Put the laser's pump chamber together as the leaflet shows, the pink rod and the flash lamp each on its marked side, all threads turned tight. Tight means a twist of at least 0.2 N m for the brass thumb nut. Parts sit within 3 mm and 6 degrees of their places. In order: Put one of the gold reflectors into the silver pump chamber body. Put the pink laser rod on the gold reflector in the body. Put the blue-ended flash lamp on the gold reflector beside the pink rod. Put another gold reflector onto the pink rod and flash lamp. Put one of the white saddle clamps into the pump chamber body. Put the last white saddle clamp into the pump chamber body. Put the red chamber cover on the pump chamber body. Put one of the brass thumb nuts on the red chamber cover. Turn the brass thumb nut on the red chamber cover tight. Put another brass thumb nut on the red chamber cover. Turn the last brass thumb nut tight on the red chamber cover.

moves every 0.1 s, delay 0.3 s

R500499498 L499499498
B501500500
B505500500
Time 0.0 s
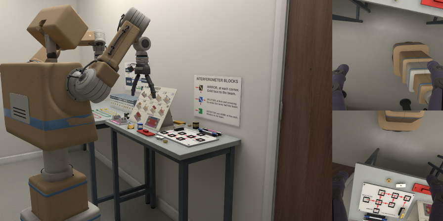C510 R475533563500600500426500568126t500426646i500574647e473458505 L403529651500600500573500432126t500575646i500426647e363463612

B510501501
B514502501
B519502501
B523502501
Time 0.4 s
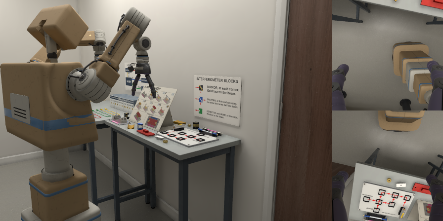C510 R476533564500600500426500568126t500426646i500574647e474458507 L404529653500600500574500432126t500575646i500426647e365464614

B527503502
B531503502
R499499499 B534503502
B537504502
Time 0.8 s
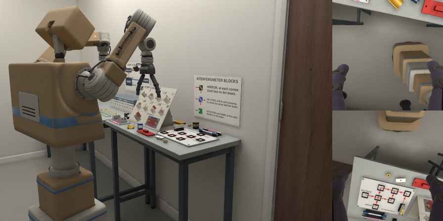C510 R482533573500600500426500567126t500426646i500574647e480458516 L409529661500600500574500433126t500575646i500426647e370464622

B540504502
B543504503
B544504503
B544505503
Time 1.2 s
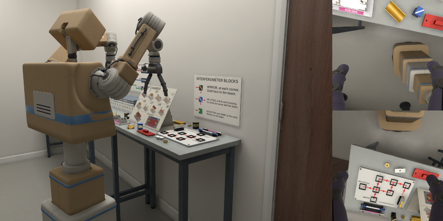C510 R491533586500600500426500567126t500426646i500574647e490458529 L418529674500600500574500433126t500575646i500426647e379464634

B545505503
B543504502
B543504502
B542504503
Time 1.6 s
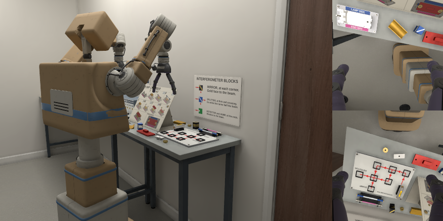C510 R502533603500600500425500566126t500426646i500574647e501458546 L428529690500600500575500434126t500575646i500426647e389464650

B541504503
B538504502
B535504502
B532503502
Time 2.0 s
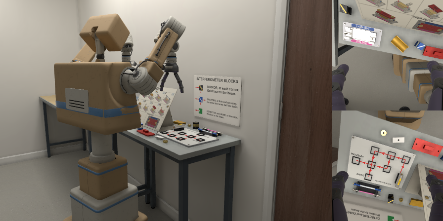C510 R513533619500600500425500566126t500426646i500574647e512458561 L438529705500600500575500434126t500575646i500426647e399463665

B528502502
B524502501
B520502501
B516502501
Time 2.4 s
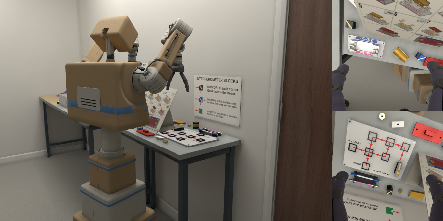C510 R521533631500600500424500565126t500426646i500574647e521458573 L445529717500600500576500435126t500575646i500426647e407463676

B511501501
B506501500
hold
hold
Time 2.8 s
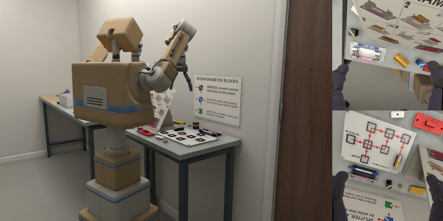C510 R525533637500600500424500565126t500426646i500574647e525458579 L449529723500600500576500435126t500575646i500426647e411463682

hold
hold
hold
hold
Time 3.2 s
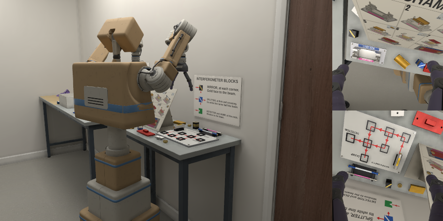C510 R525532637500600500424500565126t500426646i500574647e525458580 L449529723500600500576500435126t500575646i500426647e411463683

hold
hold
R500495498e503502505 L499495498e504498499
R500487498e508499509 L499488498e504490499
R499480499e509495510 L500480498e505483499
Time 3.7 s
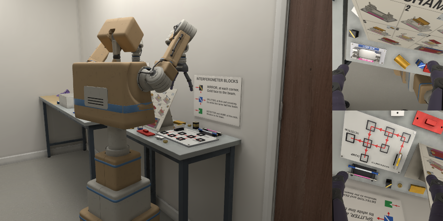C510 R525533638500600500424500565126t500426646i500574647e525458580 L449529723500600500576500435126t500575646i500426647e411463683

R499476498e504488509 L500475498e507481498
R500475498e499482505 L500474498e509482499
R500477498e498480504 L499477497e506482500
R499483498e501483503 L499483498e501483503
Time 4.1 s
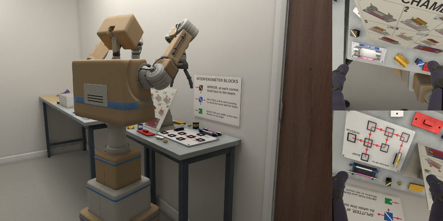C510 R525526638500600500424500565126t500426646i500574647e528455583 L449523723500600500576500435126t500575646i500426647e412456682

R499491498 L499492498e501491502
R500498499
hold
hold
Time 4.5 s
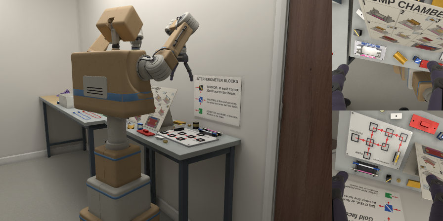C510 R525518638500600500424500565126t500426646i500574647e529448583 L449514723500600500576500435126t500575646i500426647e412449682

hold
Rt500503500i500497500 L497516488500494500500t500497500i500504500e483502511
Rt500512500i500488500 L495533478500488500500t500488500i500512500e467505519
Rt500512500 L495542473500485500500t500488500i500512500e467513522
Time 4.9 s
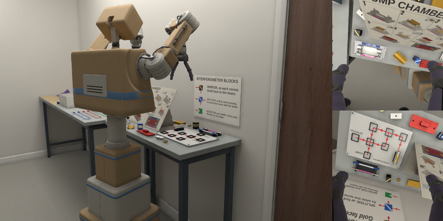C510 R525518638500600500424500565126t500426646i500574647e528448583 L449514723500600500576500435126t500575646i500426647e412449682

Rt500510499i500490499 L495547470500483499500t500490500i500511500e475520524
R500499498t500507500i500490500 L495549469500482499500t500493500i500511500
Rt500505500i500489500 L495550468500481500500t500495500i500511500
Rt500505500i500488500 L495550468500481500500t500495500i500511500
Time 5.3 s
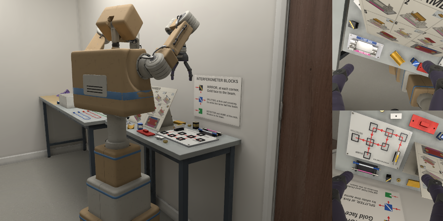C510 R525518638500600500424500565108t500437646i500562647e528448583 L448529715499600500586501449108t500563646i500438647e398454691

Rt500506500i500489500 L495549468500482499500t500494500i500511500
Rt500507500i500489500 L495550468500482499500t500493500i500511500
Rt500508500i500488500 L495549469500482500500t500492500i500511500
Rt500508500i500488500 L495550471499483500500t500492500i500505500
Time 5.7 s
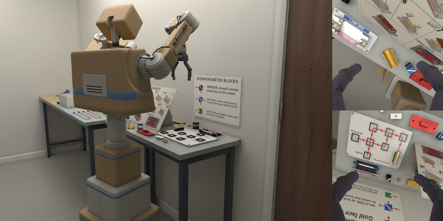C510 R525518638500600500424500565088t500445646i500549647e528448583 L446552702499600500597501475088t500555646i500451647e395466699

Rt500508500i500488500 L495550474500484500500t500492500i500505500
Rt500508500i500488500 L497543482500489499500t500492500i500504500
Rt500508500i500488500 L499533490500495499500t500492500
Rt500512500i500487500 L499518496t500497499i500508499
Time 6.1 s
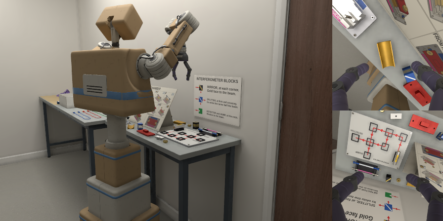C510 R525518638500600500424500565064t500455646i500535647e528448583 L444575689499600500600501501068t500545646i500461647e401480704

Rt500512500i500489500 L499504498t500488498i500520496
Rt500512500i500494500 Lt500498500i500499500
Rt500513500i500496500
Rt500504499i500497499
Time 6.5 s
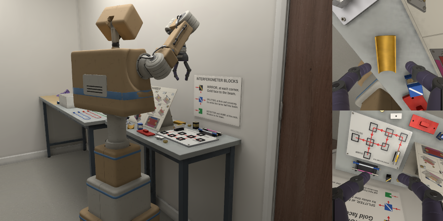C510 R525518638500600500424500565037t500467646i500521647e528448583 L443587686500600500600500508052t500537646i500468646e404487705

Rt500508497i500486495
R499499497t500505500i500499500 L500497499
Rt500507499i500492497
R500498497t500513495i500484492
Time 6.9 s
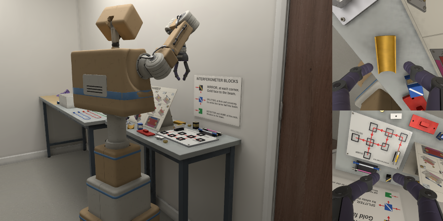C510 R525518638500600500424500565019t500479646i500515646e528448583 L443587686500600500600500508052t500535646i500466647e404487705

Rt500500501i500505502 L500498498
Ri500511504
hold
L499507499
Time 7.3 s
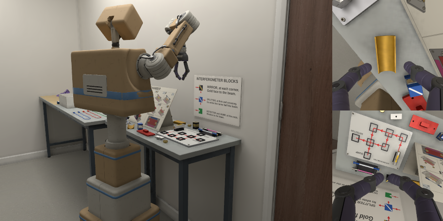C510 R525518637500600500424500565000t500490643i500503642e528448583 L443587686500600500600500508053t500535646i500465647e404486705

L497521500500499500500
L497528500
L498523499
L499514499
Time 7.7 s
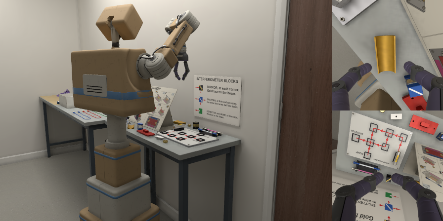C510 R525517637500600500424500565014t500485646i500515646e528448583 L443589686500600500600500508053t500535646i500465647e404490705

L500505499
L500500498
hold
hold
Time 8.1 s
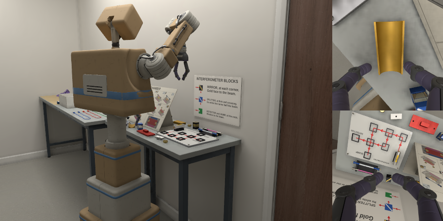C510 R525518637500600500424500565014t500485646i500515646e528448583 L443599686500600500600500509053t500535646i500465647e405495706

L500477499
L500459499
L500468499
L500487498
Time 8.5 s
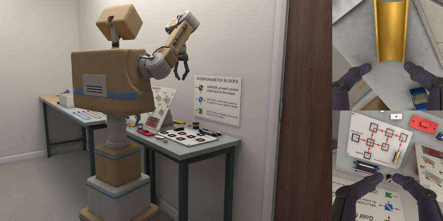C510 R525518637500600500424500565014t500485646i500515646e528448583 L442598686500600500600500509053t500535646i500465647e404493706

L500497499
hold
hold
hold
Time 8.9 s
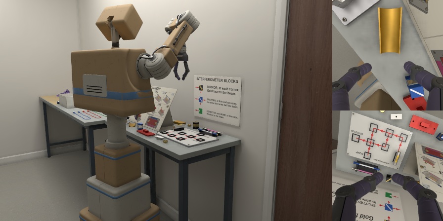C510 R525517637500600500424500565014t500485646i500515646e528448583 L443587686500600500600500509054t500535646i500465647e402487705

hold
hold
L500484504
L500473511
L501483524500501500500
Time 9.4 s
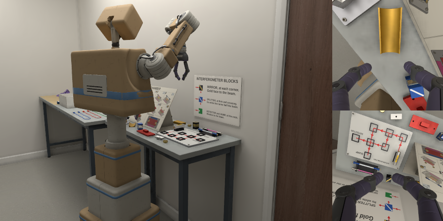C510 R525517637500600500424500565014t500485646i500515646e528448583 L443587686500600500600500509054t500535646i500465647e402487705

L501500533500502500500
L500513525500502500500
L500519511
L500513502
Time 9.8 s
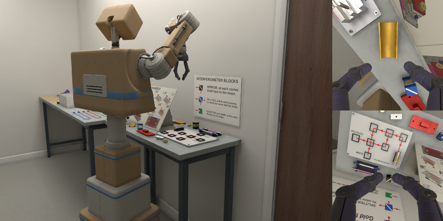C510 R525517637500600500424500565014t500485646i500515646e528448583 L443581696500600499600500508054t500535646i500465647e398484706

L500503499501500500500
hold
hold
L501513498
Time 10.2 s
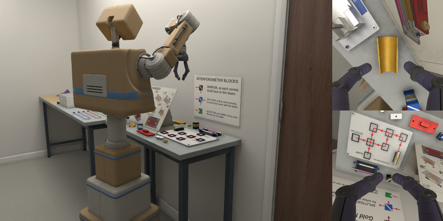C510 R525518637500600500424500565014t500485646i500515646e529448583 L443587699500600500600500507054t500535646i500465647e398488706

L501527498
L500527499
L500518499e503518501
L500508498e500513501
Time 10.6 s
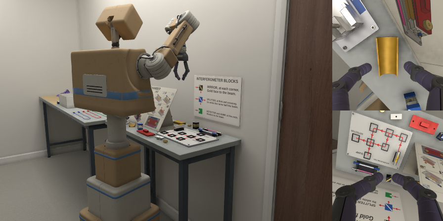C510 R525517637500600500424500565014t500485646i500515646e528448583 L443593699500600500600500507054t500535646i500465647e400492706

L499501498
hold
hold
L500499499t500495500i500505500
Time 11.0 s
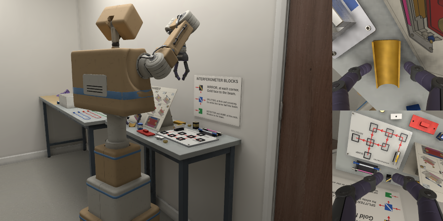C510 R525518637500600500424500565014t500485646i500515646e529448583 L443599699500600500600500507054t500535646i500465647e400497707

L500500498
L499500498t500495500i500505500
Lt500495500i500505500
Lt500494500i500505500
Lt500498500i500505500
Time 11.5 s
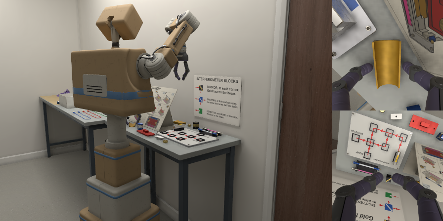C510 R525517637500600500424500565014t500485646i500515646e529448583 L443599699500600500600500507046t500531646i500469647e400497707

Lt500489497i500516495
Lt500478492i500532487
L500496499t500469486i500543478
L500489499
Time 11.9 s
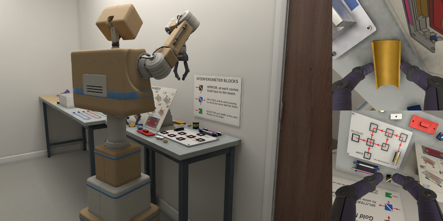C510 R525517637500600500424500565014t500485646i500515646e529448583 L443599699500600500600500507039t500528646i500472647e400497707

L500471498t500470487i500543479
L500454499i500543478
L494444505501496500500
L486445514501491501500
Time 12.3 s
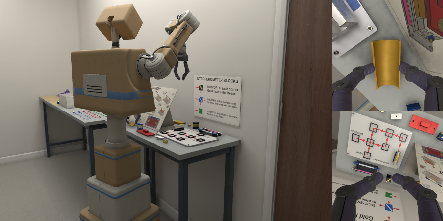C510 R525518637500600500424500565014t500485646i500515646e529448583 L443594699500600500600500507036t500526645i500473646e399494707

L473464529502484501500
L462485541503478501500e465494499
L455496547504474502500e466502499
L457501545504475502500e474504498
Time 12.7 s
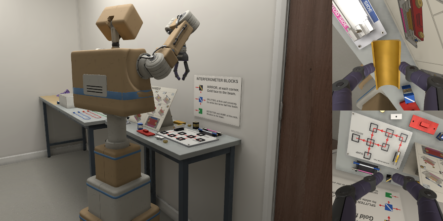C510 R525517637500600500424500565014t500485646i500515646e529448583 L437574706500600502598500520036t500526645i500473646e388483706

L468513534503481502500
L479523522503487502500
L490528510502493501500
L497526502
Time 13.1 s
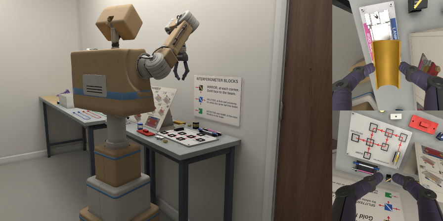C510 R525518637500600500424500565014t500485646i500515646e528448583 L419576725497600506585500552036t500526645i500473646e375485706

L499515498
L500504498
L500499498
hold
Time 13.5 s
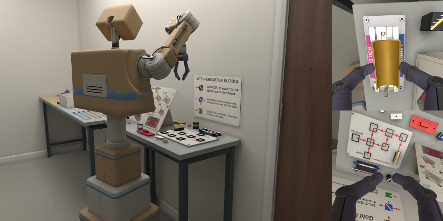C510 R525518637500600500424500565014t500485646i500515646e528448582 L416587728495600507582500557036t500526645i500473646e376490707

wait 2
L500500497
L500502496
L500502497
L500501498
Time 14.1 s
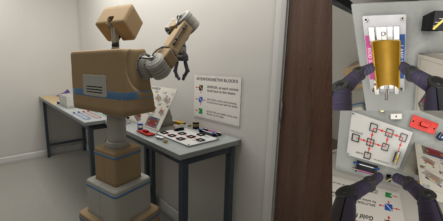C510 R525517637500600500424500565014t500485646i500515646e528448583 L416587728495600507582500557036t500526645i500473646e376491707

L500500497
L501499496499500499500
L501499497498500497500
L500499499497500496500
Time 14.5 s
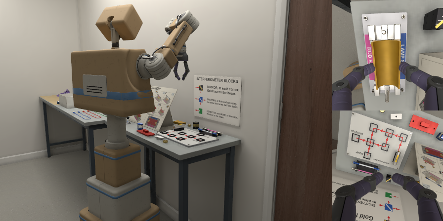C510 R525517637500600500424500565014t500485646i500515646e528448583 L416589727495600507582500557036t500526645i500473646e376492707

L499500499498500494500
L498500499499500493500
L498501498502500493500
L498500498504500494500
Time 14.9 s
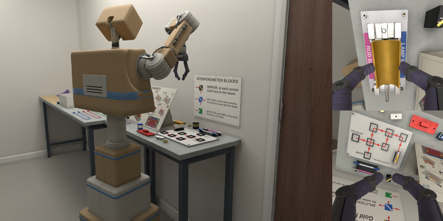C510 R525517637500600500424500565014t500485646i500515646e528448582 L417589727500600504582498557036t500526645i500473646e372492706

L498499497502500496500
L498499497500500499500e496507499
Re499500503 L499500498498500503500e508504503
L500500499496500506500
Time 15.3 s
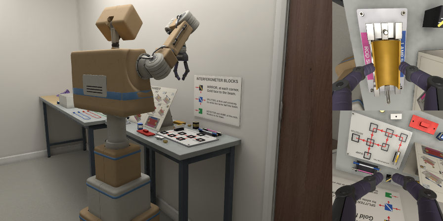C510 R525517637500600500424500565014t500485646i500515646e528448582 L416590727509599506581489557036t500526645i500473646e365494704

L502500500496500506500
L502501500497500506500
L501502499
L500504499499500501500
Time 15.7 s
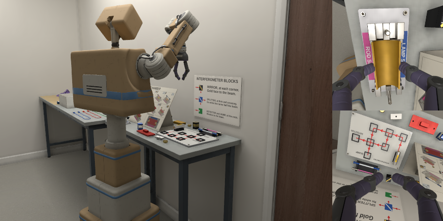C510 R525517637500600500424500565014t500485646i500515646e529448582 L416591727504600502582495557036t500526645i500473646e370495706

L500504499
L500504498
L500504498
L501502499
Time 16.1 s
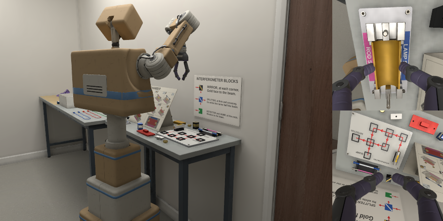C510 R525517637500600500424500565014t500485646i500515646e529448582 L416593727500600499582500557036t500526645i500473646e374496707

L500500499
hold
hold
L500498498
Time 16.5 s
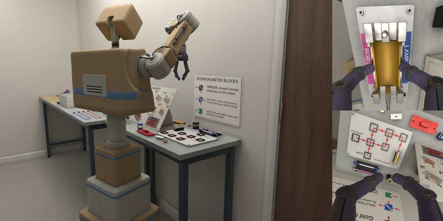C510 R525517637500600500424500565014t500485646i500515646e529448582 L416595727500600499582500557036t500526645i500473646e375497707

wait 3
L500498498
hold
hold
Lt500484495i500524492
L500497498t500499500i500501500
Lt500502500i500498500
L500494498t500504500i500497500
L500479498t500506500i500496500
L500464499i500496500
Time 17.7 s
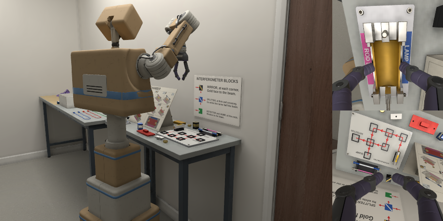C510 R525517637500600500424500565014t500485646i500515646e529448582 L416595727500600499582500557039t500527646i500471647e374497707

L500462499
L500468498
L500481498
hold
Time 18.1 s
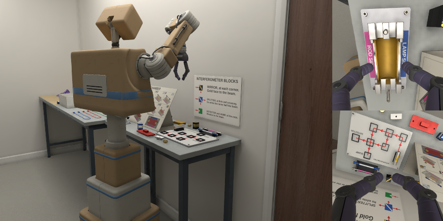C510 R525517637500600500424500565014t500485646i500515646e529448582 L416585727501600500582500557049t500533646i500467647e371491706

hold
hold
R512515499500490498500e503502500 L500498498
R525532500500480497500e507505500
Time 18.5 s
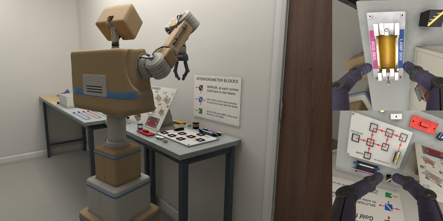C510 R525518637500600500424500565014t500485646i500515646e529448583 L416579727500600499582500557051t500533646i500466647e371490706

R533541501500475497500e513512502
R536545502501472496500e519520505
R538547503502470495500
R537547503503470495500
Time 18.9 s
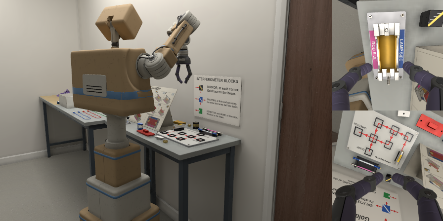C510 R532527638503600499413503549014t500485646i500515646e532450583 L416579727500600499582500557051t500533646i500466647e371489706

R537547502503471496500e527534502
R537546501503471496500e530541500
R539546501504471496500e529543496
R539548502505470496500e525544496
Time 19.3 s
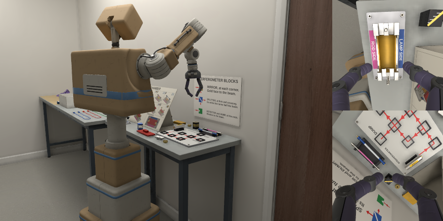C510 R548548640508600504401508507014t500485646i500515646e542462584 L416579727500600499582500557051t500533646i500466647e371490706

R537549502505472496500e520544496
R533549501504475496500e515545498
R522542500503483497500
R512536499502491499500
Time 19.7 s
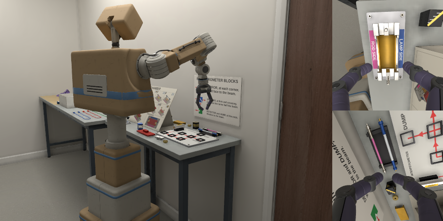C510 R565569642509599513407513465014t500485646i500515646e553480582 L416579727500600499582500557051t500533646i500466647e371489706

R504519499502497499500e502519501
R501506499e501512500
hold
R499499498500500500500
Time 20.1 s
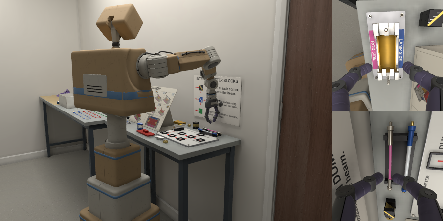C510 R573587643508598517417516446014t500485646i500515646e556492582 L416579727500600499582500557051t500533646i500466647e371490705

R499500499
R500512499
R501525498
R500525498
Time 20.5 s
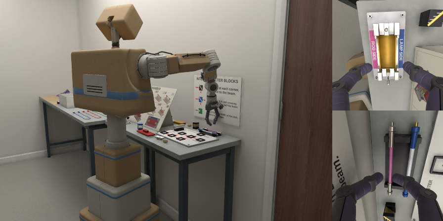C510 R573587643509598518418517446014t500485646i500515646e556493582 L416579727500600499582500557051t500533646i500466647e371490706

R500518498
R499509499
hold
hold
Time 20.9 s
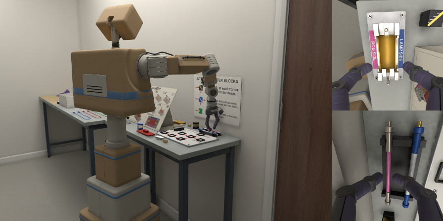C510 R574597643508598518418517446014t500485646i500515646e555500584 L416579727500600499582500557051t500533646i500466647e371490706

R500499498
Rt500505500i500496501
R500500498
Rt500505500i500495500
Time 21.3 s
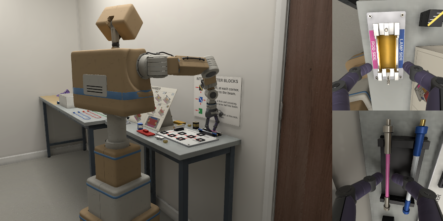C510 R573598643508598518418517446013t500485646i500514646e555501584 L416579727500600499582500557051t500533646i500466647e371490706

R500500498t500505500i500494500
Rt500500499i500494500
Rt500503498i500496498
Rt500507497i500491495
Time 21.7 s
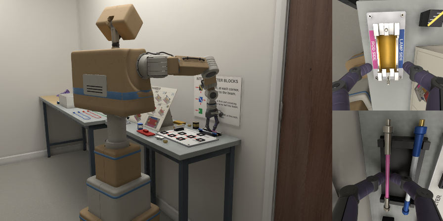C510 R574599643509598518418517446005t500489646i500510647e555501584 L416579727500600499582500557051t500533646i500466647e371490706

Rt500508497i500491495
Rt500508497
R499495498
R499491498
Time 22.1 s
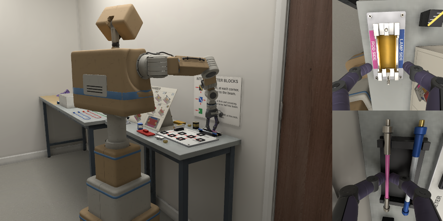C510 R574599643509598518418517446002t500490646i500508647e555501584 L416579727500600499582500557051t500533646i500466647e371490706

R500485498i500490496
R499479498
R498476498
R497474497
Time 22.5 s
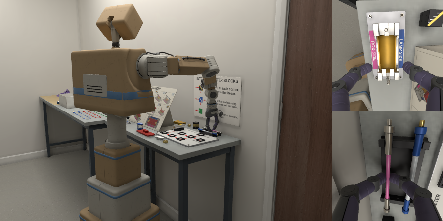C510 R574597643509598518418517446002t500491646i500509647e555499583 L416579727500600499582500557051t500533646i500466647e371490706

R494467493
R488461487498500501500
R475465475497500502500e504472483
R463474464495499503500
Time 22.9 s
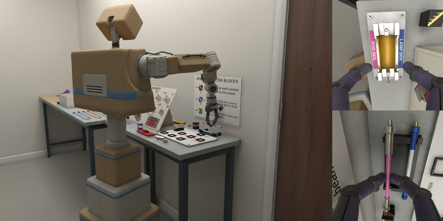C510 R573586642509598518418517446002t500491646i500509647e557491580 L416579727500600499582500557051t500533646i500466647e371490706

R458481459494499503500
R456483458494500503500
R455484457494500503500
R456484457494500503500e501487486
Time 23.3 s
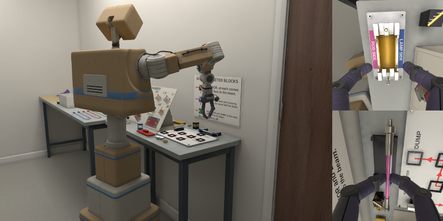C510 R561573631507599514418513445002t500491646i500509647e559481570 L416579727500600499582500557051t500533646i500466647e371490706

R457485458494500503500e499486489
R457485458494500503500e497486493
R463487464495500503500e497489495
R472490472495500503500e497491498
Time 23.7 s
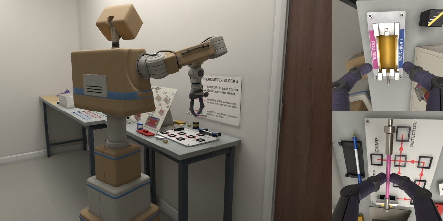C510 R542566613504600507417507444002t500491646i500509647e560475563 L416579727500600499582500557051t500533646i500466647e371490706

R485494484
hold
R498499498t500506498i500489495
hold
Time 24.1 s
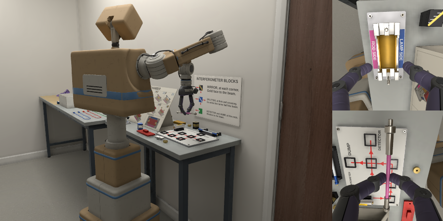C510 R528562599501600501417501444002t500491646i500509647e559471561 L416579727500600499582500557051t500533646i500466647e371490706

hold
R500499499
hold
B500502503
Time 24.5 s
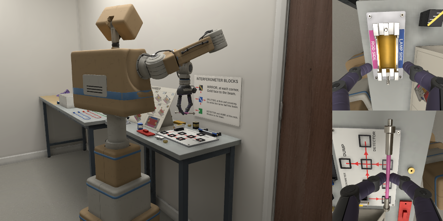C510 R527562599500600500417500444002t500491646i500509647e559471561 L416579727500600499582500557051t500533646i500466647e371490706

B500506510
B501512521
B501519533
B501526543
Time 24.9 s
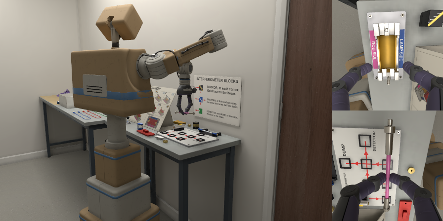C510 R527562600500600500418500443002t500491646i500509647e558471563 L415579727500600499582500558051t500533646i500466647e369490705

B501531553
B501535560
B500539567
B500543573
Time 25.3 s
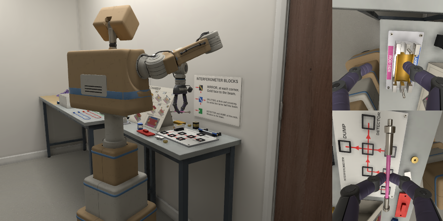C510 R518562616500600500424500435002t500491646i500509647e552471586 L392579730500600500575500567051t500534646i500466647e346490703

B500544575
B500545577
B500545577
B500546577
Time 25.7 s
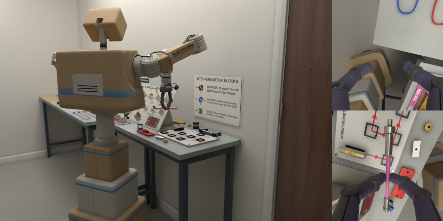C510 R496562643500600500440500420002t500491646i500509647e535471622 L349579728500600500559500581051t500534646i500466647e308490692

B500543573
B500539566
B500535560
B500530551
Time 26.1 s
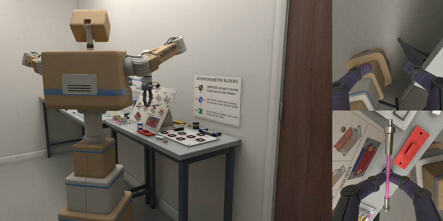C510 R465562667500600500460500408002t500491646i500509647e509471655 L303579716501600500539500592051t500534646i500466647e272490671

B501524542
B501519533
B500512521
B500506510
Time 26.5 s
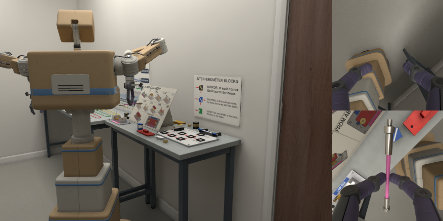C510 R439561680500600500476500403002t500491646i500509647e486471675 L271579700501600500522500597051t500534646i500466647e250489653

hold
hold
hold
hold
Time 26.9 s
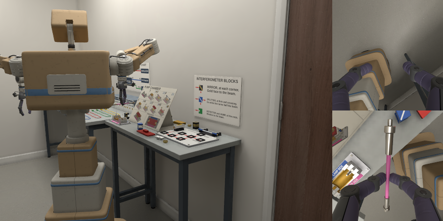C510 R431562683500600500482500402002t500491646i500509647e480471679 L261579694501600500517500599051t500534646i500466647e245489647

R493504514497509502500
R488511531493518505500 L501498499
R485516543491523507500
R484517548491525508500
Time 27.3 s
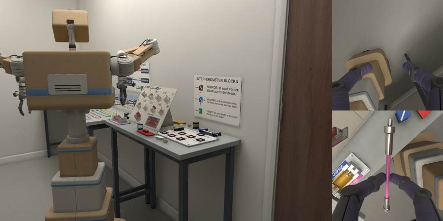C510 R431562684500600499480499402002t500491646i500509647e480472680 L262579694501600500517500599051t500534646i500466647e245490647

R483517548492527509500
R483518546493526510500
R483519546494526511500
R485520543496524510500
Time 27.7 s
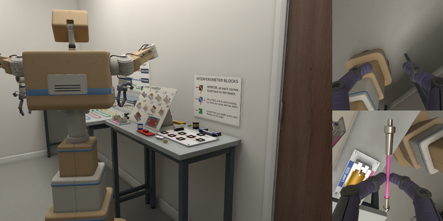C510 R423569703488598487449482416002t500491646i500509647e475482685 L262579695501600500517500599051t500534646i500466647e245490648

R489523531498518508500
R494524517500510505500
R498515507501505502500
R500504501501502501500
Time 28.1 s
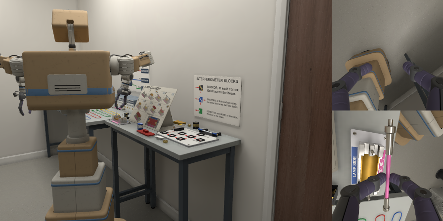C510 R415578722469594486426467442002t500491646i500509647e468494690 L262579695501600500517500599051t500534646i500466647e245490647

hold
hold
hold
hold
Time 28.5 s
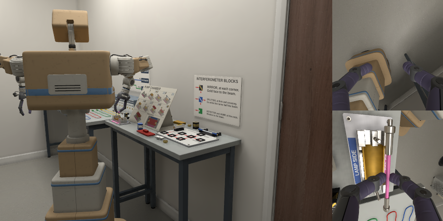C510 R414583725465593488423464447002t500491646i500509647e468497690 L262579694501600500517500599051t500534646i500466647e245490647

R500498498
hold
hold
hold
R501506498
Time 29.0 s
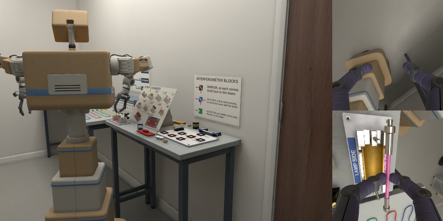C510 R414583725465593488423464446002t500491646i500509647e468497690 L262579694501600500517500599051t500534646i500466647e245490647

R501514498500501500500e495507501
R502515498e495506501
R503513499e495507501
R503510500e495508501
R502507499
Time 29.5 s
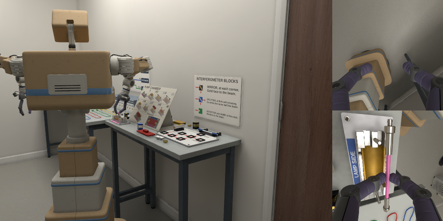C510 R414588725465593488423464447002t500491646i500509647e467499690 L262579694501600500517500599051t500534646i500466647e245490647

R501506499
R501505499
R501504499
R501503498
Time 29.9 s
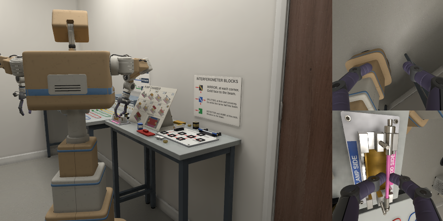C510 R415592725465593488423464447002t500491646i500509647e467502691 L262579694501600500517500599051t500534646i500466647e245490647

R501502498
hold
hold
Rt500503499i500495498
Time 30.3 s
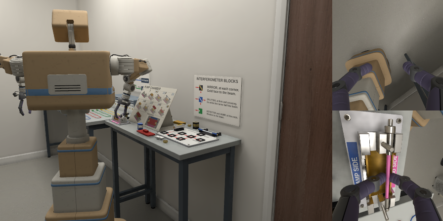C510 R414594725465593488423464447002t500491646i500509646e466503691 L262579694501600500517500599051t500534646i500466647e245490647

R501500498t500499500i500499500
R501499498t500498500i500502500
R501496498501500499500t500496500i500504500
R500481498505501492500t500496500i500505500
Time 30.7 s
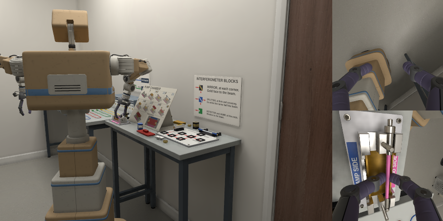C510 R414594725465593488423464447002t500490646i500509646e466503691 L262579694501600500517500599051t500534646i500466647e245490647

R499465497509502485500
R498463496512503480500
R498470497513502479500
R499483499508501487500
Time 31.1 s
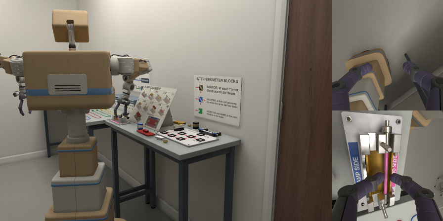C510 R415589725472596493420473446011t500485647i500513646e466496691 L262579695501600500517500599051t500534646i500466647e245490647

R501494499
hold
R502499499500500500500
R501497496 L504497497
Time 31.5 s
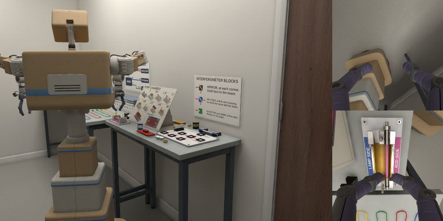C510 R414579725495600508415500447013t500485647i500514647e460488691 L262579694501600500517500599051t500534646i500466647e245490647

R501492483 L517493491
R503487468 L533487485e504489503
R505482456e517487493 L546482480e507485507
R506481453e515485493 L552480477e513479511
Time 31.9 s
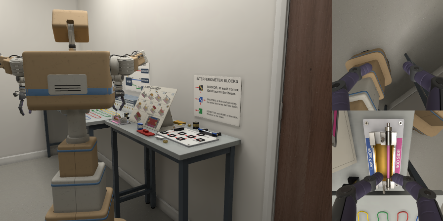C510 R414578724495600508415500447013t500485647i500514647e461487691 L263578694501600500517500599051t500534646i500466647e245489647

R505484460e509485494 L552481477e516479514
R503488470e503484494 L552481477e519482518
R501493483e500488497 L552481477e524483520
R501497493 L552481477
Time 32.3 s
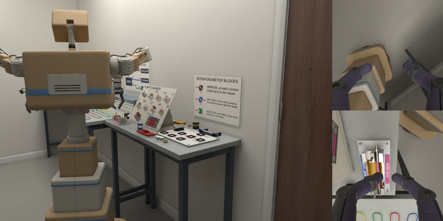C510 R416571706495599509415500447013t500485647i500514647e468481688 L283571685500600501517499599051t500534646i500466647e249481651

L543484481
R501499499500500500500 L533488485499500500500
L519493491
L507497496
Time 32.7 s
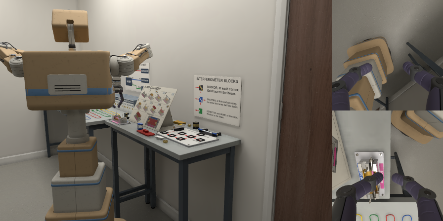C510 R417569700495600508415500447013t500485647i500514647e469478687 L304564676500600501517500599051t500534646i500466647e260473659

hold
hold
hold
hold
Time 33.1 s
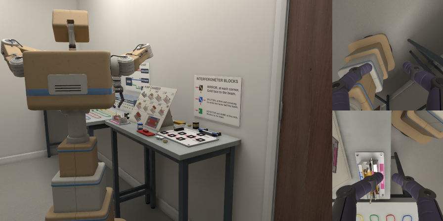C510 R417569700495600508415500447013t500485647i500514647e468478687 L311561673499600500517500599051t500534646i500466647e264471661

hold
hold
L500499499
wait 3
B500500498
B501499493
B501497487
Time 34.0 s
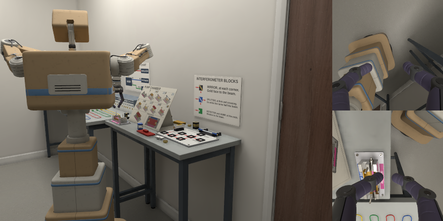C510 R417569700495600508415500447013t500485647i500514647e469478687 L311561674500600500517500599051t500534646i500466647e264472661

B501496482
B502494476
B502493471
B502493467
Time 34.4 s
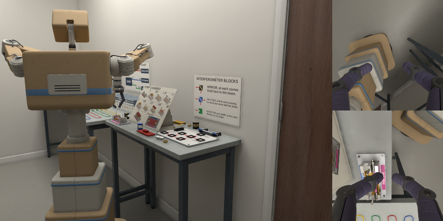C510 R420569699495600508414500449013t500485647i500514647e472478684 L313562676500600500520500598051t500534646i500466647e266472666

B503492461
B503490456
B503489452
B504488447
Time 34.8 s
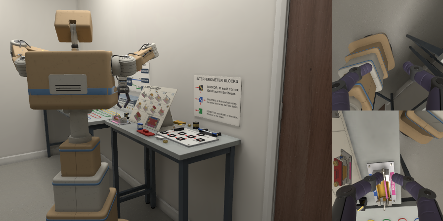C510 R431569696496600509410500457013t500485647i500514647e482478675 L323561682500600500529500596051t500534646i500466647e276472678

B504487443
B504486440
B504486436
B504485432
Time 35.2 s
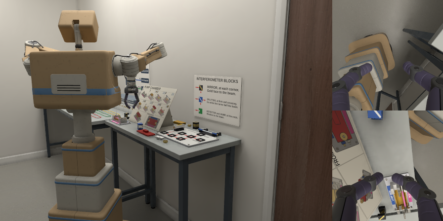C510 R449569689497600509404500472013t500485647i500514647e497478659 L340561692500600500543500590051t500534646i500466647e293472695

B504484430
B505483427
B505483424
B505482421
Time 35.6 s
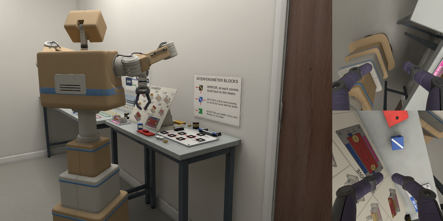C510 R469569675499600510400500491013t500485647i500514647e511478636 L363562699500600500560500580051t500534646i500466647e319471712

B505482420
B505481418
B505481417
B505481416
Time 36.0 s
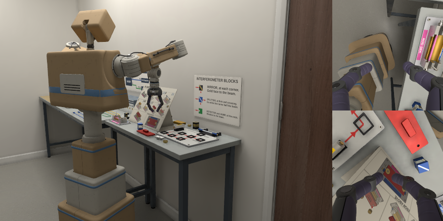C510 R490569654501600510401500515013t500485647i500514647e521478605 L392562703500600500577501563051t500534646i500466647e353471725

B505481414
B505481415
B505480414
B505481416
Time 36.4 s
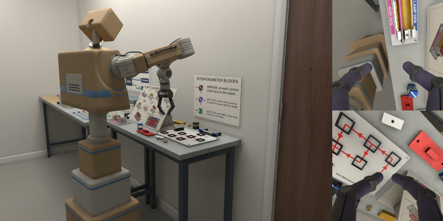C510 R506569626504600509408500540013t500485647i500514647e524478571 L424561698499600500591501542051t500534646i500466647e392471730

B505481415
B505481415
B505481418
B505482420
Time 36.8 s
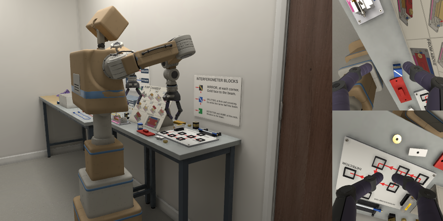C510 R514569595506600508422500562013t500485647i500514647e517478537 L454561685499600500599501517051t500534646i500466647e431471725

B505482422
B505483426
B505483426
B504484429
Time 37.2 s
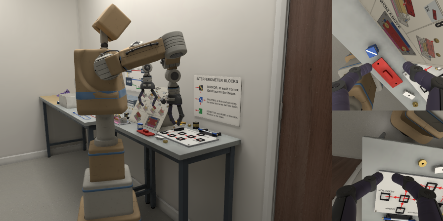C510 R514569563508600506439500579013t500485647i500514647e503478507 L478561666499600500600501492051t500534646i500466647e465471710

B504485434
B504486439
B504487440
B504488445
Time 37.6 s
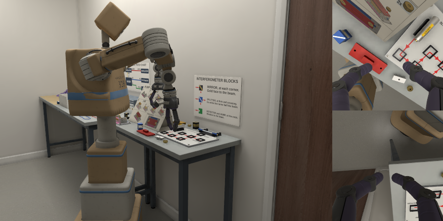C510 R508569537509600504458500591013t500485647i500514647e486478485 L495561645499600500595501470051t500534646i500466647e492471691

B503489449
B503490454
B503490459
R499498501 B503491463
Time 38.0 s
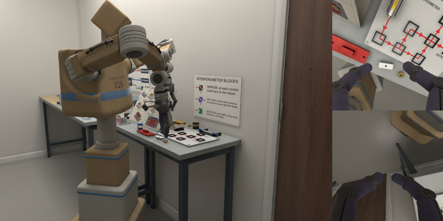C510 R499569517510600503475500597013t500485647i500514647e468478470 L505561625500600500589500454051t500534646i500466647e510471672

B502493468
B502494473
B502495478
B501497483
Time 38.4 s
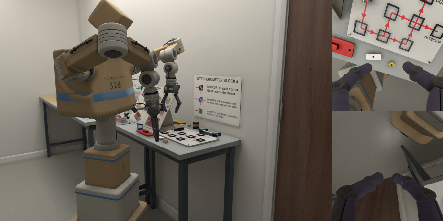C510 R490569504510600501487500599013t500485647i500514647e455478462 L510561611500600500582500443051t500534646i500466647e520471658

B500498490
B500499495
hold
hold
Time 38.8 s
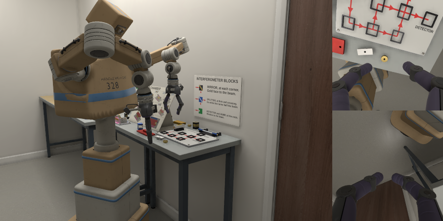C510 R486569498510600501493500600013t500485647i500514647e449478459 L512561603500600500579500438051t500534646i500466647e524471651

hold
hold
L501500502500498500500t500499500i500501500
L515504511500489500500t500488500i500512500e497500512
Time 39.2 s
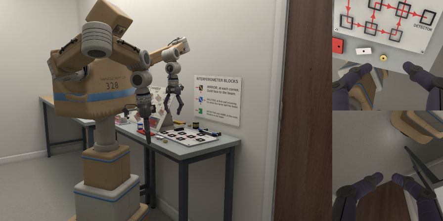C510 R485569498510600501493500600013t500485647i500514647e449478458 L512561603500600500578500438051t500534646i500466647e524472651

L531509521500478500500e496504523
L543512528500471499500t500488500i500512500
L547514531500468499500t500496499i500506498
L549515533500466499500t500487495i500519493
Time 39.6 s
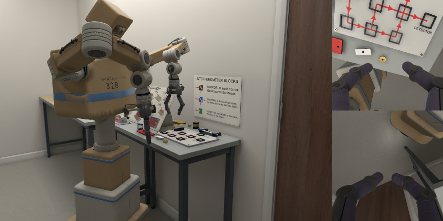C510 R485569498510600501493500600013t500485647i500514647e449478459 L517563606500600500585501448038t500527646i500472647e523472657

L549515534500466499500t500497499i500505499
L548515533500466499500t500490497i500514495
L549515532501466499500t500501502i500499502
L547517531501467499500t500505503i500493504
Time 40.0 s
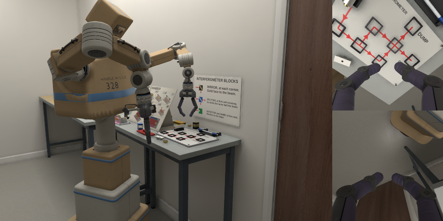C510 R485569498510600501493500600013t500485647i500514647e449478458 L538570620499600500600501494010t500514643i500488643e522480667

L545520529501469499500i500490504
L531524520501478499500
L516527510500488498500t500502500
L505517503500495498500
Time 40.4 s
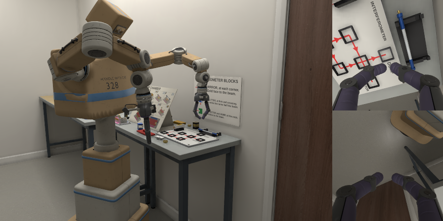C510 R485569498510600501493500600013t500485647i500514647e449478458 L559578634499600500590501543013t500516646i500486646e524487666

L500504500
hold
hold
hold
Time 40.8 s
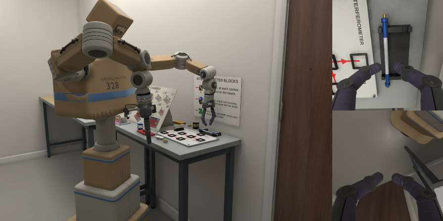C510 R485569498510600501493500600013t500485647i500514647e449478458 L566587639499600500582501557020t500519646i500482646e525492665

hold
hold
L498498499
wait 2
L496512499
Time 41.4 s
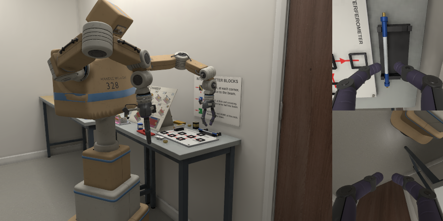C510 R485569498510600501493500600013t500485647i500514647e449478459 L566587638500600500582500557020t500519646i500482646e525492665

L495526500
L496525500
L498518500
L498508499
L498501499
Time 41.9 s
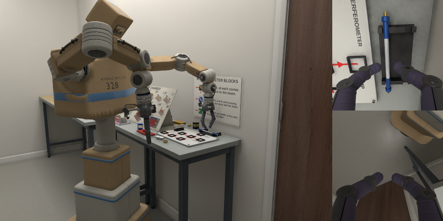C510 R485569498510600501493500600013t500485647i500514647e449478458 L565595638499600500582500557020t500519646i500482646e526497664

hold
hold
L499499500t500495500i500504500
hold
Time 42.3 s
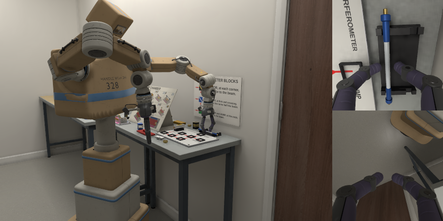C510 R485569498510600501493500600013t500485647i500514647e449478458 L565598638500600500582500557020t500519646i500482646e526499663

L498499499t500495500i500504500
Lt500495500i500504500
Lt500495500i500504500
Lt500495500i500504500
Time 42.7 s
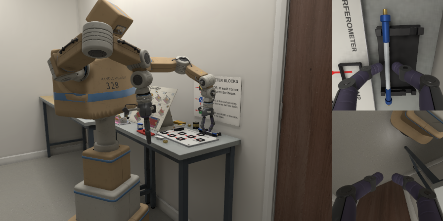C510 R485569498510600501493500600013t500485647i500514647e449478459 L565599638500600500582500557012t500514646i500486646e526499663

Lt500499500i500505500
Lt500497498i500504498
L499495500t500494497i500509496
L499490500t500493497
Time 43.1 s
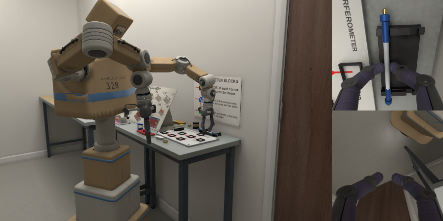C510 R485569498510600501493500600013t500485647i500514647e449478459 L565599638500600500582500557005t500510647i500488647e526499663

L498475499t500493497i500509496
L496459498
L488450494
L478453487
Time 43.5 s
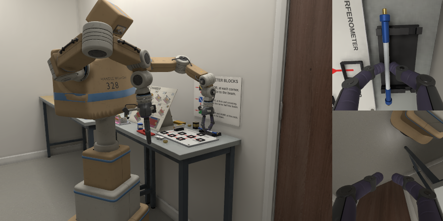C510 R485569498510600501493500600013t500485647i500514647e449478459 L565594638500600500582500557004t500509646i500489646e525496664

L466463478
L455476471e497484499
L451483468e499482494
L449484467e501485490
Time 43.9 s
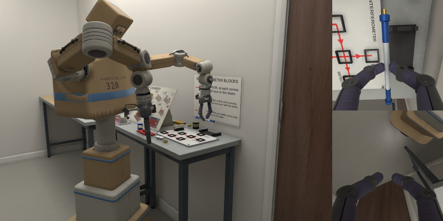C510 R485569498510600501493500600013t500485647i500514647e449478458 L557575632501600500582499557003t500509646i500489646e522487670

L449485468e502482484
L449485468e503479478
L448484468e504481473
L450485469e505484469
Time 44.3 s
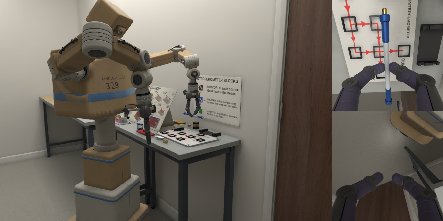C510 R485569498510600501493500600013t500485647i500514647e449478459 L536569619501600500582499557003t500509646i500489646e522479666

L458487473e503486470
L467490479
L481494489
L493498497
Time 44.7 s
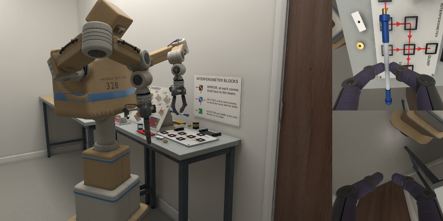C510 R485569498510600501493500600013t500485647i500514647e449478459 L516562606501600500582499557003t500509646i500489646e523471654

hold
hold
hold
hold
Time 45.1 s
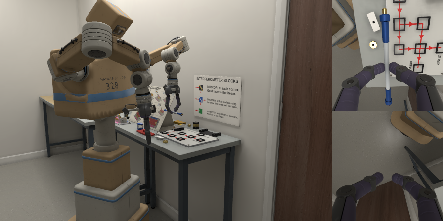C510 R485569498510600501493500600013t500485647i500514647e449478459 L512561603500600500582500557003t500509646i500489646e523470651

B499500502
B494500510
B488500522
B482501534
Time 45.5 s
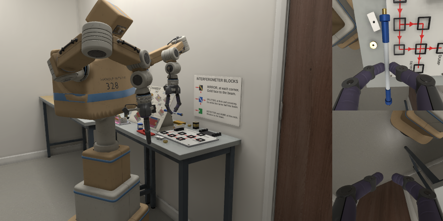C510 R485569498510600501493500600013t500485647i500514647e449478459 L512561603500600500582500557003t500509646i500489646e523470651

B476501544
B470500553
B466500562
B463500569
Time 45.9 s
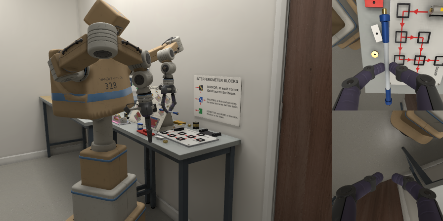C510 R486569507510600502484500599013t500485647i500514647e453478464 L502561614500600500576500565003t500509646i500489646e509470663

B460499573
B458499577
B458500577
B457500578
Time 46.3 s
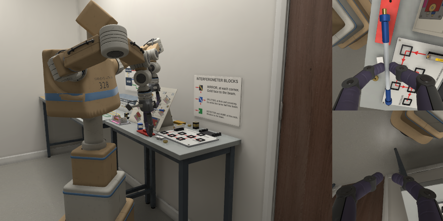C510 R484569527509600503464500593013t500485647i500514647e460478478 L478562635500600500561500579003t500509646i500489646e474470684

B460499573
B461499571
B465500564
B468500558
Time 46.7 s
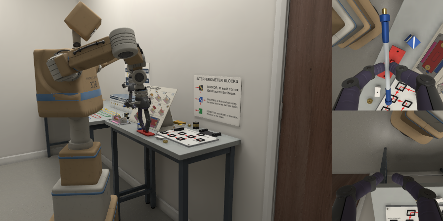C510 R476569549508600505443500582013t500485647i500514647e464478496 L445562653500600500541500591003t500509646i500489646e430470699

B475500547
B480500538
B485500526
B491500515
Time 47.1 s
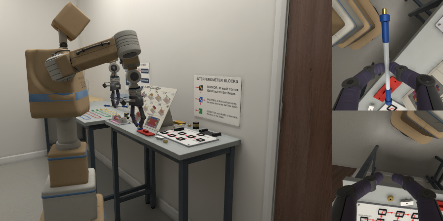C510 R467569563507600507430500571013t500485647i500514647e465478509 L418561660500600500525500597003t500509646i500489646e396470703

hold
hold
hold
hold
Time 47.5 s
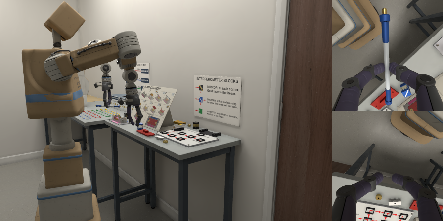C510 R464569567507600507426500567013t500485647i500514647e465478513 L410561661500600500519500598003t500509646i500489646e385470703

hold
L501503519501507500500
L505508540502513499500
L506512553503517499500
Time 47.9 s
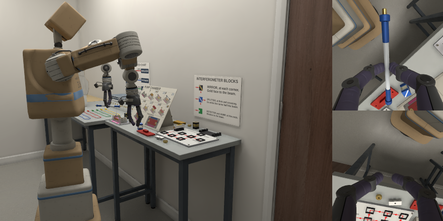C510 R464569567507600507426500567013t500485647i500514647e465478513 L410561661500600500520500598003t500509646i500489646e385470703

L506513558504519499500
L506513560504520498500e475515516
L507513559504520498500e476512514
L507512560504520497500e478512511
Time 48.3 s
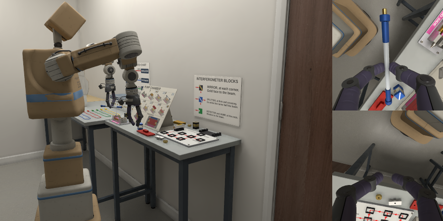C510 R464569567507600507426500567013t500485647i500514647e465478513 L413567682501600503542497591003t500509646i500489646e375477712

L507512559504520497500
L507513559504520497500
L506515556504519497500e491518506
L505519544504515497500e496522505
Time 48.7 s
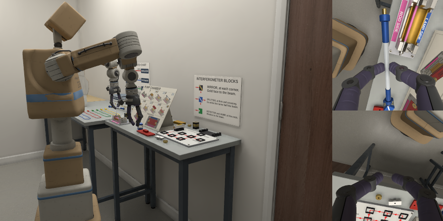C510 R464569567507600507426500567013t500485647i500514647e465478513 L417573709506600506567492574003t500509646i500489646e365482717

L503522528503510498500e501520503
L501514512
hold
L500498499501500499500
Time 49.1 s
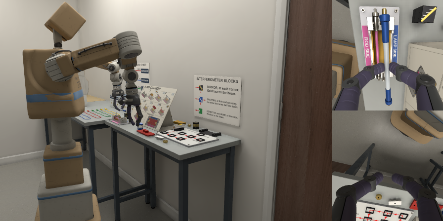C510 R464569567507600507426500567013t500485647i500514647e465478513 L419582728510599507581488557003t500509646i500489646e362490719

hold
L499500498
L498506498501500500500
L497511499501499500500
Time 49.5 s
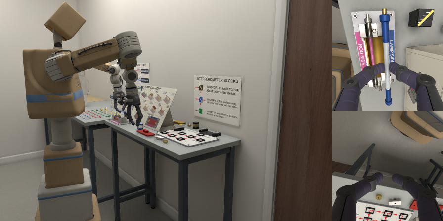C510 R464569567507600507426500567013t500485647i500514647e465478513 L419583729511599508582486556003t500509646i500489646e362491720

L497512498501499500500
L497512498e501511501
L498509498
L498507499
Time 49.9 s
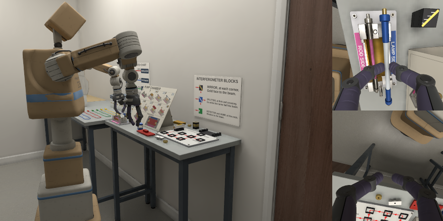C510 R464569567507600507426500567013t500485647i500514647e465478513 L418588729511599509581486556003t500509646i500489646e363493720

L499505498
L499504498
L499503499
L499501499
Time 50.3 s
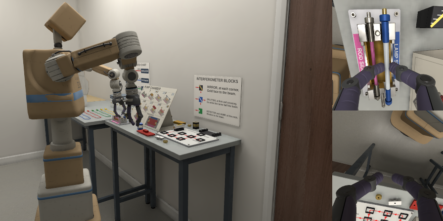C510 R464569567507600507426500567013t500485647i500514647e465478513 L418592728511599509581486556003t500509646i500489646e363496720

L499500499
hold
hold
hold
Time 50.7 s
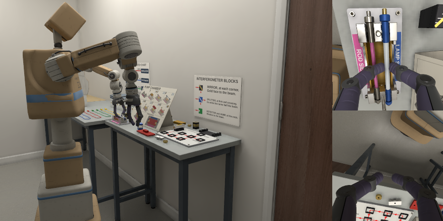C510 R464569567507600507426500567013t500485647i500514647e465478513 L418593728511599509581486556003t500509646i500489646e363497720

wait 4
L499497499t500497499i500505498
Lt500501500i500501500
L499497499t500502500i500498500
L499494499t500504500i500496500
L499481499498500502500i500496500
L500469499497500505500t500504500
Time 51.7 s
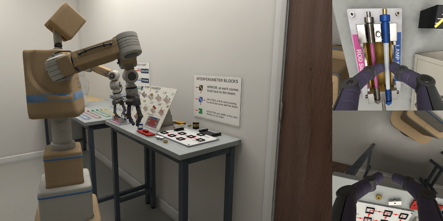C510 R464569567507600507426500567013t500485647i500514647e465478513 L418593729511599509581486556006t500511646i500489647e363497720

L500468499495500508500
L501471499494500509500t500502500
L501482498496500506500
hold
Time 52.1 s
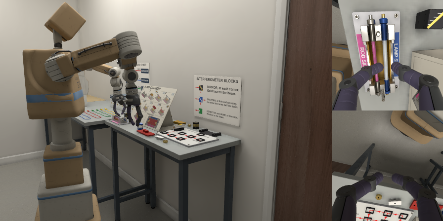C510 R464569567507600507426500567013t500485647i500514647e465478513 L418585729506600506582491557014t500515646i500485647e365492719

hold
L498499499
hold
hold
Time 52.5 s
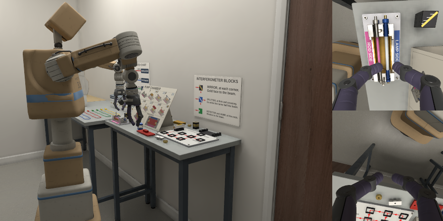C510 R464569567507600507426500567013t500485647i500514647e465478513 L418579729499600501582500557015t500516646i500484647e369490718

L497493480
L495488460e496490500
L493485449e497486499
L492484442e502486497
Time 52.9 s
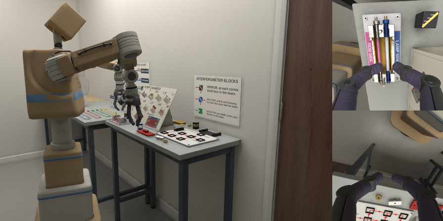C510 R464569567507600507426500567013t500485647i500514647e465478513 L418578725499600501582500557015t500516646i500484647e368490718

L493484441e507484495
L492483441e513483492
L492483441498500500500e517482489
L493483440e522477484
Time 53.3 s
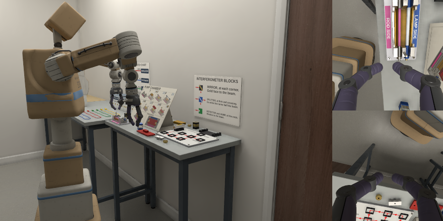C510 R464569567507600507426500567013t500485647i500514647e465478513 L415572702500600502582499557015t500516646i500484647e368484717

L492484441e526478481
L492484443
L493486450
L494489461
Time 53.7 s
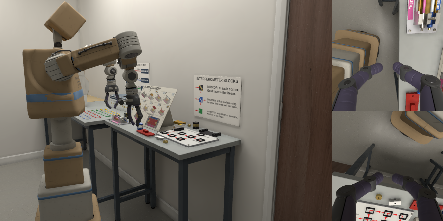C510 R464569567507600507426500567013t500485647i500514647e465478513 L412565677500600501582499557015t500516646i500484647e377474710

L496494478
hold
hold
hold
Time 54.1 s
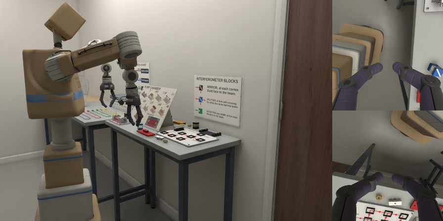C510 R464569567507600507426500567013t500485647i500514647e465478513 L410561661500600501582499557015t500516646i500484647e385469703

hold
hold
B501499498
B506497492
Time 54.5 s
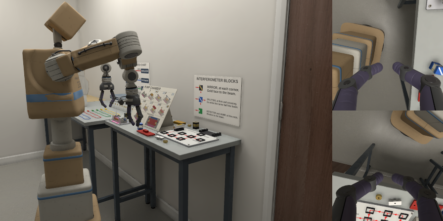C510 R464569567507600507426500567013t500485647i500514647e465478513 L410561661500600500582500557015t500516646i500484647e385470703

B513494484
B519490475
B525486466
B530483459
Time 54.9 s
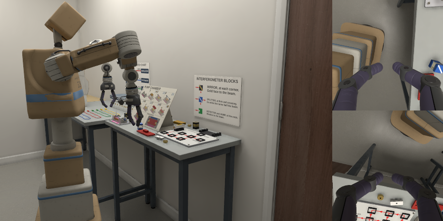C510 R466569564507599507428500569013t500485647i500514647e466478510 L414561660500600500584500555015t500516646i500484647e392470702

L499498497 B535480453
B538479449
B541477445
B541476443
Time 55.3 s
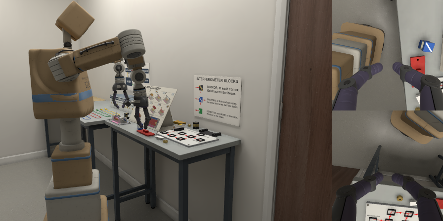C510 R478569550508600506437500577013t500485647i500514647e471478496 L438561651500600500590500544015t500516646i500484647e420470695

B541476444
B541476445
B539477447
B535480453
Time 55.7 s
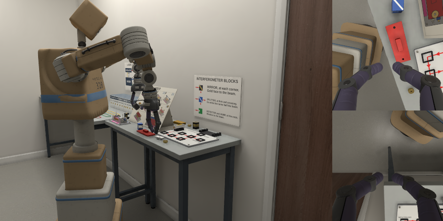C510 R491569527508600505451500587013t500485647i500514647e475478476 L469561633500600500596500529015t500516646i500484647e459470681

B532483457
B527485464
B521488471
B514492480
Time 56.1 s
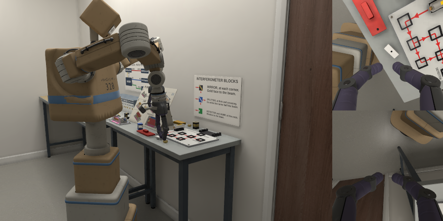C510 R500569505509600504464500593013t500485647i500514647e476478457 L494561614500600501599500514015t500516646i500484647e490469662

B508496489
hold
hold
hold
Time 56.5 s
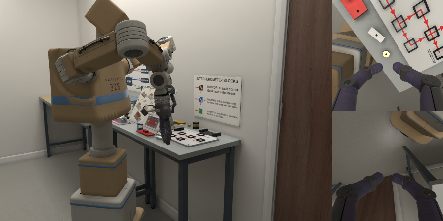C510 R502569495509600503470500595013t500485647i500514647e476478448 L503561604500600501600500508015t500516646i500484647e503469653

hold
hold
hold
hold
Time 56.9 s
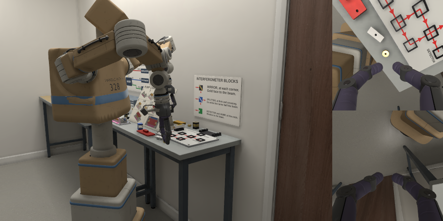C510 R502569496509600503470500595013t500485647i500514647e476478449 L503561604500600500600500508015t500516646i500484647e503470653

hold
L504502507499486500500t500511500i500489500
L510506514498470500500t500523500i500477500
L514508519498462500500t500523500i500476500
L515508520498458499500
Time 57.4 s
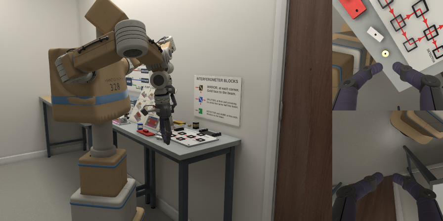C510 R502569495509600503470500595013t500485647i500514647e476478449 L503561604500600500599500510016t500517646i500484647e503470654

L515508520498457498500e492511520
L514509520498457498500e492510518
L515509520498457498500e492511517
L515509520499456498500e494511513
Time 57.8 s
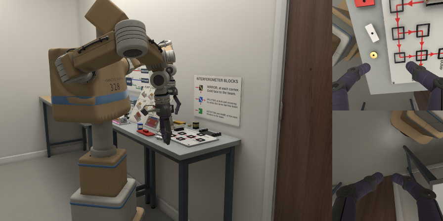C510 R502569496509600503470500595013t500485647i500514647e476478449 L510566613501600497576501565064t500541646i500460647e499476664

L515508520499456497500e495510510
L515508520500456497500e497509508
L514508523500457497500e496508508
L514506526500457497500e495507508
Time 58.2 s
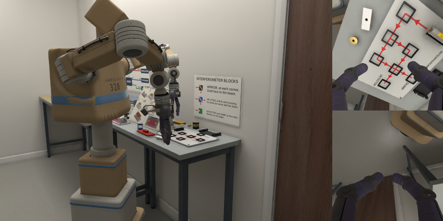C510 R502569496509600503470500595013t500485647i500514647e476478449 L517570622506600497520502598067t500542646i500459647e496481671

L513505532501456497500e494507509
L512504536502457497500e493507510
L512503539502456497500e494506507
L511502539502457497500e495505506
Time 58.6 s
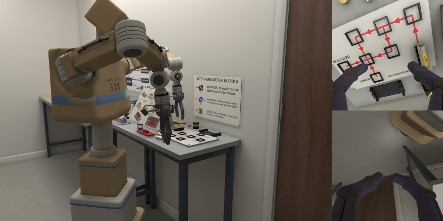C510 R502569496509600503470500595013t500485647i500514647e476478449 L524574633510599502456503590067t500542646i500459647e493484675

L512502540502456497500e498503502
L512503540503457498500e502504499
L513503541503456499500e505504496
L512503540503457499500
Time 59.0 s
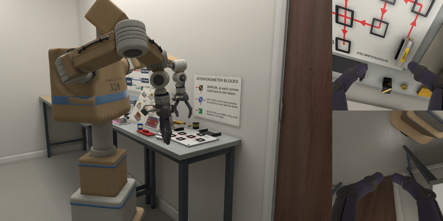C510 R502569496509600503470500595013t500485647i500514647e476478449 L530576650509599511410504544067t500542646i500459647e490487679

L512504540504457499500
L512508538504459500500
L508519526503471500500
L504527513502484499500
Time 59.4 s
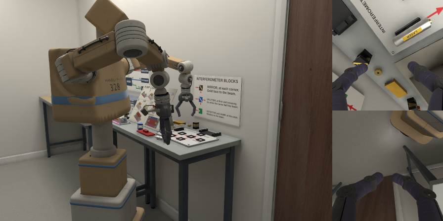C510 R502569496509600503470500595013t500485647i500514647e476478449 L535578669500598518402504479067t500542646i500459647e492489677

L501518505501494499500
L499505501
hold
hold
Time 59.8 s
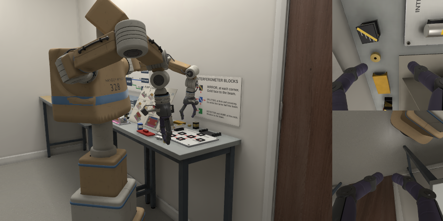C510 R503569496509600503470500595013t500485647i500514647e476478449 L539587680492598520418505443067t500542646i500459647e497495673

L499498498500500500500
hold
L494500508
L486503525
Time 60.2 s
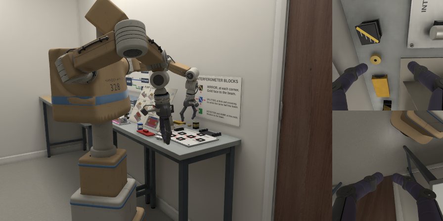C510 R502569496509600503470500595013t500485647i500514647e476478449 L539588680492598520418505444067t500542646i500459647e497495673

L481505538
L478506544
L480508539
L484512531
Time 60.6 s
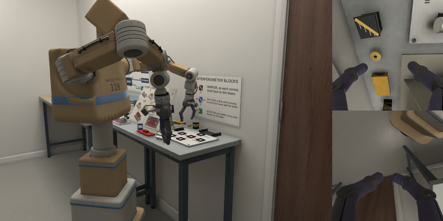C510 R502569496509600503470500595013t500485647i500514647e476478449 L535589687492598520418505443067t500542646i500459647e492496678

L490514519
L495516508
L498512500e503512497
L499504498
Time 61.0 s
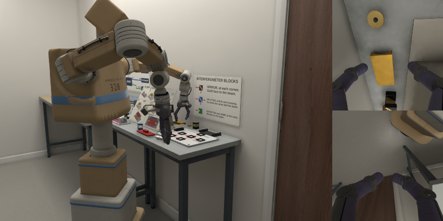C510 R502569496509600503470500595013t500485647i500514647e476478448 L528595703492598520418505443067t500542646i500459647e487500683

hold
L498498499
hold
L499499499t500495500i500505500
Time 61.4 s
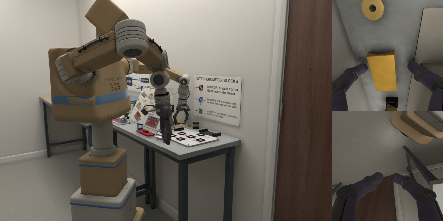C510 R502569496509600503470500595013t500485647i500514647e476478448 L528599704492598520418505444067t500542646i500459647e487503682

L499500498
Lt500495500i500505500
Lt500495500i500505500
Lt500495500i500505500
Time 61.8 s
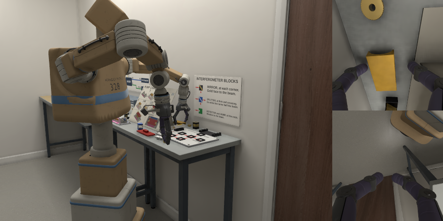C510 R502569496509600503470500595013t500485647i500514647e476478449 L527600704492598520418505444062t500539646i500461647e488503682

Lt500495500i500505500
Lt500495500i500505500
Lt500495500i500505500
Lt500495500i500505500
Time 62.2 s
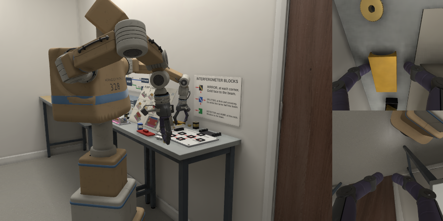C510 R502569496509600503470500595013t500485647i500514647e476478449 L528600704492598520418505444051t500533646i500466647e488503682

Lt500495500i500506500
Lt500499500i500501500
Lt500489497i500517495
L499497499t500477492i500533487
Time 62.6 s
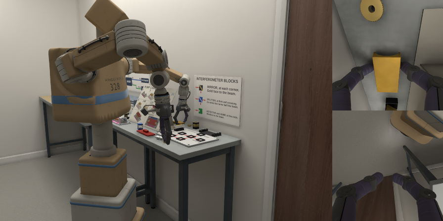C510 R502569496509600503470500595013t500485647i500514647e476478449 L528600704492598520418505444041t500528646i500471647e488503682

L499494499t500469486i500543478
L500486494i500542479
L503475485t500470487i500543479
L510473471
L518481455
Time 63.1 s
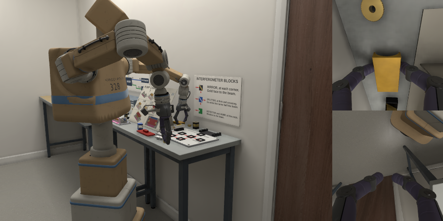C510 R502569496509600503470500595013t500485647i500514647e476478449 L528598704492598520418505443036t500525646i500473646e487502683

L522488451
L520492455
L513483469500501500500e517489483
L504464484500504500500e504477494
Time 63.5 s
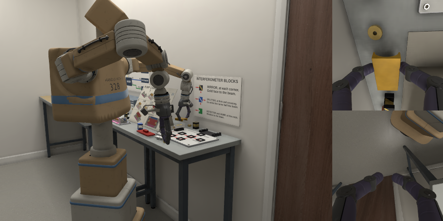C510 R502569496509600503470500595013t500485647i500514647e476478449 L534590689493598520418505444036t500525645i500472646e493498678

L496459488499515500500e494469502
L491473483498530500500e488477508
L490485477498540500500
L490492476499544501500
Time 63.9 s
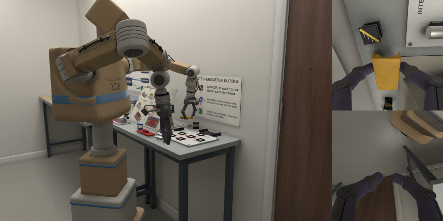C510 R503569496509600503470500595013t500485647i500514647e476478449 L539579678494598521414506448036t500525645i500472646e495490675

L490496476499544501500
L491497475498544501500
L491496476498543501500
L490496476499543501500e494498504
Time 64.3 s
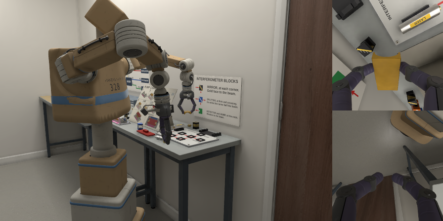C510 R502569496509600503470500595013t500485647i500514647e476478449 L536574668506598519400505507036t500525645i500472646e488487681

L490496476499544502500e495499504
L491496476499543502500
L491497476499544502500
L491496476500544501500
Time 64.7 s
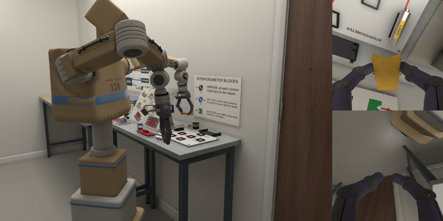C510 R502569496509600503470500595013t500485647i500514647e476478449 L532573658514598510425504566036t500525645i500472646e484487683

L491496476500545501500
L492496476500544502500
L492496475500544502500e509492491
L491496475501544502500
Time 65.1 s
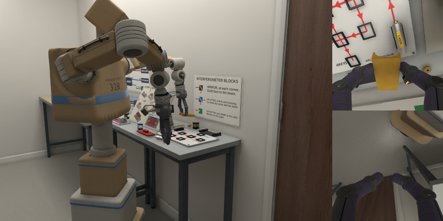C510 R502569496509600503470500595013t500485647i500514647e476478449 L529572647515599500482503598036t500525645i500472646e484488684

L491496476501544501500
L492496477501543501500
L491496479501544501500
L490495481501543501500e511491488
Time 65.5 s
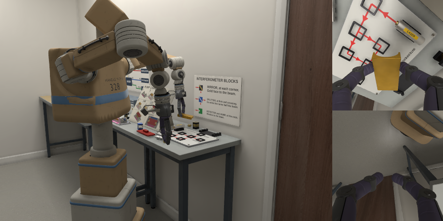C510 R502569496509600503470500595013t500485647i500514647e476478449 L526572637509599492547502588036t500525645i500472646e488485680

L490494483501544500500e510490487
L490493486501544500500e509491488
L489493487501545500500e509491487
L489494487501543500500e509491487
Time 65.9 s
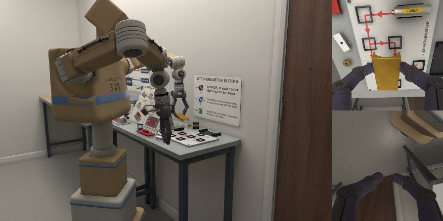C510 R502569496509600503470500595013t500485647i500514647e476478449 L522570628502600490591502541036t500525645i500472646e492481675

L489494487501544499500e509491485
L489494487501545499500
L491495490501534499500
L495496495500516500500
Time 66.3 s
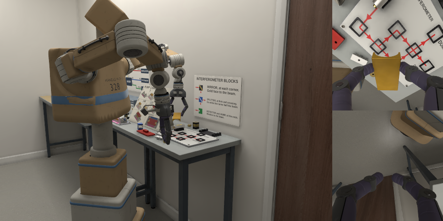C510 R502569496509600503470500595013t500485647i500514647e476478449 L518568622496600493597502475036t500525645i500472646e496477669

hold
hold
hold
hold
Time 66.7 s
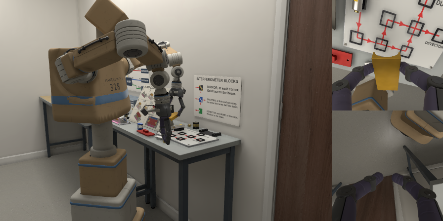C510 R502569495509600503470500595013t500485647i500514647e476478449 L515567619495600496579502439036t500525645i500472646e497476667

hold
L499499499
hold
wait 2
L495497495501519499500
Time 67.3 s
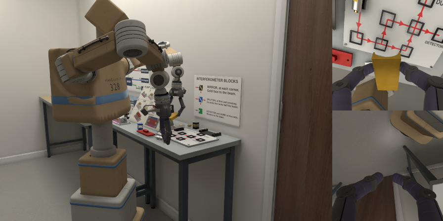C510 R502569496509600503470500595013t500485647i500514647e476478449 L515567619494600496580502440036t500525645i500472646e497476667

L491495489501538498500
L489493487500544498500
L488493487500543499500e505489485
L488494488500543499500e504488484
L489494487500544499500
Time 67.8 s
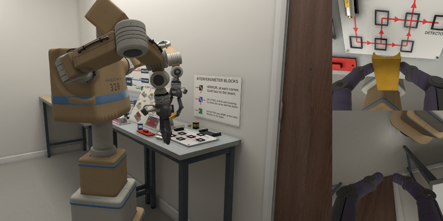C510 R502569496509600503470500595013t500485647i500514647e476478449 L513566616495600498552501415036t500525645i500472646e499474663

L489494487499544498500
L489493488499544499500
L488493488499545499500
L489494488499543499500e502494490
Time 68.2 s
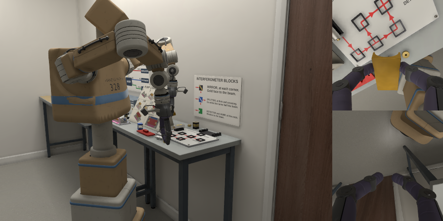C510 R502569495509600503470500595013t500485647i500514647e476478449 L509564611497600501490501401036t500525645i500472646e501469657

L491495490498536500500e500494492
L492496492499528500500
L495497496499516500500
hold
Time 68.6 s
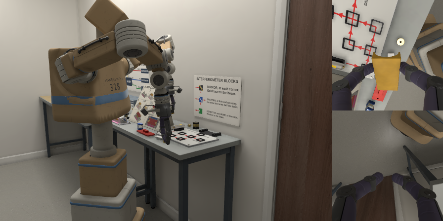C510 R502569495509600503470500595013t500485647i500514647e476478449 L505562606500600501431500427036t500525645i500472646e501466653

hold
hold
hold
hold
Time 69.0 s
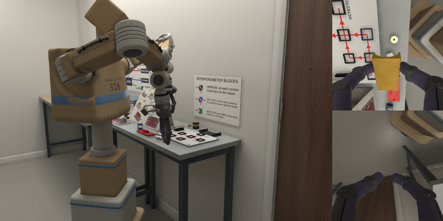C510 R502569495509600503470500595013t500485647i500514647e476478449 L503561604500600500418500443036t500525645i500472646e501466652

B498504504
B494510510
B489518517
B485525524
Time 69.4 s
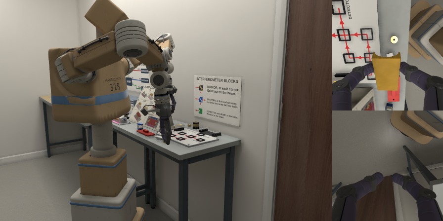C510 R503569496509600503470500595013t500485647i500514647e476478450 L503561605500600500419499442036t500525645i500472646e501466653

B481531531
B477536536
B474541541
B472545545
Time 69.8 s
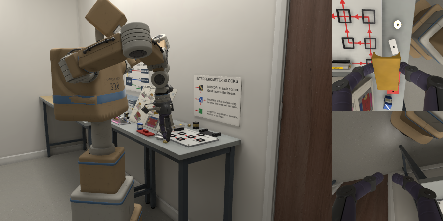C510 R502569513509600504463500593013t500485647i500514647e479478465 L495561622500600500423499436036t500525645i500472646e489466670

B470548548
B468550550
B467551550
B469550549
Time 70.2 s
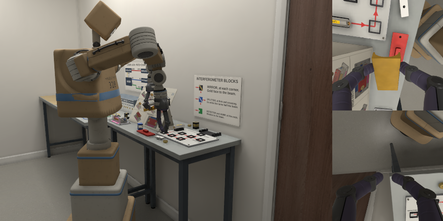C510 R498569545508600505451500587013t500485647i500514647e482478493 L476561651500600500432499427036t500525645i500472646e465466698

B469549549
L499499499501500500500 B471545546
B473543542
B476539538
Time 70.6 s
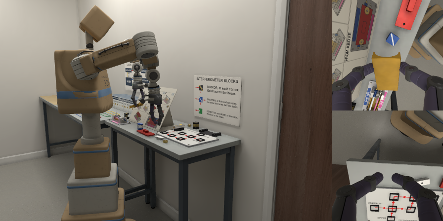C510 R488569580508600506438500579013t500485647i500514647e480478527 L451562683500600499444499417036t500525645i500472646e432466726

L500498498 B479533533
B483527527
B488521520
B492514513
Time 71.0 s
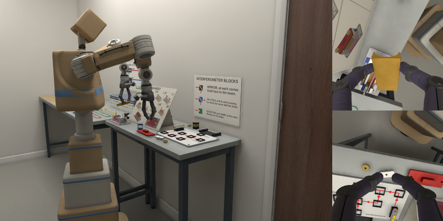C510 R477569606507600507429500571013t500485647i500514647e475478552 L427562703500600500454500411036t500525645i500472646e404466744

B496506506
hold
hold
hold
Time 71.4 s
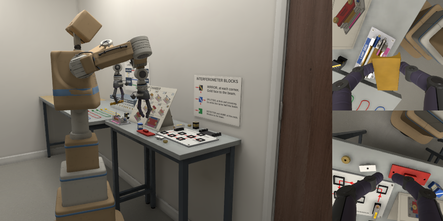C510 R472569616507600507426500568013t500485647i500514647e473478561 L418562710500600500458500409036t500525645i500472646e394466750

hold
L497501504501486502500
L497503508502471504500
L498505510502463505500
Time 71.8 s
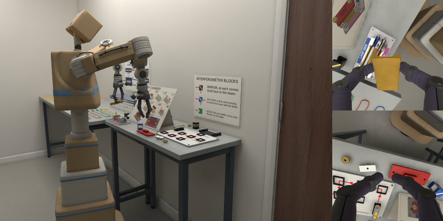C510 R472569615507600507426500568013t500485647i500514647e473478561 L419561710500600500458500409036t500525645i500472646e393466750

L497506511501459506500
R499499499 L497506512500458506500e496509508
L496506512500458506500e494509509
L496506512499457505500e489512513
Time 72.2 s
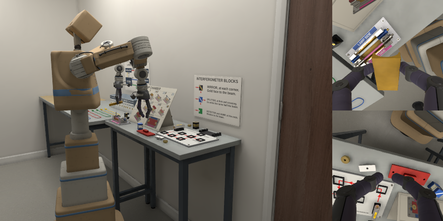C510 R472569615507600507426500568013t500485647i500514647e473478561 L418564714492600500509501400036t500525645i500472646e394469752

L496506513498457505500e485514515
L497505513497458505500e482515516
L496505512496458504500e478515516
L496506512495458503500e472515517
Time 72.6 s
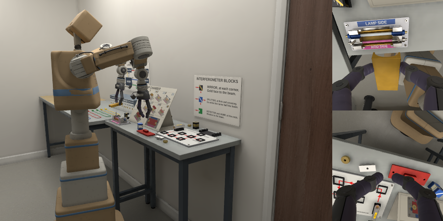C510 R472569615507600507426500568013t500485647i500514647e473478561 L416567720486599490567502426036t500525645i500472646e388474758

L496506512495458503500
L496506512495458502500e465524517
L495506512494459500500
L495506512494458500500
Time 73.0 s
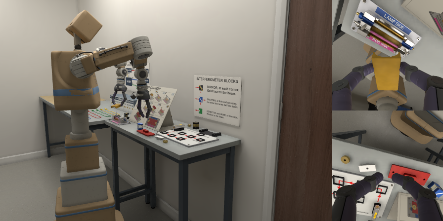C510 R472569615507600507426500568013t500485647i500514647e473478561 L415570725492597475598503481036t500525645i500472646e376481765

L495508511495460499500
L496518508496469499500
L497528504498481499500
L499530501499491499500
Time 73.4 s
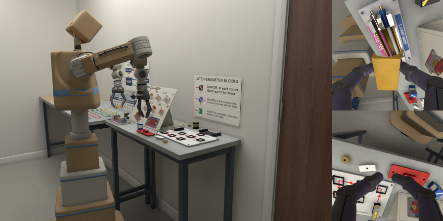C510 R472569615507600507426500568013t500485647i500514647e473478561 L414574730511594467591504542036t500525645i500472646e357492770

L499526499
L499515499
hold
hold
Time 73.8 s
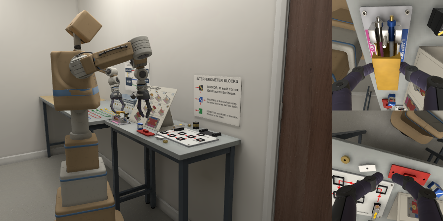C510 R472569615507600507426500568013t500485647i500514647e473478561 L414587732517593467582505558036t500525645i500472646e355498770

hold
hold
hold
L500500499
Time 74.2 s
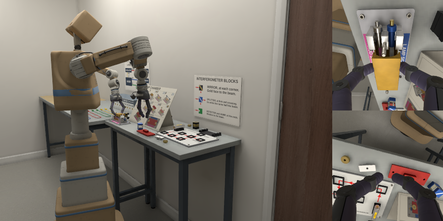C510 R472569615507600507426500568013t500485647i500514647e473478561 L413588732518593467582505557036t500525645i500472646e355498770

L499501498500500499500
L499501498
L498501499
L498500500
L498499501501499500500
L499498500503499501500
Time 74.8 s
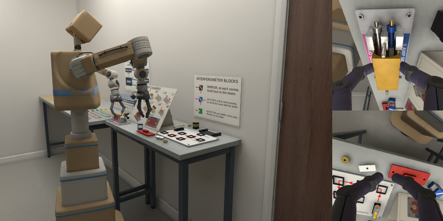C510 R472569615507600507426500568013t500485647i500514647e473478561 L414589732518593467582504557036t500525645i500472646e355499770

L499498498505500501500
L500499497507500500500
L500500497507500498500
L499500497506500496500
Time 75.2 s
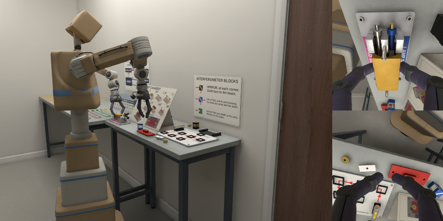C510 R472569615507600507426500568013t500485647i500514647e473478561 L413590732518594470581503558036t500525645i500472646e356498770

L498500497505500495500
L497500497
L497499497500500500500
L498499498497500503500
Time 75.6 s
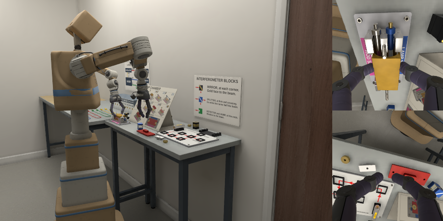C510 R472569615507600507426500568013t500485647i500514647e473478561 L413590732521595479581494558036t500525645i500472646e356499770

L500500499496500505500
L501501500496500506500
L501501500496500505500
L501500500498500503500
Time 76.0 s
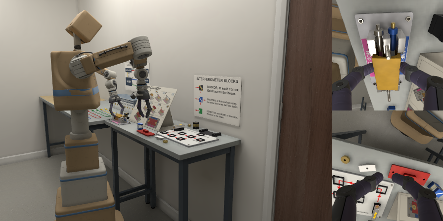C510 R472569615507600507426500568013t500485647i500514647e473478561 L413591731520595478581496558036t500525645i500472646e357499770

L500500499
hold
hold
hold
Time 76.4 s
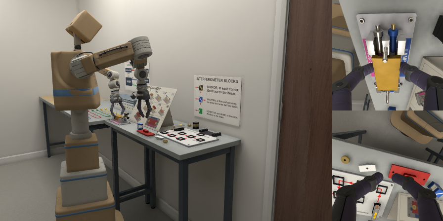C510 R472569615507600507426500568013t500485647i500514647e473478561 L413592732514596474581504558036t500525645i500472646e360498770

Lt500484495i500524492
Lt500499500i500501500
L499497499t500502500i500498500
L499494499t500504500i500497500
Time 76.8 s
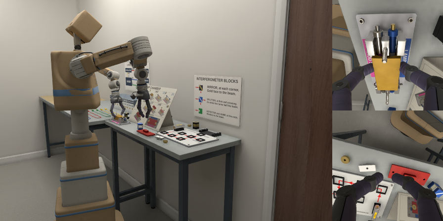C510 R472569615507600507426500568013t500485647i500514647e473478561 L413592732514596474581504558036t500525645i500472646e360498770

L499483499t500507500i500495500
L500472499501500499500t500507500i500495500
L499470498502499498500i500497500
L499474498502499498500t500502500
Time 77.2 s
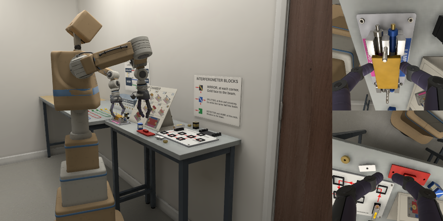C510 R472569615507600507426500568013t500485647i500514647e473478561 L413590732514596474581504558044t500529646i500469647e359497770

L499486499
L499495499500500500500
L500498499
hold
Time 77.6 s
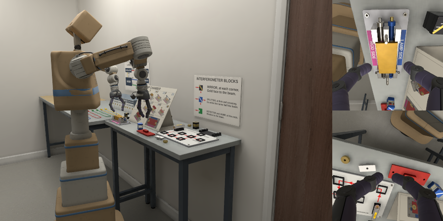C510 R472569615507600507426500568013t500485647i500514647e473478561 L413579732517596476581500559053t500535646i500466647e355495770

L502498501500498500500t500506500i500494500
L511498512501489502500
L522498526502479504500
L530499536503472505500
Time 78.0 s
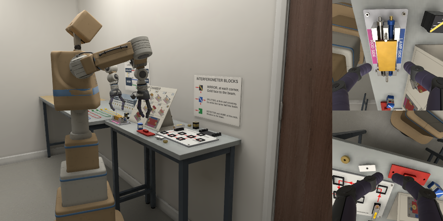C510 R472569615507600507426500568013t500485647i500514647e473478561 L413579732517596476581500559053t500535646i500465647e355495770

L533499541503468506500
L534498543502466507500
L535498543501467507500
L535502543500467506500e544496488
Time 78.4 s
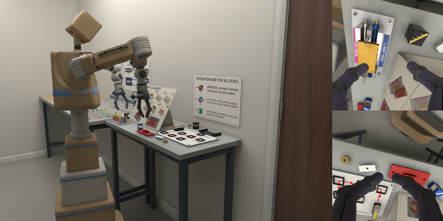C510 R472569615507600507426500568013t500485647i500514647e473478561 L424579745517597484556503582064t500541646i500460647e364493770

L532508539500469506500
L521517527501478504500
L509523512501489502500
L502515504501496500500
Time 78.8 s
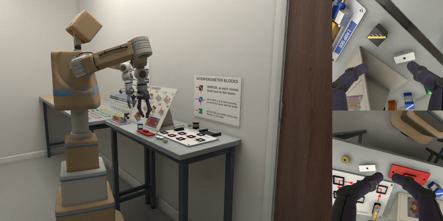C510 R472569615507600507426500568013t500485647i500514647e473478561 L439580764513599491510508599064t500541646i500460647e382492765

L500504500
L499499499
hold
hold
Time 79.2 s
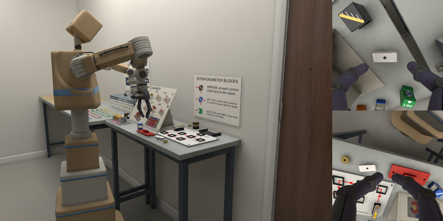C510 R472569615507600507426500568013t500485647i500514647e473478561 L443588770510599493494507600064t500541646i500460647e387496763

hold
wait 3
L502511493500499500500
L504523489
L503525492
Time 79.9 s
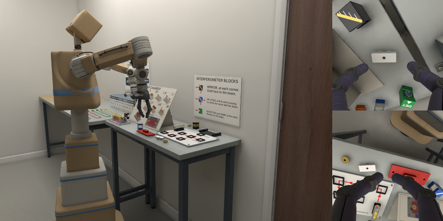C510 R472569615507600507426500568013t500485647i500514647e473478561 L443588770511599494494507600064t500541646i500460647e387496763

L501519496
L499509498
hold
L499498499
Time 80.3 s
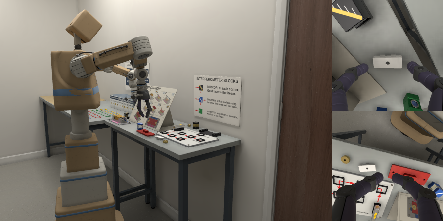C510 R472569615507600507426500568013t500485647i500514647e473478561 L445597768510599493493507600064t500541646i500460647e390502762

hold
Lt500495500i500505500
L500499498
L500500498t500495500i500505500
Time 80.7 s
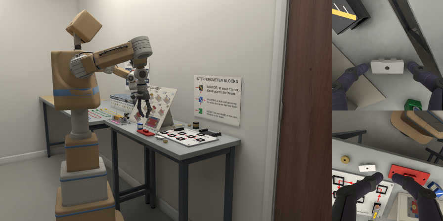C510 R472569615507600507426500568013t500485647i500514647e473478561 L445599768511599494494507600064t500541646i500460647e390502762

Lt500495500i500505500
Lt500495500i500505500
Lt500495500i500505500
Lt500494499i500511498
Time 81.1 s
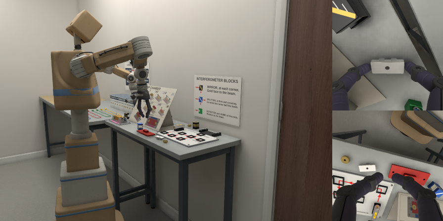C510 R472569615507600507426500568013t500485647i500514647e473478561 L445599767511599493494507600053t500535646i500465647e390502762

Lt500487496i500522494
Lt500480494i500531490
L499495498i500529491
L499491498t500479494i500530490
L499485499
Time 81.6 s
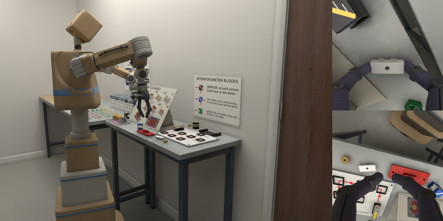C510 R472569615507600507426500568013t500485647i500514647e473478561 L445599767511599494494507600049t500533646i500468646e390502762

L498479500i500530491
L495476503
L493473506
L492465502500502500500
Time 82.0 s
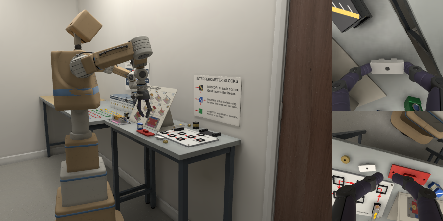C510 R472569615507600507426500568013t500485647i500514647e473478561 L445595767511599494494507600048t500532646i500468646e389499762

L489460494500507500500
L477469480500519500500e480482506
L463482467500531501500e473487508
L455492461500536501500e471495508
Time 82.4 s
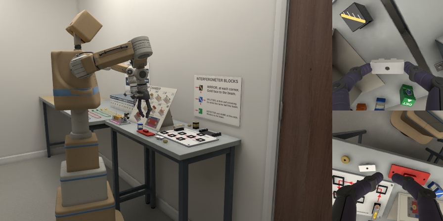C510 R472569615507600507426500568013t500485647i500514647e473478561 L442582769511599493496507600048t500532646i500468646e383492765

L454497460499538501500e475500506
L454499459499539501500e477501505
L456501461500537501500e483502503
L464506468499530501500e491503501
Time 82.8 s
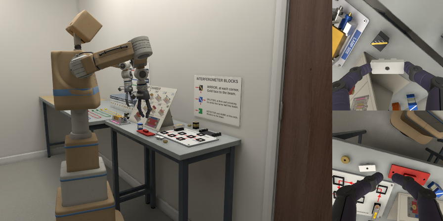C510 R472569615507600507426500568013t500485647i500514647e473478561 L426576755507599490540506591048t500532646i500468646e369489768

L476511477499521501500
L487508488499511501500
hold
L499499498
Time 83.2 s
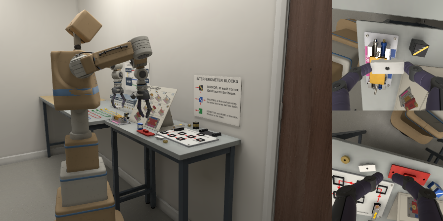C510 R472569615507600507426500568013t500485647i500514647e473478561 L410578741501599488579507562048t500532646i500468646e363491769

hold
L499498498
hold
L499501498
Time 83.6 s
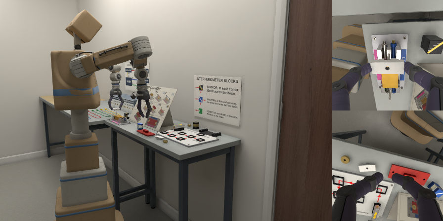C510 R472569615507600507426500568013t500485647i500514647e473478561 L408580739500599487582508557048t500532646i500468646e363491769

L500507498501501500500
L500509498
L499507499
L499504499
L499504499501500499500
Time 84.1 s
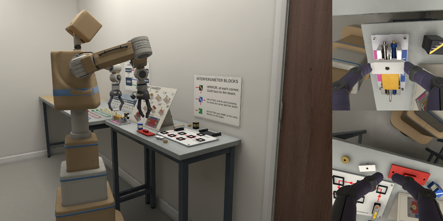C510 R472569615507600507426500568013t500485647i500514647e473478561 L408582739499599488583507556048t500532646i500468646e365492769

L499506499
L499508499
L500509499
L499509498
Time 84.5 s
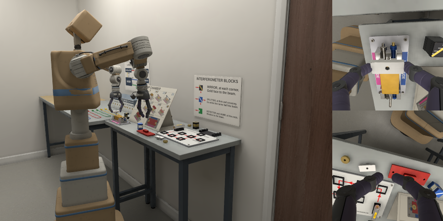C510 R472569615507600507426500568013t500485647i500514647e473478561 L408585739500599489583506556048t500532646i500468646e365493769

L499507498
L500504499
L500501499
L499500499
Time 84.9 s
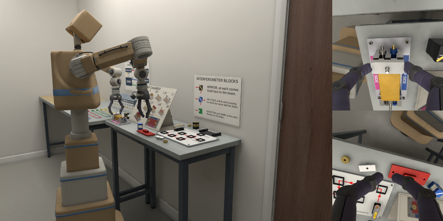C510 R472569615507600507426500568013t500485647i500514647e473478561 L408590739500599489583506556048t500532646i500468646e366495769

hold
hold
hold
L499497498t500489498i500516497
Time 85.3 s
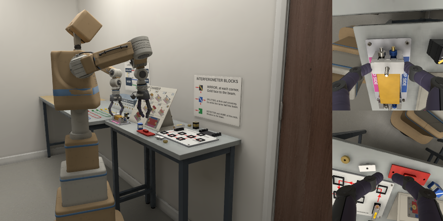C510 R472569615507600507426500568013t500485647i500514647e473478561 L408591739500599489583506556048t500532646i500468646e366496769

Lt500499500i500501500
L500497499t500502500i500498500
L500495499t500504500i500496500
L499485499t500504500
L499475498501500498500
L499473498503500497500i500498500
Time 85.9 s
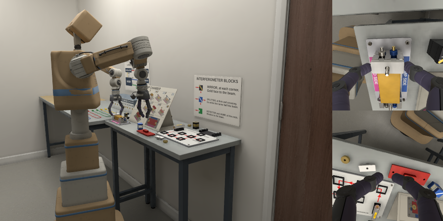C510 R472569615507600507426500568013t500485647i500514647e473478561 L408590739500599489583506556053t500535646i500465647e366495769

L499477499503499496500t500501500
L499487499
L499495499501500499500
hold
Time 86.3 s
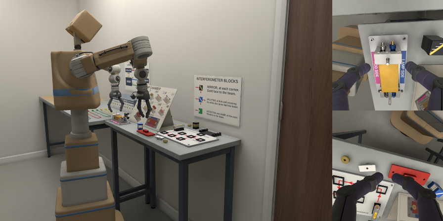C510 R472569615507600507426500568013t500485647i500514647e473478561 L408581739504600491583502556058t500538646i500463646e362492770

hold
hold
B501495497
B503487490
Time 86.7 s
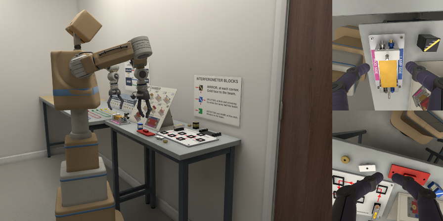C510 R472569615507600507426500568013t500485647i500514647e473478561 L408579739506600492582500557059t500538646i500463646e361492770

B506477482
B508468475
B510460469
B511453464
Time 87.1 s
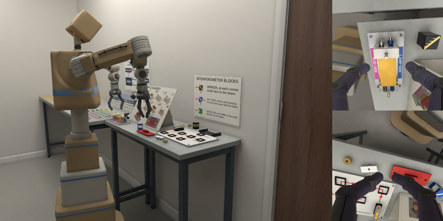C510 R474569610507600507428500569013t500485647i500514647e474478553 L412579736506600492584500555059t500538646i500462646e369492765

B513445459
B514440455
B514437452
L499498498 B514435450
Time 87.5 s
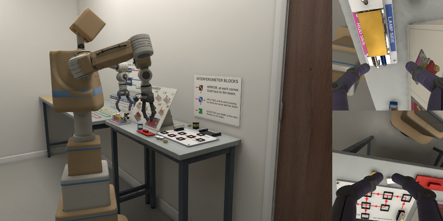C510 R482569584507600506435500576013t500485647i500514647e476478525 L433579715504600492589500546059t500538646i500462646e394492747

B515433449
B515433449
B514437451
B513440453
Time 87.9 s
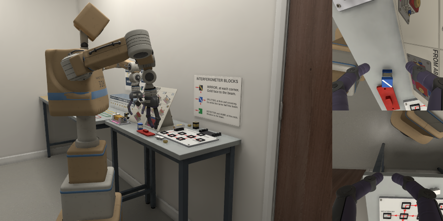C510 R488569544508600505447500585013t500485647i500514647e474478486 L459579680503600491595500533059t500538646i500462646e426492718

B513443456
B512449462
B510457467
B508464473
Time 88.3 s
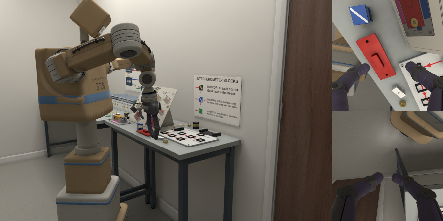C510 R489569504509600504460500592013t500485647i500514647e467478450 L480579643502600491598500518059t500538646i500462646e452492686

B506473480
B504482486
B502492493
hold
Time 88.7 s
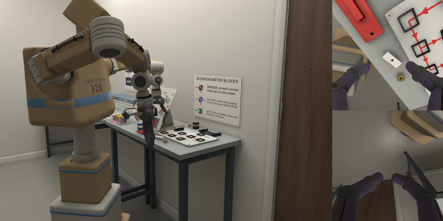C510 R486569477509599503469500595013t500485647i500514647e460478429 L490579617501600491600500509059t500538646i500462646e466492666

hold
hold
hold
hold
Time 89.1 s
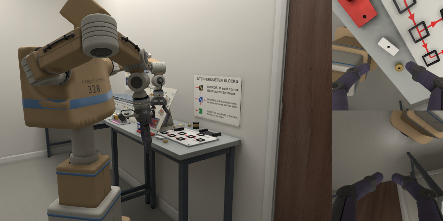C510 R485569473509600503471500596013t500485647i500514647e459478426 L492579612501600491600500507059t500538646i500462646e467492663

L500498499502515500500t500503500i500497500
L501498500504531500500
L501500501505539499500
L501504501505541498500
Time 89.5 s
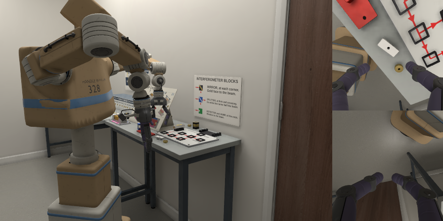C510 R485569473509600503471500596013t500485647i500514647e459478426 L492579612501600491600500504060t500538646i500462646e468491662

L500516500504532498500
L499526500503520498500e512507491
L499519500501509499500
hold
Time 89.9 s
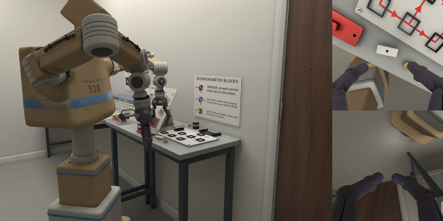C510 R486569473509600503471500596013t500485647i500514647e459478426 L493581613499600498587500450065t500541646i500460646e474492658

L498499500
hold
L499501499
L498513500
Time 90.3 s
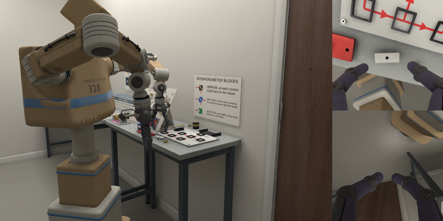C510 R486569473509600503471500596013t500485647i500514647e459478426 L493588613500600500580500440065t500541646i500460646e475493657

L497524501
L497524500
L498518500
L499508500
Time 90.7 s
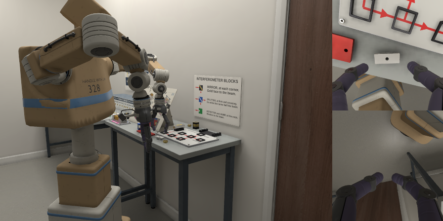C510 R485569473509600503471500596013t500485647i500514647e459478426 L493592614499600500580500440065t500541646i500460646e476496656

hold
hold
hold
hold
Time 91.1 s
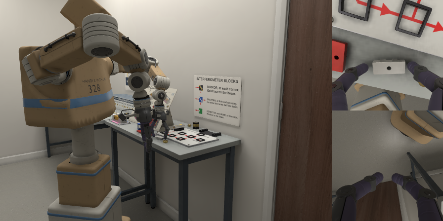C510 R486569473509600503471500596013t500485647i500514647e459478426 L493599614500600500580500440065t500541646i500460646e477499656

L499499498
hold
hold
L499498499
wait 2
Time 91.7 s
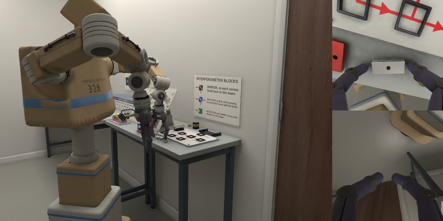C510 R486569473509600503471500596013t500485647i500514647e459478426 L493599613500600500580500440065t500541646i500460646e477499655

L499499500t500495500i500505500
L499500499
L499500499t500495500i500505500
Lt500495500i500505500
Lt500495500i500505500
Lt500495500i500505500
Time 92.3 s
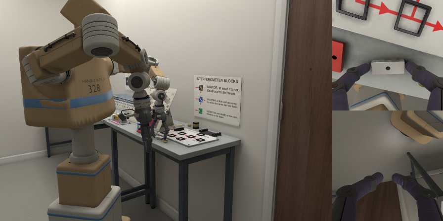C510 R486569473509600503471500596013t500485647i500514647e459478426 L493599613500600500580500440056t500536646i500464646e477499655

Lt500496499i500507499
Lt500489498i500518496
L499496500t500482495i500529491
L499489500t500480494i500530490
L499472499t500478494i500530491
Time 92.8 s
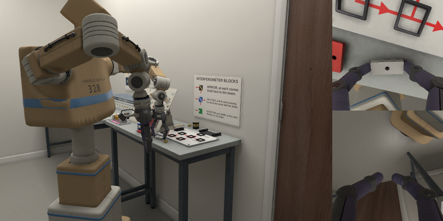C510 R486569473509600503471500596013t500485647i500514647e459478426 L493599613500600500580500440050t500533646i500467647e477499655

L499455499
L499451499
L499459499i500530490
L499475500
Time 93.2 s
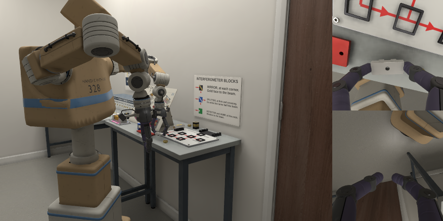C510 R486569473509600503471500596013t500485647i500514647e459478426 L493588614500600499580500440048t500532646i500468646e475494657

L499491499
L499497499
Le502496497
hold
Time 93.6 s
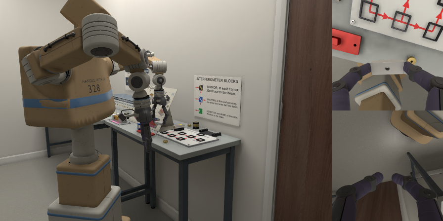C510 R485569473509600503471500596013t500485647i500514647e459478426 L493577614500600500580500440048t500532646i500468646e472490659

hold
hold
B497503507
B492509520
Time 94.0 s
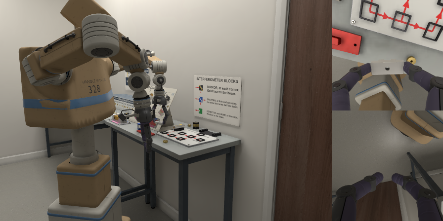C510 R486569473509600503471500596013t500485647i500514647e459478426 L493577614500600500580500440048t500532646i500468646e473489658

B486515535
B480521547
B475526558
B472528566
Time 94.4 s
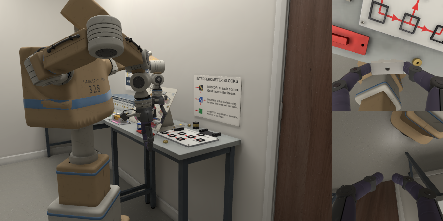C510 R487569481509600504465500594013t500485647i500514647e462478433 L486577622500600500583500445048t500532646i500468646e463489666

B469530571
B469531573
B470531570
B471529567
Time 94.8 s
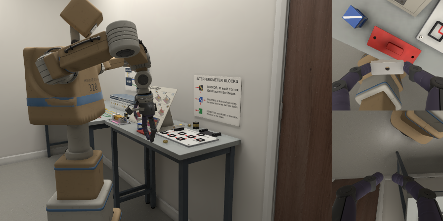C510 R485569512508600505447500585013t500485647i500514647e471478460 L457577650500600500593500462048t500532646i500468646e425489688

B474526560
B479521549
B485516536
B491510522
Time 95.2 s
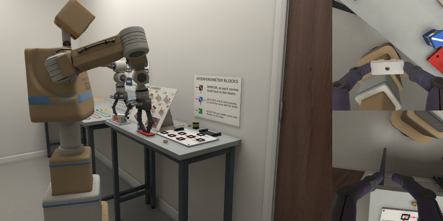C510 R477569543507600507431500573013t500485647i500514647e474478488 L422577672500600499598500481048t500532646i500468646e384489703

B497504509
hold
hold
hold
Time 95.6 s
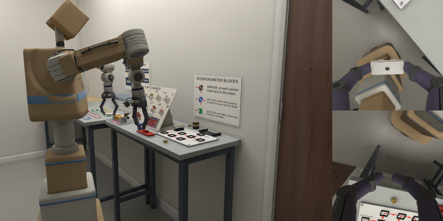C510 R473569553507600507426500567013t500485647i500514647e474478499 L408577678500600500599500489048t500532646i500468646e369488706

hold
hold
hold
hold
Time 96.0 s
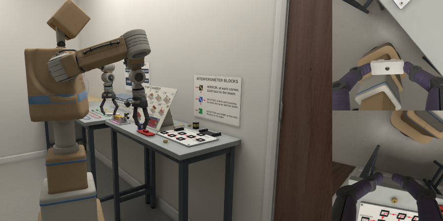C510 R473569553507600507426500567013t500485647i500514647e474478499 L408577677500600500599500489048t500532646i500468646e368489706

L507496515500491500500
L514493534500481500500
L519494545500475500500
L522497550501471500500
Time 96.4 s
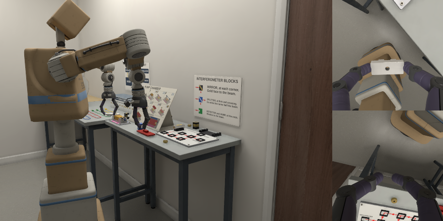C510 R473569553507600507426500567013t500485647i500514647e474478499 L410577680500600500600500494048t500532646i500468646e367489706

L523499552501470500500
L522500550501471500500
L517505540501477499500
L512510527502484499500
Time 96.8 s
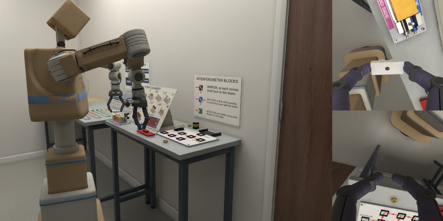C510 R473569553507600507426500567013t500485647i500514647e474478499 L419576702499600499594501534048t500532646i500468646e369489706

L506507513502492499500
hold
L499498499
L499498499
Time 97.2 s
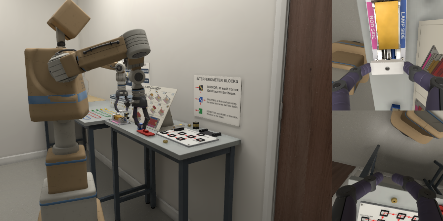C510 R473569553507600507426500567013t500485647i500514647e474478499 L425579715500600499582500557048t500532646i500468646e375491705

hold
hold
hold
hold
L498498498
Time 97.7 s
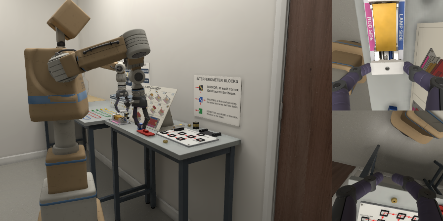C510 R473569553507600507426500567013t500485647i500514647e474478499 L425580715501600500582500557048t500532646i500468646e375491705

hold
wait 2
L499503498
L499508498499500500500
L499508498
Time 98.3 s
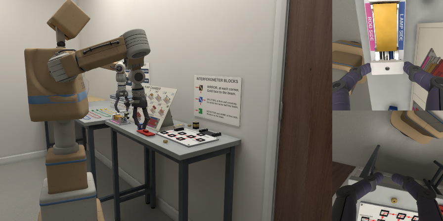C510 R473569553507600507426500567013t500485647i500514647e474478499 L424580715501600500582500557048t500532646i500468646e375491705

L499505499
L499504499
L499504498
L499507498
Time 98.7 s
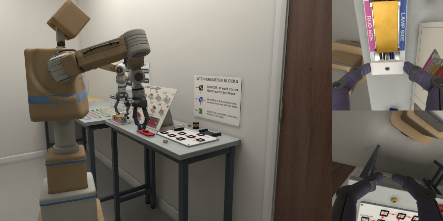C510 R473569553507600507426500567013t500485647i500514647e474478499 L424583715500600499582500557048t500532646i500468646e375493705

L499509499
L499509499
L500507498
L499505498e505499499
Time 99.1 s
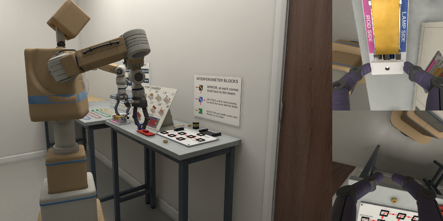C510 R473569553507600507426500567013t500485647i500514647e474478499 L424586715500600499582500557048t500532646i500468646e376495705

L499503499e505500498
Le503501500
hold
hold
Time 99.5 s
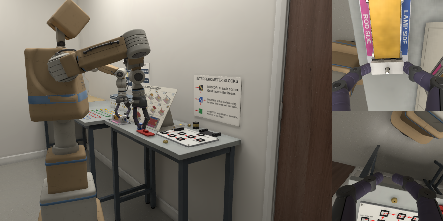C510 R473569553507600507426500567013t500485647i500514647e474478499 L424590715500600499582500557048t500532646i500468646e377495704

hold
Lt500489498i500516497
Lt500501500i500501500
L499497498t500502500i500498500
L499494498t500504500i500496500
L499484499t500505500i500495500
L499475499
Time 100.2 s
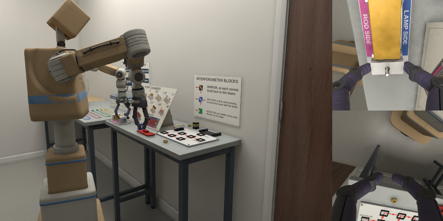C510 R473569553507600507426500567013t500485647i500514647e474478499 L424590715501600499582500557051t500534646i500467647e377495704

L499473498
L499478498
L500486498
hold
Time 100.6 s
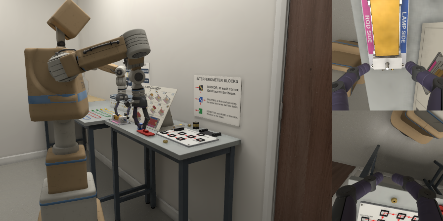C510 R473569553507600507426500567013t500485647i500514647e474478499 L424583715501600499582500557060t500539646i500462647e375492705

hold
hold
L510498481t500494500i500506500
L522498462t500488500i500512500
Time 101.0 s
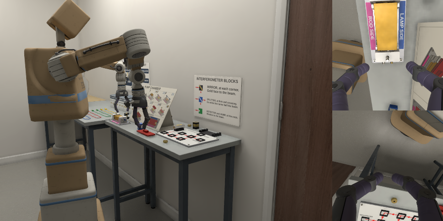C510 R473569553507600507426500567013t500485647i500514647e474478499 L424579715501600499582500557061t500539646i500461647e375490705

L530498450t500488500i500512500
L533498447t500489500i500512500
L534499445500500500500t500495499i500508498e542497479
L534499444t500496500i500504500e544492473
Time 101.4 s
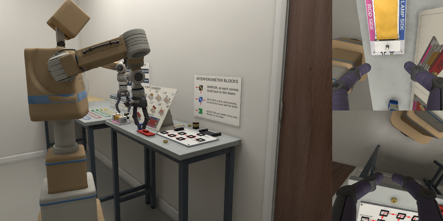C510 R473569553507600507426500567013t500485647i500514647e474478499 L431579705500600499582500557046t500531646i500469647e382490702

L533498444t500494499i500508498e543492469
L533497445500500500500t500488496i500517494
L533498446t500497499i500505499
L534499446t500505502i500494503
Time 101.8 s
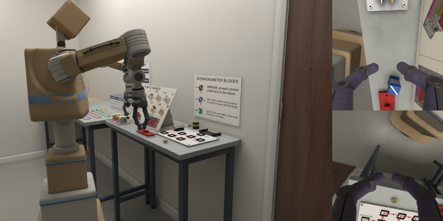C510 R473569553507600507426500567013t500485647i500514647e474478499 L446579681500600500582500557028t500523646i500478646e400488691

L533499446i500490504
L531502448500501499500
L524511459t500501500
L515519474
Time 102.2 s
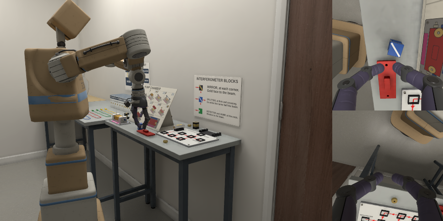C510 R473569553507600507426500567013t500485647i500514647e474478499 L462579657499600500582501557021t500520645i500483646e417489673

L506513490
L500504498
hold
hold
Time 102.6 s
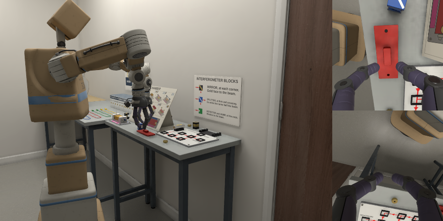C510 R473569552507600507426500567013t500485647i500514647e474478499 L471585642499600500583501556027t500522646i500479647e425494660

hold
hold
L498498502
hold
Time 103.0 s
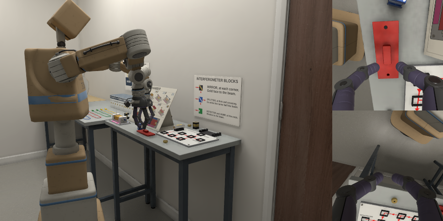C510 R473569552507600507426500567013t500485647i500514647e474478499 L472585642500600500582500557027t500522646i500479647e425495660

L498499502
hold
L498499500
hold
L497505500
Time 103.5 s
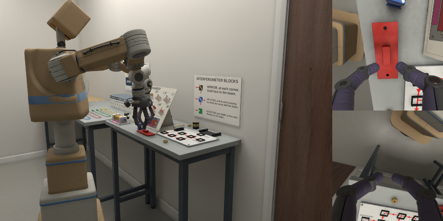C510 R473569552507600507426500567013t500485647i500514647e474478499 L472585642500600500583500556027t500522646i500479647e424494660

L496519501500499500500
L496526501
L497522500
L498514500
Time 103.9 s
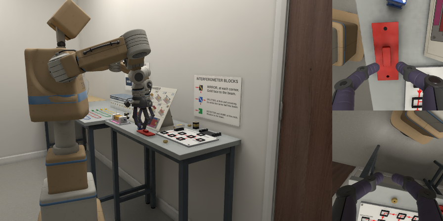C510 R473569552507600507426500567013t500485647i500514647e474478499 L471589642500600500582500557027t500522646i500479647e424497660

L498505500
hold
hold
hold
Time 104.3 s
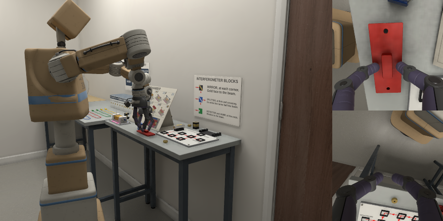C510 R473569552507600507426500567013t500485647i500514647e474478499 L471596642500600500582500557027t500522646i500479647e425502659

L498500500t500495500i500505500
hold
L498500500t500495500i500505500
Lt500495500i500505500
Lt500495500i500505500
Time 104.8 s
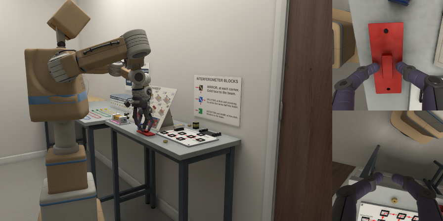C510 R473569552507600507426500567013t500485647i500514647e474478499 L471597642500600500582500557022t500519646i500481647e425502659

Lt500496498i500507497
Lt500485493i500523489
Lt500475486i500536478
L498496500t500472484i500539474
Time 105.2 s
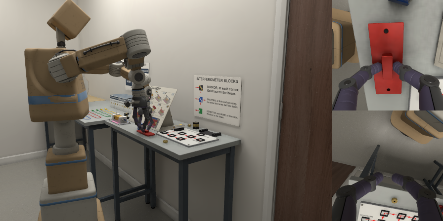C510 R473569552507600507426500567013t500485647i500514647e474478499 L471597642500600500582500557015t500516646i500484647e425502659

L498489500i500539475
L499472500
L498456501
L491448508e492463513
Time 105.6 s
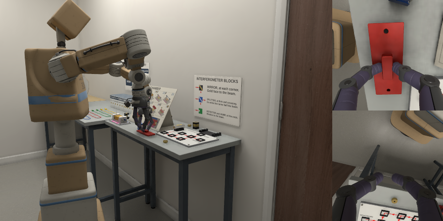C510 R473569553507600507426500567013t500485647i500514647e474478499 L471596642500600500582500557011t500514645i500486646e425501660

L483451519e486461520
L472469533e478471532
L463487545
L460497549
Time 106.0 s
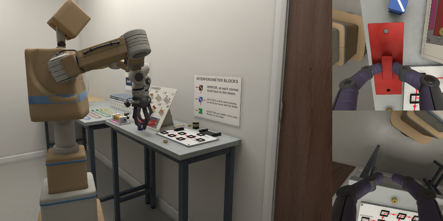C510 R473569552507600507426500567013t500485647i500514647e474478499 L468576646501600500582499557011t500514645i500486646e421487667

L459499549
L458499550
L459498549
L460498548
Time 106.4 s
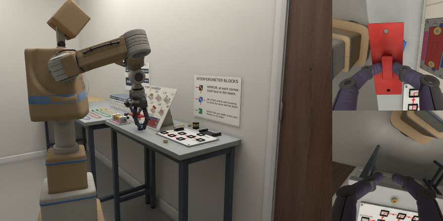C510 R473569553507600507426500567013t500485647i500514647e474478499 L451573667501600500582500557011t500514645i500486646e405483686

L461499547
L461498547e460502518
L459498548e459502515
L460498548
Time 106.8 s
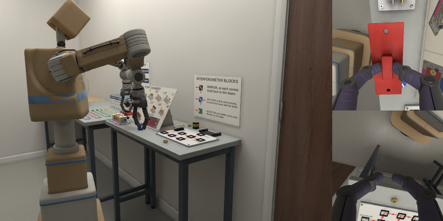C510 R473569553507600507426500567013t500485647i500514647e474478499 L434573688501600499582500557011t500514645i500486646e385484700

L460498548
L460498548
L463499545
L469504537
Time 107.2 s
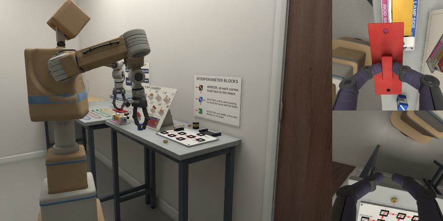C510 R473569553507600507426500567013t500485647i500514647e474478499 L416574710500600499582500557011t500514645i500486646e366486706

L479510525
L490507512
hold
L499497499
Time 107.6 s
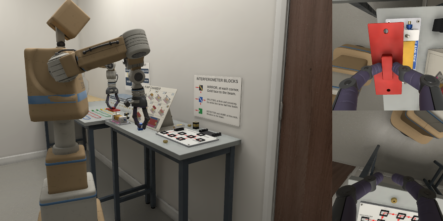C510 R473569553507600507426500567013t500485647i500514647e474478499 L403577726500600499582500557011t500514645i500486646e356490707

hold
L502498498
L514500498500500501500
L527502499
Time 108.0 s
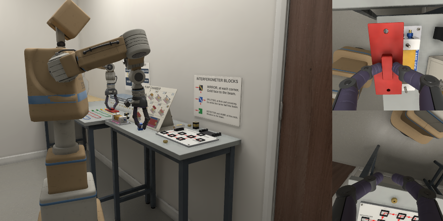C510 R473569553507600507426500567013t500485647i500514647e474478499 L402577727500600500582500557011t500514645i500486646e356491707

L531503499
L526502498
L514500498
hold
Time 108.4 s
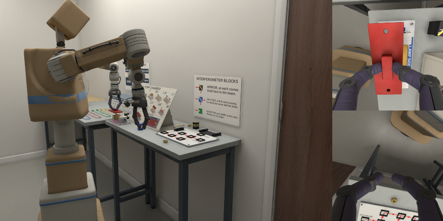C510 R473569553507600507426500567013t500485647i500514647e474478499 L412579728499600499582502557011t500514645i500486646e368490706

hold
hold
hold
hold
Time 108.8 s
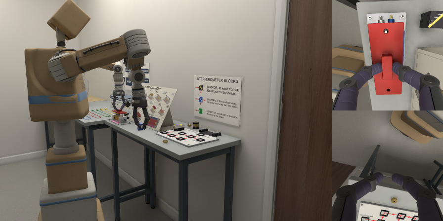C510 R473569553507600507426500567013t500485647i500514647e474478499 L416580727499600499582501557011t500514645i500486646e371490705

L500498497
L500497496
hold
hold
hold
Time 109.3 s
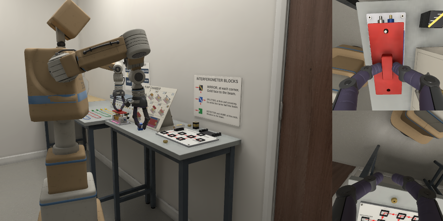C510 R473569553507600507426500567013t500485647i500514647e474478499 L416580727499600499582501557011t500514645i500486646e371490705

L499500499499500500500
L498501499
L498502499
L499502498
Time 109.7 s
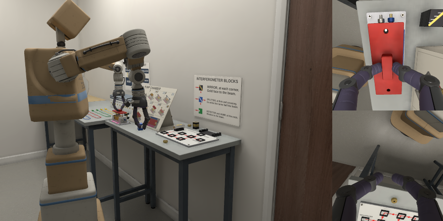C510 R473569553507600507426500567013t500485647i500514647e474478499 L416580727499600499582501557011t500514645i500486646e371490705

L499503498
L499505498
L499506499
L499506499
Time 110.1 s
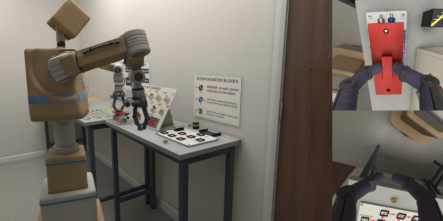C510 R473569553507600507426500567013t500485647i500514647e474478499 L416582727499600498582502557011t500514645i500486646e372491705

L499503498
hold
hold
hold
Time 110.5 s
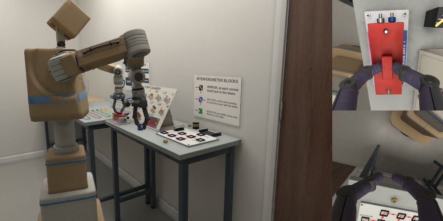C510 R473569553507600507426500567013t500485647i500514647e474478499 L416585727499600498582502557011t500514645i500486646e372492705

L499498499t500486494i500522490
L499497499t500501500i500501500
Lt500502500i500498500
L499495498t500503500i500497500
L499485498501500499500
L499477499
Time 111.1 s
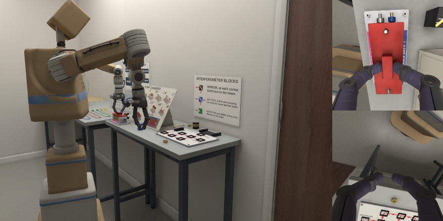C510 R473569553507600507426500567013t500485647i500514647e474478499 L416585727499600498582502557016t500516646i500484647e372492705

L498483498i500499500
Lt500501500i500498500
Lt500502500
L500498499
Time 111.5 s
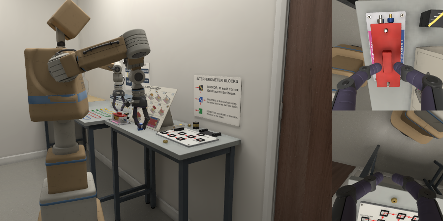C510 R473569553507600507426500567013t500485647i500514647e474478499 L416579727500600499582500557019t500518645i500482646e370490706

hold
hold
L500494480
L500490460
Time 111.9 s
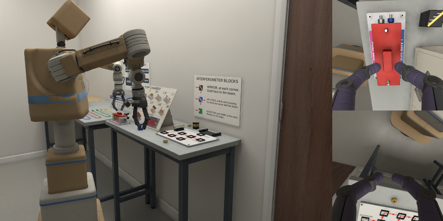C510 R473569553507600507426500567013t500485647i500514647e474478499 L416579727500600499582501557022t500520645i500481646e370490705

L501487448
L501486442
L502486440500500500500e505491498
L502486441e511486496
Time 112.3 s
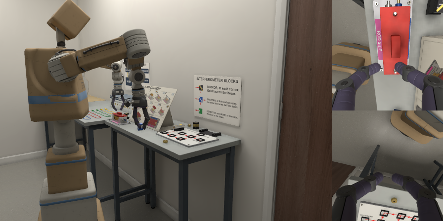C510 R473569553507600507426500567013t500485647i500514647e474478499 L417576713500600500582500557023t500520645i500481646e366489706

L501486441e518486494
L501485439e525481490
L501485440e528477487
L501486440
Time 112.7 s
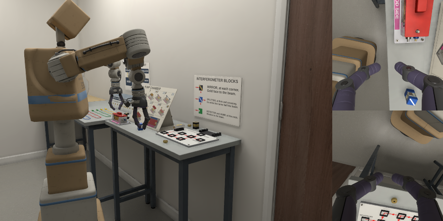C510 R473569553507600507426500567013t500485647i500514647e474478499 L418570688501600501582499557023t500520645i500481646e370484705

L501486440
L502487442
L501489450
L500491462
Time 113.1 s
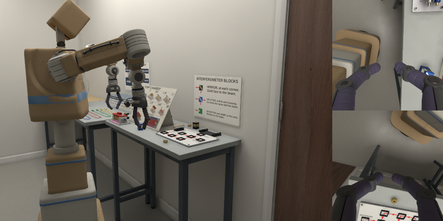C510 R473569553507600507426500567013t500485647i500514647e474478499 L419565663501600501582499557023t500520645i500481646e383475698

L499494478
hold
L499499499
hold
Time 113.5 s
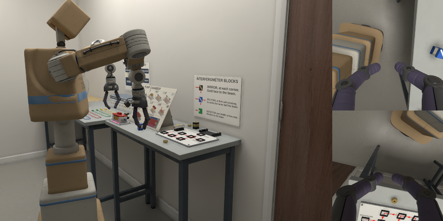C510 R473569552507600507426500567013t500485647i500514647e474478499 L419561647500600501582499557023t500520645i500481646e394470690

hold
L499499499
hold
L499500500
hold
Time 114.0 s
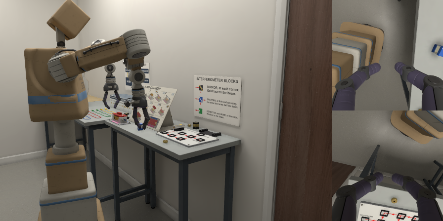C510 R473569553507600507426500567013t500485647i500514647e474478499 L419561647500600500582500557023t500520645i500481646e394471690

hold
hold
B502501497
B507502487
B515504473
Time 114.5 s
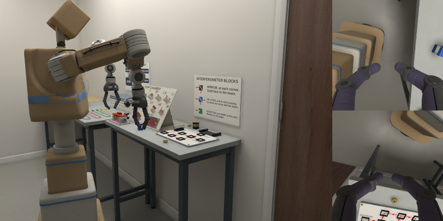C510 R473569553507600507426500567013t500485647i500514647e474478499 L419562647500600500582500557023t500520645i500481646e394471690

B523506460
B530508448
B535509438
B539510432
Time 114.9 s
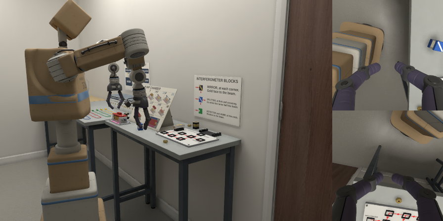C510 R477569549507600507431500573013t500485647i500514647e474478495 L430561647500600500586500551023t500520645i500481646e409471692

B541510430
B541510428
B539509430
B536508437
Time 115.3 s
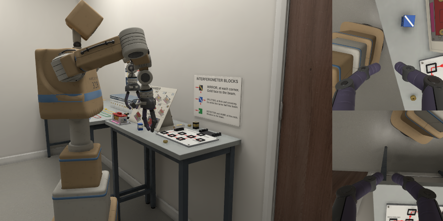C510 R486569538508600505447500585013t500485647i500514647e472478486 L460562644500600500595500533023t500520645i500481646e448471691

B532508445
L498498499 B525507456
B518505469
B510502483
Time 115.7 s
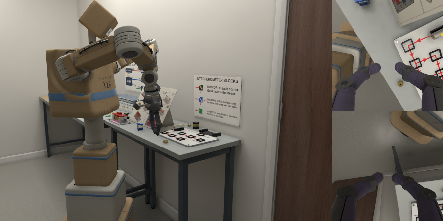C510 R492569525509600504465500594013t500485647i500514647e468478477 L487562634500600500599500514023t500520645i500481646e484471683

hold
hold
hold
hold
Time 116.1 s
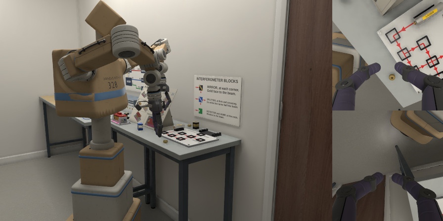C510 R494569521509600503471500596013t500485647i500514647e467478474 L495561630500600500600500508023t500520645i500481646e495471679

hold
L519502502500486500500t500507500i500493500
L538505505500472500500
L549508507500464501500
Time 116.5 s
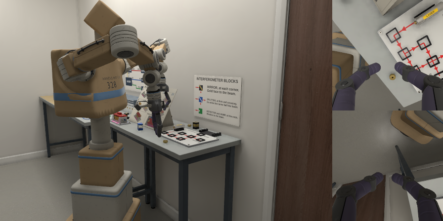C510 R494569521509600503470500596013t500485647i500514647e467478475 L495561630500600500600500508023t500520645i500481646e495471679

L554509508500459500500
L555509509500457500500
L552508511499458500500t500500501e508511489
L543509520499457499500e505510496
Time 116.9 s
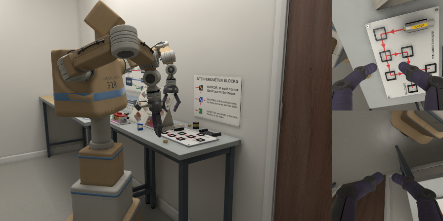C510 R494569521509600503470500596013t500485647i500514647e467478475 L516565633498600499583502555036t500527645i500474646e497476680

L532508529500457499500
L520508539500457499500
L512509546500458499500
L507509550499458499500
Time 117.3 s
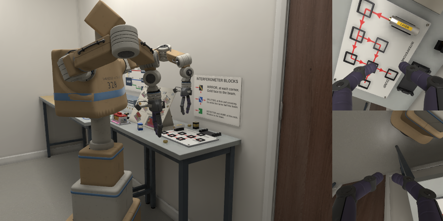C510 R494569521509600503470500596013t500485647i500514647e467478475 L535569641498600498534503594036t500527646i500474646e499481679

L506509550499457499500
L506508548500458499500
L506509549500458499500
L506513549500459499500
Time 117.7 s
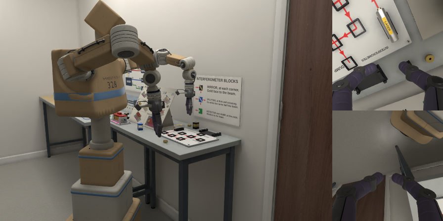C510 R494569521509600503470500596013t500485647i500514647e467478475 L539574662500600496470504595036t500527646i500474646e494487691

L506517546500461499500
L503524529500474499500e500512502
L500528514501488499500e503513498
L500517504501496499500
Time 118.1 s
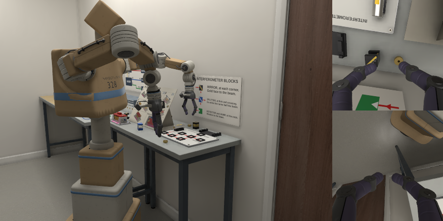C510 R494569521509600503470500596013t500485647i500514647e467478475 L543580684503600496420505560036t500527646i500474646e490493698

L499504500
hold
hold
hold
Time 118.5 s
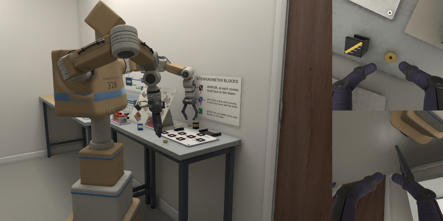C510 R494569521509600503470500596013t500485647i500514647e467478474 L543589688504600497414505550036t500527646i500474646e491497698

hold
L499498498
hold
L499498498
hold
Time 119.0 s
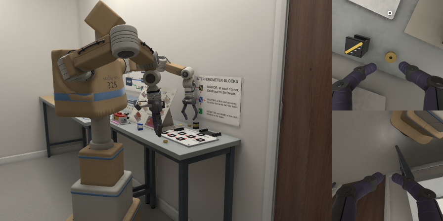C510 R494569521509600503470500596013t500485647i500514647e467478475 L543589688505600497414505550036t500527646i500474646e490497698

hold
hold
L496512501500495500500
L495525503500491500500
L496524503500494500500
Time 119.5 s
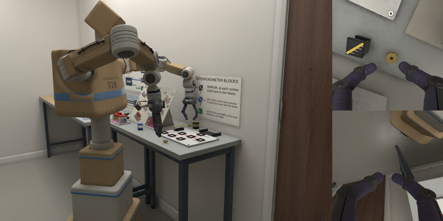C510 R494569521509600503470500596013t500485647i500514647e467478475 L543589687505600497414505550036t500527646i500474646e491497697

L498517500
L498508499
hold
L498498499
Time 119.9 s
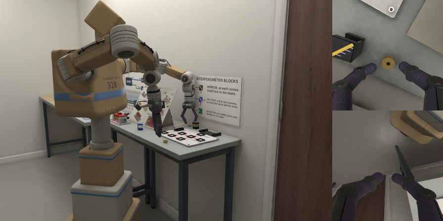C510 R494569521509600503470500596013t500485647i500514647e467478475 L542598689504600498410505543036t500527646i500474646e491503697

hold
L499498499t500494500i500505500
L499499499
L499500498t500494500i500505500
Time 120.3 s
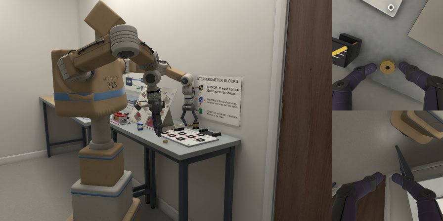C510 R494569521509600503470500596013t500485647i500514647e467478474 L542600689504600498410505543036t500527646i500474646e491503697

Lt500494500i500505500
Lt500494500i500505500
Lt500499499i500502500
Lt500492497i500512496
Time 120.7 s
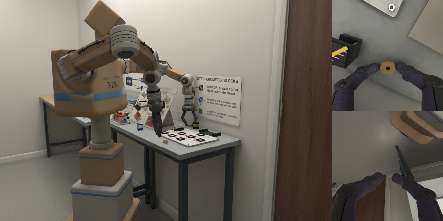C510 R494569521509600503470500596013t500485647i500514647e467478475 L542600688504600498410505543024t500520647i500479647e492503696

Lt500483493i500523490
Lt500477490i500531485
L498496499
L498490499
L499473500
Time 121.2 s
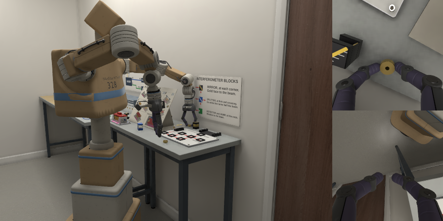C510 R494569521509600503470500596013t500485647i500514647e467478475 L542600688504600498410505543020t500518646i500481646e492503696

L498457498
L499448490500507500500
L501448479500516500500e504472492
L501463465501527501500
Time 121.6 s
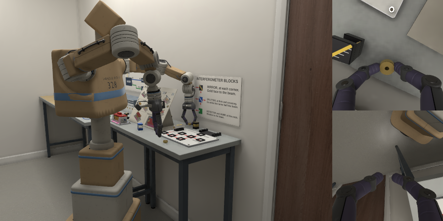C510 R494569521509600503470500596013t500485647i500514647e467478474 L542593688505600498410505543019t500517646i500481646e490498699

L500481455501537501500
L494488454501541501500
L486490460501542501500
L477490468500542501500
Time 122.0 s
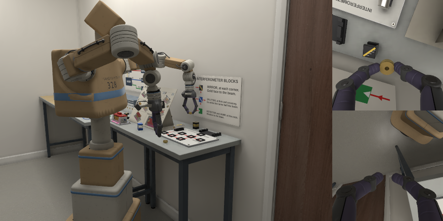C510 R494569521509600503471500596013t500485647i500514647e467478474 L543575677504600497427505568019t500517646i500481646e492489694

L470490473500542500500e498489499
L467491475500543500500
L467491475500543500500
L467491475501542501500e500485494
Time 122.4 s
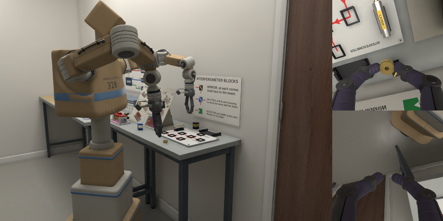C510 R494569521509600503470500596013t500485647i500514647e467478475 L537571661501600497482503598019t500517646i500481646e493485692

L468491476501542501500e501482491
L468491476501542500500e501485492
L467490476500542500500
L467490475500542500500
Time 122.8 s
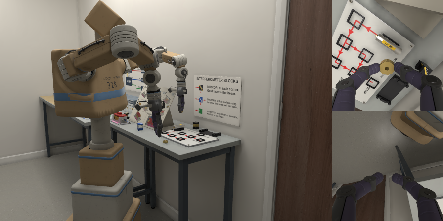C510 R494569521509600503470500596013t500485647i500514647e467478475 L523568651500600498545502589019t500517646i500481646e492479691

L467491476500542500500
L468491476500541500500
L469491477500539500500e504486481
L473493481500533500500
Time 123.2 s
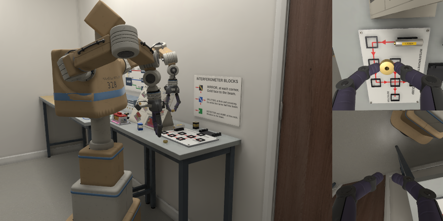C510 R494569521509600503470500596013t500485647i500514647e467478475 L509565640500600500590500544019t500517646i500481646e493474686

L478494485500527500500
L488496492500515501500
hold
hold
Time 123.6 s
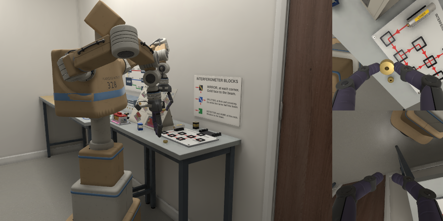C510 R494569521509600503470500596013t500485647i500514647e467478475 L497562631501600500599499490019t500517646i500481646e494469679

hold
hold
hold
hold
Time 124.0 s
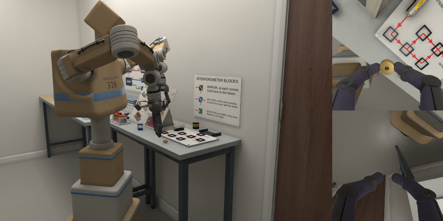C510 R494569521509600503470500596013t500485647i500514647e467478475 L495561630500600500598500482019t500517646i500481646e495469678

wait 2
B500500502
B498500510
B496500522
B495501533
B493501543
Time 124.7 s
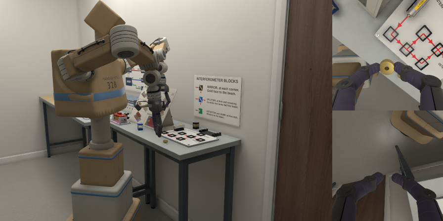C510 R494569522509600503470500595013t500485647i500514647e468478475 L495561630500600500598500483019t500517646i500481646e493469680

B491501552
B489501561
B488501567
B487501573
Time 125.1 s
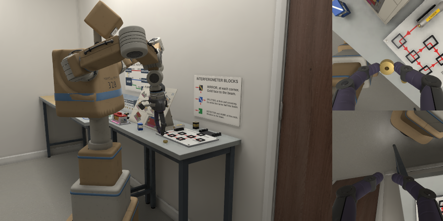C510 R498569531509600504460500591013t500485647i500514647e478478484 L487561640500600500600500494019t500517646i500481646e477469689

B486501576
B486501578
B486501578
B487501575
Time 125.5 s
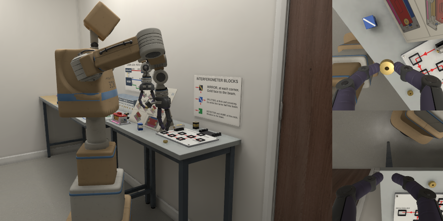C510 R501569551508600506441500581013t500485647i500514647e493478500 L468561654500600500599500514019t500517646i500481646e447469701

B488501572
B488501567
B489501559
B491501552
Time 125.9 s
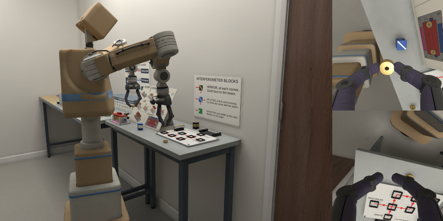C510 R501569573506600507424500565013t500485647i500514647e504478522 L444561666500600500593500537019t500517646i500481646e414469707

B493500543
B495500531
B496501521
B498501509
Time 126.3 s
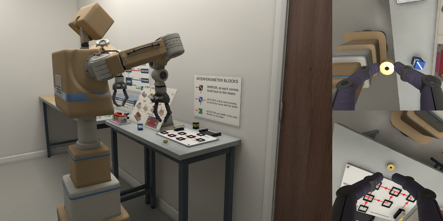C510 R497569589505600508414500551013t500485647i500514647e509478538 L425561670500600500585500553019t500517646i500481646e390469705

hold
hold
L498501509500486500500
L496503520500471500500
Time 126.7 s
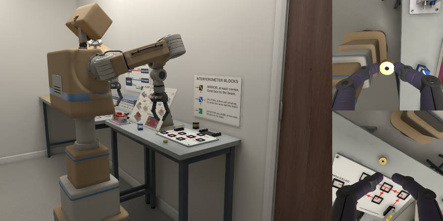C510 R495569593505600509411500546013t500485647i500514647e510478542 L419561671500600500582500557019t500517646i500481646e384469705

L494505528500463500500
L493506532500459501500
L493506532499456501500e478510509
L493506532500455500500
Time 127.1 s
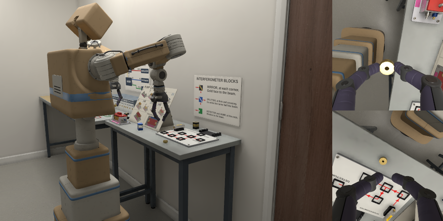C510 R495569593505600509411500546013t500485647i500514647e510478541 L418563677500600499563501578019t500517646i500481646e378472708

L494505532500456500500
L494505531500457500500
L494506532500457500500
L494506532500457500500e487508503
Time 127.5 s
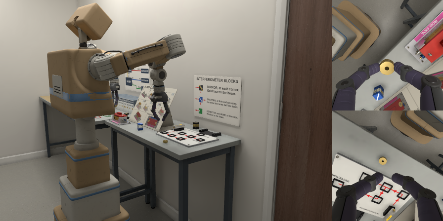C510 R495569593505600509411500546013t500485647i500514647e510478541 L416566692500600498501502600019t500517646i500481646e368477712

L494506531501456500500e488507503
L494505531501455499500i500531485e490508502
L494505531500456499500
L494505532500456500500
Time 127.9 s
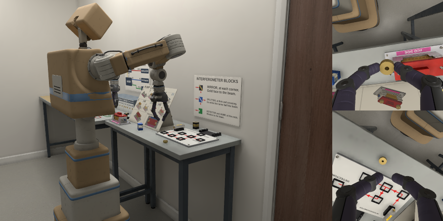C510 R495569593505600509411500546013t500485647i500514647e510478541 L413569706501600497440503580019t500517646i500481646e362482713

L494506532501456500500
L494506531501456499500
L495505530501457499500
L495505529501458499500e505504501
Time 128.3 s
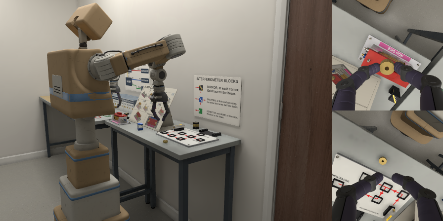C510 R495569593505600509411500546013t500485647i500514647e510478541 L411572721503600498403504524019t500517646i500481646e358486714

L495504526501463500500e505503501
L496502519501473500500e505504501
L498501510501484500500e505501500
hold
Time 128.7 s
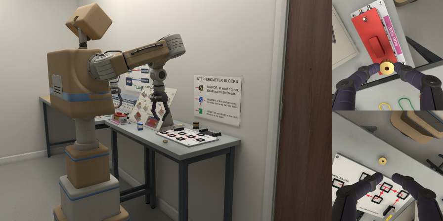C510 R495569593505600509411500546013t500485647i500514647e510478541 L408576735505600501408505461019t500517646i500481646e358488715

hold
L499497498
L499499498
L499504498501500500500
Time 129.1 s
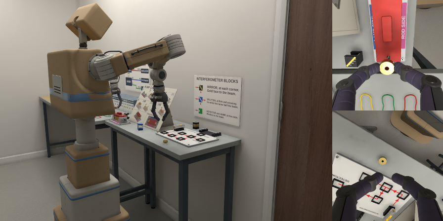C510 R495569593505600509411500546013t500485647i500514647e510478541 L408577739504600502418505443019t500517646i500481646e359489715

L499509497502500500500
L500510497
L500508498
L500505499
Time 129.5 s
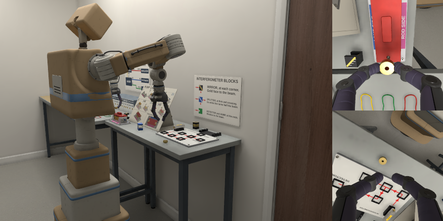C510 R495569593505600509411500546013t500485647i500514647e510478541 L407578739504600503418505443019t500517646i500481646e359490715

L499502498
L499501498
L499501498
L500501499
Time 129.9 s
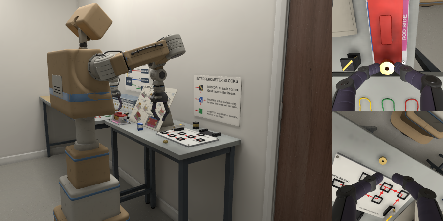C510 R495569593505600509411500546013t500485647i500514647e510478541 L408582739504600504418506444019t500517646i500481646e359491715

L500502499
L500502498
L500501498
hold
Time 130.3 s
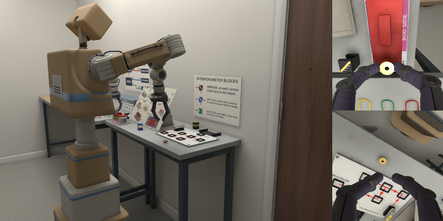C510 R495569593505600509411500546013t500485647i500514647e510478541 L407584739504600504418506444019t500517646i500481646e360492715

hold
L500499499500524500500t500473487i500538478
L500499500500548500500t500472485i500540476
L500499500501557500500
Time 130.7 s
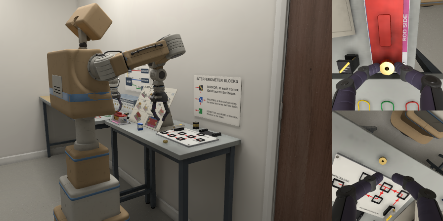C510 R495569593505600509411500546013t500485647i500514647e510478541 L407584738504600504418506444019t500517646i500482646e360492715

L500498500501557499500e504502500
L501498501500557499500
L501498501500557500500e511501500
L502498500501556500500
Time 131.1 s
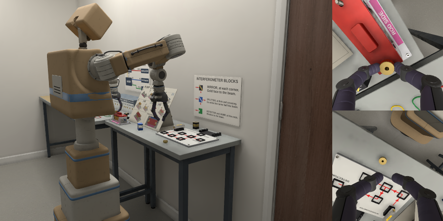C510 R495569593505600509411500546013t500485647i500514647e510478541 L407584739506600500402506518019t500517646i500482646e360492715

L502498500501558500500
L502498500500558499500e512502500
L502498500500558499500
L502498499500557500500
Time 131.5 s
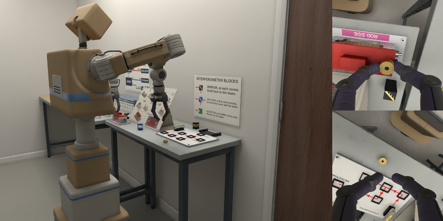C510 R495569593505600509411500546013t500485647i500514647e510478541 L407584739504600496448505585019t500517645i500481646e363491715

L502498499501557500500
L502497499500558499500e511500499
L502498498500558500500
L502498498501556500500e509501499
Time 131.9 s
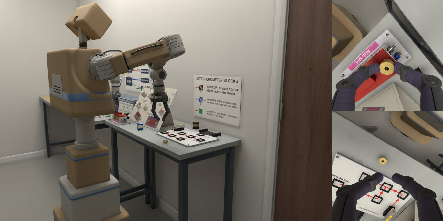C510 R495569593505600509411500546013t500485647i500514647e510478542 L408584739499600494531506595019t500516645i500481646e368491715

L502497498501557499500
L501498498500558499500e506501499
L501498498500558500500
L501498498500557500500e501500500
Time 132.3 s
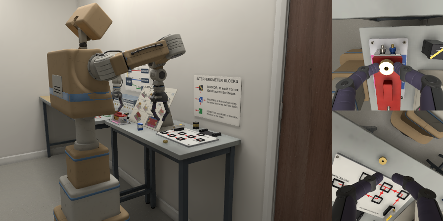C510 R495569593505600509411500546013t500485647i500514647e510478541 L408584739495600497592506539019t500516645i500481646e370491714

L501498498500557500500
L500498498500557500500e495500501
L500498498501555499500
L500498498500543499500t500473486i500541475
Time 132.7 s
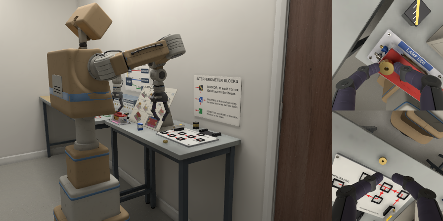C510 R495569593505600509411500546013t500485647i500514647e510478541 L408584739494600501589506455019t500516645i500481646e370490714

L500498499500529500500
L500498499500523500500
L500498499501521500500
L501498499501520500500e504490498
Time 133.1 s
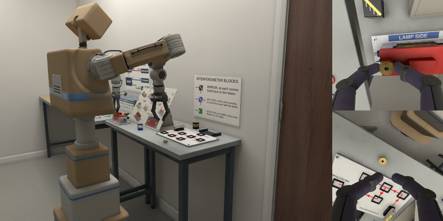C510 R495569593505600509411500546013t500485647i500514647e510478542 L408585738496600504545505411019t500516645i500481646e367489715

L501498499500516500500e509483496
hold
hold
hold
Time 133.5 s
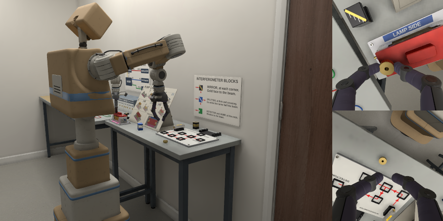C510 R495569593505600509411500546013t500485647i500514647e510478542 L408585738497600505518506402019t500516645i500481646e368485714

L500498499501497499500t500479491i500533483
L501498499501493499500t500493497i500512496
L501498500500484500500t500501500i500499500e503508501
L501498500500473500500t500503500i500497500e500518503
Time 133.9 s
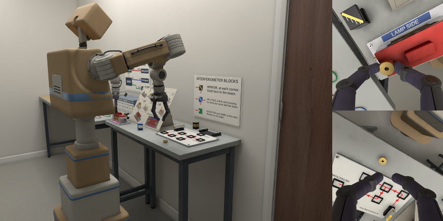C510 R495569593505600509411500546013t500485647i500514647e510478542 L408585738498600505518506402019t500517645i500481646e368485714

L501498499500459500500i500497500
L499498499500448500500
L499498499500444500500i500499500
L499498499500444500500t500502500
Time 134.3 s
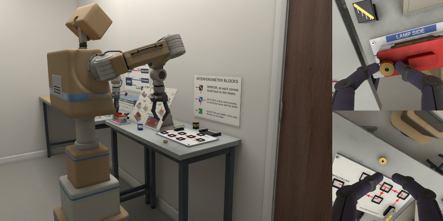C510 R495569593505600509411500546013t500485647i500514647e510478541 L408584739496600504554505416025t500520646i500479646e368490715

L499498499500445499500
L499498499501445499500t500502500
L499499499501444500500e503504500
L499498499500444500500
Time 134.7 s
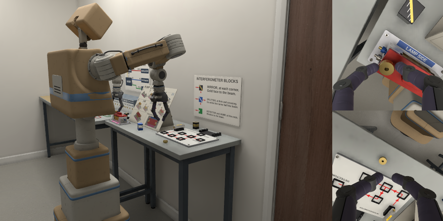C510 R495569593505600509411500546013t500485647i500514647e510478541 L408584739495600499599505484028t500522646i500477646e368493715

L500498499500445499500t500501500e500500500
L499498498501444500500
L499498498501444500500
L499499498501445500500e497501501
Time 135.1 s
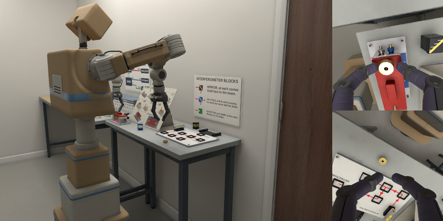C510 R495569593505600509411500546013t500485647i500514647e510478541 L408584739498600497577504564029t500523646i500477646e367494715

L499498498500444500500
L499498498500444500500
L499499498501444500500e497500500
L500498498501445500500
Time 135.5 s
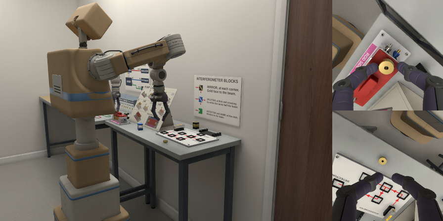C510 R495569593505600509411500546013t500485647i500514647e510478541 L408584739501600497504503600030t500523646i500477646e365495715

L500497498500444500500
L499498498500445501500e503500499
L499498499500445501500
L500498498500445500500e502498500
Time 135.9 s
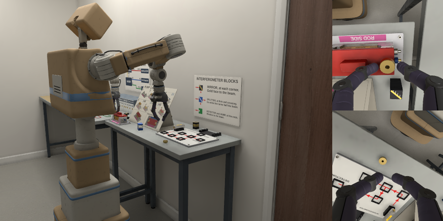C510 R495569593505600509411500546013t500485647i500514647e510478541 L408584739502600499428503569030t500523646i500477646e362496716

L499499498500443500500
L500498498500445501500e506499500
L500499498500444501500e508498499
L501498499500444500500
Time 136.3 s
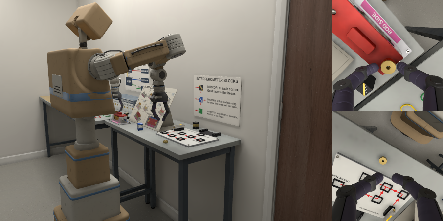C510 R495569593505600509411500546013t500485647i500514647e510478542 L408584739502600500400502492030t500523646i500477646e362496715

L500498498500444500500e505501499
L499498498499444500500
L499498499499445500500e503501501
L499498499500448500500
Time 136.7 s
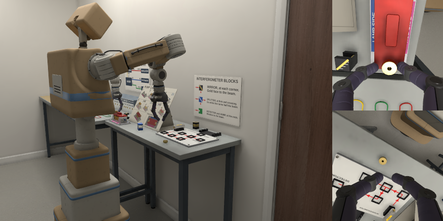C510 R495569593505600509411500546013t500485647i500514647e510478541 L408585739500600501440501420030t500524646i500477646e364495715

L500498498500467500500
L499498498500488500500
hold
hold
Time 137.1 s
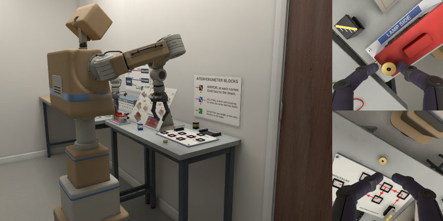C510 R495569593505600509411500546013t500485647i500514647e510478541 L408584739500600500504500400030t500524646i500477646e364496715

hold
hold
L499498498
hold
L499498498
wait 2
L499498498500501500500t500496500i500504500
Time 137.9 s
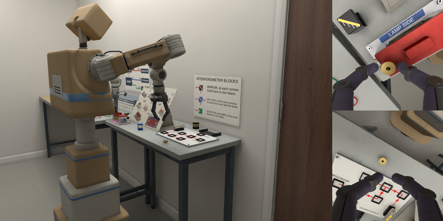C510 R495569593505600509411500546013t500485647i500514647e510478541 L408584739500600500506500400030t500524646i500477646e363496715

L499498498500503500500
L500498498500504500500t500496500i500504500
L500498498500506500500t500501500i500504500
L500498498500516500500t500496499i500507498
L499498498500530500500t500484494i500522491
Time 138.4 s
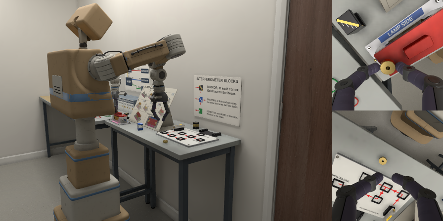C510 R495569593505600509411500546013t500485647i500514647e510478541 L408584739500600500503500400024t500521646i500480646e363496715

L500498498500542500500t500474488i500536480
L500498498501550500500t500472486i500540476e505495499
L500498499501553500500t500472486i500540476
L500498499500555500500
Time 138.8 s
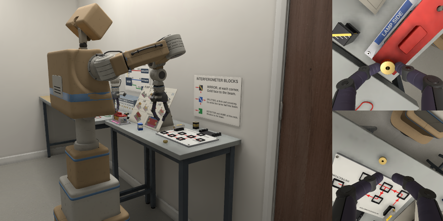C510 R495569593505600509411500546013t500485647i500514647e510478541 L408584739500600499462499408019t500518645i500482646e364496715

L500498499500555500500e507494499
L500498499500555500500
L499498498500556500500
L499498499500555500500
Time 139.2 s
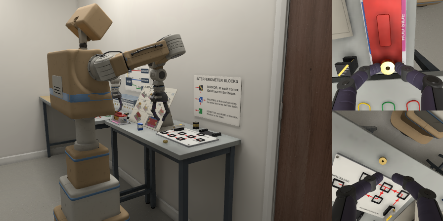C510 R495569593505600509411500546013t500485647i500514647e510478541 L408584739500600500407500464019t500518645i500483646e364493715

L499498499500555500500
L500498499500554500500
L500498499500555500500e503501500
L500498499500555500500
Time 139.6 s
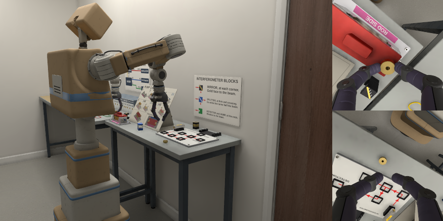C510 R495569593505600509411500546013t500485647i500514647e510478541 L408584739500600500411500545019t500518645i500483646e365491715

L500498499500556500500e503501500
L500498499500554500500
L500498499500554500500e503500500
L500498498501555499500
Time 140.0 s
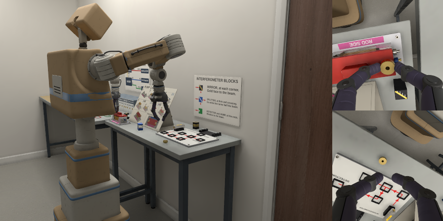C510 R495569593505600509411500546013t500485647i500514647e510478541 L408584739500600500473500596019t500518645i500483646e365491715

L500498498501555499500e502503500
L500498499500554500500
L500498499500555500500e503500500
L500498498500555500500
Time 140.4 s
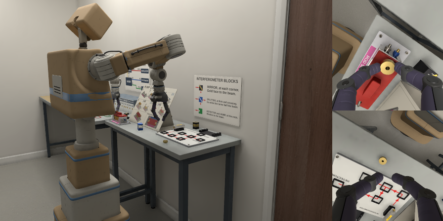C510 R495569593505600509411500546013t500485647i500514647e510478541 L408584739500600500552500585019t500518645i500483646e364491715

L500498498500555500500e503501500
L500498499500555500500
L500498499500555500500e503500500
L500498498500555500500e500503501
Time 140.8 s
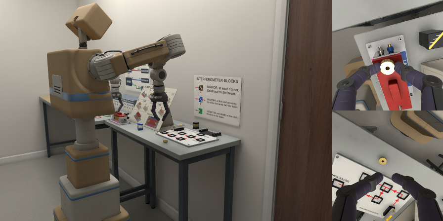C510 R495569593505600509411500546013t500485647i500514647e510478541 L408584739500600500598500519019t500518645i500483646e365491715

L500498498500556499500
L500498499500554499500
L500498498500545500500
L500498498500537500500
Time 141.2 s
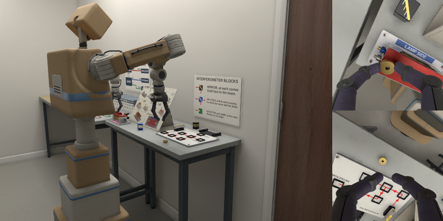C510 R495569593505600509411500546013t500485647i500514647e510478541 L408585739500600500580500440019t500518645i500483646e365491715

L500498498500533500500e507490498
L500498498501524500500e509485497
L500498499500510500500
hold
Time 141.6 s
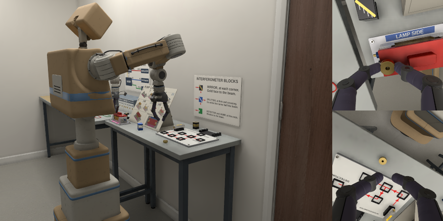C510 R495569593505600509411500546013t500485647i500514647e510478541 L408585739500600500532500405019t500518645i500483646e366488715

hold
Lt500474487i500538478
L499498498501497500500t500487495i500520492
L500498498501493500500t500501500i500500501
L500498499500483500500t500502500i500498500e498511502
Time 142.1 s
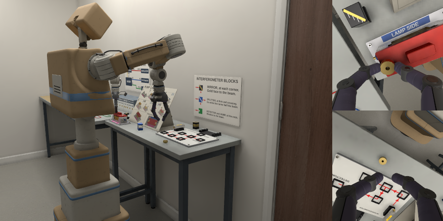C510 R495569593505600509411500546013t500485647i500514647e510478541 L408585739500600499523500403019t500518645i500483646e367486714

L499498499500473500500t500503500i500497500
L498499498500460500500i500499499
L499498498500450500500
L499498498500445500500
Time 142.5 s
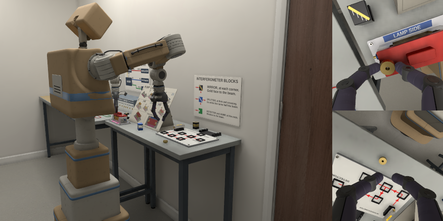C510 R495569593505600509411500546013t500485647i500514647e510478541 L408584739500600500541500409024t500521646i500480647e366489715

L500498498500445500500i500499500
L500499498500444500500
L499499498500444500500e502503500
L499498499500444500500
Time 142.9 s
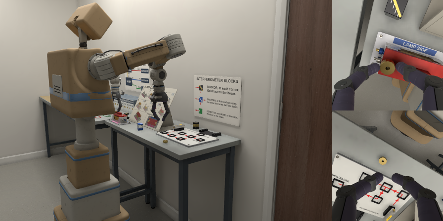C510 R495569593505600509411500546013t500485647i500514647e510478541 L408584739500600500592500461026t500522646i500479646e364492715

L500498499500443500500
L500498498500444501500t500501500i500499500
L500498498500444501500
L500498498500445500500e503500500
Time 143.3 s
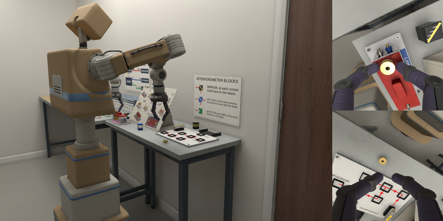C510 R495569593505600509411500546013t500485647i500514647e510478541 L408584739500600500590500543027t500522646i500479646e364494715

L499498498501445500500
L499498498501443500500e502499500
L499499498500444500500
L500498499500444500500e503500501
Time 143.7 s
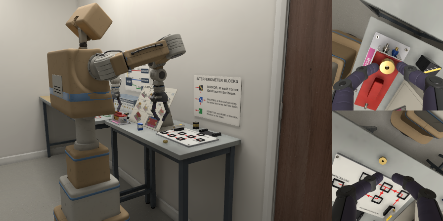C510 R495569593505600509411500546013t500485647i500514647e510478541 L408584739500600500528500596028t500523646i500478646e363495715

L499499499500445500500
L500498498500444500500e504498500
L499498498500443500500
L500498498500444500500
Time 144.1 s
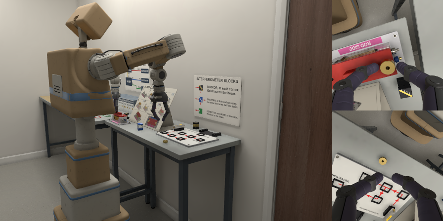C510 R495569593505600509411500546013t500485647i500514647e510478541 L408585739500600500447500585029t500523646i500478646e363496715

L499498498500445500500e503499500
L499498499500443500500
L500498499500444500500e504499500
L499499498500445500500
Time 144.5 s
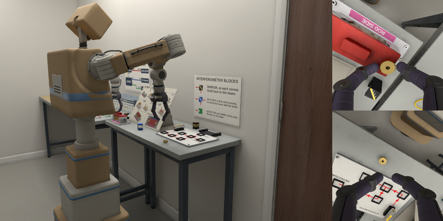C510 R495569593505600509411500546013t500485647i500514647e510478541 L408585739500600500401500517029t500523646i500478646e364495715

L500498498501444500500e501500501
L499498498501444500500e502497500
L500498498500445500500
L500498499500444500500
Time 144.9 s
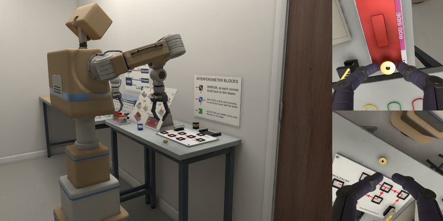C510 R495569593505600509411500546013t500485647i500514647e510478541 L408585739500600500422500437029t500523646i500478646e364495715

L499498499500447500500
L499498498500468500500
L499498498500489500500
hold
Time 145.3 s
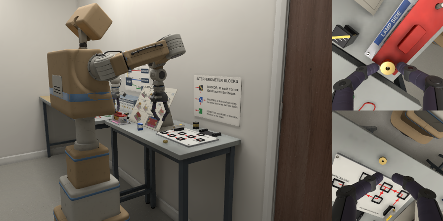C510 R495569593505600509411500546013t500485647i500514647e510478541 L408584739500600500495500400029t500523646i500478646e363497716

hold
L501498498501501500500t500496500i500504500
L501498498501502500500
L500498498500504500500i500504500
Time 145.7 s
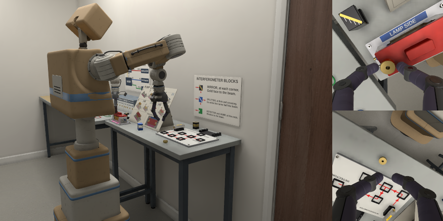C510 R495569593505600509411500546013t500485647i500514647e510478541 L408584739500600499514500401029t500523646i500478646e363497716

L500499499500507500500t500501500i500501500
L500499499500517500500t500490496i500516494
L499498498500529500500t500478491i500531485
L499498498500542500500t500471486i500539477e502494501
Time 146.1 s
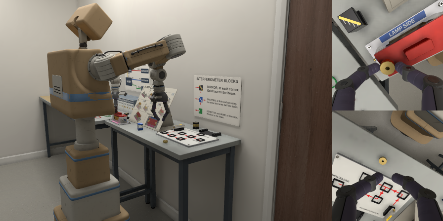C510 R495569593505600509411500546013t500485647i500514647e510478541 L408584739500600500508500400024t500521646i500480647e364497716

L499498498500551500500
L499498499500554500500t500472486i500539477
L499498499500555500500
L499498500500556500500e506492499
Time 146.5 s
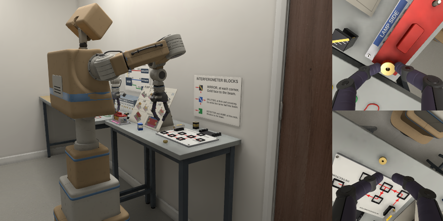C510 R495569593505600509411500546013t500485647i500514647e510478541 L408585739500600500450500413019t500518645i500483646e364495715

L500498500500554500500
L500498499500555500500
L500498500500555499500
L500498500500555499500
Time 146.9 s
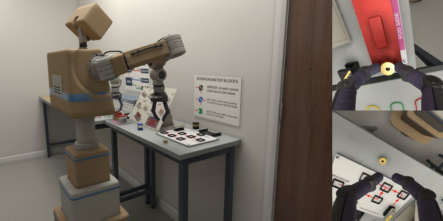C510 R495569593505600509411500546013t500485647i500514647e510478541 L408585738500600500402500479019t500518645i500483646e365493715

L500498500501555500500
L501498500501556500500e504501500
L501498500500555500500
L501498499500555500500
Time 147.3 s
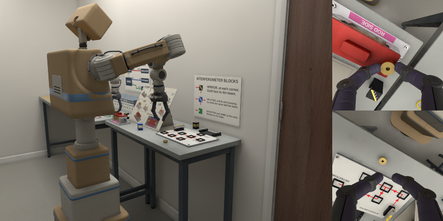C510 R495569593505600509411500546013t500485647i500514647e510478541 L408585738500600500419500558019t500518645i500483646e365491715

L501497499500555499500e502500500
L502498499500556499500
L502498499500555499500e503501500
L502497498501556500500
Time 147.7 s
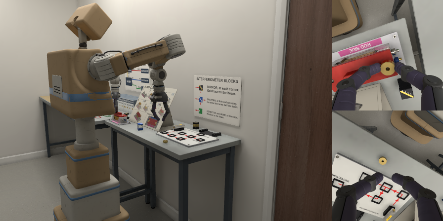C510 R495569593505600509411500546013t500485647i500514647e510478542 L407585739500600500489500599019t500518645i500483646e365491715

L502498498501556500500e504503500
L501498498500555500500
L501498498500557499500e502502500
L501498498500556499500
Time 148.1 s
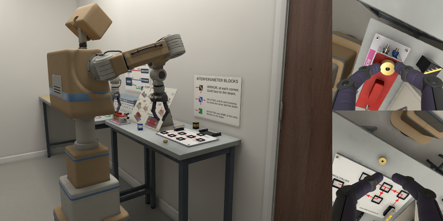C510 R495569593505600509411500546013t500485647i500514647e510478541 L407585739499600500565500576019t500518645i500483646e365491715

L501498498500556500500e503501500
L501498497500555500500
L501498497500557500500e503501500
L500498498500557500500
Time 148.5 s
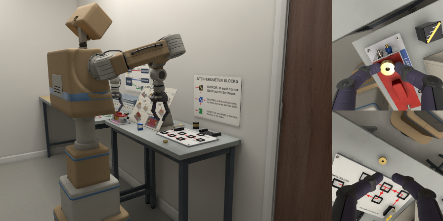C510 R495569593505600509411500546013t500485647i500514647e510478541 L408585739500600500600500502019t500518645i500483646e365491715

L500498498500554500500
L500498497500549500500
L500498498500546500500
L499498498500535500500e507490498
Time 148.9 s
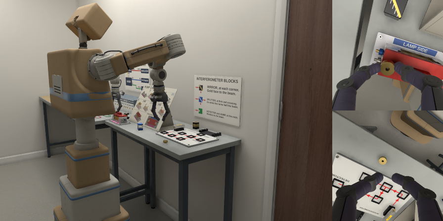C510 R495569593505600509411500546013t500485647i500514647e510478541 L408585739500600500569500427019t500518645i500483646e365490715

L499498498500518500500
hold
hold
L498498498500497500500t500477489i500533483
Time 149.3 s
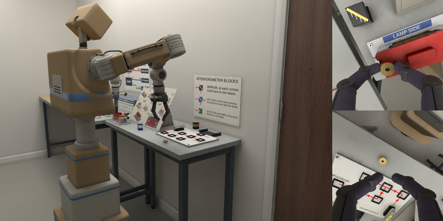C510 R495569593505600509411500546013t500485647i500514647e510478541 L408585739500600500525500403019t500518645i500483646e367487714

L499498498500493500500t500491497i500514495
L499498498500483500500t500501500i500499500e501508501
L499498498500472500500t500503500i500497500
L499498499500459500500
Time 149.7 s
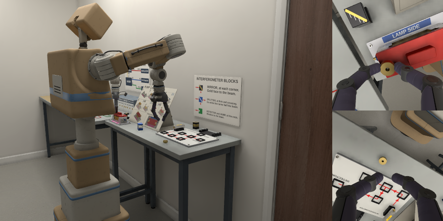C510 R495569593505600509411500546013t500485647i500514647e510478541 L408585739500600500529500404019t500518645i500482646e366487714

L499498499500450500500
L499498498500445500500
L500498498500445500500
L500498498500445500500
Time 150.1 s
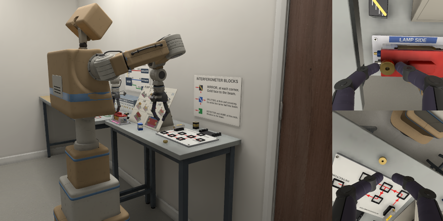C510 R495569593505600509411500546013t500485647i500514647e510478541 L408585739500600500577500436025t500521645i500479646e365491715

L500498498500444500500
L500498499500445500500
L500499499500445500500
L500499498500445500500e503501500
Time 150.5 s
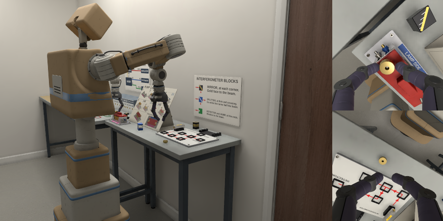C510 R495569593505600509411500546013t500485647i500514647e510478541 L408585739500600500599500515026t500521645i500479646e364494715

L500498498500444501500i500501500
L500498498500444501500e504499501
L499498498501444500500
L499498499501445500500e502500500
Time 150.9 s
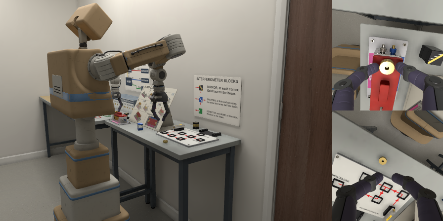C510 R495569593505600509411500546013t500485647i500514647e510478541 L408585739500600500555500583026t500521645i500479646e364495715

L499498499500444500500
L500498498500445500500e504500500
L499499498500444500500e503499500
L500498498500444500500
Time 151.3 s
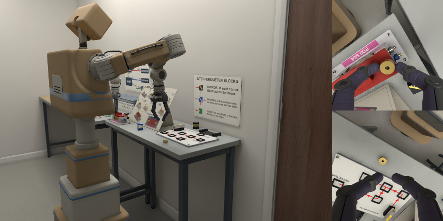C510 R495569593505600509411500546013t500485647i500514647e510478541 L408585739500600500475500597025t500521645i500479646e364496715

L500498498500444500500e504501500
L499498498500445500500e503499500
L499498498500445500500t500499500
L500498498500445500500e504498500
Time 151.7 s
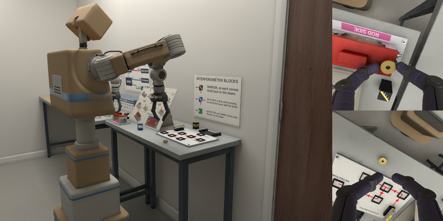C510 R495569593505600509411500546013t500485647i500514647e510478541 L408585739500600500411500545026t500522645i500479646e364496715

L500498499500444500500
L500498499500444500500e504499500
L499499498500444500500
L500498498501445500500e502502500
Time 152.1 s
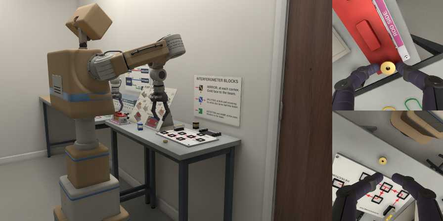C510 R495569593505600509411500546013t500485647i500514647e510478541 L408585739500600500407500464026t500521646i500479646e364495715

L500498499501444500500
L500498499500444500500
L499498498500447500500t500499499
L499498498500467500500
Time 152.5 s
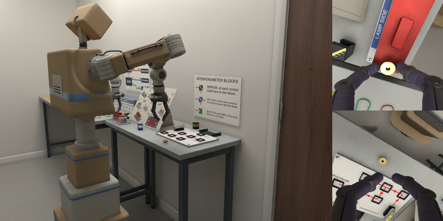C510 R495569593505600509411500546013t500485647i500514647e510478541 L408585739500600500464500407025t500521646i500479646e364496715

hold
hold
hold
L499498498501501500500t500498501i500504500
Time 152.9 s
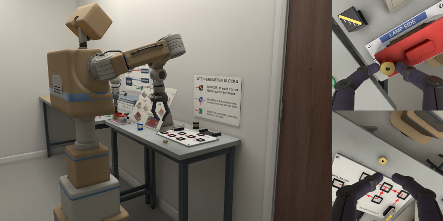C510 R495569593505600509411500546013t500485647i500514647e510478541 L408585739500600499515500401025t500521645i500479646e363498716

L499498498501502500500
L499498499500503500500t500502501i500501500
L499499499500506500500t500491497i500516494
L499499498500518500500t500480491i500530485
L499498498500530500500t500472485i500539477e503495501
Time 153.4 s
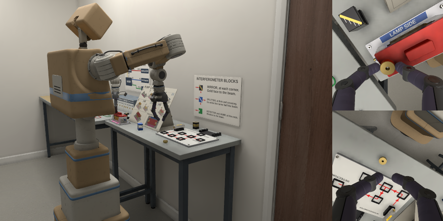C510 R495569593505600509411500546013t500485647i500514647e510478541 L408585739500600500513500401023t500520646i500480647e363498716

L499498498500542500500t500473486
L499498498500551500500t500472486i500539477
L499498499500556500500
L499498499500556500500e505493500
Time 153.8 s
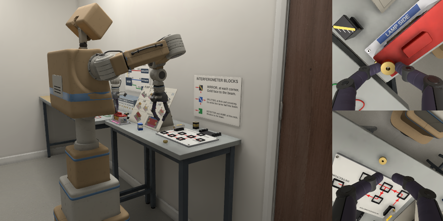C510 R495569593505600509411500546013t500485647i500514647e510478541 L408585739500600500480500402019t500519645i500483645e363497716

L499498499500556500500
L499498499500556500500
L499498500500556500500
L499498500501555500500e505492499
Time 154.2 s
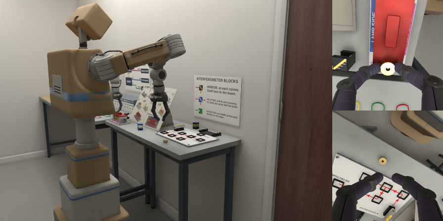C510 R495569593505600509411500546013t500485647i500514647e510478542 L408585738500600500414500448019t500518645i500483645e364494715

L500497500501557500500
L500497500500556500500
L500498500500556500500e503499500
L500498500501555500500e503502500
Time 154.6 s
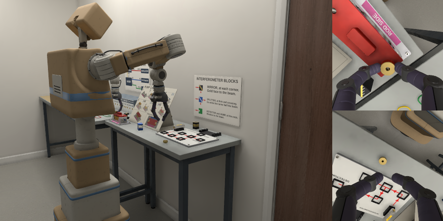C510 R495569593505600509411500546013t500485647i500514647e510478542 L408585738500600500404500529019t500518645i500483645e365492715

L501497500501556500500
L501497499500556500500e504501500
L501498499500556500500
L501498499500557499500e502501500
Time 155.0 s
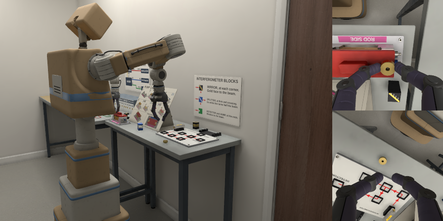C510 R495569593505600509411500546013t500485647i500514647e510478542 L407585739500600500457500590019t500518645i500483645e365491715

L501497499500557499500
L501498498501556500500
L501498498501556500500e504503500
L501497498500556499500
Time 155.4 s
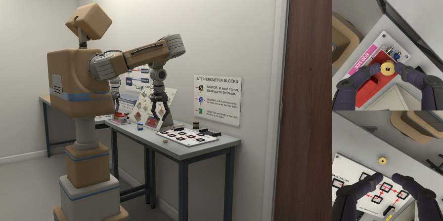C510 R495569593505600509411500546013t500485647i500514647e510478541 L407585739500600499538501592019t500518645i500483646e365491715

L501498498500555499500
L501498497500556500500e503500500
L500497497500555500500
L500498497500556500500e503502500
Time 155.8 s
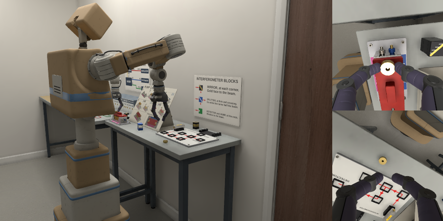C510 R495569594505600509411500546013t500485647i500514647e510478541 L408585739500600500594500533019t500518645i500483646e365491715

L500498497500555500500
L499498497500555500500
L499498497500548500500e502501500
L499498498500541500500
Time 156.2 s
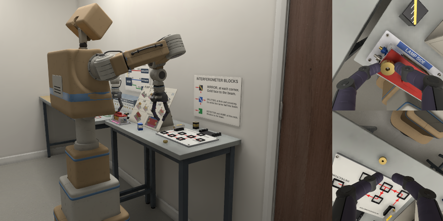C510 R495569593505600509411500546013t500485647i500514647e510478541 L408585739500600500588500453019t500518645i500483646e365491715

L499498498499535500500e508489498
L499498498500522500500
hold
hold
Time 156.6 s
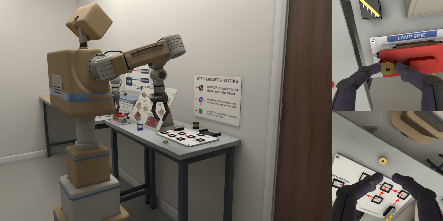C510 R495569593505600509411500546013t500485647i500514647e510478541 L408585739500600500538500407019t500518645i500483646e366489715

L498498498500497500500t500480491i500530486
L499498498500492500500t500492497i500512496
L499498498500483500500t500501500i500499500
L499498498500473500500t500502500i500498500
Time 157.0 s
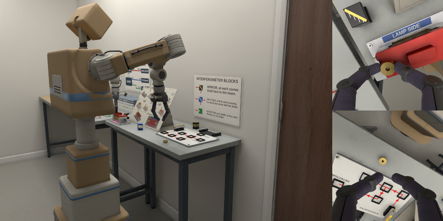C510 R495569593505600509411500546013t500485647i500514647e510478541 L408585739500600500526500403019t500518645i500483646e366488715

L499498498500459500500
L499498499500448500500t500501500
L500498499500443500500
L500498498500442500500
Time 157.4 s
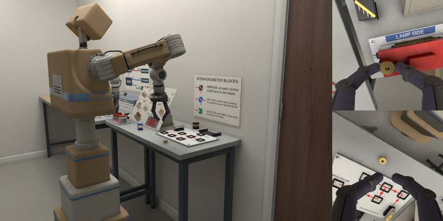C510 R495569593505600509411500546013t500485647i500514647e510478541 L408585739500600500556500417024t500520645i500480646e365490715

L500498498500443500500
L500498499500442500500t500499500
L500499498500441500500e501504501
L499499498501441500500
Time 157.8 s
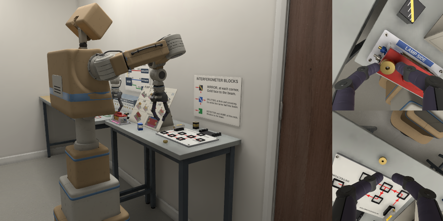C510 R495569593505600509411500546013t500485647i500514647e510478541 L408585739500600500599500487025t500521645i500480646e364493715

L500498499501443500500i500501499
L500498498500442500500
L500498498500441500500e504502499
L499498498500441500500e503497500
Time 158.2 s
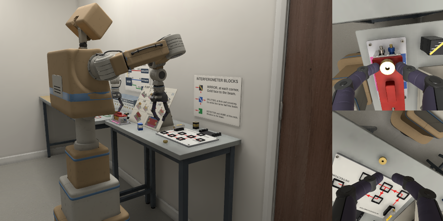C510 R495569593505600509411500546013t500485647i500514647e510478541 L408585739500600500573500568025t500521645i500479646e363495715

L499498498500442500500i500502500
L500498499500442500500e505501499
L499498499500442500500t500499499i500501500
L499498498500443500500e503501499
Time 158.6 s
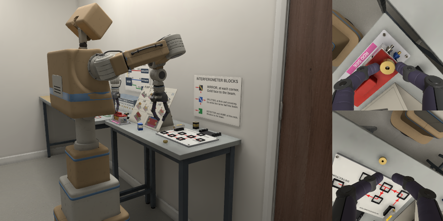C510 R495569593505600509411500546013t500485647i500514647e510478541 L408585739500600500494500600025t500521645i500480646e363496715

L499499498500441500500e503498500
L500498498500442500500t500499500
L500498499500441500500e503499501
L499498499500442500500
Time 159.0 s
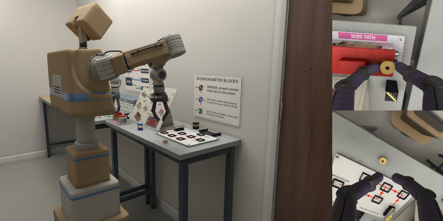C510 R495569593505600509411500546013t500485647i500514647e510478541 L408585739500600500420500560024t500520644i500480646e363496715

L500498498500441500500t500498500e504501499
L500499498500442500500e504499500
L500498498500442500500
L500498498500445500500e503501500
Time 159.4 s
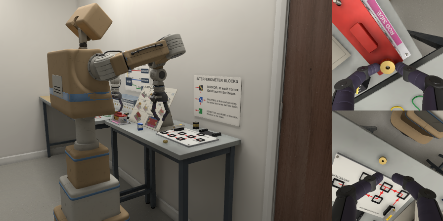C510 R495569593505600509411500546013t500485647i500514647e510478541 L408585739500600500403500476024t500521645i500480646e364496715

L499498499500466500500t500498499
L500498499501489500500
hold
hold
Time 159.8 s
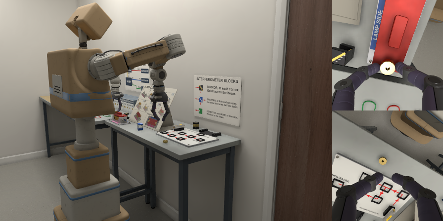C510 R495569593505600509411500546013t500485647i500514647e510478541 L408585739500600499451499413024t500520645i500480646e364496715

L500498498500501500500t500502501i500503501
L500498498500502500500
L500498498500503500500t500497499i500506498
L499498498500506500500t500484494i500522490
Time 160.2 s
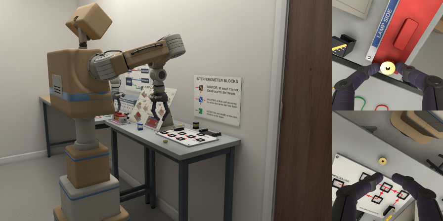C510 R495569593505600509411500546013t500485647i500514647e510478541 L408585739500600500454500411024t500520645i500480646e364496715

L499498498500517500500t500474488i500535480
L499498498500530500500t500473487i500538477
L499497498500543500500t500473487i500539477
L500497499500551500500e504493500
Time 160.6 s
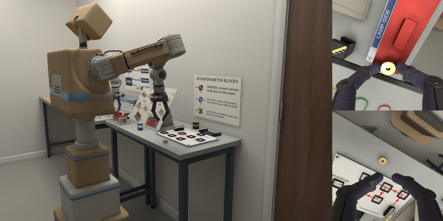C510 R495569593505600509411500546013t500485647i500514647e510478541 L408585739500600500447500415020t500519645i500483646e364496715

L500498499500556500500
L500497499500557500500
L500497499500556500500
L500498499500555500500
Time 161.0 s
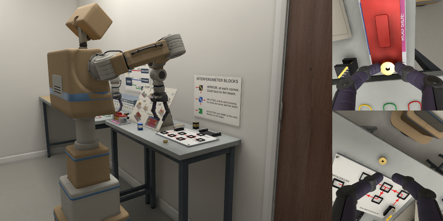C510 R495569593505600509411500546013t500485647i500514647e510478541 L408585739500600500405500467019t500518645i500483645e364494715

L500497499500557500500
L500497499500557500500
L500498499500556499500e502500500
L500497499500557499500
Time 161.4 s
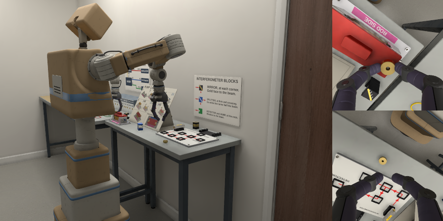C510 R495569593505600509411500546013t500485647i500514647e510478541 L408585739500600500413500549019t500518645i500483645e365492715

L500497499501556500500e503501500
L501498498501556500500
L501497498500556500500e503501500
L500497498500556500500
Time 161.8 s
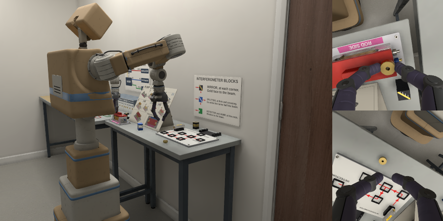C510 R495569593505600509411500546013t500485647i500514647e510478541 L408585739500600499480501598019t500518645i500483646e365491715

L500497498500557499500e501501500
L501497498500553499500
L500497498500532500500
L500497498501512500500
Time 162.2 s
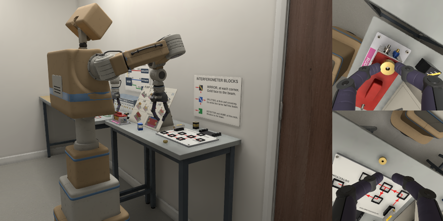C510 R495569593505600509411500546013t500485647i500514647e510478541 L408585739500600500560500580019t500518645i500483646e365492715

hold
hold
L500497498500525500500e504504500
L500497498500549500500
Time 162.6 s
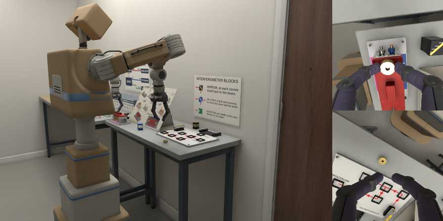C510 R495569593505600509411500546013t500485647i500514647e510478541 L408585739500600500587500550019t500518645i500483646e365491715

L500497498500557500500
L500497498500556500500e503501500
L500498498500535500500
hold
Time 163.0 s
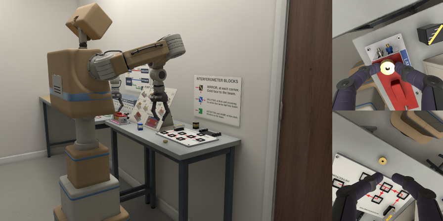C510 R495569593505600509411500546013t500485647i500514647e510478541 L408585739500600500600500506019t500518645i500483646e365491715

hold
hold
L501497501501498499500t500487495i500522491
L501497501501493499500t500499500i500501500
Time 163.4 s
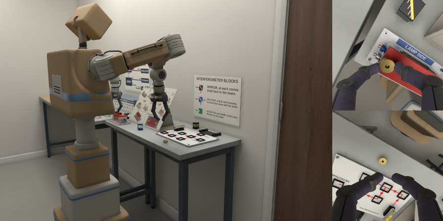C510 R495569593505600509411500546013t500485647i500514647e510478542 L407585738500600500594500465019t500518645i500483646e365492715

L501498501500484500500t500502500i500498500
L501498501500475500500t500502500i500498500
L500498500500469500500
L498498498500469500500i500501499
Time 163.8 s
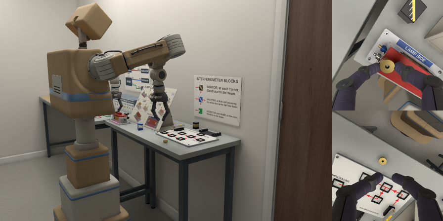C510 R495569593505600509411500546013t500485647i500514647e510478542 L408585738500600500597500476023t500519645i500480647e365492715

L498498498500468500500
L499499498501471500500i500502499
L500499498501482500500t500499500
Li500501500
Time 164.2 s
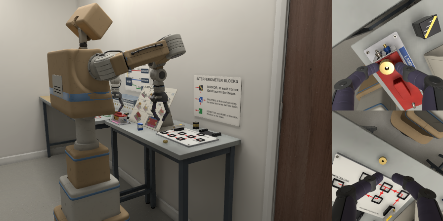C510 R495569593505600509411500546013t500485647i500514647e510478541 L408585739500600499597500523025t500520645i500479646e364494715

hold
hold
L499498498500501500500t500497501i500499501
L499498498500502500500t500502501
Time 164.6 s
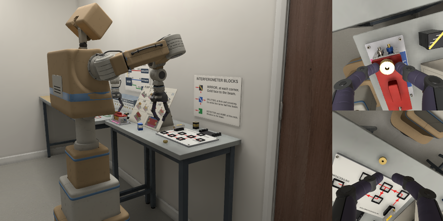C510 R495569593505600509411500546013t500485647i500514647e510478541 L408585739500600500592500538024t500520645i500479646e364495715

L498498499500504500500t500491497i500516495
L499498499500506500500t500480491i500532485
L499498498500517500500t500472486i500539477
L500498498500527500500t500473486i500537478
L500498498500524500500t500472485i500538477e507494499
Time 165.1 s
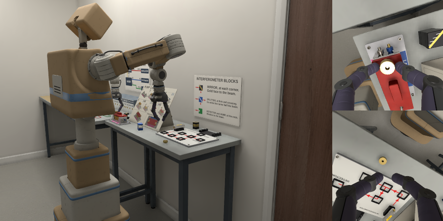C510 R495569593505600509411500546013t500485647i500514647e510478541 L408585739500600500594500534021t500519645i500482646e363494715

L500497497500514500500i500538478
L500497496500507500500t500472486
hold
hold
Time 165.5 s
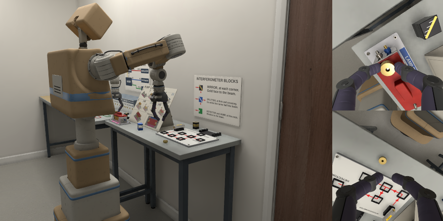C510 R495569594505600509411500546013t500485647i500514647e510478541 L408585739500600500600500504019t500518645i500483645e364493715

L499498497500512500500
L499498497500525500500
L499498498500530500500
L499498498500528500500
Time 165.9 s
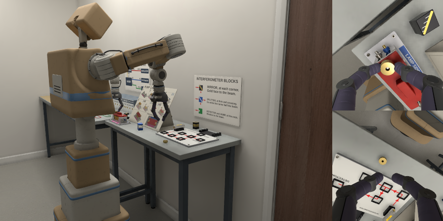C510 R495569593505600509411500546013t500485647i500514647e510478541 L408585739500600500600500498019t500518645i500483645e364492715

L499498496500518500500
hold
hold
L497498494499498501500t500480491i500530485
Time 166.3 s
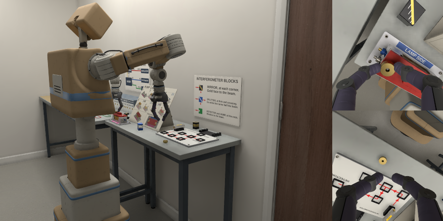C510 R495569594505600509411500546013t500485647i500514647e510478541 L408585740501600500591500460017t500517645i500483645e365491715

L497497494499495501500t500493497i500511496
L497497494500494500500t500501500i500499500
L497493495500495500500t500503500i500497500
L497478495t500503500i500497500
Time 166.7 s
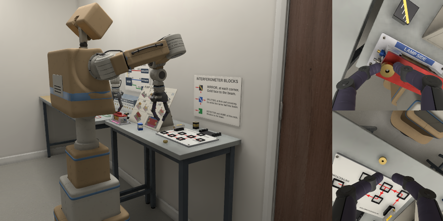C510 R495569594505600509411500546013t500485647i500514647e510478541 L408585740500600500591500459018t500517645i500483645e365491715

L499467498
L500475500500499500500t500502500i500498500
Lt500503500i500498500
Lt500503501
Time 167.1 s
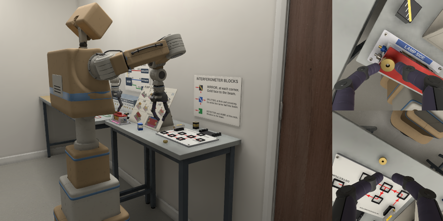C510 R495569593505600509411500546013t500485647i500514647e510478541 L407579738500600500593500464025t500521645i500479646e363488715

hold
R500499498500498500500t500495499i500506500 Li500499501
R502503499499488500500t500488499i500512500
R504507501498477501500
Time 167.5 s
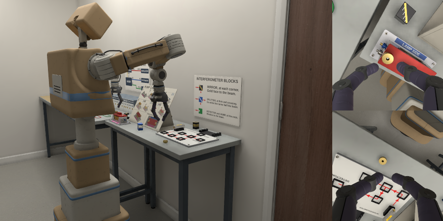C510 R495569593505600509411500546013t500485647i500514647e510478542 L408575739500600500594500465030t500524646i500477646e363487715

R506509502497469501500
R508510502497465500500
R507510503497463500500
R507511503497463500500
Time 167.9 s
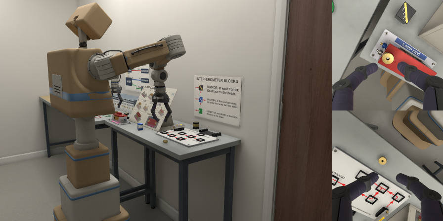C510 R497571594502600507403500524034t500474646i500525647e510480543 L408575739500600500594500465032t500524646i500476647e363487715

R507516503498464499500e496504516
R507523502498466498500
R504526501499477498500
R501525499500490499500
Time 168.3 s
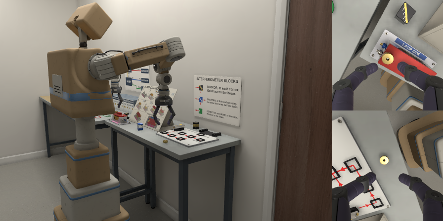C510 R500577596499600502405499469037t500473646i500526647e509481548 L408575739500600500594500465032t500524646i500476647e363487715

R500515498500497500500
R500504498
hold
hold
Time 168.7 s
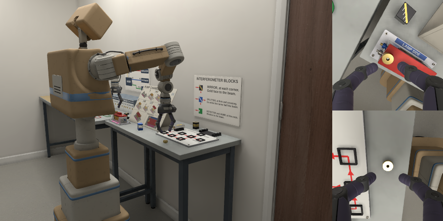C510 R502588597500600500418500443037t500473646i500526647e509487552 L408575739500600500594500465032t500524646i500476647e363487715

R498513498
R498526498
R499526498 L500498498
R500518498
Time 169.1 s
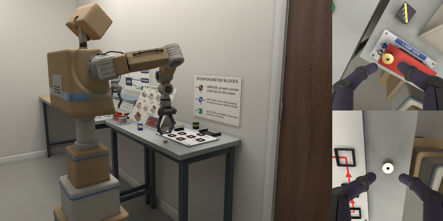C510 R501591597500600500418500443037t500473646i500526647e509489553 L407575739500600500594500465032t500524646i500476647e363487715

R499509498
hold
R499499499
hold
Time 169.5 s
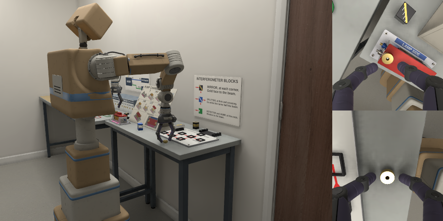C510 R501600596500600499418499443037t500473646i500526647e509495554 L408575739500600500594500465032t500524646i500476647e363487715

Rt500504500i500495500
R500500499
Rt500504500i500495500
R499500498t500504500i500495500
Rt500504500i500495500
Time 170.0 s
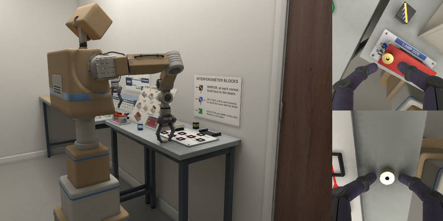C510 R501600597500600500418500443031t500476646i500523647e509496555 L408575739500600500594500465032t500524646i500476647e363487715

Rt500504500i500495500
R500499499t500499500i500499499
Rt500507497i500488495
Rt500516494i500476490
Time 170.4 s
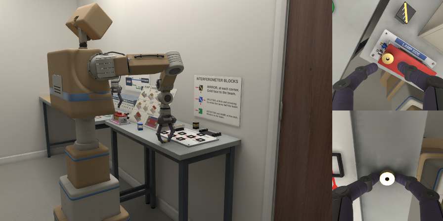C510 R501600596500600500418500443023t500479646i500519647e509496555 L408575739500600500594500465032t500524646i500476647e363487715

R500496499t500521491i500470485
R499489499
R499471498t500521491
R500455498
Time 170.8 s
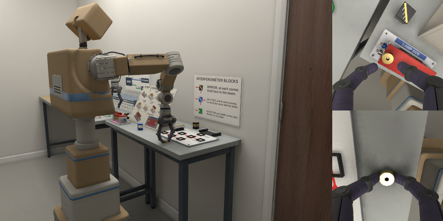C510 R501600597500600500418500443020t500480645i500517646e509496555 L408575739500600500594500465032t500524646i500476647e363487715

R500450498i500471486e497465492
R499456498e495469494
R499474499
hold
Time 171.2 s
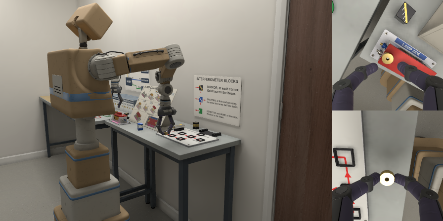C510 R501584596500600500418500443020t500481645i500517646e509484551 L408575739500600500594500465032t500524646i500476647e363487715

R500498499
hold
B500500501
B500503507
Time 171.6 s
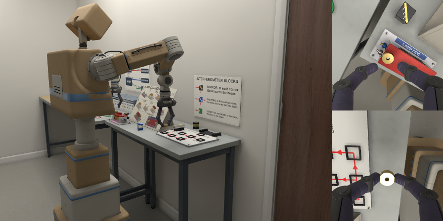C510 R501577597500600500418500443020t500481645i500517646e508480550 L408575739500600500594500465032t500524646i500476647e363488715

B501508516
B503513527
B504518539
B504523549
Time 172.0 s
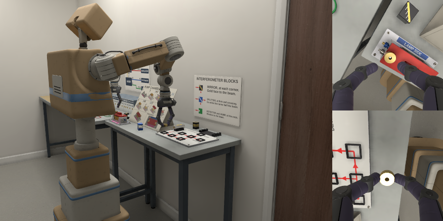C510 R500577600500600500419500441020t500481645i500517646e508480554 L404575740500600500594500467032t500524646i500476647e359488715

B504527557
B505530565
B505533571
B505534574
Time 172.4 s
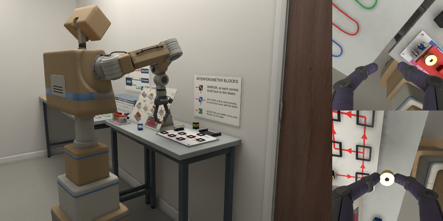C510 R492577623500600500428500431020t500481645i500517646e506480578 L377575748500600500598500480032t500524646i500476647e336488717

R500499498 B505536577
B506537578
B506536577
B505535574
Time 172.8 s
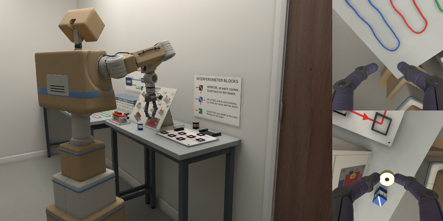C510 R473577657500600499445500416020t500481645i500517646e497480616 L333575753500600500600500503032t500524646i500476647e300488713

B504532569
R501499497501500500500 B504530564
B504526555
B504521544
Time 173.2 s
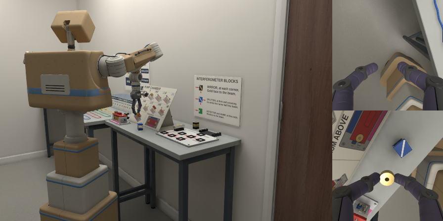C510 R447577686500600499466499406020t500481645i500517646e480480651 L288575748500600500597500525032t500524646i500476647e265488702

B503517536
R502499499 B502511525
B501506513
hold
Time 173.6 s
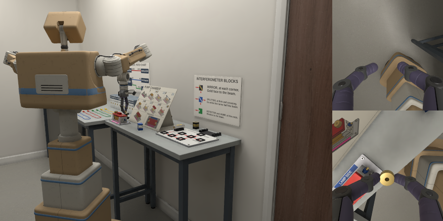C510 R427577700500600500479500402020t500481645i500517646e465480671 L261575739500600500592500539032t500524646i500476647e245487691

hold
hold
hold
hold
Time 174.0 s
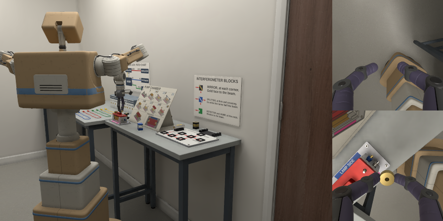C510 R424577702500600500482500402020t500481645i500517646e462480674 L257575737500600500591500541032t500524646i500476647e242487688

R500497502500487500500
R501495506500473501500
R502496508500466501500
R502498509500461501500
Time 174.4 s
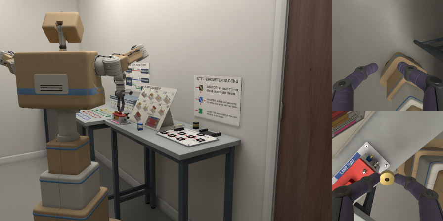C510 R424577703500600500490500401020t500481645i500517646e461479674 L257575737500600500591500541032t500524646i500476647e242488688

R501498510501460500500
R501498510501459500500
R501499509500460501500
R502499509500459501500e491501504
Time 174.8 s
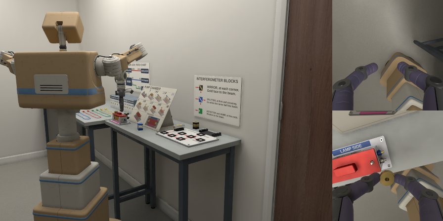C510 R424576708499600500544500410020t500481645i500517646e458478675 L257575737500600500591500541032t500524646i500476647e242488689

R502498509500459500500e492505505
R501498509500461500500e491505505
R500499507500467500500e491505505
R501499505500475500500e494505504
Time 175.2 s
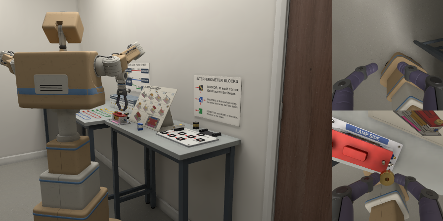C510 R425576712499600498588500452020t500481645i500517646e455477676 L257575737500600500591500541032t500524646i500476647e242488688

R501498502500486500500e496504503
hold
R501499499500499500500
hold
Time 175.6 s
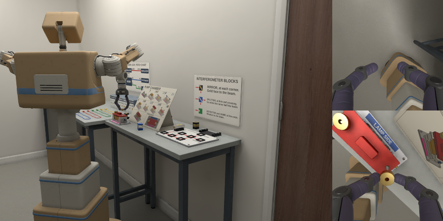C510 R424576715500600498599500488020t500481645i500517646e453479677 L257575737500600500591500541032t500524646i500476647e242487688

hold
R501499498
R501500497500501501500
R501505497
R501510498
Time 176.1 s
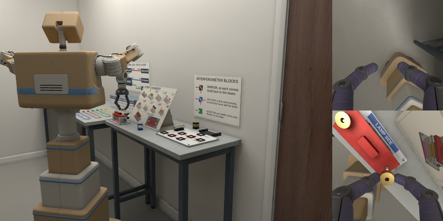C510 R424576715500600498599499489020t500481645i500517646e453479677 L257575737500600500591500541032t500524646i500476647e242487688

R501511499
R501508499
R500505498
R500503498500500500500
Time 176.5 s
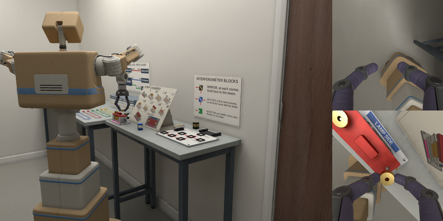C510 R425580715499600497599500488020t500481645i500517646e453482678 L257575737500600500591500541032t500524646i500476647e242487689

R501502499
R501502499
R500502498
R500502498
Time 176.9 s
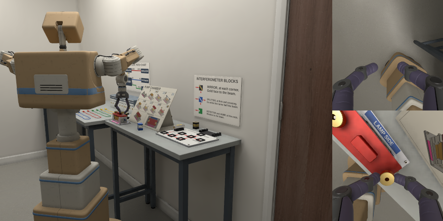C510 R424582715500600497599500488020t500481645i500517646e453483679 L257575737500600500591500541032t500524646i500476647e242487688

R501502498
R501502499i500472487
hold
hold
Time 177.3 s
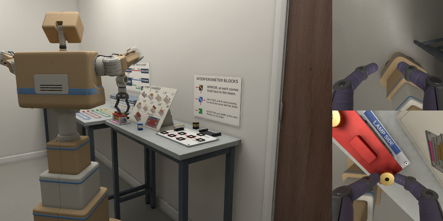C510 R424584715500600497599500488020t500481645i500517646e453484679 L257575737500600500591500541032t500524646i500476647e242487688

R501499498500523500500t500524489i500467483
R501499498500547500500t500527486i500462478
R501499498500555500500t500527486i500461477
R501499497500556500500
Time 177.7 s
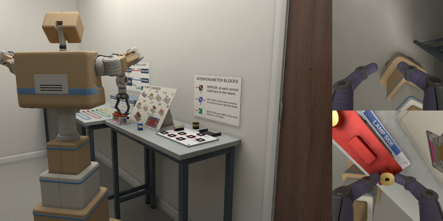C510 R424584715500600497599500484020t500481645i500517646e453485679 L257575737500600500591500541032t500524646i500476647e242487689

R500498497500556500500
R500498497500556500500
R500498498500555500500
R500498498500556500500e504508500
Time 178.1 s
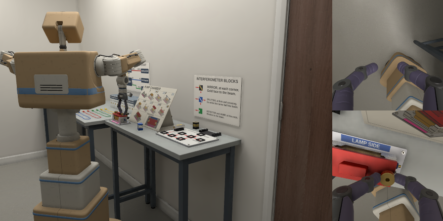C510 R425584715498600499555500417019t500482645i500517646e458490678 L257575737500600500591500541032t500524646i500476647e242488688

R499498498500556501500e501500500
R499498498500555500500
R499498499500555500500e498499501
R499498499500556500500e498497501
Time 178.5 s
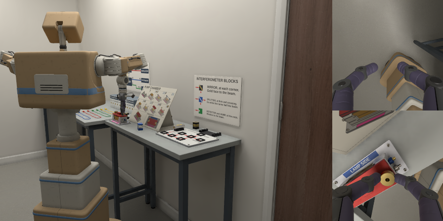C510 R425584715497600501474500403019t500482645i500517646e460493677 L257575737500600500591500541032t500524646i500476647e242487689

R499498499500556500500e495499502
R499498499500556500500e496497502
R500498500500555500500
R500498500500556500500e495497502
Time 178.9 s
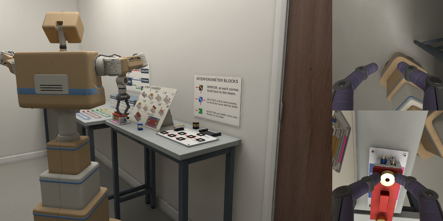C510 R424584714499600502411500455019t500482645i500517646e459493678 L257575737500600500591500541032t500524646i500476647e242487688

R500498500501556500500
R500498500501555500500e492497503
R501498500500556500500e492496503
R501498500500557500500e491499503
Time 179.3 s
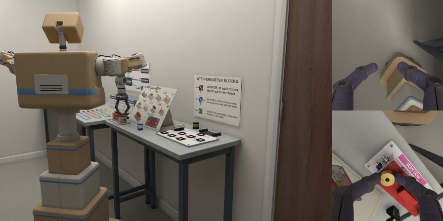C510 R424584714501600502407500537019t500482645i500517646e458493678 L257575737500600500591500541032t500524646i500476647e242488688

R501498500500556500500e495501502
R502498500500555500500e495501502
R502498500500556500500
R502498499500552500500
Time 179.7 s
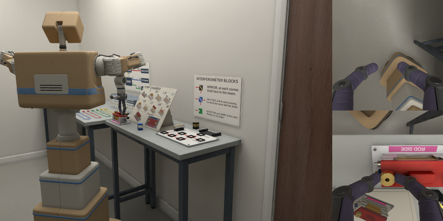C510 R424584715503600501465500594019t500482645i500517646e456492679 L257575737500600500591500541032t500524646i500476647e242488689

R502498499500533500500
R502498499500512500500
L501498498
hold
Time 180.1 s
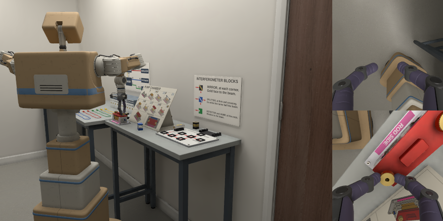C510 R424585715502600499541500591019t500482645i500517646e456495679 L257575738500600500591500541032t500524646i500476647e242488688

Rt500521491i500469485
R501498498500496500500t500507497i500489496
R501498498500492500500t500499500i500501500
R501498498500483500500t500497500i500502500
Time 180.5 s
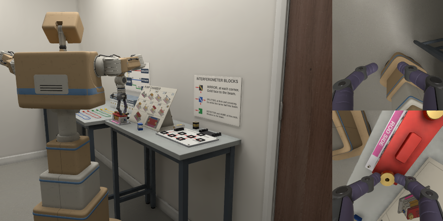C510 R424585715502600498545500589019t500482645i500517646e456495679 L257575737500600500591500541032t500524646i500476647e242488688

R501498498500473500500i500502500e495492501
R501499498500460500500
R501499498500449500500
R501499498500445501500
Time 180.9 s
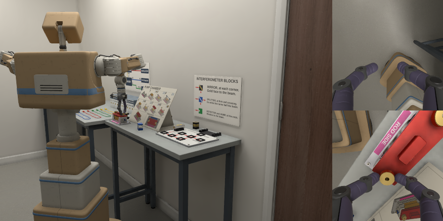C510 R424584715503600499522500598025t500478645i500520646e455493679 L257575737500600500591500541032t500524646i500476647e242488688

R500499498500444501500e498489499
R501499498500445500500t500501500
R501498497500445500500i500501500
R501498498500444501500t500501500
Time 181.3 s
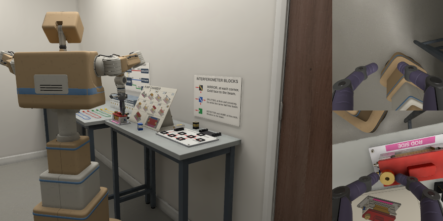C510 R424584715502600501445500583026t500478645i500520646e455489679 L257575737500600500591500541032t500524646i500476647e242488688

R501499498500445501500i500501500
R501499498500444500500
R501498499500444500500e498500501
R501499499500445500500
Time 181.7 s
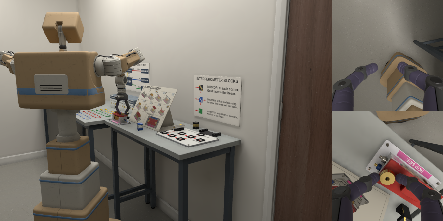C510 R424584715500600502401500515026t500479645i500521646e455485678 L257575737500600500591500541032t500524646i500476647e242488688

R501499499500443500500e499503501
R501499498500443500500
R501499498500444500500i500501500e496502502
R500499499500444500500e497503502
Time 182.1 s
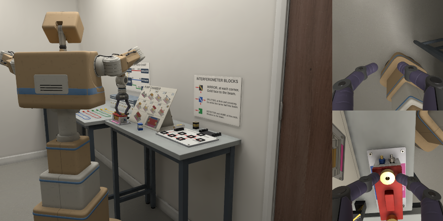C510 R424584715499600501423500436026t500479645i500521646e455484678 L257575737500600500591500541032t500524646i500476647e242488689

R500499499500444500500e497503502
R501499498501443500500e496503502
R501499498501444500500t500499500e498501501
R501498498501444500500e495501502
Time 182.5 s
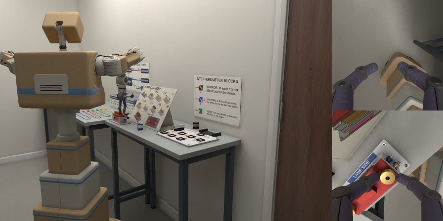C510 R424584715498600500497499400027t500479645i500522647e455484678 L257575737500600500591500541032t500524646i500476647e242488688

R501498499501445499500e495501502
R501499499501444500500t500499501e496503502
R501499498500444500500e498501501
R501499498500444500500e498501501
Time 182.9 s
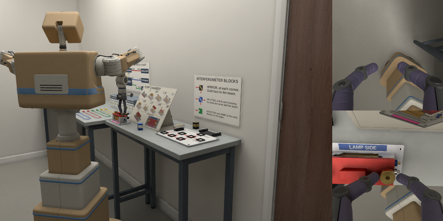C510 R424584715500600500572500431028t500478645i500522647e454484678 L257575737500600500591500541032t500524646i500476647e242488688

R501499499501444500500
R500499499501443500500e498501501
R500498498500444500500
R501499498500444500500
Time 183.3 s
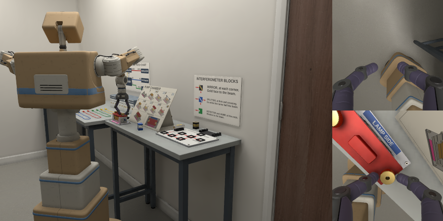C510 R424584715500600500600500509029t500477646i500522647e453484679 L257575737500600500591500541032t500524646i500476647e242488688

R501499499500448501500
R501498499500467501500
R501498499500488500500
R501499499
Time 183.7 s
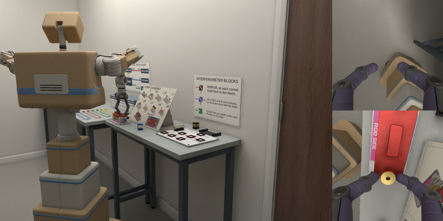C510 R424584715500600500562500579029t500477646i500522647e452481679 L257575737500600500591500541032t500524646i500476647e242487689

hold
hold
hold
R501499498501501500500t500505500i500495500
R501499499501502500500
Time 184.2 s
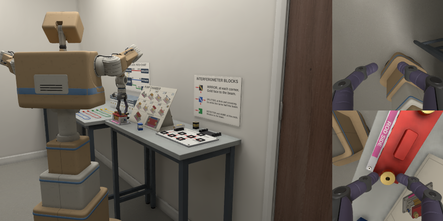C510 R424584715500600500553500585029t500477646i500522647e451481679 L257575737500600500591500541032t500524646i500476647e242487689

R500498499500504500500t500505500i500495500
R500498498500507500500t500506498i500493498
R501499499500517501500t500517493i500476490
R501499499500529501500t500526487i500463479
R501499499500542500500t500528485i500459475
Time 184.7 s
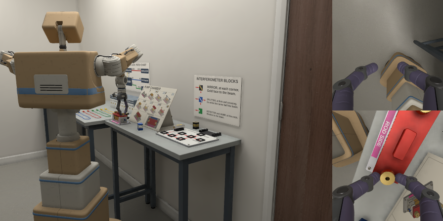C510 R424584715500600500557500582023t500481647i500520647e451481679 L257575737500600500591500541032t500524646i500476647e242487689

R501499498500551500500t500529484i500459475
R501498498500554500500
R501498499500554500500t500529485
R501498498500555500500
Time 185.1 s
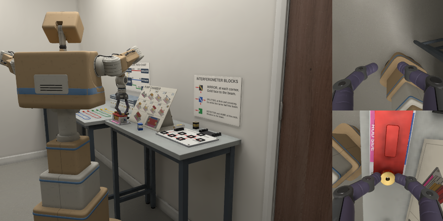C510 R424584715500600500590500544019t500482646i500518646e454485679 L257575737500600500591500541032t500524646i500476647e242487689

R501498498500555500500
R501498498500554500500
R500498498500555500500
R500498498500555500500e499504501
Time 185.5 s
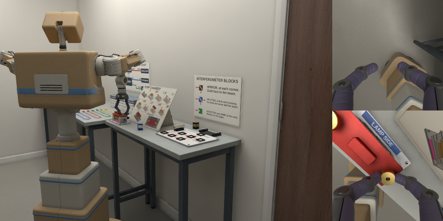C510 R424584715500600500593500464019t500483645i500518646e457490678 L257575737500600500591500541032t500524646i500476647e242487688

R500498498500556500500
R500498498500554500500e498500501
R500498498500556500500
R500498498500555500500e497499501
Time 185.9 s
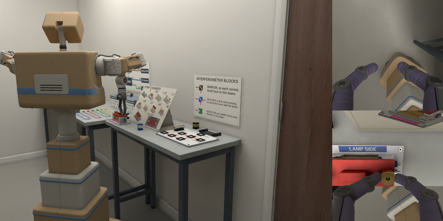C510 R424584715500600500536500407019t500483645i500518646e458493678 L257575737500600500591500541032t500524646i500476647e242488688

R500498498500556501500
R500498499500555500500e496499502
R500498499500555500500
R500498499500554500500e498498501
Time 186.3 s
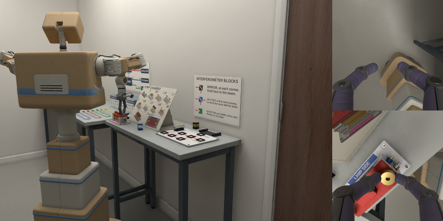C510 R424585715500600500455500411019t500483645i500518646e458493678 L257575737500600500591500541032t500524646i500476647e242488688

R500498499500555501500e499499500
R500498499500556500500e498499501
R500498499500556500500e499500501
R500498499500556500500e499499501
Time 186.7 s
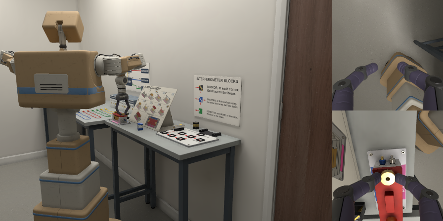C510 R424585715500600500404500472019t500483645i500518646e457492678 L257575737500600500591500541032t500524646i500476647e242488688

R500498499500555500500e498499501
R500498499500555500500e498501501
R500498499500555500500e498501501
R501498499500555500500e498501501
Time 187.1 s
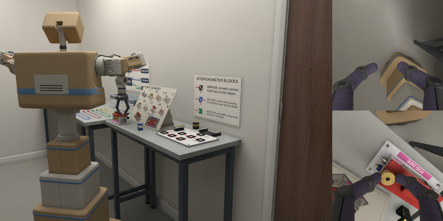C510 R424585715500600500415500552019t500483645i500518646e457492679 L257575737500600500591500541032t500524646i500476647e242488688

R501498499501556500500
R501498499501555500500
R501498499500552500500
R501498499500532500500
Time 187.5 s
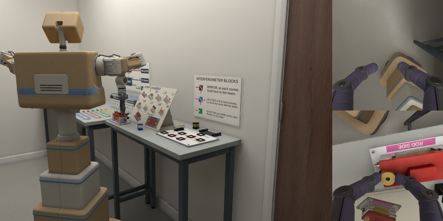C510 R424585715500600500481500598019t500482646i500518646e458493679 L257575737500600500591500541032t500524646i500476647e242487689

R501498499500512500500
hold
hold
R501498499500497500500t500515494i500477490
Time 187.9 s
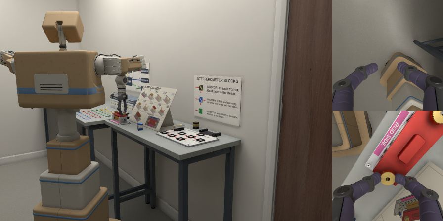C510 R424585715500600500540500591019t500482645i500518646e458497678 L257575737500600500591500541032t500524646i500476647e242487689

R501498499500492500500t500499500i500499500
R501498499500483500500t500498500i500502500e498493502
R501499498500472500500t500497500i500504500
R501499498500459500500
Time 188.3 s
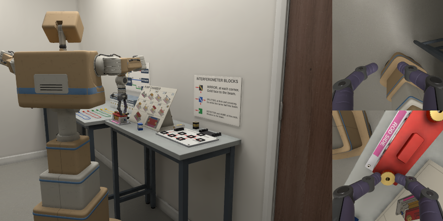C510 R424585715500600500538500592020t500482646i500518646e458496679 L257575737500600500591500541032t500524646i500476647e242487689

R501498498500450500500
R501499498500446500500e495489501
R500499498500445500500i500501500
R501498498500445500500t500499500
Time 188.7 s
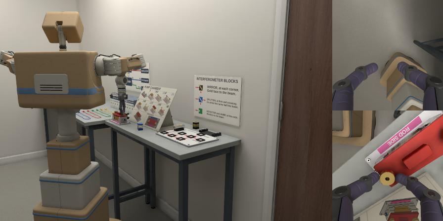C510 R424584715500600500490500599027t500478646i500521646e457493679 L257575737500600500591500541032t500524646i500476647e242487689

R501498499500444501500
R501499499500445501500e493490501
R501499498500444500500
R501499498500445500500
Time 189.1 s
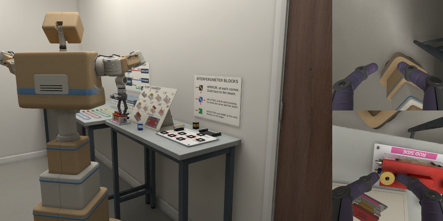C510 R424584715500600500420500560028t500477646i500522646e456488679 L257575737500600500591500541032t500524646i500476647e242488688

R500499498501446500500e496498501
R501498499501446500500
R501499498500445500500e497500501
R501499498500444500500e499503501
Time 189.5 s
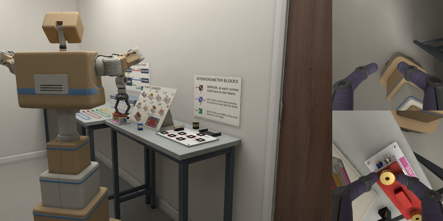C510 R424585715500600500402500480029t500477646i500522646e454485679 L257575737500600500591500541032t500524646i500476647e242488688

R501499498500444500500
R501499499500445500500e498501501
R500499499500446500500e500504501
R501499498500445500500
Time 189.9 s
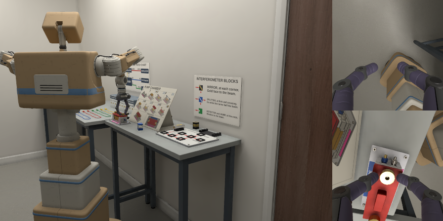C510 R424584715500600500449500414029t500477646i500522646e453484679 L257575737500600500591500541032t500524646i500476647e242488688

R501499498500444500500e498501501
R500498499500445500500
R501499499500445500500e498502501
R501499498500445500500e500505501
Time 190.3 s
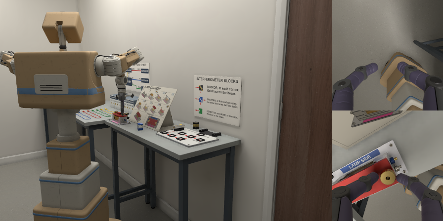C510 R424584715500600500529500404029t500477646i500522646e453484679 L257575737500600500591500541032t500524646i500476647e242487688

R501499498500445501500e499503501
R501499499500445501500e498501501
R501499499501445500500e499502501
R500499498501445500500
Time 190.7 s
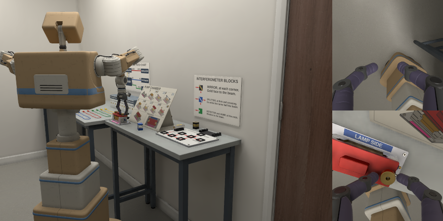C510 R424585715500600500590500457029t500477646i500522646e454484679 L257575737500600500591500541032t500524646i500476647e242488688

R501499498500446500500
R501498499500445500500
R501498499500449500500
R501499498500467500500
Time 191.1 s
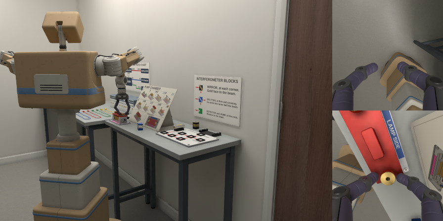C510 R424585715500600500592500538029t500477646i500522646e453483679 L257575737500600500591500541032t500524646i500476647e242487688

hold
hold
hold
R500499499500501501500t500505500i500495500
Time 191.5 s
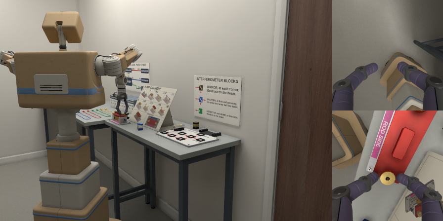C510 R424585715501600500555500583029t500477646i500522646e450480679 L257575737500600500591500541032t500524646i500476647e242487689

R500499499500502501500
R501498499500503500500t500505500i500495500
R501498499500506500500t500505498i500493497
R501499499500517500500t500516493i500477490
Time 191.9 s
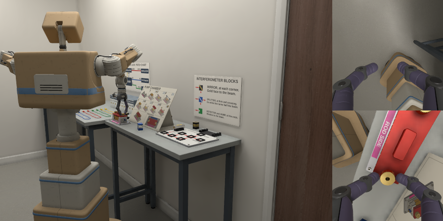C510 R424585715500600500556500583024t500480646i500520647e451480679 L257575737500600500591500541032t500524646i500476647e242487689

R501499499500530500500t500526487i500463480
R501498499500542500500t500528485i500460476
R501498499500551500500t500526487i500463479
R500498498500554500500t500522490i500469484
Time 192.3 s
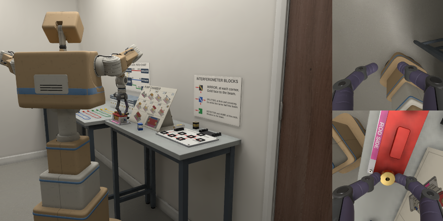C510 R424585715500600500575500566020t500482645i500518646e452482679 L257575737500600500591500541032t500524646i500476647e242487689

R500498498500554500500t500524488i500466481
R500498498500554500500t500527486i500462478
R500498498500554500500t500528485i500460476
R500498499500555500500
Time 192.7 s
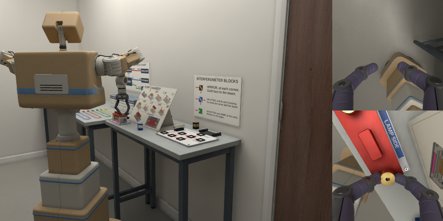C510 R424585715500600500600500492019t500482645i500518646e455487679 L257575737500600500591500541032t500524646i500476647e242487688

R500498499500555500500
R500498498500554500500t500528486
R500498499500554500500e498503501
R500498499500554500500
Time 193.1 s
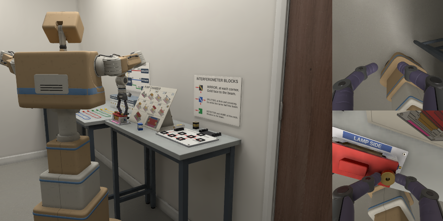C510 R424585715500600500562500421019t500482645i500518646e457492679 L257575737500600500591500541032t500524646i500476647e242487688

R500498499500554500500e498500501
R500498499500554500500e497496501
R500498499500554500500
R500498499500555500500e498501501
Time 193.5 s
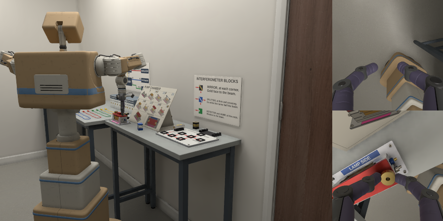C510 R424585715500600500484500401019t500483645i500518646e457493679 L257575737500600500591500541032t500524646i500476647e242488688

R500498499500554500500e498498501
R500498499500555500500e497498501
R500498500500554500500
R500498500500555500500e498499501
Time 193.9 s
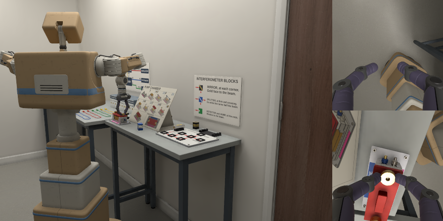C510 R424585715500600500417500445019t500483645i500518646e457492679 L257575737500600500591500541032t500524646i500476647e242488688

R500498500501555500500
R500498500501555500500e499500500
R500498500500556500500
R500498500500554500500e498498501
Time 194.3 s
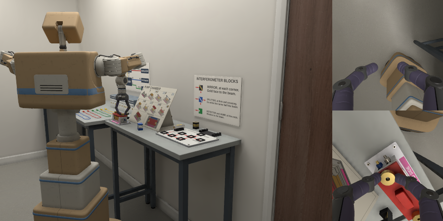C510 R424585715500600500403500523019t500482645i500517646e457493679 L257575737500600500591500541032t500524646i500476647e242488688

R501498500500555500500e499496501
R501498499500555500500e498499501
R501498499500555500500
R501498499501555500500
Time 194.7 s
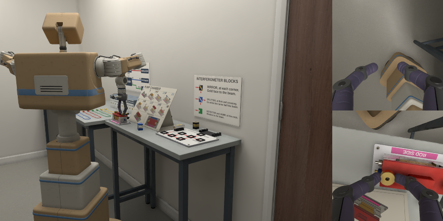C510 R424585715500600500451500587019t500482645i500517646e457492679 L257575737500600500591500541032t500524646i500476647e242488688

R501498499501550500500e501507500
R501498499500532500500
R501498499500512500500
hold
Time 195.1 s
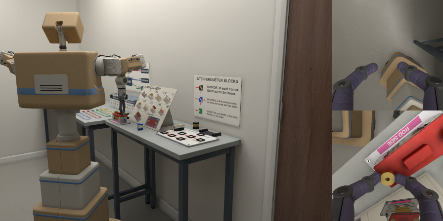C510 R424585715500600500529500596019t500482645i500517646e458495678 L257575737500600500591500541032t500524646i500476647e242488688

Rt500526487i500464480
R501498499500499500500t500521490i500470485
R501498499500497500500t500507497i500489496
R501498499500493500500t500499500i500501500
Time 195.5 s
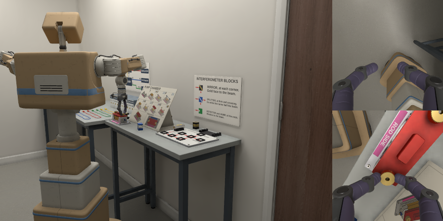C510 R424585715500600500539500592019t500482645i500517646e458496678 L257575737500600500591500541032t500524646i500476647e242488688

R501498498500483500500t500497500i500503500
R501498498500473500500
R501499498500461500500
R500499498500450500500i500501500e496489501
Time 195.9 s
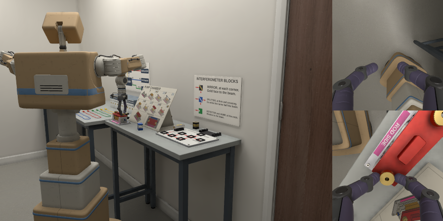C510 R424585715500600500526500597024t500479646i500519646e458495679 L257575737500600500591500541032t500524646i500476647e242488688

R500499498500446500500
R501499499500445500500
R501499499500446501500i500501500
R501499499500445501500e494490501
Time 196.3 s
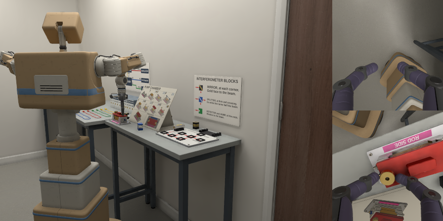C510 R424585715500600500457500590026t500478646i500521646e456491679 L257575737500600500591500541032t500524646i500476647e242488688

R501498498500445500500
R500498498501445500500
R500499498500446500500t500499500i500501500
R501499499500445500500e496498501
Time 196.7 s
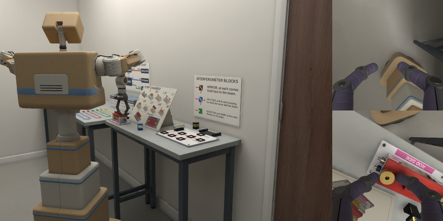C510 R424585715500600500404500529027t500478646i500521646e455487679 L257575738500600500591500541032t500524646i500476647e242487689

R501499499500445500500e499503501
R501499498500445500500
R501499499500444500500e497500501
R501498499500445500500e499503501
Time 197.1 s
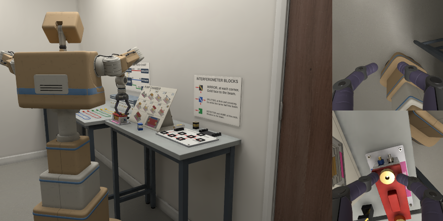C510 R424585715500600500413500450029t500477646i500522646e454485679 L257575737500600500591500541032t500524646i500476647e242488689

R501499498500445501500
R501499498500445501500e498501501
R500499499501445500500e499503501
R501499499501444500500
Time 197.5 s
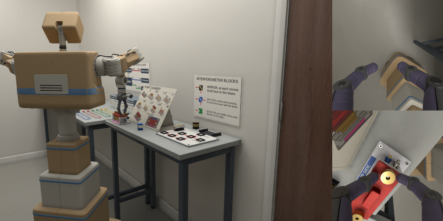C510 R424585715500600500480500402029t500477646i500522646e454484679 L257575737500600500591500541032t500524646i500476647e242488688

R501499498500446500500e498501501
R501498498500444500500
R501499498500444500500e499503501
R500499499500446500500e500505501
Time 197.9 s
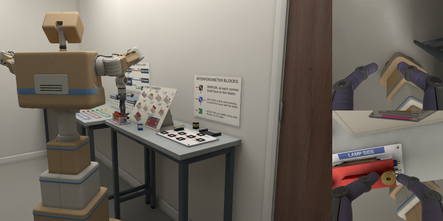C510 R424585715500600500558500418029t500477646i500522646e453484679 L257575737500600500591500541032t500524646i500476647e242487688

R501499498500444500500
R501498499500444500500e497500501
R500498499500445501500
R501499498500446501500
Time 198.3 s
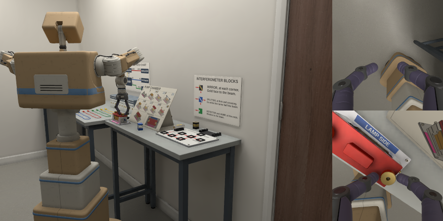C510 R424585715500600500599500489029t500477646i500522646e453484679 L257575737500600500591500541032t500524646i500476647e242488688

R501499498501446500500
R501499498501448500500
R501499499500468500500
hold
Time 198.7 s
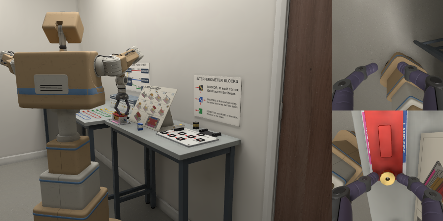C510 R424585715500600500575500566029t500477646i500522646e452482679 L257575737500600500591500541032t500524646i500476647e242488688

hold
hold
Rt500504500i500496500
R500499498500502500500
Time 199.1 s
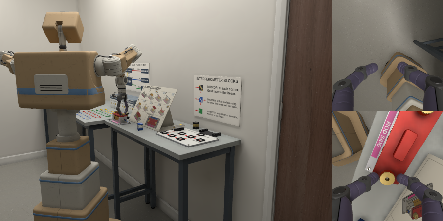C510 R424585715500600500553500585029t500477646i500522646e450480679 L257575737500600500591500541032t500524646i500476647e242488689

R500499498500504500500
R501499498500506500500t500498500i500499500
R501499498500517500500t500510497i500485495
R501499498500530500500t500520491i500471486
R501499498500542500500t500520492i500470486
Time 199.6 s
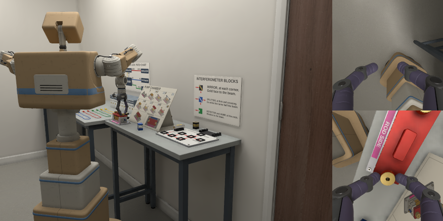C510 R424585715500600500558500582024t500479646i500520646e451481679 L257575737500600500591500541032t500524646i500476647e242488688

R501498498500551500500t500520491i500469485
R501498498500555500500t500521491i500468484
R501498498500554500500t500524489i500465481
R500498498501554500500t500526487i500461478
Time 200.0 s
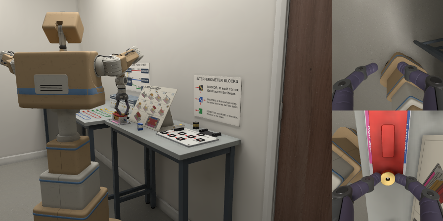C510 R424585715500600500594500535020t500482645i500518646e453484679 L257575737500600500591500541032t500524646i500476647e242488688

R500498498501555500500t500527486i500460476
R500498498500555500500
R500498498500554500500
R500498498500555500500
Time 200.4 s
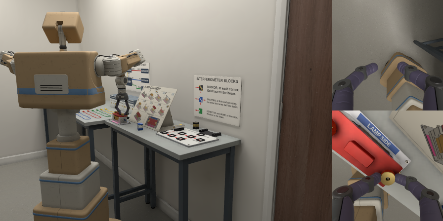C510 R424585715500600500589500454019t500482645i500518646e456489679 L257575737500600500591500541032t500524646i500476647e242488688

R500498498500554500500e499503501
R500498498500555500500
R500498499500555500500e498498501
R500498499500555501500
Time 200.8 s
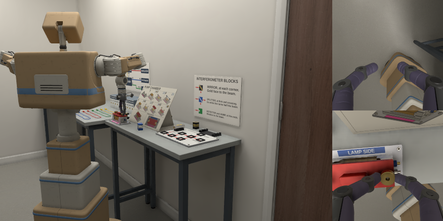C510 R424585715500600500527500404019t500482645i500518646e457493679 L257575737500600500591500541032t500524646i500476647e242488688

R500498499500554500500e498499501
R500498499500555500500
R500498499500555500500e498499501
R500498499500556500500e498498501
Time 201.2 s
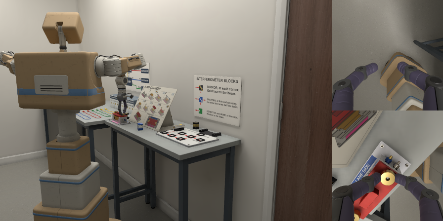C510 R424585715500600500447500415019t500482645i500518646e457493678 L257575737500600500591500541032t500524646i500476647e242488688

R500498499500555500500e498498501
R500498499500555500500
R500498499500556500500e499500501
R500498499500554500500
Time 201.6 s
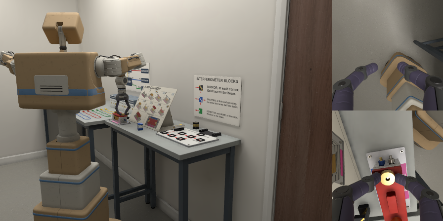C510 R424585715500600500402500481019t500482645i500517646e457492679 L257575737500600500591500541032t500524646i500476647e242488688

R500498499500555500500e499499501
R501498499501554500500e499497500
R501498499501555500500e498500501
R501498499500555500500e499500501
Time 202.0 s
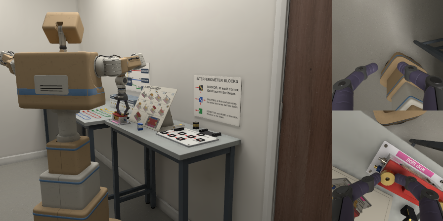C510 R424585715500600499420500560019t500482645i500517646e457493679 L257575737500600500591500541032t500524646i500476647e242488688

R501499499500555501500e499501500
R501498499500556500500
R501498499500550500500
R501498499500531500500
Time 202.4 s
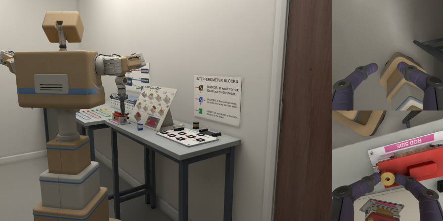C510 R424585715500600500491500600019t500482645i500517646e457493679 L257575737500600500591500541032t500524646i500476647e242488688

hold
R501498498500502500500
hold
hold
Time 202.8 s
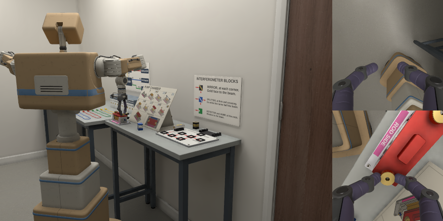C510 R424585715500600500538500592019t500482645i500517646e458496679 L257575737500600500591500541032t500524646i500476647e242488688

hold
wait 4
R501497498500497500500t500514494i500478491
R501497498500492500500t500499500i500499500
R501498498500483500500t500498500i500502500
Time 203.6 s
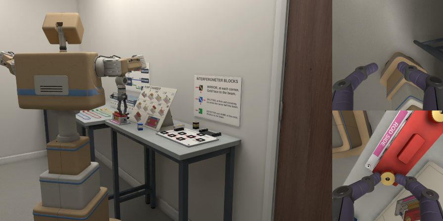C510 R424585715500600500539500592019t500482645i500517646e458496678 L257575737500600500591500541032t500524646i500476647e242488688

R501498498500473500500t500498500i500502500
R501499498501460500500
R501499499500450500500
R501499499500445500500e495490501
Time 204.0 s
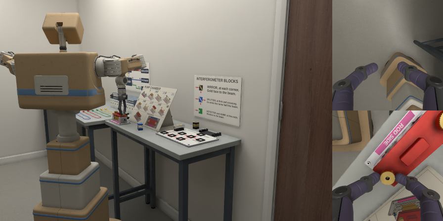C510 R424585715500600500515500599025t500479645i500520646e458495678 L257575737500600500591500541032t500524646i500476647e242488688

R501499498500446501500
R501498498500444500500e493488501
R501499498500444500500
R500499499500444500500
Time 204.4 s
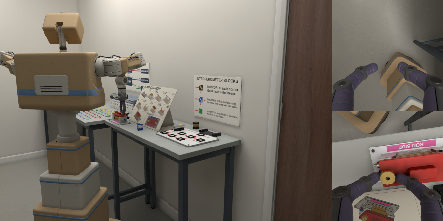C510 R424585715500600500441500581025t500479645i500521646e457491678 L257575737500600500591500541032t500524646i500476647e242488688

R501499499500445500500
R501498498500445500500
R501498498500445501500e497496500
R501499498500444501500e498502501
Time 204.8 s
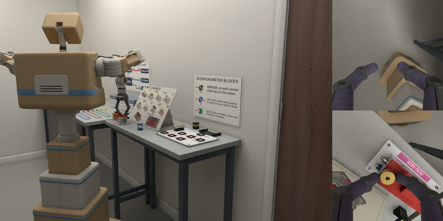C510 R424585715500600500400500509025t500479645i500521646e454486679 L257575737500600500591500541032t500524646i500476647e242488688

R501499499500444500500e499503501
R500499499501445500500
R500499498501445500500e498501501
R501499498500444500500
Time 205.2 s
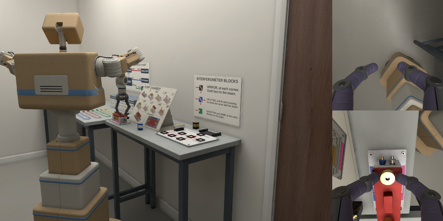C510 R424585715500600500427500432025t500479645i500521646e454485678 L257575737500600500591500541032t500524646i500476647e242488688

R501499499500445500500e498502501
R501498499500444500500t500501500e499503501
R501499498500445500500i500501500
R501499498500445500500e498501501
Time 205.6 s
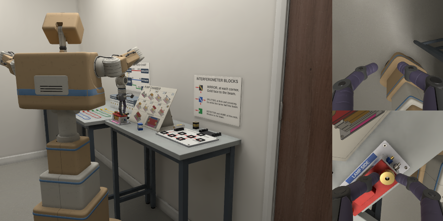C510 R424585715500600500502500400026t500479645i500521646e454485678 L257575737500600500591500541032t500524646i500476647e242488688

R501499499501445500500
R501499499501445501500e499502501
R500498498500444500500e500504501
R501498498500443500500
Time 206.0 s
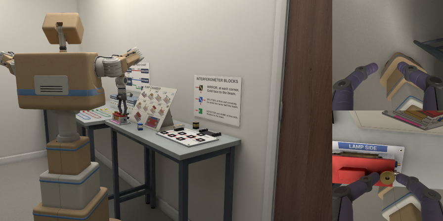C510 R424585715500600500575500433026t500479645i500521646e454485678 L257575737500600500591500541032t500524646i500476647e242488688

R501499498500444500500e498502501
R501499499500445500500
R501499499500448500500
R501498499500468500500
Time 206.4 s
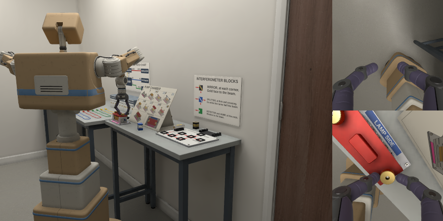C510 R424585715500600500599500512026t500479645i500522646e454485678 L257575737500600500591500541032t500524646i500476647e242488688

R501499498500489501500
hold
hold
hold
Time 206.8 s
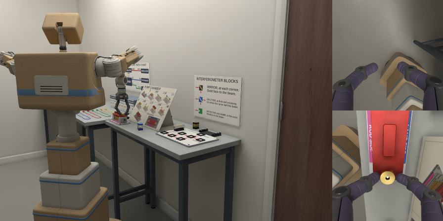C510 R424585715500600500582500558026t500479645i500522646e453483678 L257575737500600500591500541032t500524646i500476647e242488688

hold
R500499499t500500499
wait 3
R501499499500501500500t500502501i500495500
R501499499500502500500
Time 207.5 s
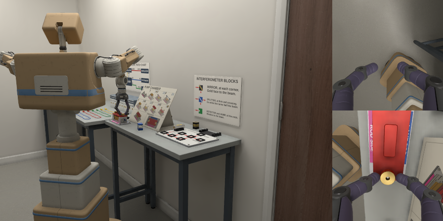C510 R424585715500600500582500558026t500479645i500522646e453483678 L257575737500600500591500541032t500524646i500476647e242488688

R501499499500503500500t500497501
R501499499500506500500t500504499i500492497
R500499499500517500500t500516494i500477490
R500499498500530500500t500525488i500465480
R500499498500542500500t500518493i500473487
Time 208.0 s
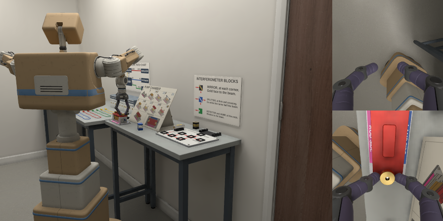C510 R424585715500600500584500554024t500478646i500519647e453483678 L257575737500600500591500541032t500524646i500476647e242488688

R501499498500549500500t500511496i500479491
R501498498500551500500t500514494i500475488
R500499498500552500500t500518493i500471486
R500499498500552500500t500521491i500468483
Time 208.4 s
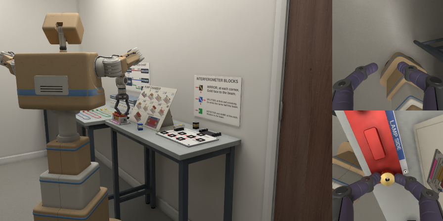C510 R424585715500600500600500507020t500481645i500517646e455487678 L257575738500600500591500541032t500524646i500476647e242488688

R500499498500553500500t500523489i500464480
R499499498500554500500t500525487i500461476
R499498498500553500500e499505501
R499498499500553500500e495500502
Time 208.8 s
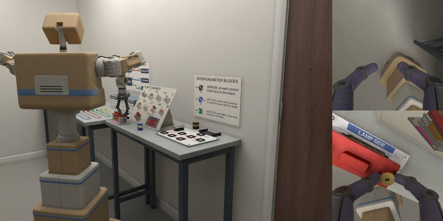C510 R425585715500600500576500434019t500482645i500517646e457492678 L257575737500600500591500541032t500524646i500476647e242488688

R499498499500552500500e497500501
R499499499500553500500e498501501
R499498499500553500500e498500501
R499498500500554500500
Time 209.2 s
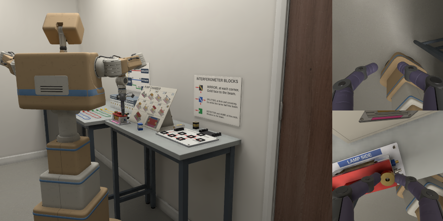C510 R425585715500600500505500400019t500482645i500517646e457493678 L257575738500600500591500541032t500524646i500476647e242488688

R499498500501553500500e499502501
R499498500501552500500e498499501
R500498501500554500500e498497501
R500498501500554500500
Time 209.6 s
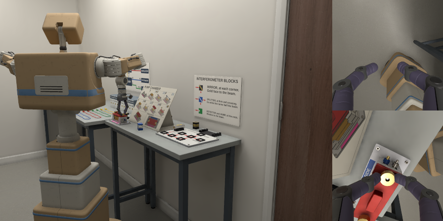C510 R425585715500600499432500427019t500482645i500517646e457494679 L257575737500600500591500541032t500524646i500476647e242488688

R500498501501550500500e496497501
R501498500501531500500
R501498499
hold
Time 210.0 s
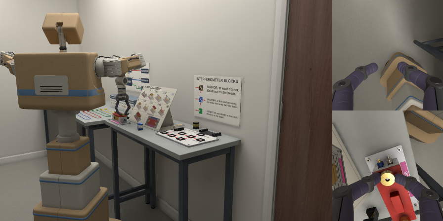C510 R424585715500600499400500497019t500482645i500517645e457493679 L257575737500600500591500541032t500524646i500476647e242488688

R501498499500501500500
hold
hold
R501498499500524500500
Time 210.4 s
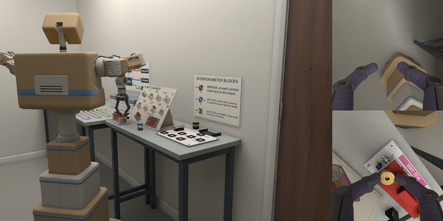C510 R424585715500600500401500514019t500482645i500517645e457492679 L257575737500600500591500541032t500524646i500476647e242488688

R501498499500545500500e498502501
R501498499500534500500
hold
hold
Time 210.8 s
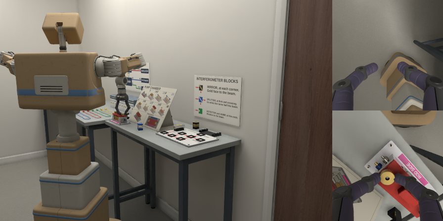C510 R424585715500600500407500538019t500482645i500517645e457493679 L257575737500600500591500541032t500524646i500476647e242488688

hold
R499498497500497500500t500519492i500470485
R500498497500493500500t500507497i500489496
R500498497500483500500t500499500i500501500
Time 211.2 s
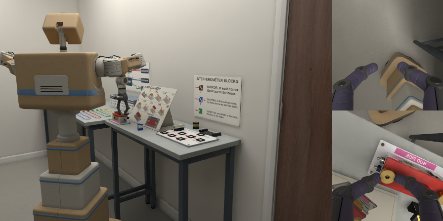C510 R425585716500600500417500555018t500482645i500517645e457493679 L257575738500600500591500541032t500524646i500476647e242488688

R500499497500472500500t500498500i500502500e496494501
R500499497500459500500
R501499498500453501500
R501499499500469501500
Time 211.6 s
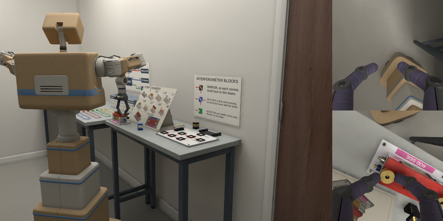C510 R424585715500600500408500540023t500480645i500519646e457491679 L257575737500600500591500541032t500524646i500476647e242488688

R501498499500489500500
R501499498
hold
Ri500498500
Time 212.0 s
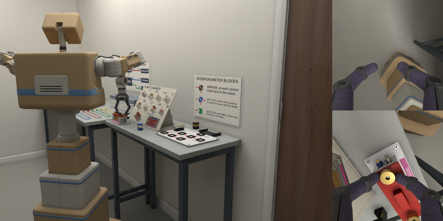C510 R424585715500600500401500489025t500479645i500520646e456489679 L257575737500600500591500541032t500524646i500476647e242488688

hold
Rt500503501i500502501
R501499497500502500500
R501499497500503500500t500499501i500499500
R500499498500504500500t500509496i500482494
R500499498500511500500t500520490i500467484
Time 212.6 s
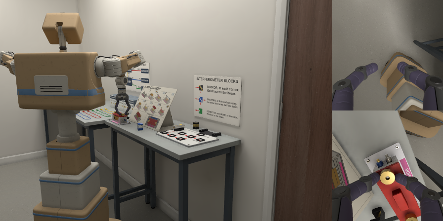C510 R424585715500600500401500489025t500480646i500521647e456489679 L257575737500600500591500541032t500524646i500476647e242488688

R501498499500523500500t500528485i500459475e498502501
R501498499500526500500t500527486i500461476
R501498498501519500500i500461477
R501498498501510500500
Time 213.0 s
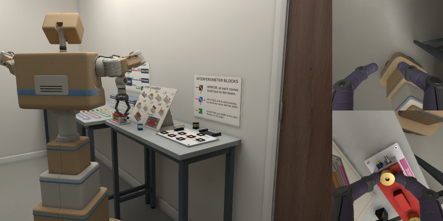C510 R424585715500600500400500503019t500482645i500517646e456490679 L257575737500600500591500541032t500524646i500476647e242488688

R501498498500504500500
hold
hold
R501498499
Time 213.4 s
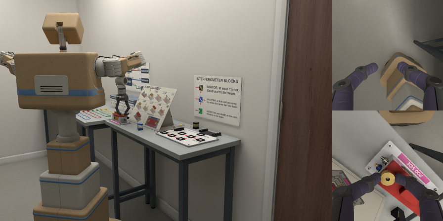C510 R424585715500600500403500526019t500482645i500517646e457491678 L257575737500600500591500541032t500524646i500476647e242488688

R501498499500504500500
R501498499500525500500
R501498499500543500500
R502498501501532500500
hold
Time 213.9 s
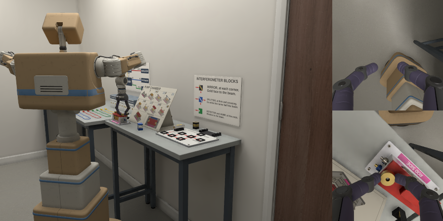C510 R424585714500600499406500533019t500482645i500517646e457492678 L257575737500600500591500541032t500524646i500476647e242488688

hold
hold
R505498503501499499500t500519491i500470484
R505498503501496499500t500507498i500489496
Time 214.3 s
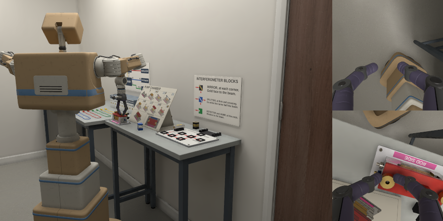C510 R423585714499600499423500564016t500483644i500516645e458494678 L257575737500600500591500541032t500524646i500476647e243488689

R505497503501495500500t500499500i500501500
R504494502501496500500t500497500i500503500
R503482501t500496500i500504500
R501469499t500483500i500516500e497475497
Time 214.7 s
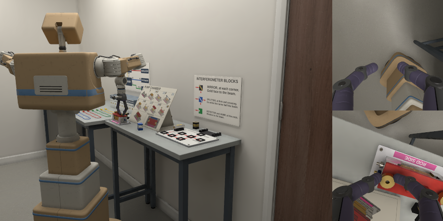C510 R423585714500600499420500560019t500482645i500517646e458494678 L257575737500600500591500541032t500524646i500476647e243488689

R500460497t500485501i500516500e495466495
R500456497i500512500e494465493
R501461498e493469493
R501473498
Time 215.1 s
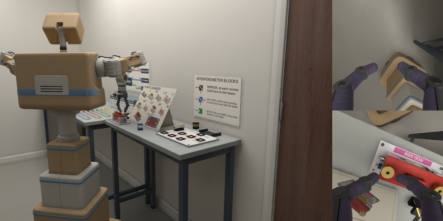C510 R424576715500600500419500558041t500470645i500528646e458484677 L257575738500600500591500541032t500524646i500476647e242488688

R501485499
R501494499
hold
hold
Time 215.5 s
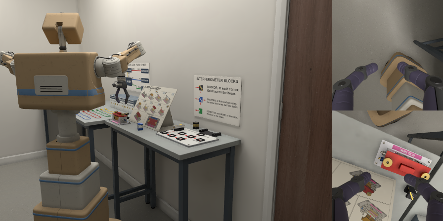C510 R424562715500600500419500558054t500464646i500535646e457474674 L257575737500600500591500541032t500524646i500476647e242488688

B500500502
B500500511
B500499527
B499498543
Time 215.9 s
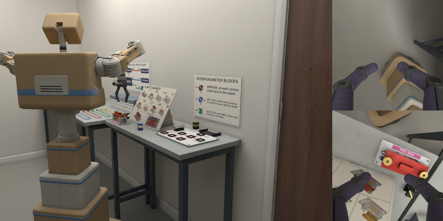C510 R424561715500600500419500558055t500464646i500535646e456474674 L257575737500600500591500541032t500524646i500476647e242488688

B499498553
B500498558
B500498557
B499498548
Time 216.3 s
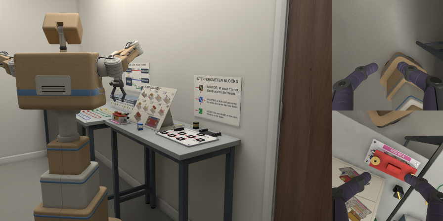C510 R413561721500600500412500548055t500464646i500535646e450474684 L244575724500600500586500551032t500524646i500476647e235488673

B499499531
hold
hold
hold
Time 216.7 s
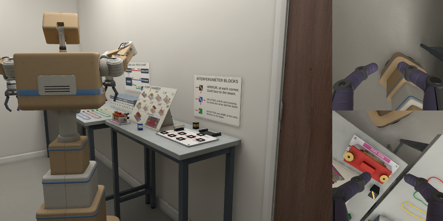C510 R399561727500600500406500535055t500464646i500535646e440474696 L231575706500600500578500563032t500524646i500476647e229488655

hold
hold
R511515511500492500500t500507500i500493500
R522531523500484500500t500503500i500496500
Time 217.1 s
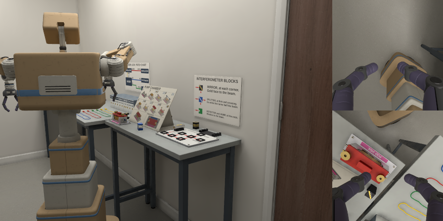C510 R398562728500600500406500535055t500464646i500535646e440474696 L231575706500600500578500563032t500524646i500476647e229488655

R524534526500483500500t500512497i500481496
R520528522501485500500t500504500i500496500
R512516512501491500500t500503501i500497501
Rt500500501i500499501 L501498498
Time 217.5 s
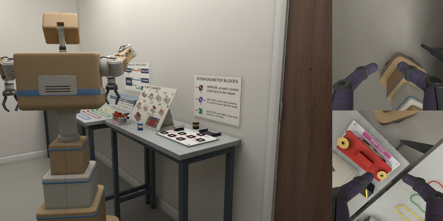C510 R405572735500600499402500518041t500471645i500528646e440481699 L231575706500600500578500563032t500524646i500476647e229488655

Rt500512497i500481495
R501499499501500500500t500501500i500500501
R501499499t500498501
R501501499t500495502
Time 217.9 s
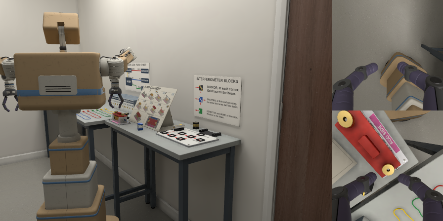C510 R408576739500600499401501510027t500477645i500520645e439483699 L231575706500600500578500563032t500524646i500476647e229488655

R501509499
R500518498
R500519498
R501515499
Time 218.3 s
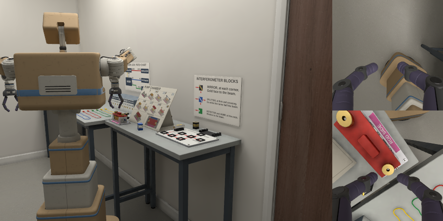C510 R408579739501600500401501510033t500475646i500524647e439485700 L231575706500600500578500563032t500524646i500476647e229488655

R502508499
hold
hold
hold
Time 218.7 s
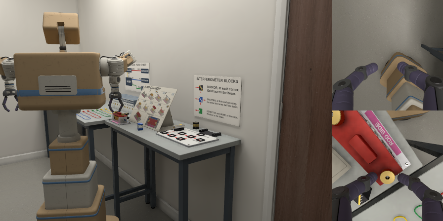C510 R408585739501600500401501510033t500475646i500524647e439489701 L231575706500600500578500563032t500524646i500476647e229488655

R500498498t500505500i500494500
hold
Rt500505500i500499499
R502499497t500501500i500497499
R502499497500501501500t500512495i500480492
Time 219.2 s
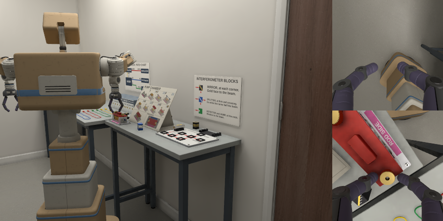C510 R407585739500600500401500510028t500478646i500523648e439489701 L231575706500600500578500563032t500524646i500476647e229488655

R501498499500502501500t500523489i500465483
R500499499500504500500t500530484i500458474
R500498499500506500500
R501498499500507500500
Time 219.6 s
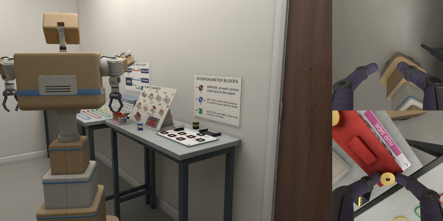C510 R408585739500600500401500511020t500481645i500518646e439490701 L231575706500600500578500563032t500524646i500476647e229488655

R501498499500507500500i500460475
hold
hold
R501497500
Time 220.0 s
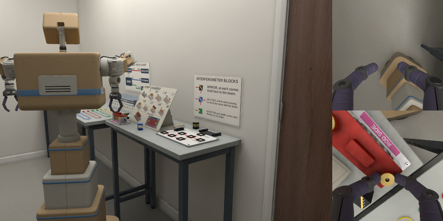C510 R408585738500600499402500521019t500482645i500517645e439490701 L231575706500600500578500563032t500524646i500476647e229488655

R501495500
R501494500
R501494500
R501493500
R501492500
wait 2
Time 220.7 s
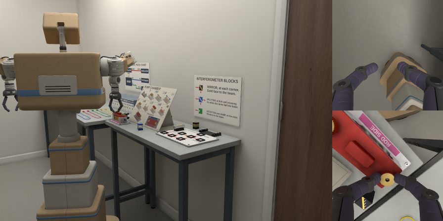C510 R408585738500600499402500521019t500482645i500517645e439490701 L231575706500600500578500563032t500524646i500476647e229488655

hold
R501496501501498500500t500515494i500477490
R502497502501496500500t500499500i500499500
R502496502501494500500t500498500i500502500
R502495501501493500500
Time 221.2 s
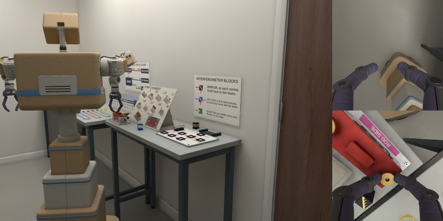C510 R408585738500600499402500521018t500482645i500517645e439490701 L231575706500600500578500563032t500524646i500476647e229488655

R501492500500489500500
R501490499500487500500
R501492498500491500500
Rt500499501i500501501
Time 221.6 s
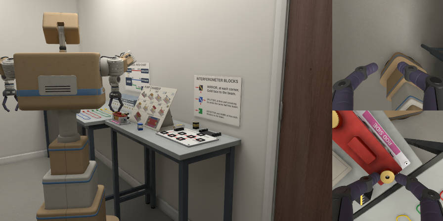C510 R408584739500600500401500511024t500479645i500520646e439488700 L231575706500600500578500563032t500524646i500476647e229488655

Ri500502501
Rt500499501
Rt500504500i500496500
R501500498t500505500
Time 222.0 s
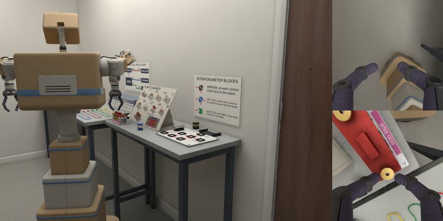C510 R408581739500600500400500501025t500479646i500521646e439487700 L231575706500600500578500563032t500524646i500476647e229488655

Rt500505500i500495500
Rt500502499i500496499
R502500499t500511496i500484494
Rt500504499i500495498
R501500498t500509497i500488495
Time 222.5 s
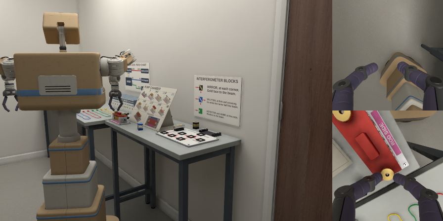C510 R408582739500600500400500501015t500484646i500516646e439487700 L231575706500600500578500563032t500524646i500476647e229488655

R501501498t500495502i500507503
R501503499
R501504499
R502505499t500495503i500504502
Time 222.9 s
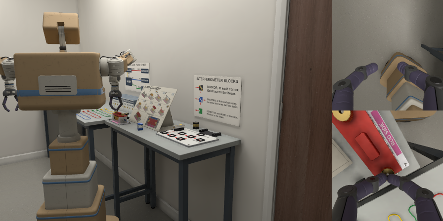C510 R408582739500600500400500501000t500491644i500506643e439487700 L231575706500600500578500563032t500524646i500476647e229488655

R502507499t500494503i500505503
R502508499i500506503
R502509499t500493504i500507503
Rt500492504
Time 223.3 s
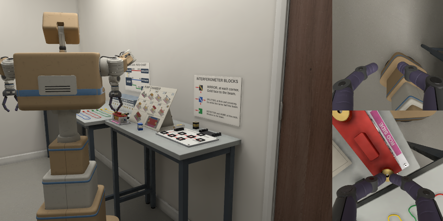C510 R408583739500600500400500501004t500489644i500510645e439488700 L231575706500600500578500563032t500524646i500476647e230488655

Rt500491505i500508504
Rt500490505i500509504
Rt500482505i500517504
R501510499t500480504i500519504
R502511499t500478504i500521504
R503512499t500477504i500521504
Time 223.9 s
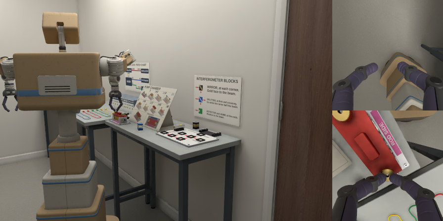C510 R408582739501600500400501501004t500490644i500510645e438488700 L231575706500600500578500563032t500524646i500476647e230488656

R504512499t500477506i500504500
R505512499t500476507i500494499
R505513499500503501500t500475507i500491498
R505513499500508501500t500474508
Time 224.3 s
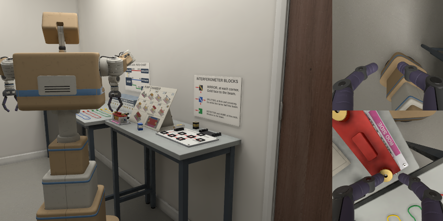C510 R407583739501600500400501501028t500485642i500530649e438489701 L231575706500600500578500563032t500524646i500476647e230488656

R505513498500513501500t500473508
R506513498499516501500t500472508
R506513497499515501500
R506514496499510500500t500472508
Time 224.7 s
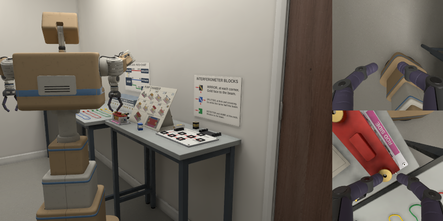C510 R407583739500600501400500509021t500484642i500522647e438489701 L231575706500600500578500563032t500524646i500476647e230488656

hold
hold
Rt500472507
R507514495t500484506
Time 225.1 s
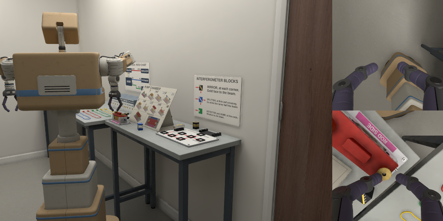C510 R406583740501600500403501526022t500483643i500521647e438490701 L231575706500600500578500563032t500524646i500476647e230488656

R507510495500498501500t500498502i500493498
R506505495500494501500t500506499i500484494
R504500496499489501500t500510497i500478491
R501496496500485501500t500492504i500504502
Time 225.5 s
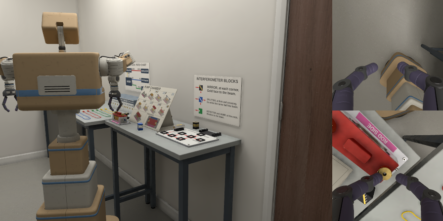C510 R407583740501600501403501525017t500486643i500520646e439490701 L231575706500600500578500563032t500524646i500476647e230488656

R501495496500486501500t500489504
R502495497500489501500t500490504i500506503
R501497498500494500500t500497501i500503502
R501499499i500501500
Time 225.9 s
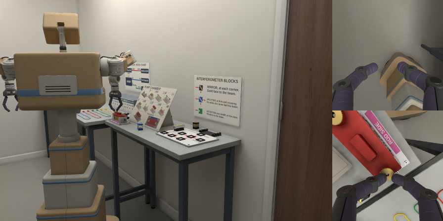C510 R408582739500600500400500506016t500484645i500516646e440488700 L231575706500600500578500563032t500524646i500476647e229488655

hold
hold
R501501498
R501503498e495502501
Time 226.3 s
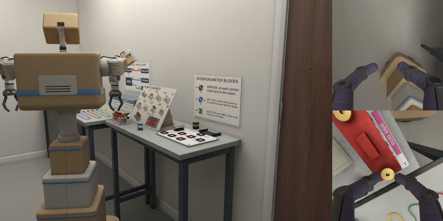C510 R408582739500600500400500501022t500481646i500519647e439488700 L231575706500600500578500563032t500524646i500476647e229488655

R501505498e496503501
R501506498e496504501
R501508498
R501507499500503501500i500499500
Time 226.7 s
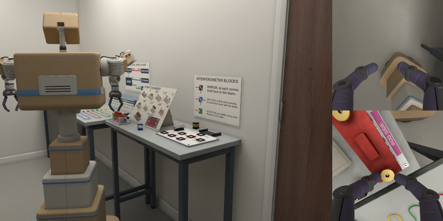C510 R408583739500600500400500501022t500481646i500519646e439488700 L231575706500600500578500563032t500524646i500476647e229488655

R501504499500508501500t500502499
R501502499500513500500i500498500
R501502499500516500500
R501502498500516500500t500503499i500496499
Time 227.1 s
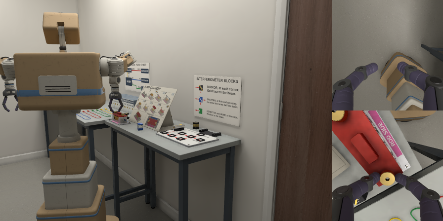C510 R408585739500600500400500506023t500480646i500520647e439490701 L231575706500600500578500563032t500524646i500476647e229488655

R501502498500510500500t500507498i500492497
R501502498t500510497i500487496
Rt500511496i500486495
Rt500511496i500485494
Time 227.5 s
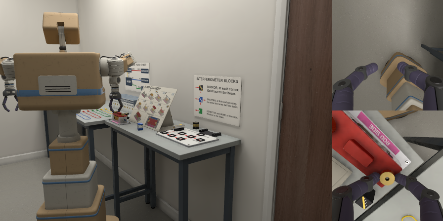C510 R408586739500600500403500526022t500480646i500519646e439491701 L231575706500600500578500563032t500524646i500476647e230488655

Rt500508497i500489496
R501500498500498501500t500503499i500496499
R501499499500495501500t500499500i500501500
R501498499500486500500t500497500i500503500
R501498499500475500500
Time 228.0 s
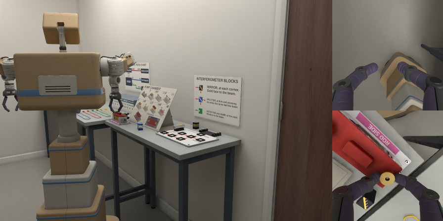C510 R408586739500600500403500525021t500480645i500518646e439491701 L231575706500600500578500563032t500524646i500476647e230488655

R501498498500466500500
R502499498500459500500i500501500e498498500
R501499499500457501500i500501500e499504501
R501499499500456501500i500501501
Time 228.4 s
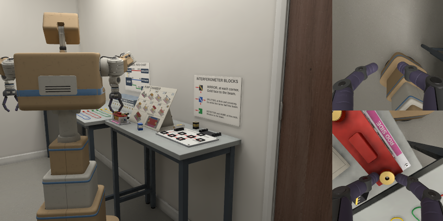C510 R408585739500600500400500490027t500478645i500521646e438489701 L231575706500600500578500563032t500524646i500476647e229488655

R501499498501456500500t500499501i500501501e498499500
R501499498501459500500
R502498499500474500500i500501500e496504501
hold
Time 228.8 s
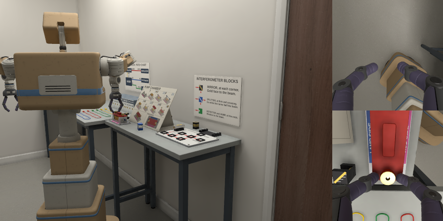C510 R408585739500600500427500431028t500477646i500522646e439489701 L231575706500600500578500563032t500524646i500476647e229488655

hold
R501500498
Rt500506500i500495500
R501499497
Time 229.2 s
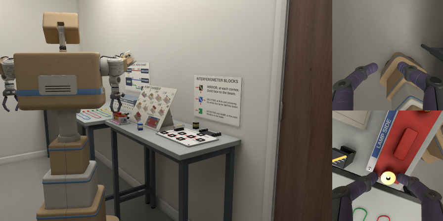C510 R408585739500600500445500417030t500476646i500523647e439490701 L231575706500600500578500563032t500524646i500476647e229488655

R501500497t500506500i500495500
Rt500506498i500493498
Rt500518492i500476489
R501501498t500529485i500461478
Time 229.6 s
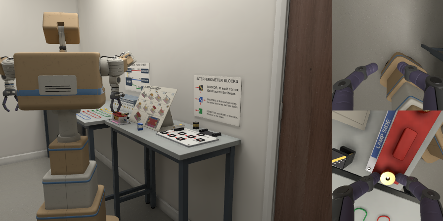C510 R408585739500600500445500417023t500480647i500520647e439489701 L231575706500600500578500563032t500524646i500476647e229488655

R501502498t500531482i500458473
R501505497t500531483i500458473
R501508497
R501510497t500530484i500458474
R501513497499502500500
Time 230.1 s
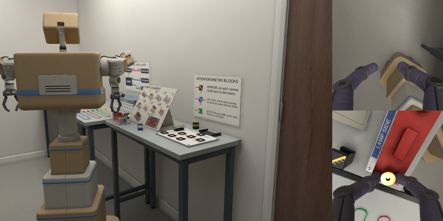C510 R408586739500600500444500417019t500483645i500518646e439490701 L231575706500600500578500563032t500524646i500476647e229488655

R501514497499508500500
R501513497499513501500
R502513497498516501500
R501513497498516500500
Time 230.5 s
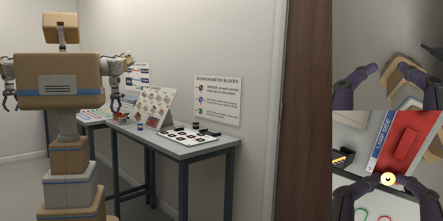C510 R408586739501600501442501419019t500483645i500518645e439491701 L231575706500600500578500563032t500524646i500476647e230488656

R501513496499511500500
hold
R502513496
hold
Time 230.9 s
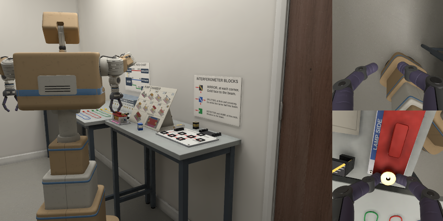C510 R408586739501600501427501432018t500483644i500518645e439492701 L231575706500600500578500563032t500524646i500476647e230488656

R502512496t500523490i500467484
R502507496498499501500t500508497i500488496
R502502497498497501500t500499500i500501500
R502500496499496500500t500498500i500501500
R502498496500493500500
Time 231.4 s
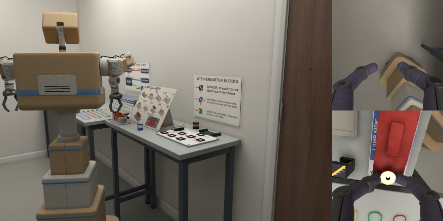C510 R407586739501600501425501433018t500483644i500518645e439492701 L231575706500600500578500563032t500524646i500476647e230488656

R502497496500486500500
R501498497500481501500
R501498498500487501500
R501498499500495500500t500502499
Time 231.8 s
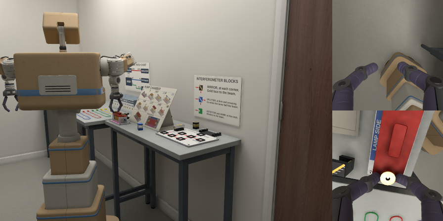C510 R408586739500600500432500426024t500480645i500520645e439491701 L231575706500600500578500563032t500524646i500476647e229488655

hold
Rt500503499
Rt500502500i500497500
R500499499t500509498i500485496
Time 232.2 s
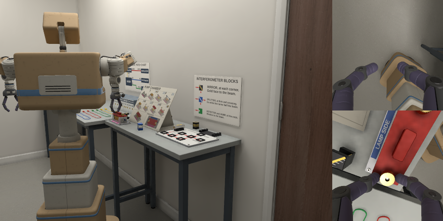C510 R408585739500600500445500417024t500480645i500520645e439490701 L231575706500600500578500563032t500524646i500476647e229488655

Rt500512496i500481493
hold
R500500499t500516494i500477491
Rt500519492i500473488
R501501499t500522490i500470484
R501504499t500525488i500466481
R502507498t500527486i500463478
R502509497t500528486i500461477
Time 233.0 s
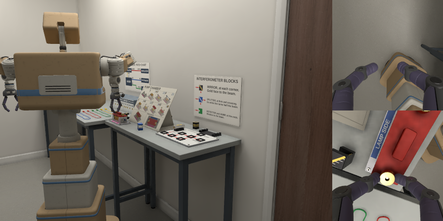C510 R408586739500600500445500417020t500481645i500517645e439490701 L231575706500600500578500563032t500524646i500476647e229488655

R502512497
R503515496i500461477
R503516496
R503517496
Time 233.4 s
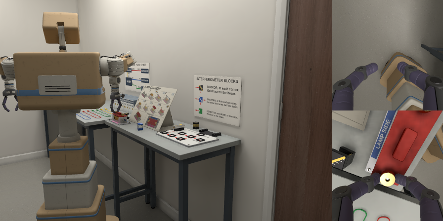C510 R408586739500600501445501417019t500482644i500517645e439491701 L231575706500600500578500563032t500524646i500476647e230488655

hold
hold
R503516495498503500500
R503516495498506500500
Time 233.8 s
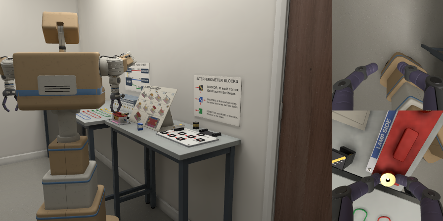C510 R408586739500600501445501417019t500483643i500518644e439491701 L231575706500600500578500563032t500524646i500476647e230488656

R503516495498510500500
R503516495499513500500
R503516494499514500500e498509501
R504516494498514501500
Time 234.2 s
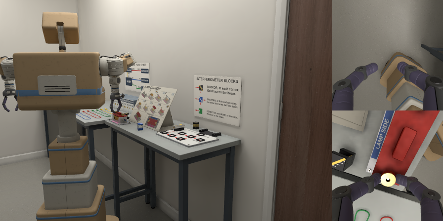C510 R408586739500600501438501422018t500483643i500518644e440492701 L231575706500600500578500563032t500524646i500476647e230488656

hold
R504516494498504500500
hold
hold
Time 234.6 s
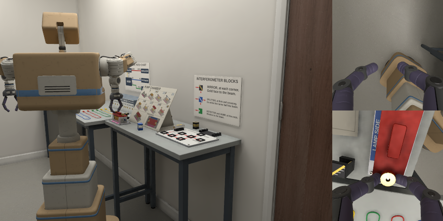C510 R408586739500600502427501432018t500483643i500518643e440491701 L231575706500600500578500563032t500524646i500476647e230488656

R504516495498507500500
R504516495498512500500
R503516494498510500500
hold
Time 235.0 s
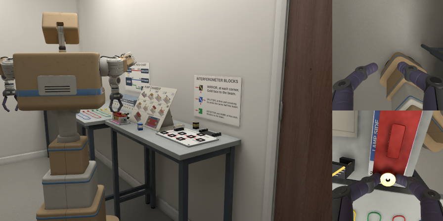C510 R408586739500600502424501435018t500483643i500518643e440492701 L231575706500600500578500563032t500524646i500476647e230488656

R504516494498503501500
hold
hold
R503508496t500520492i500469486
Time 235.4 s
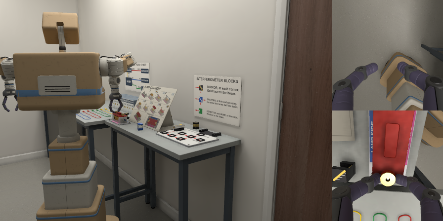C510 R408586739500600502420501440019t500483643i500518643e440492701 L231575706500600500578500563032t500524646i500476647e230488656

R502501497498501500500t500507498i500488497
R501499498t500499500i500501500
R501497497t500497500i500502500
R502495497t500496500i500504500
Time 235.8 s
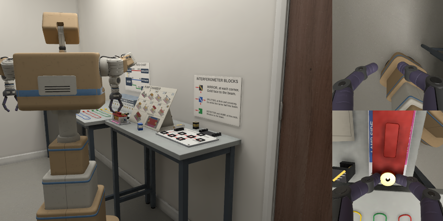C510 R408586739500600501420501440020t500482644i500518644e440492701 L231575706500600500578500563032t500524646i500476647e230488655

R502492497t500486501i500514501
R501484498t500486501i500515501
R501476498t500490501i500511501
R501467495t500496501i500505501
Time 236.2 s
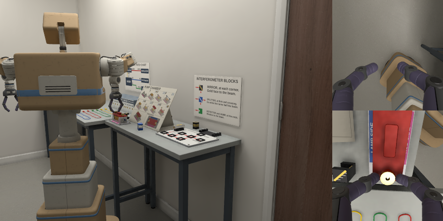C510 R408584739500600500419500441033t500475644i500524645e440491701 L231575706500600500578500563032t500524646i500476647e229488655

R502460490t500498501
R503457483e508469490
R503459476e510467487
R503466470e512472486
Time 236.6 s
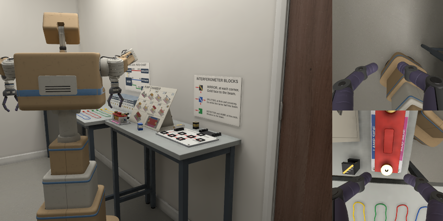C510 R408571737500600501419500441054t500465646i500535646e443482699 L231575706500600500578500563032t500524646i500476647e229488655

R504473468e512475485
R503485478e506484491
R502495491
hold
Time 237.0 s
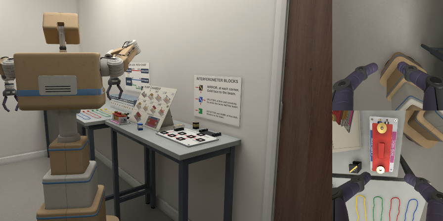C510 R409556726500600501419501441055t500464646i500535646e450469692 L231575706500600500578500563032t500524646i500476647e229488655

R501500499
hold
hold
hold
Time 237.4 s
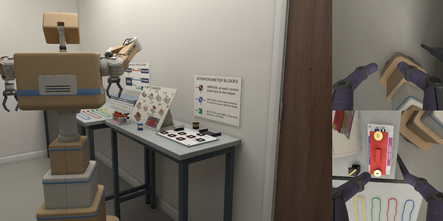C510 R409555724500600500419500441055t500464646i500535646e450468691 L231575706500600500578500563032t500524646i500476647e230488655

hold
hold
hold
hold
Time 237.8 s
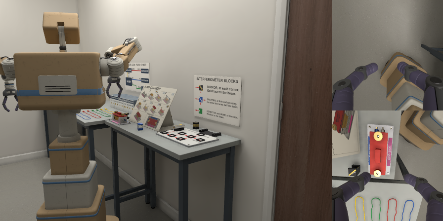C510 R409555724500600500419500441055t500464646i500535646e450468691 L231575706500600500578500563032t500524646i500476647e229488655

hold
hold
hold
hold
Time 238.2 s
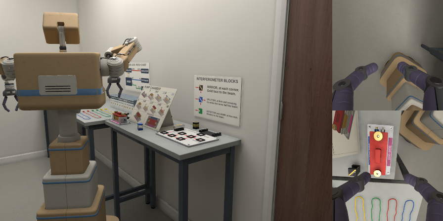C510 R409555724500600500419500441055t500464646i500535646e450468691 L231575706500600500578500563032t500524646i500476647e229488655

hold
hold
hold
hold
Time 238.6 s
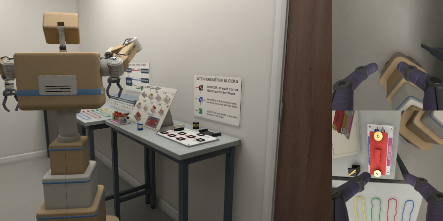C510 R409555724500600500419500441055t500464646i500535646e450468691 L231575706500600500578500563032t500524646i500476647e229488655

done
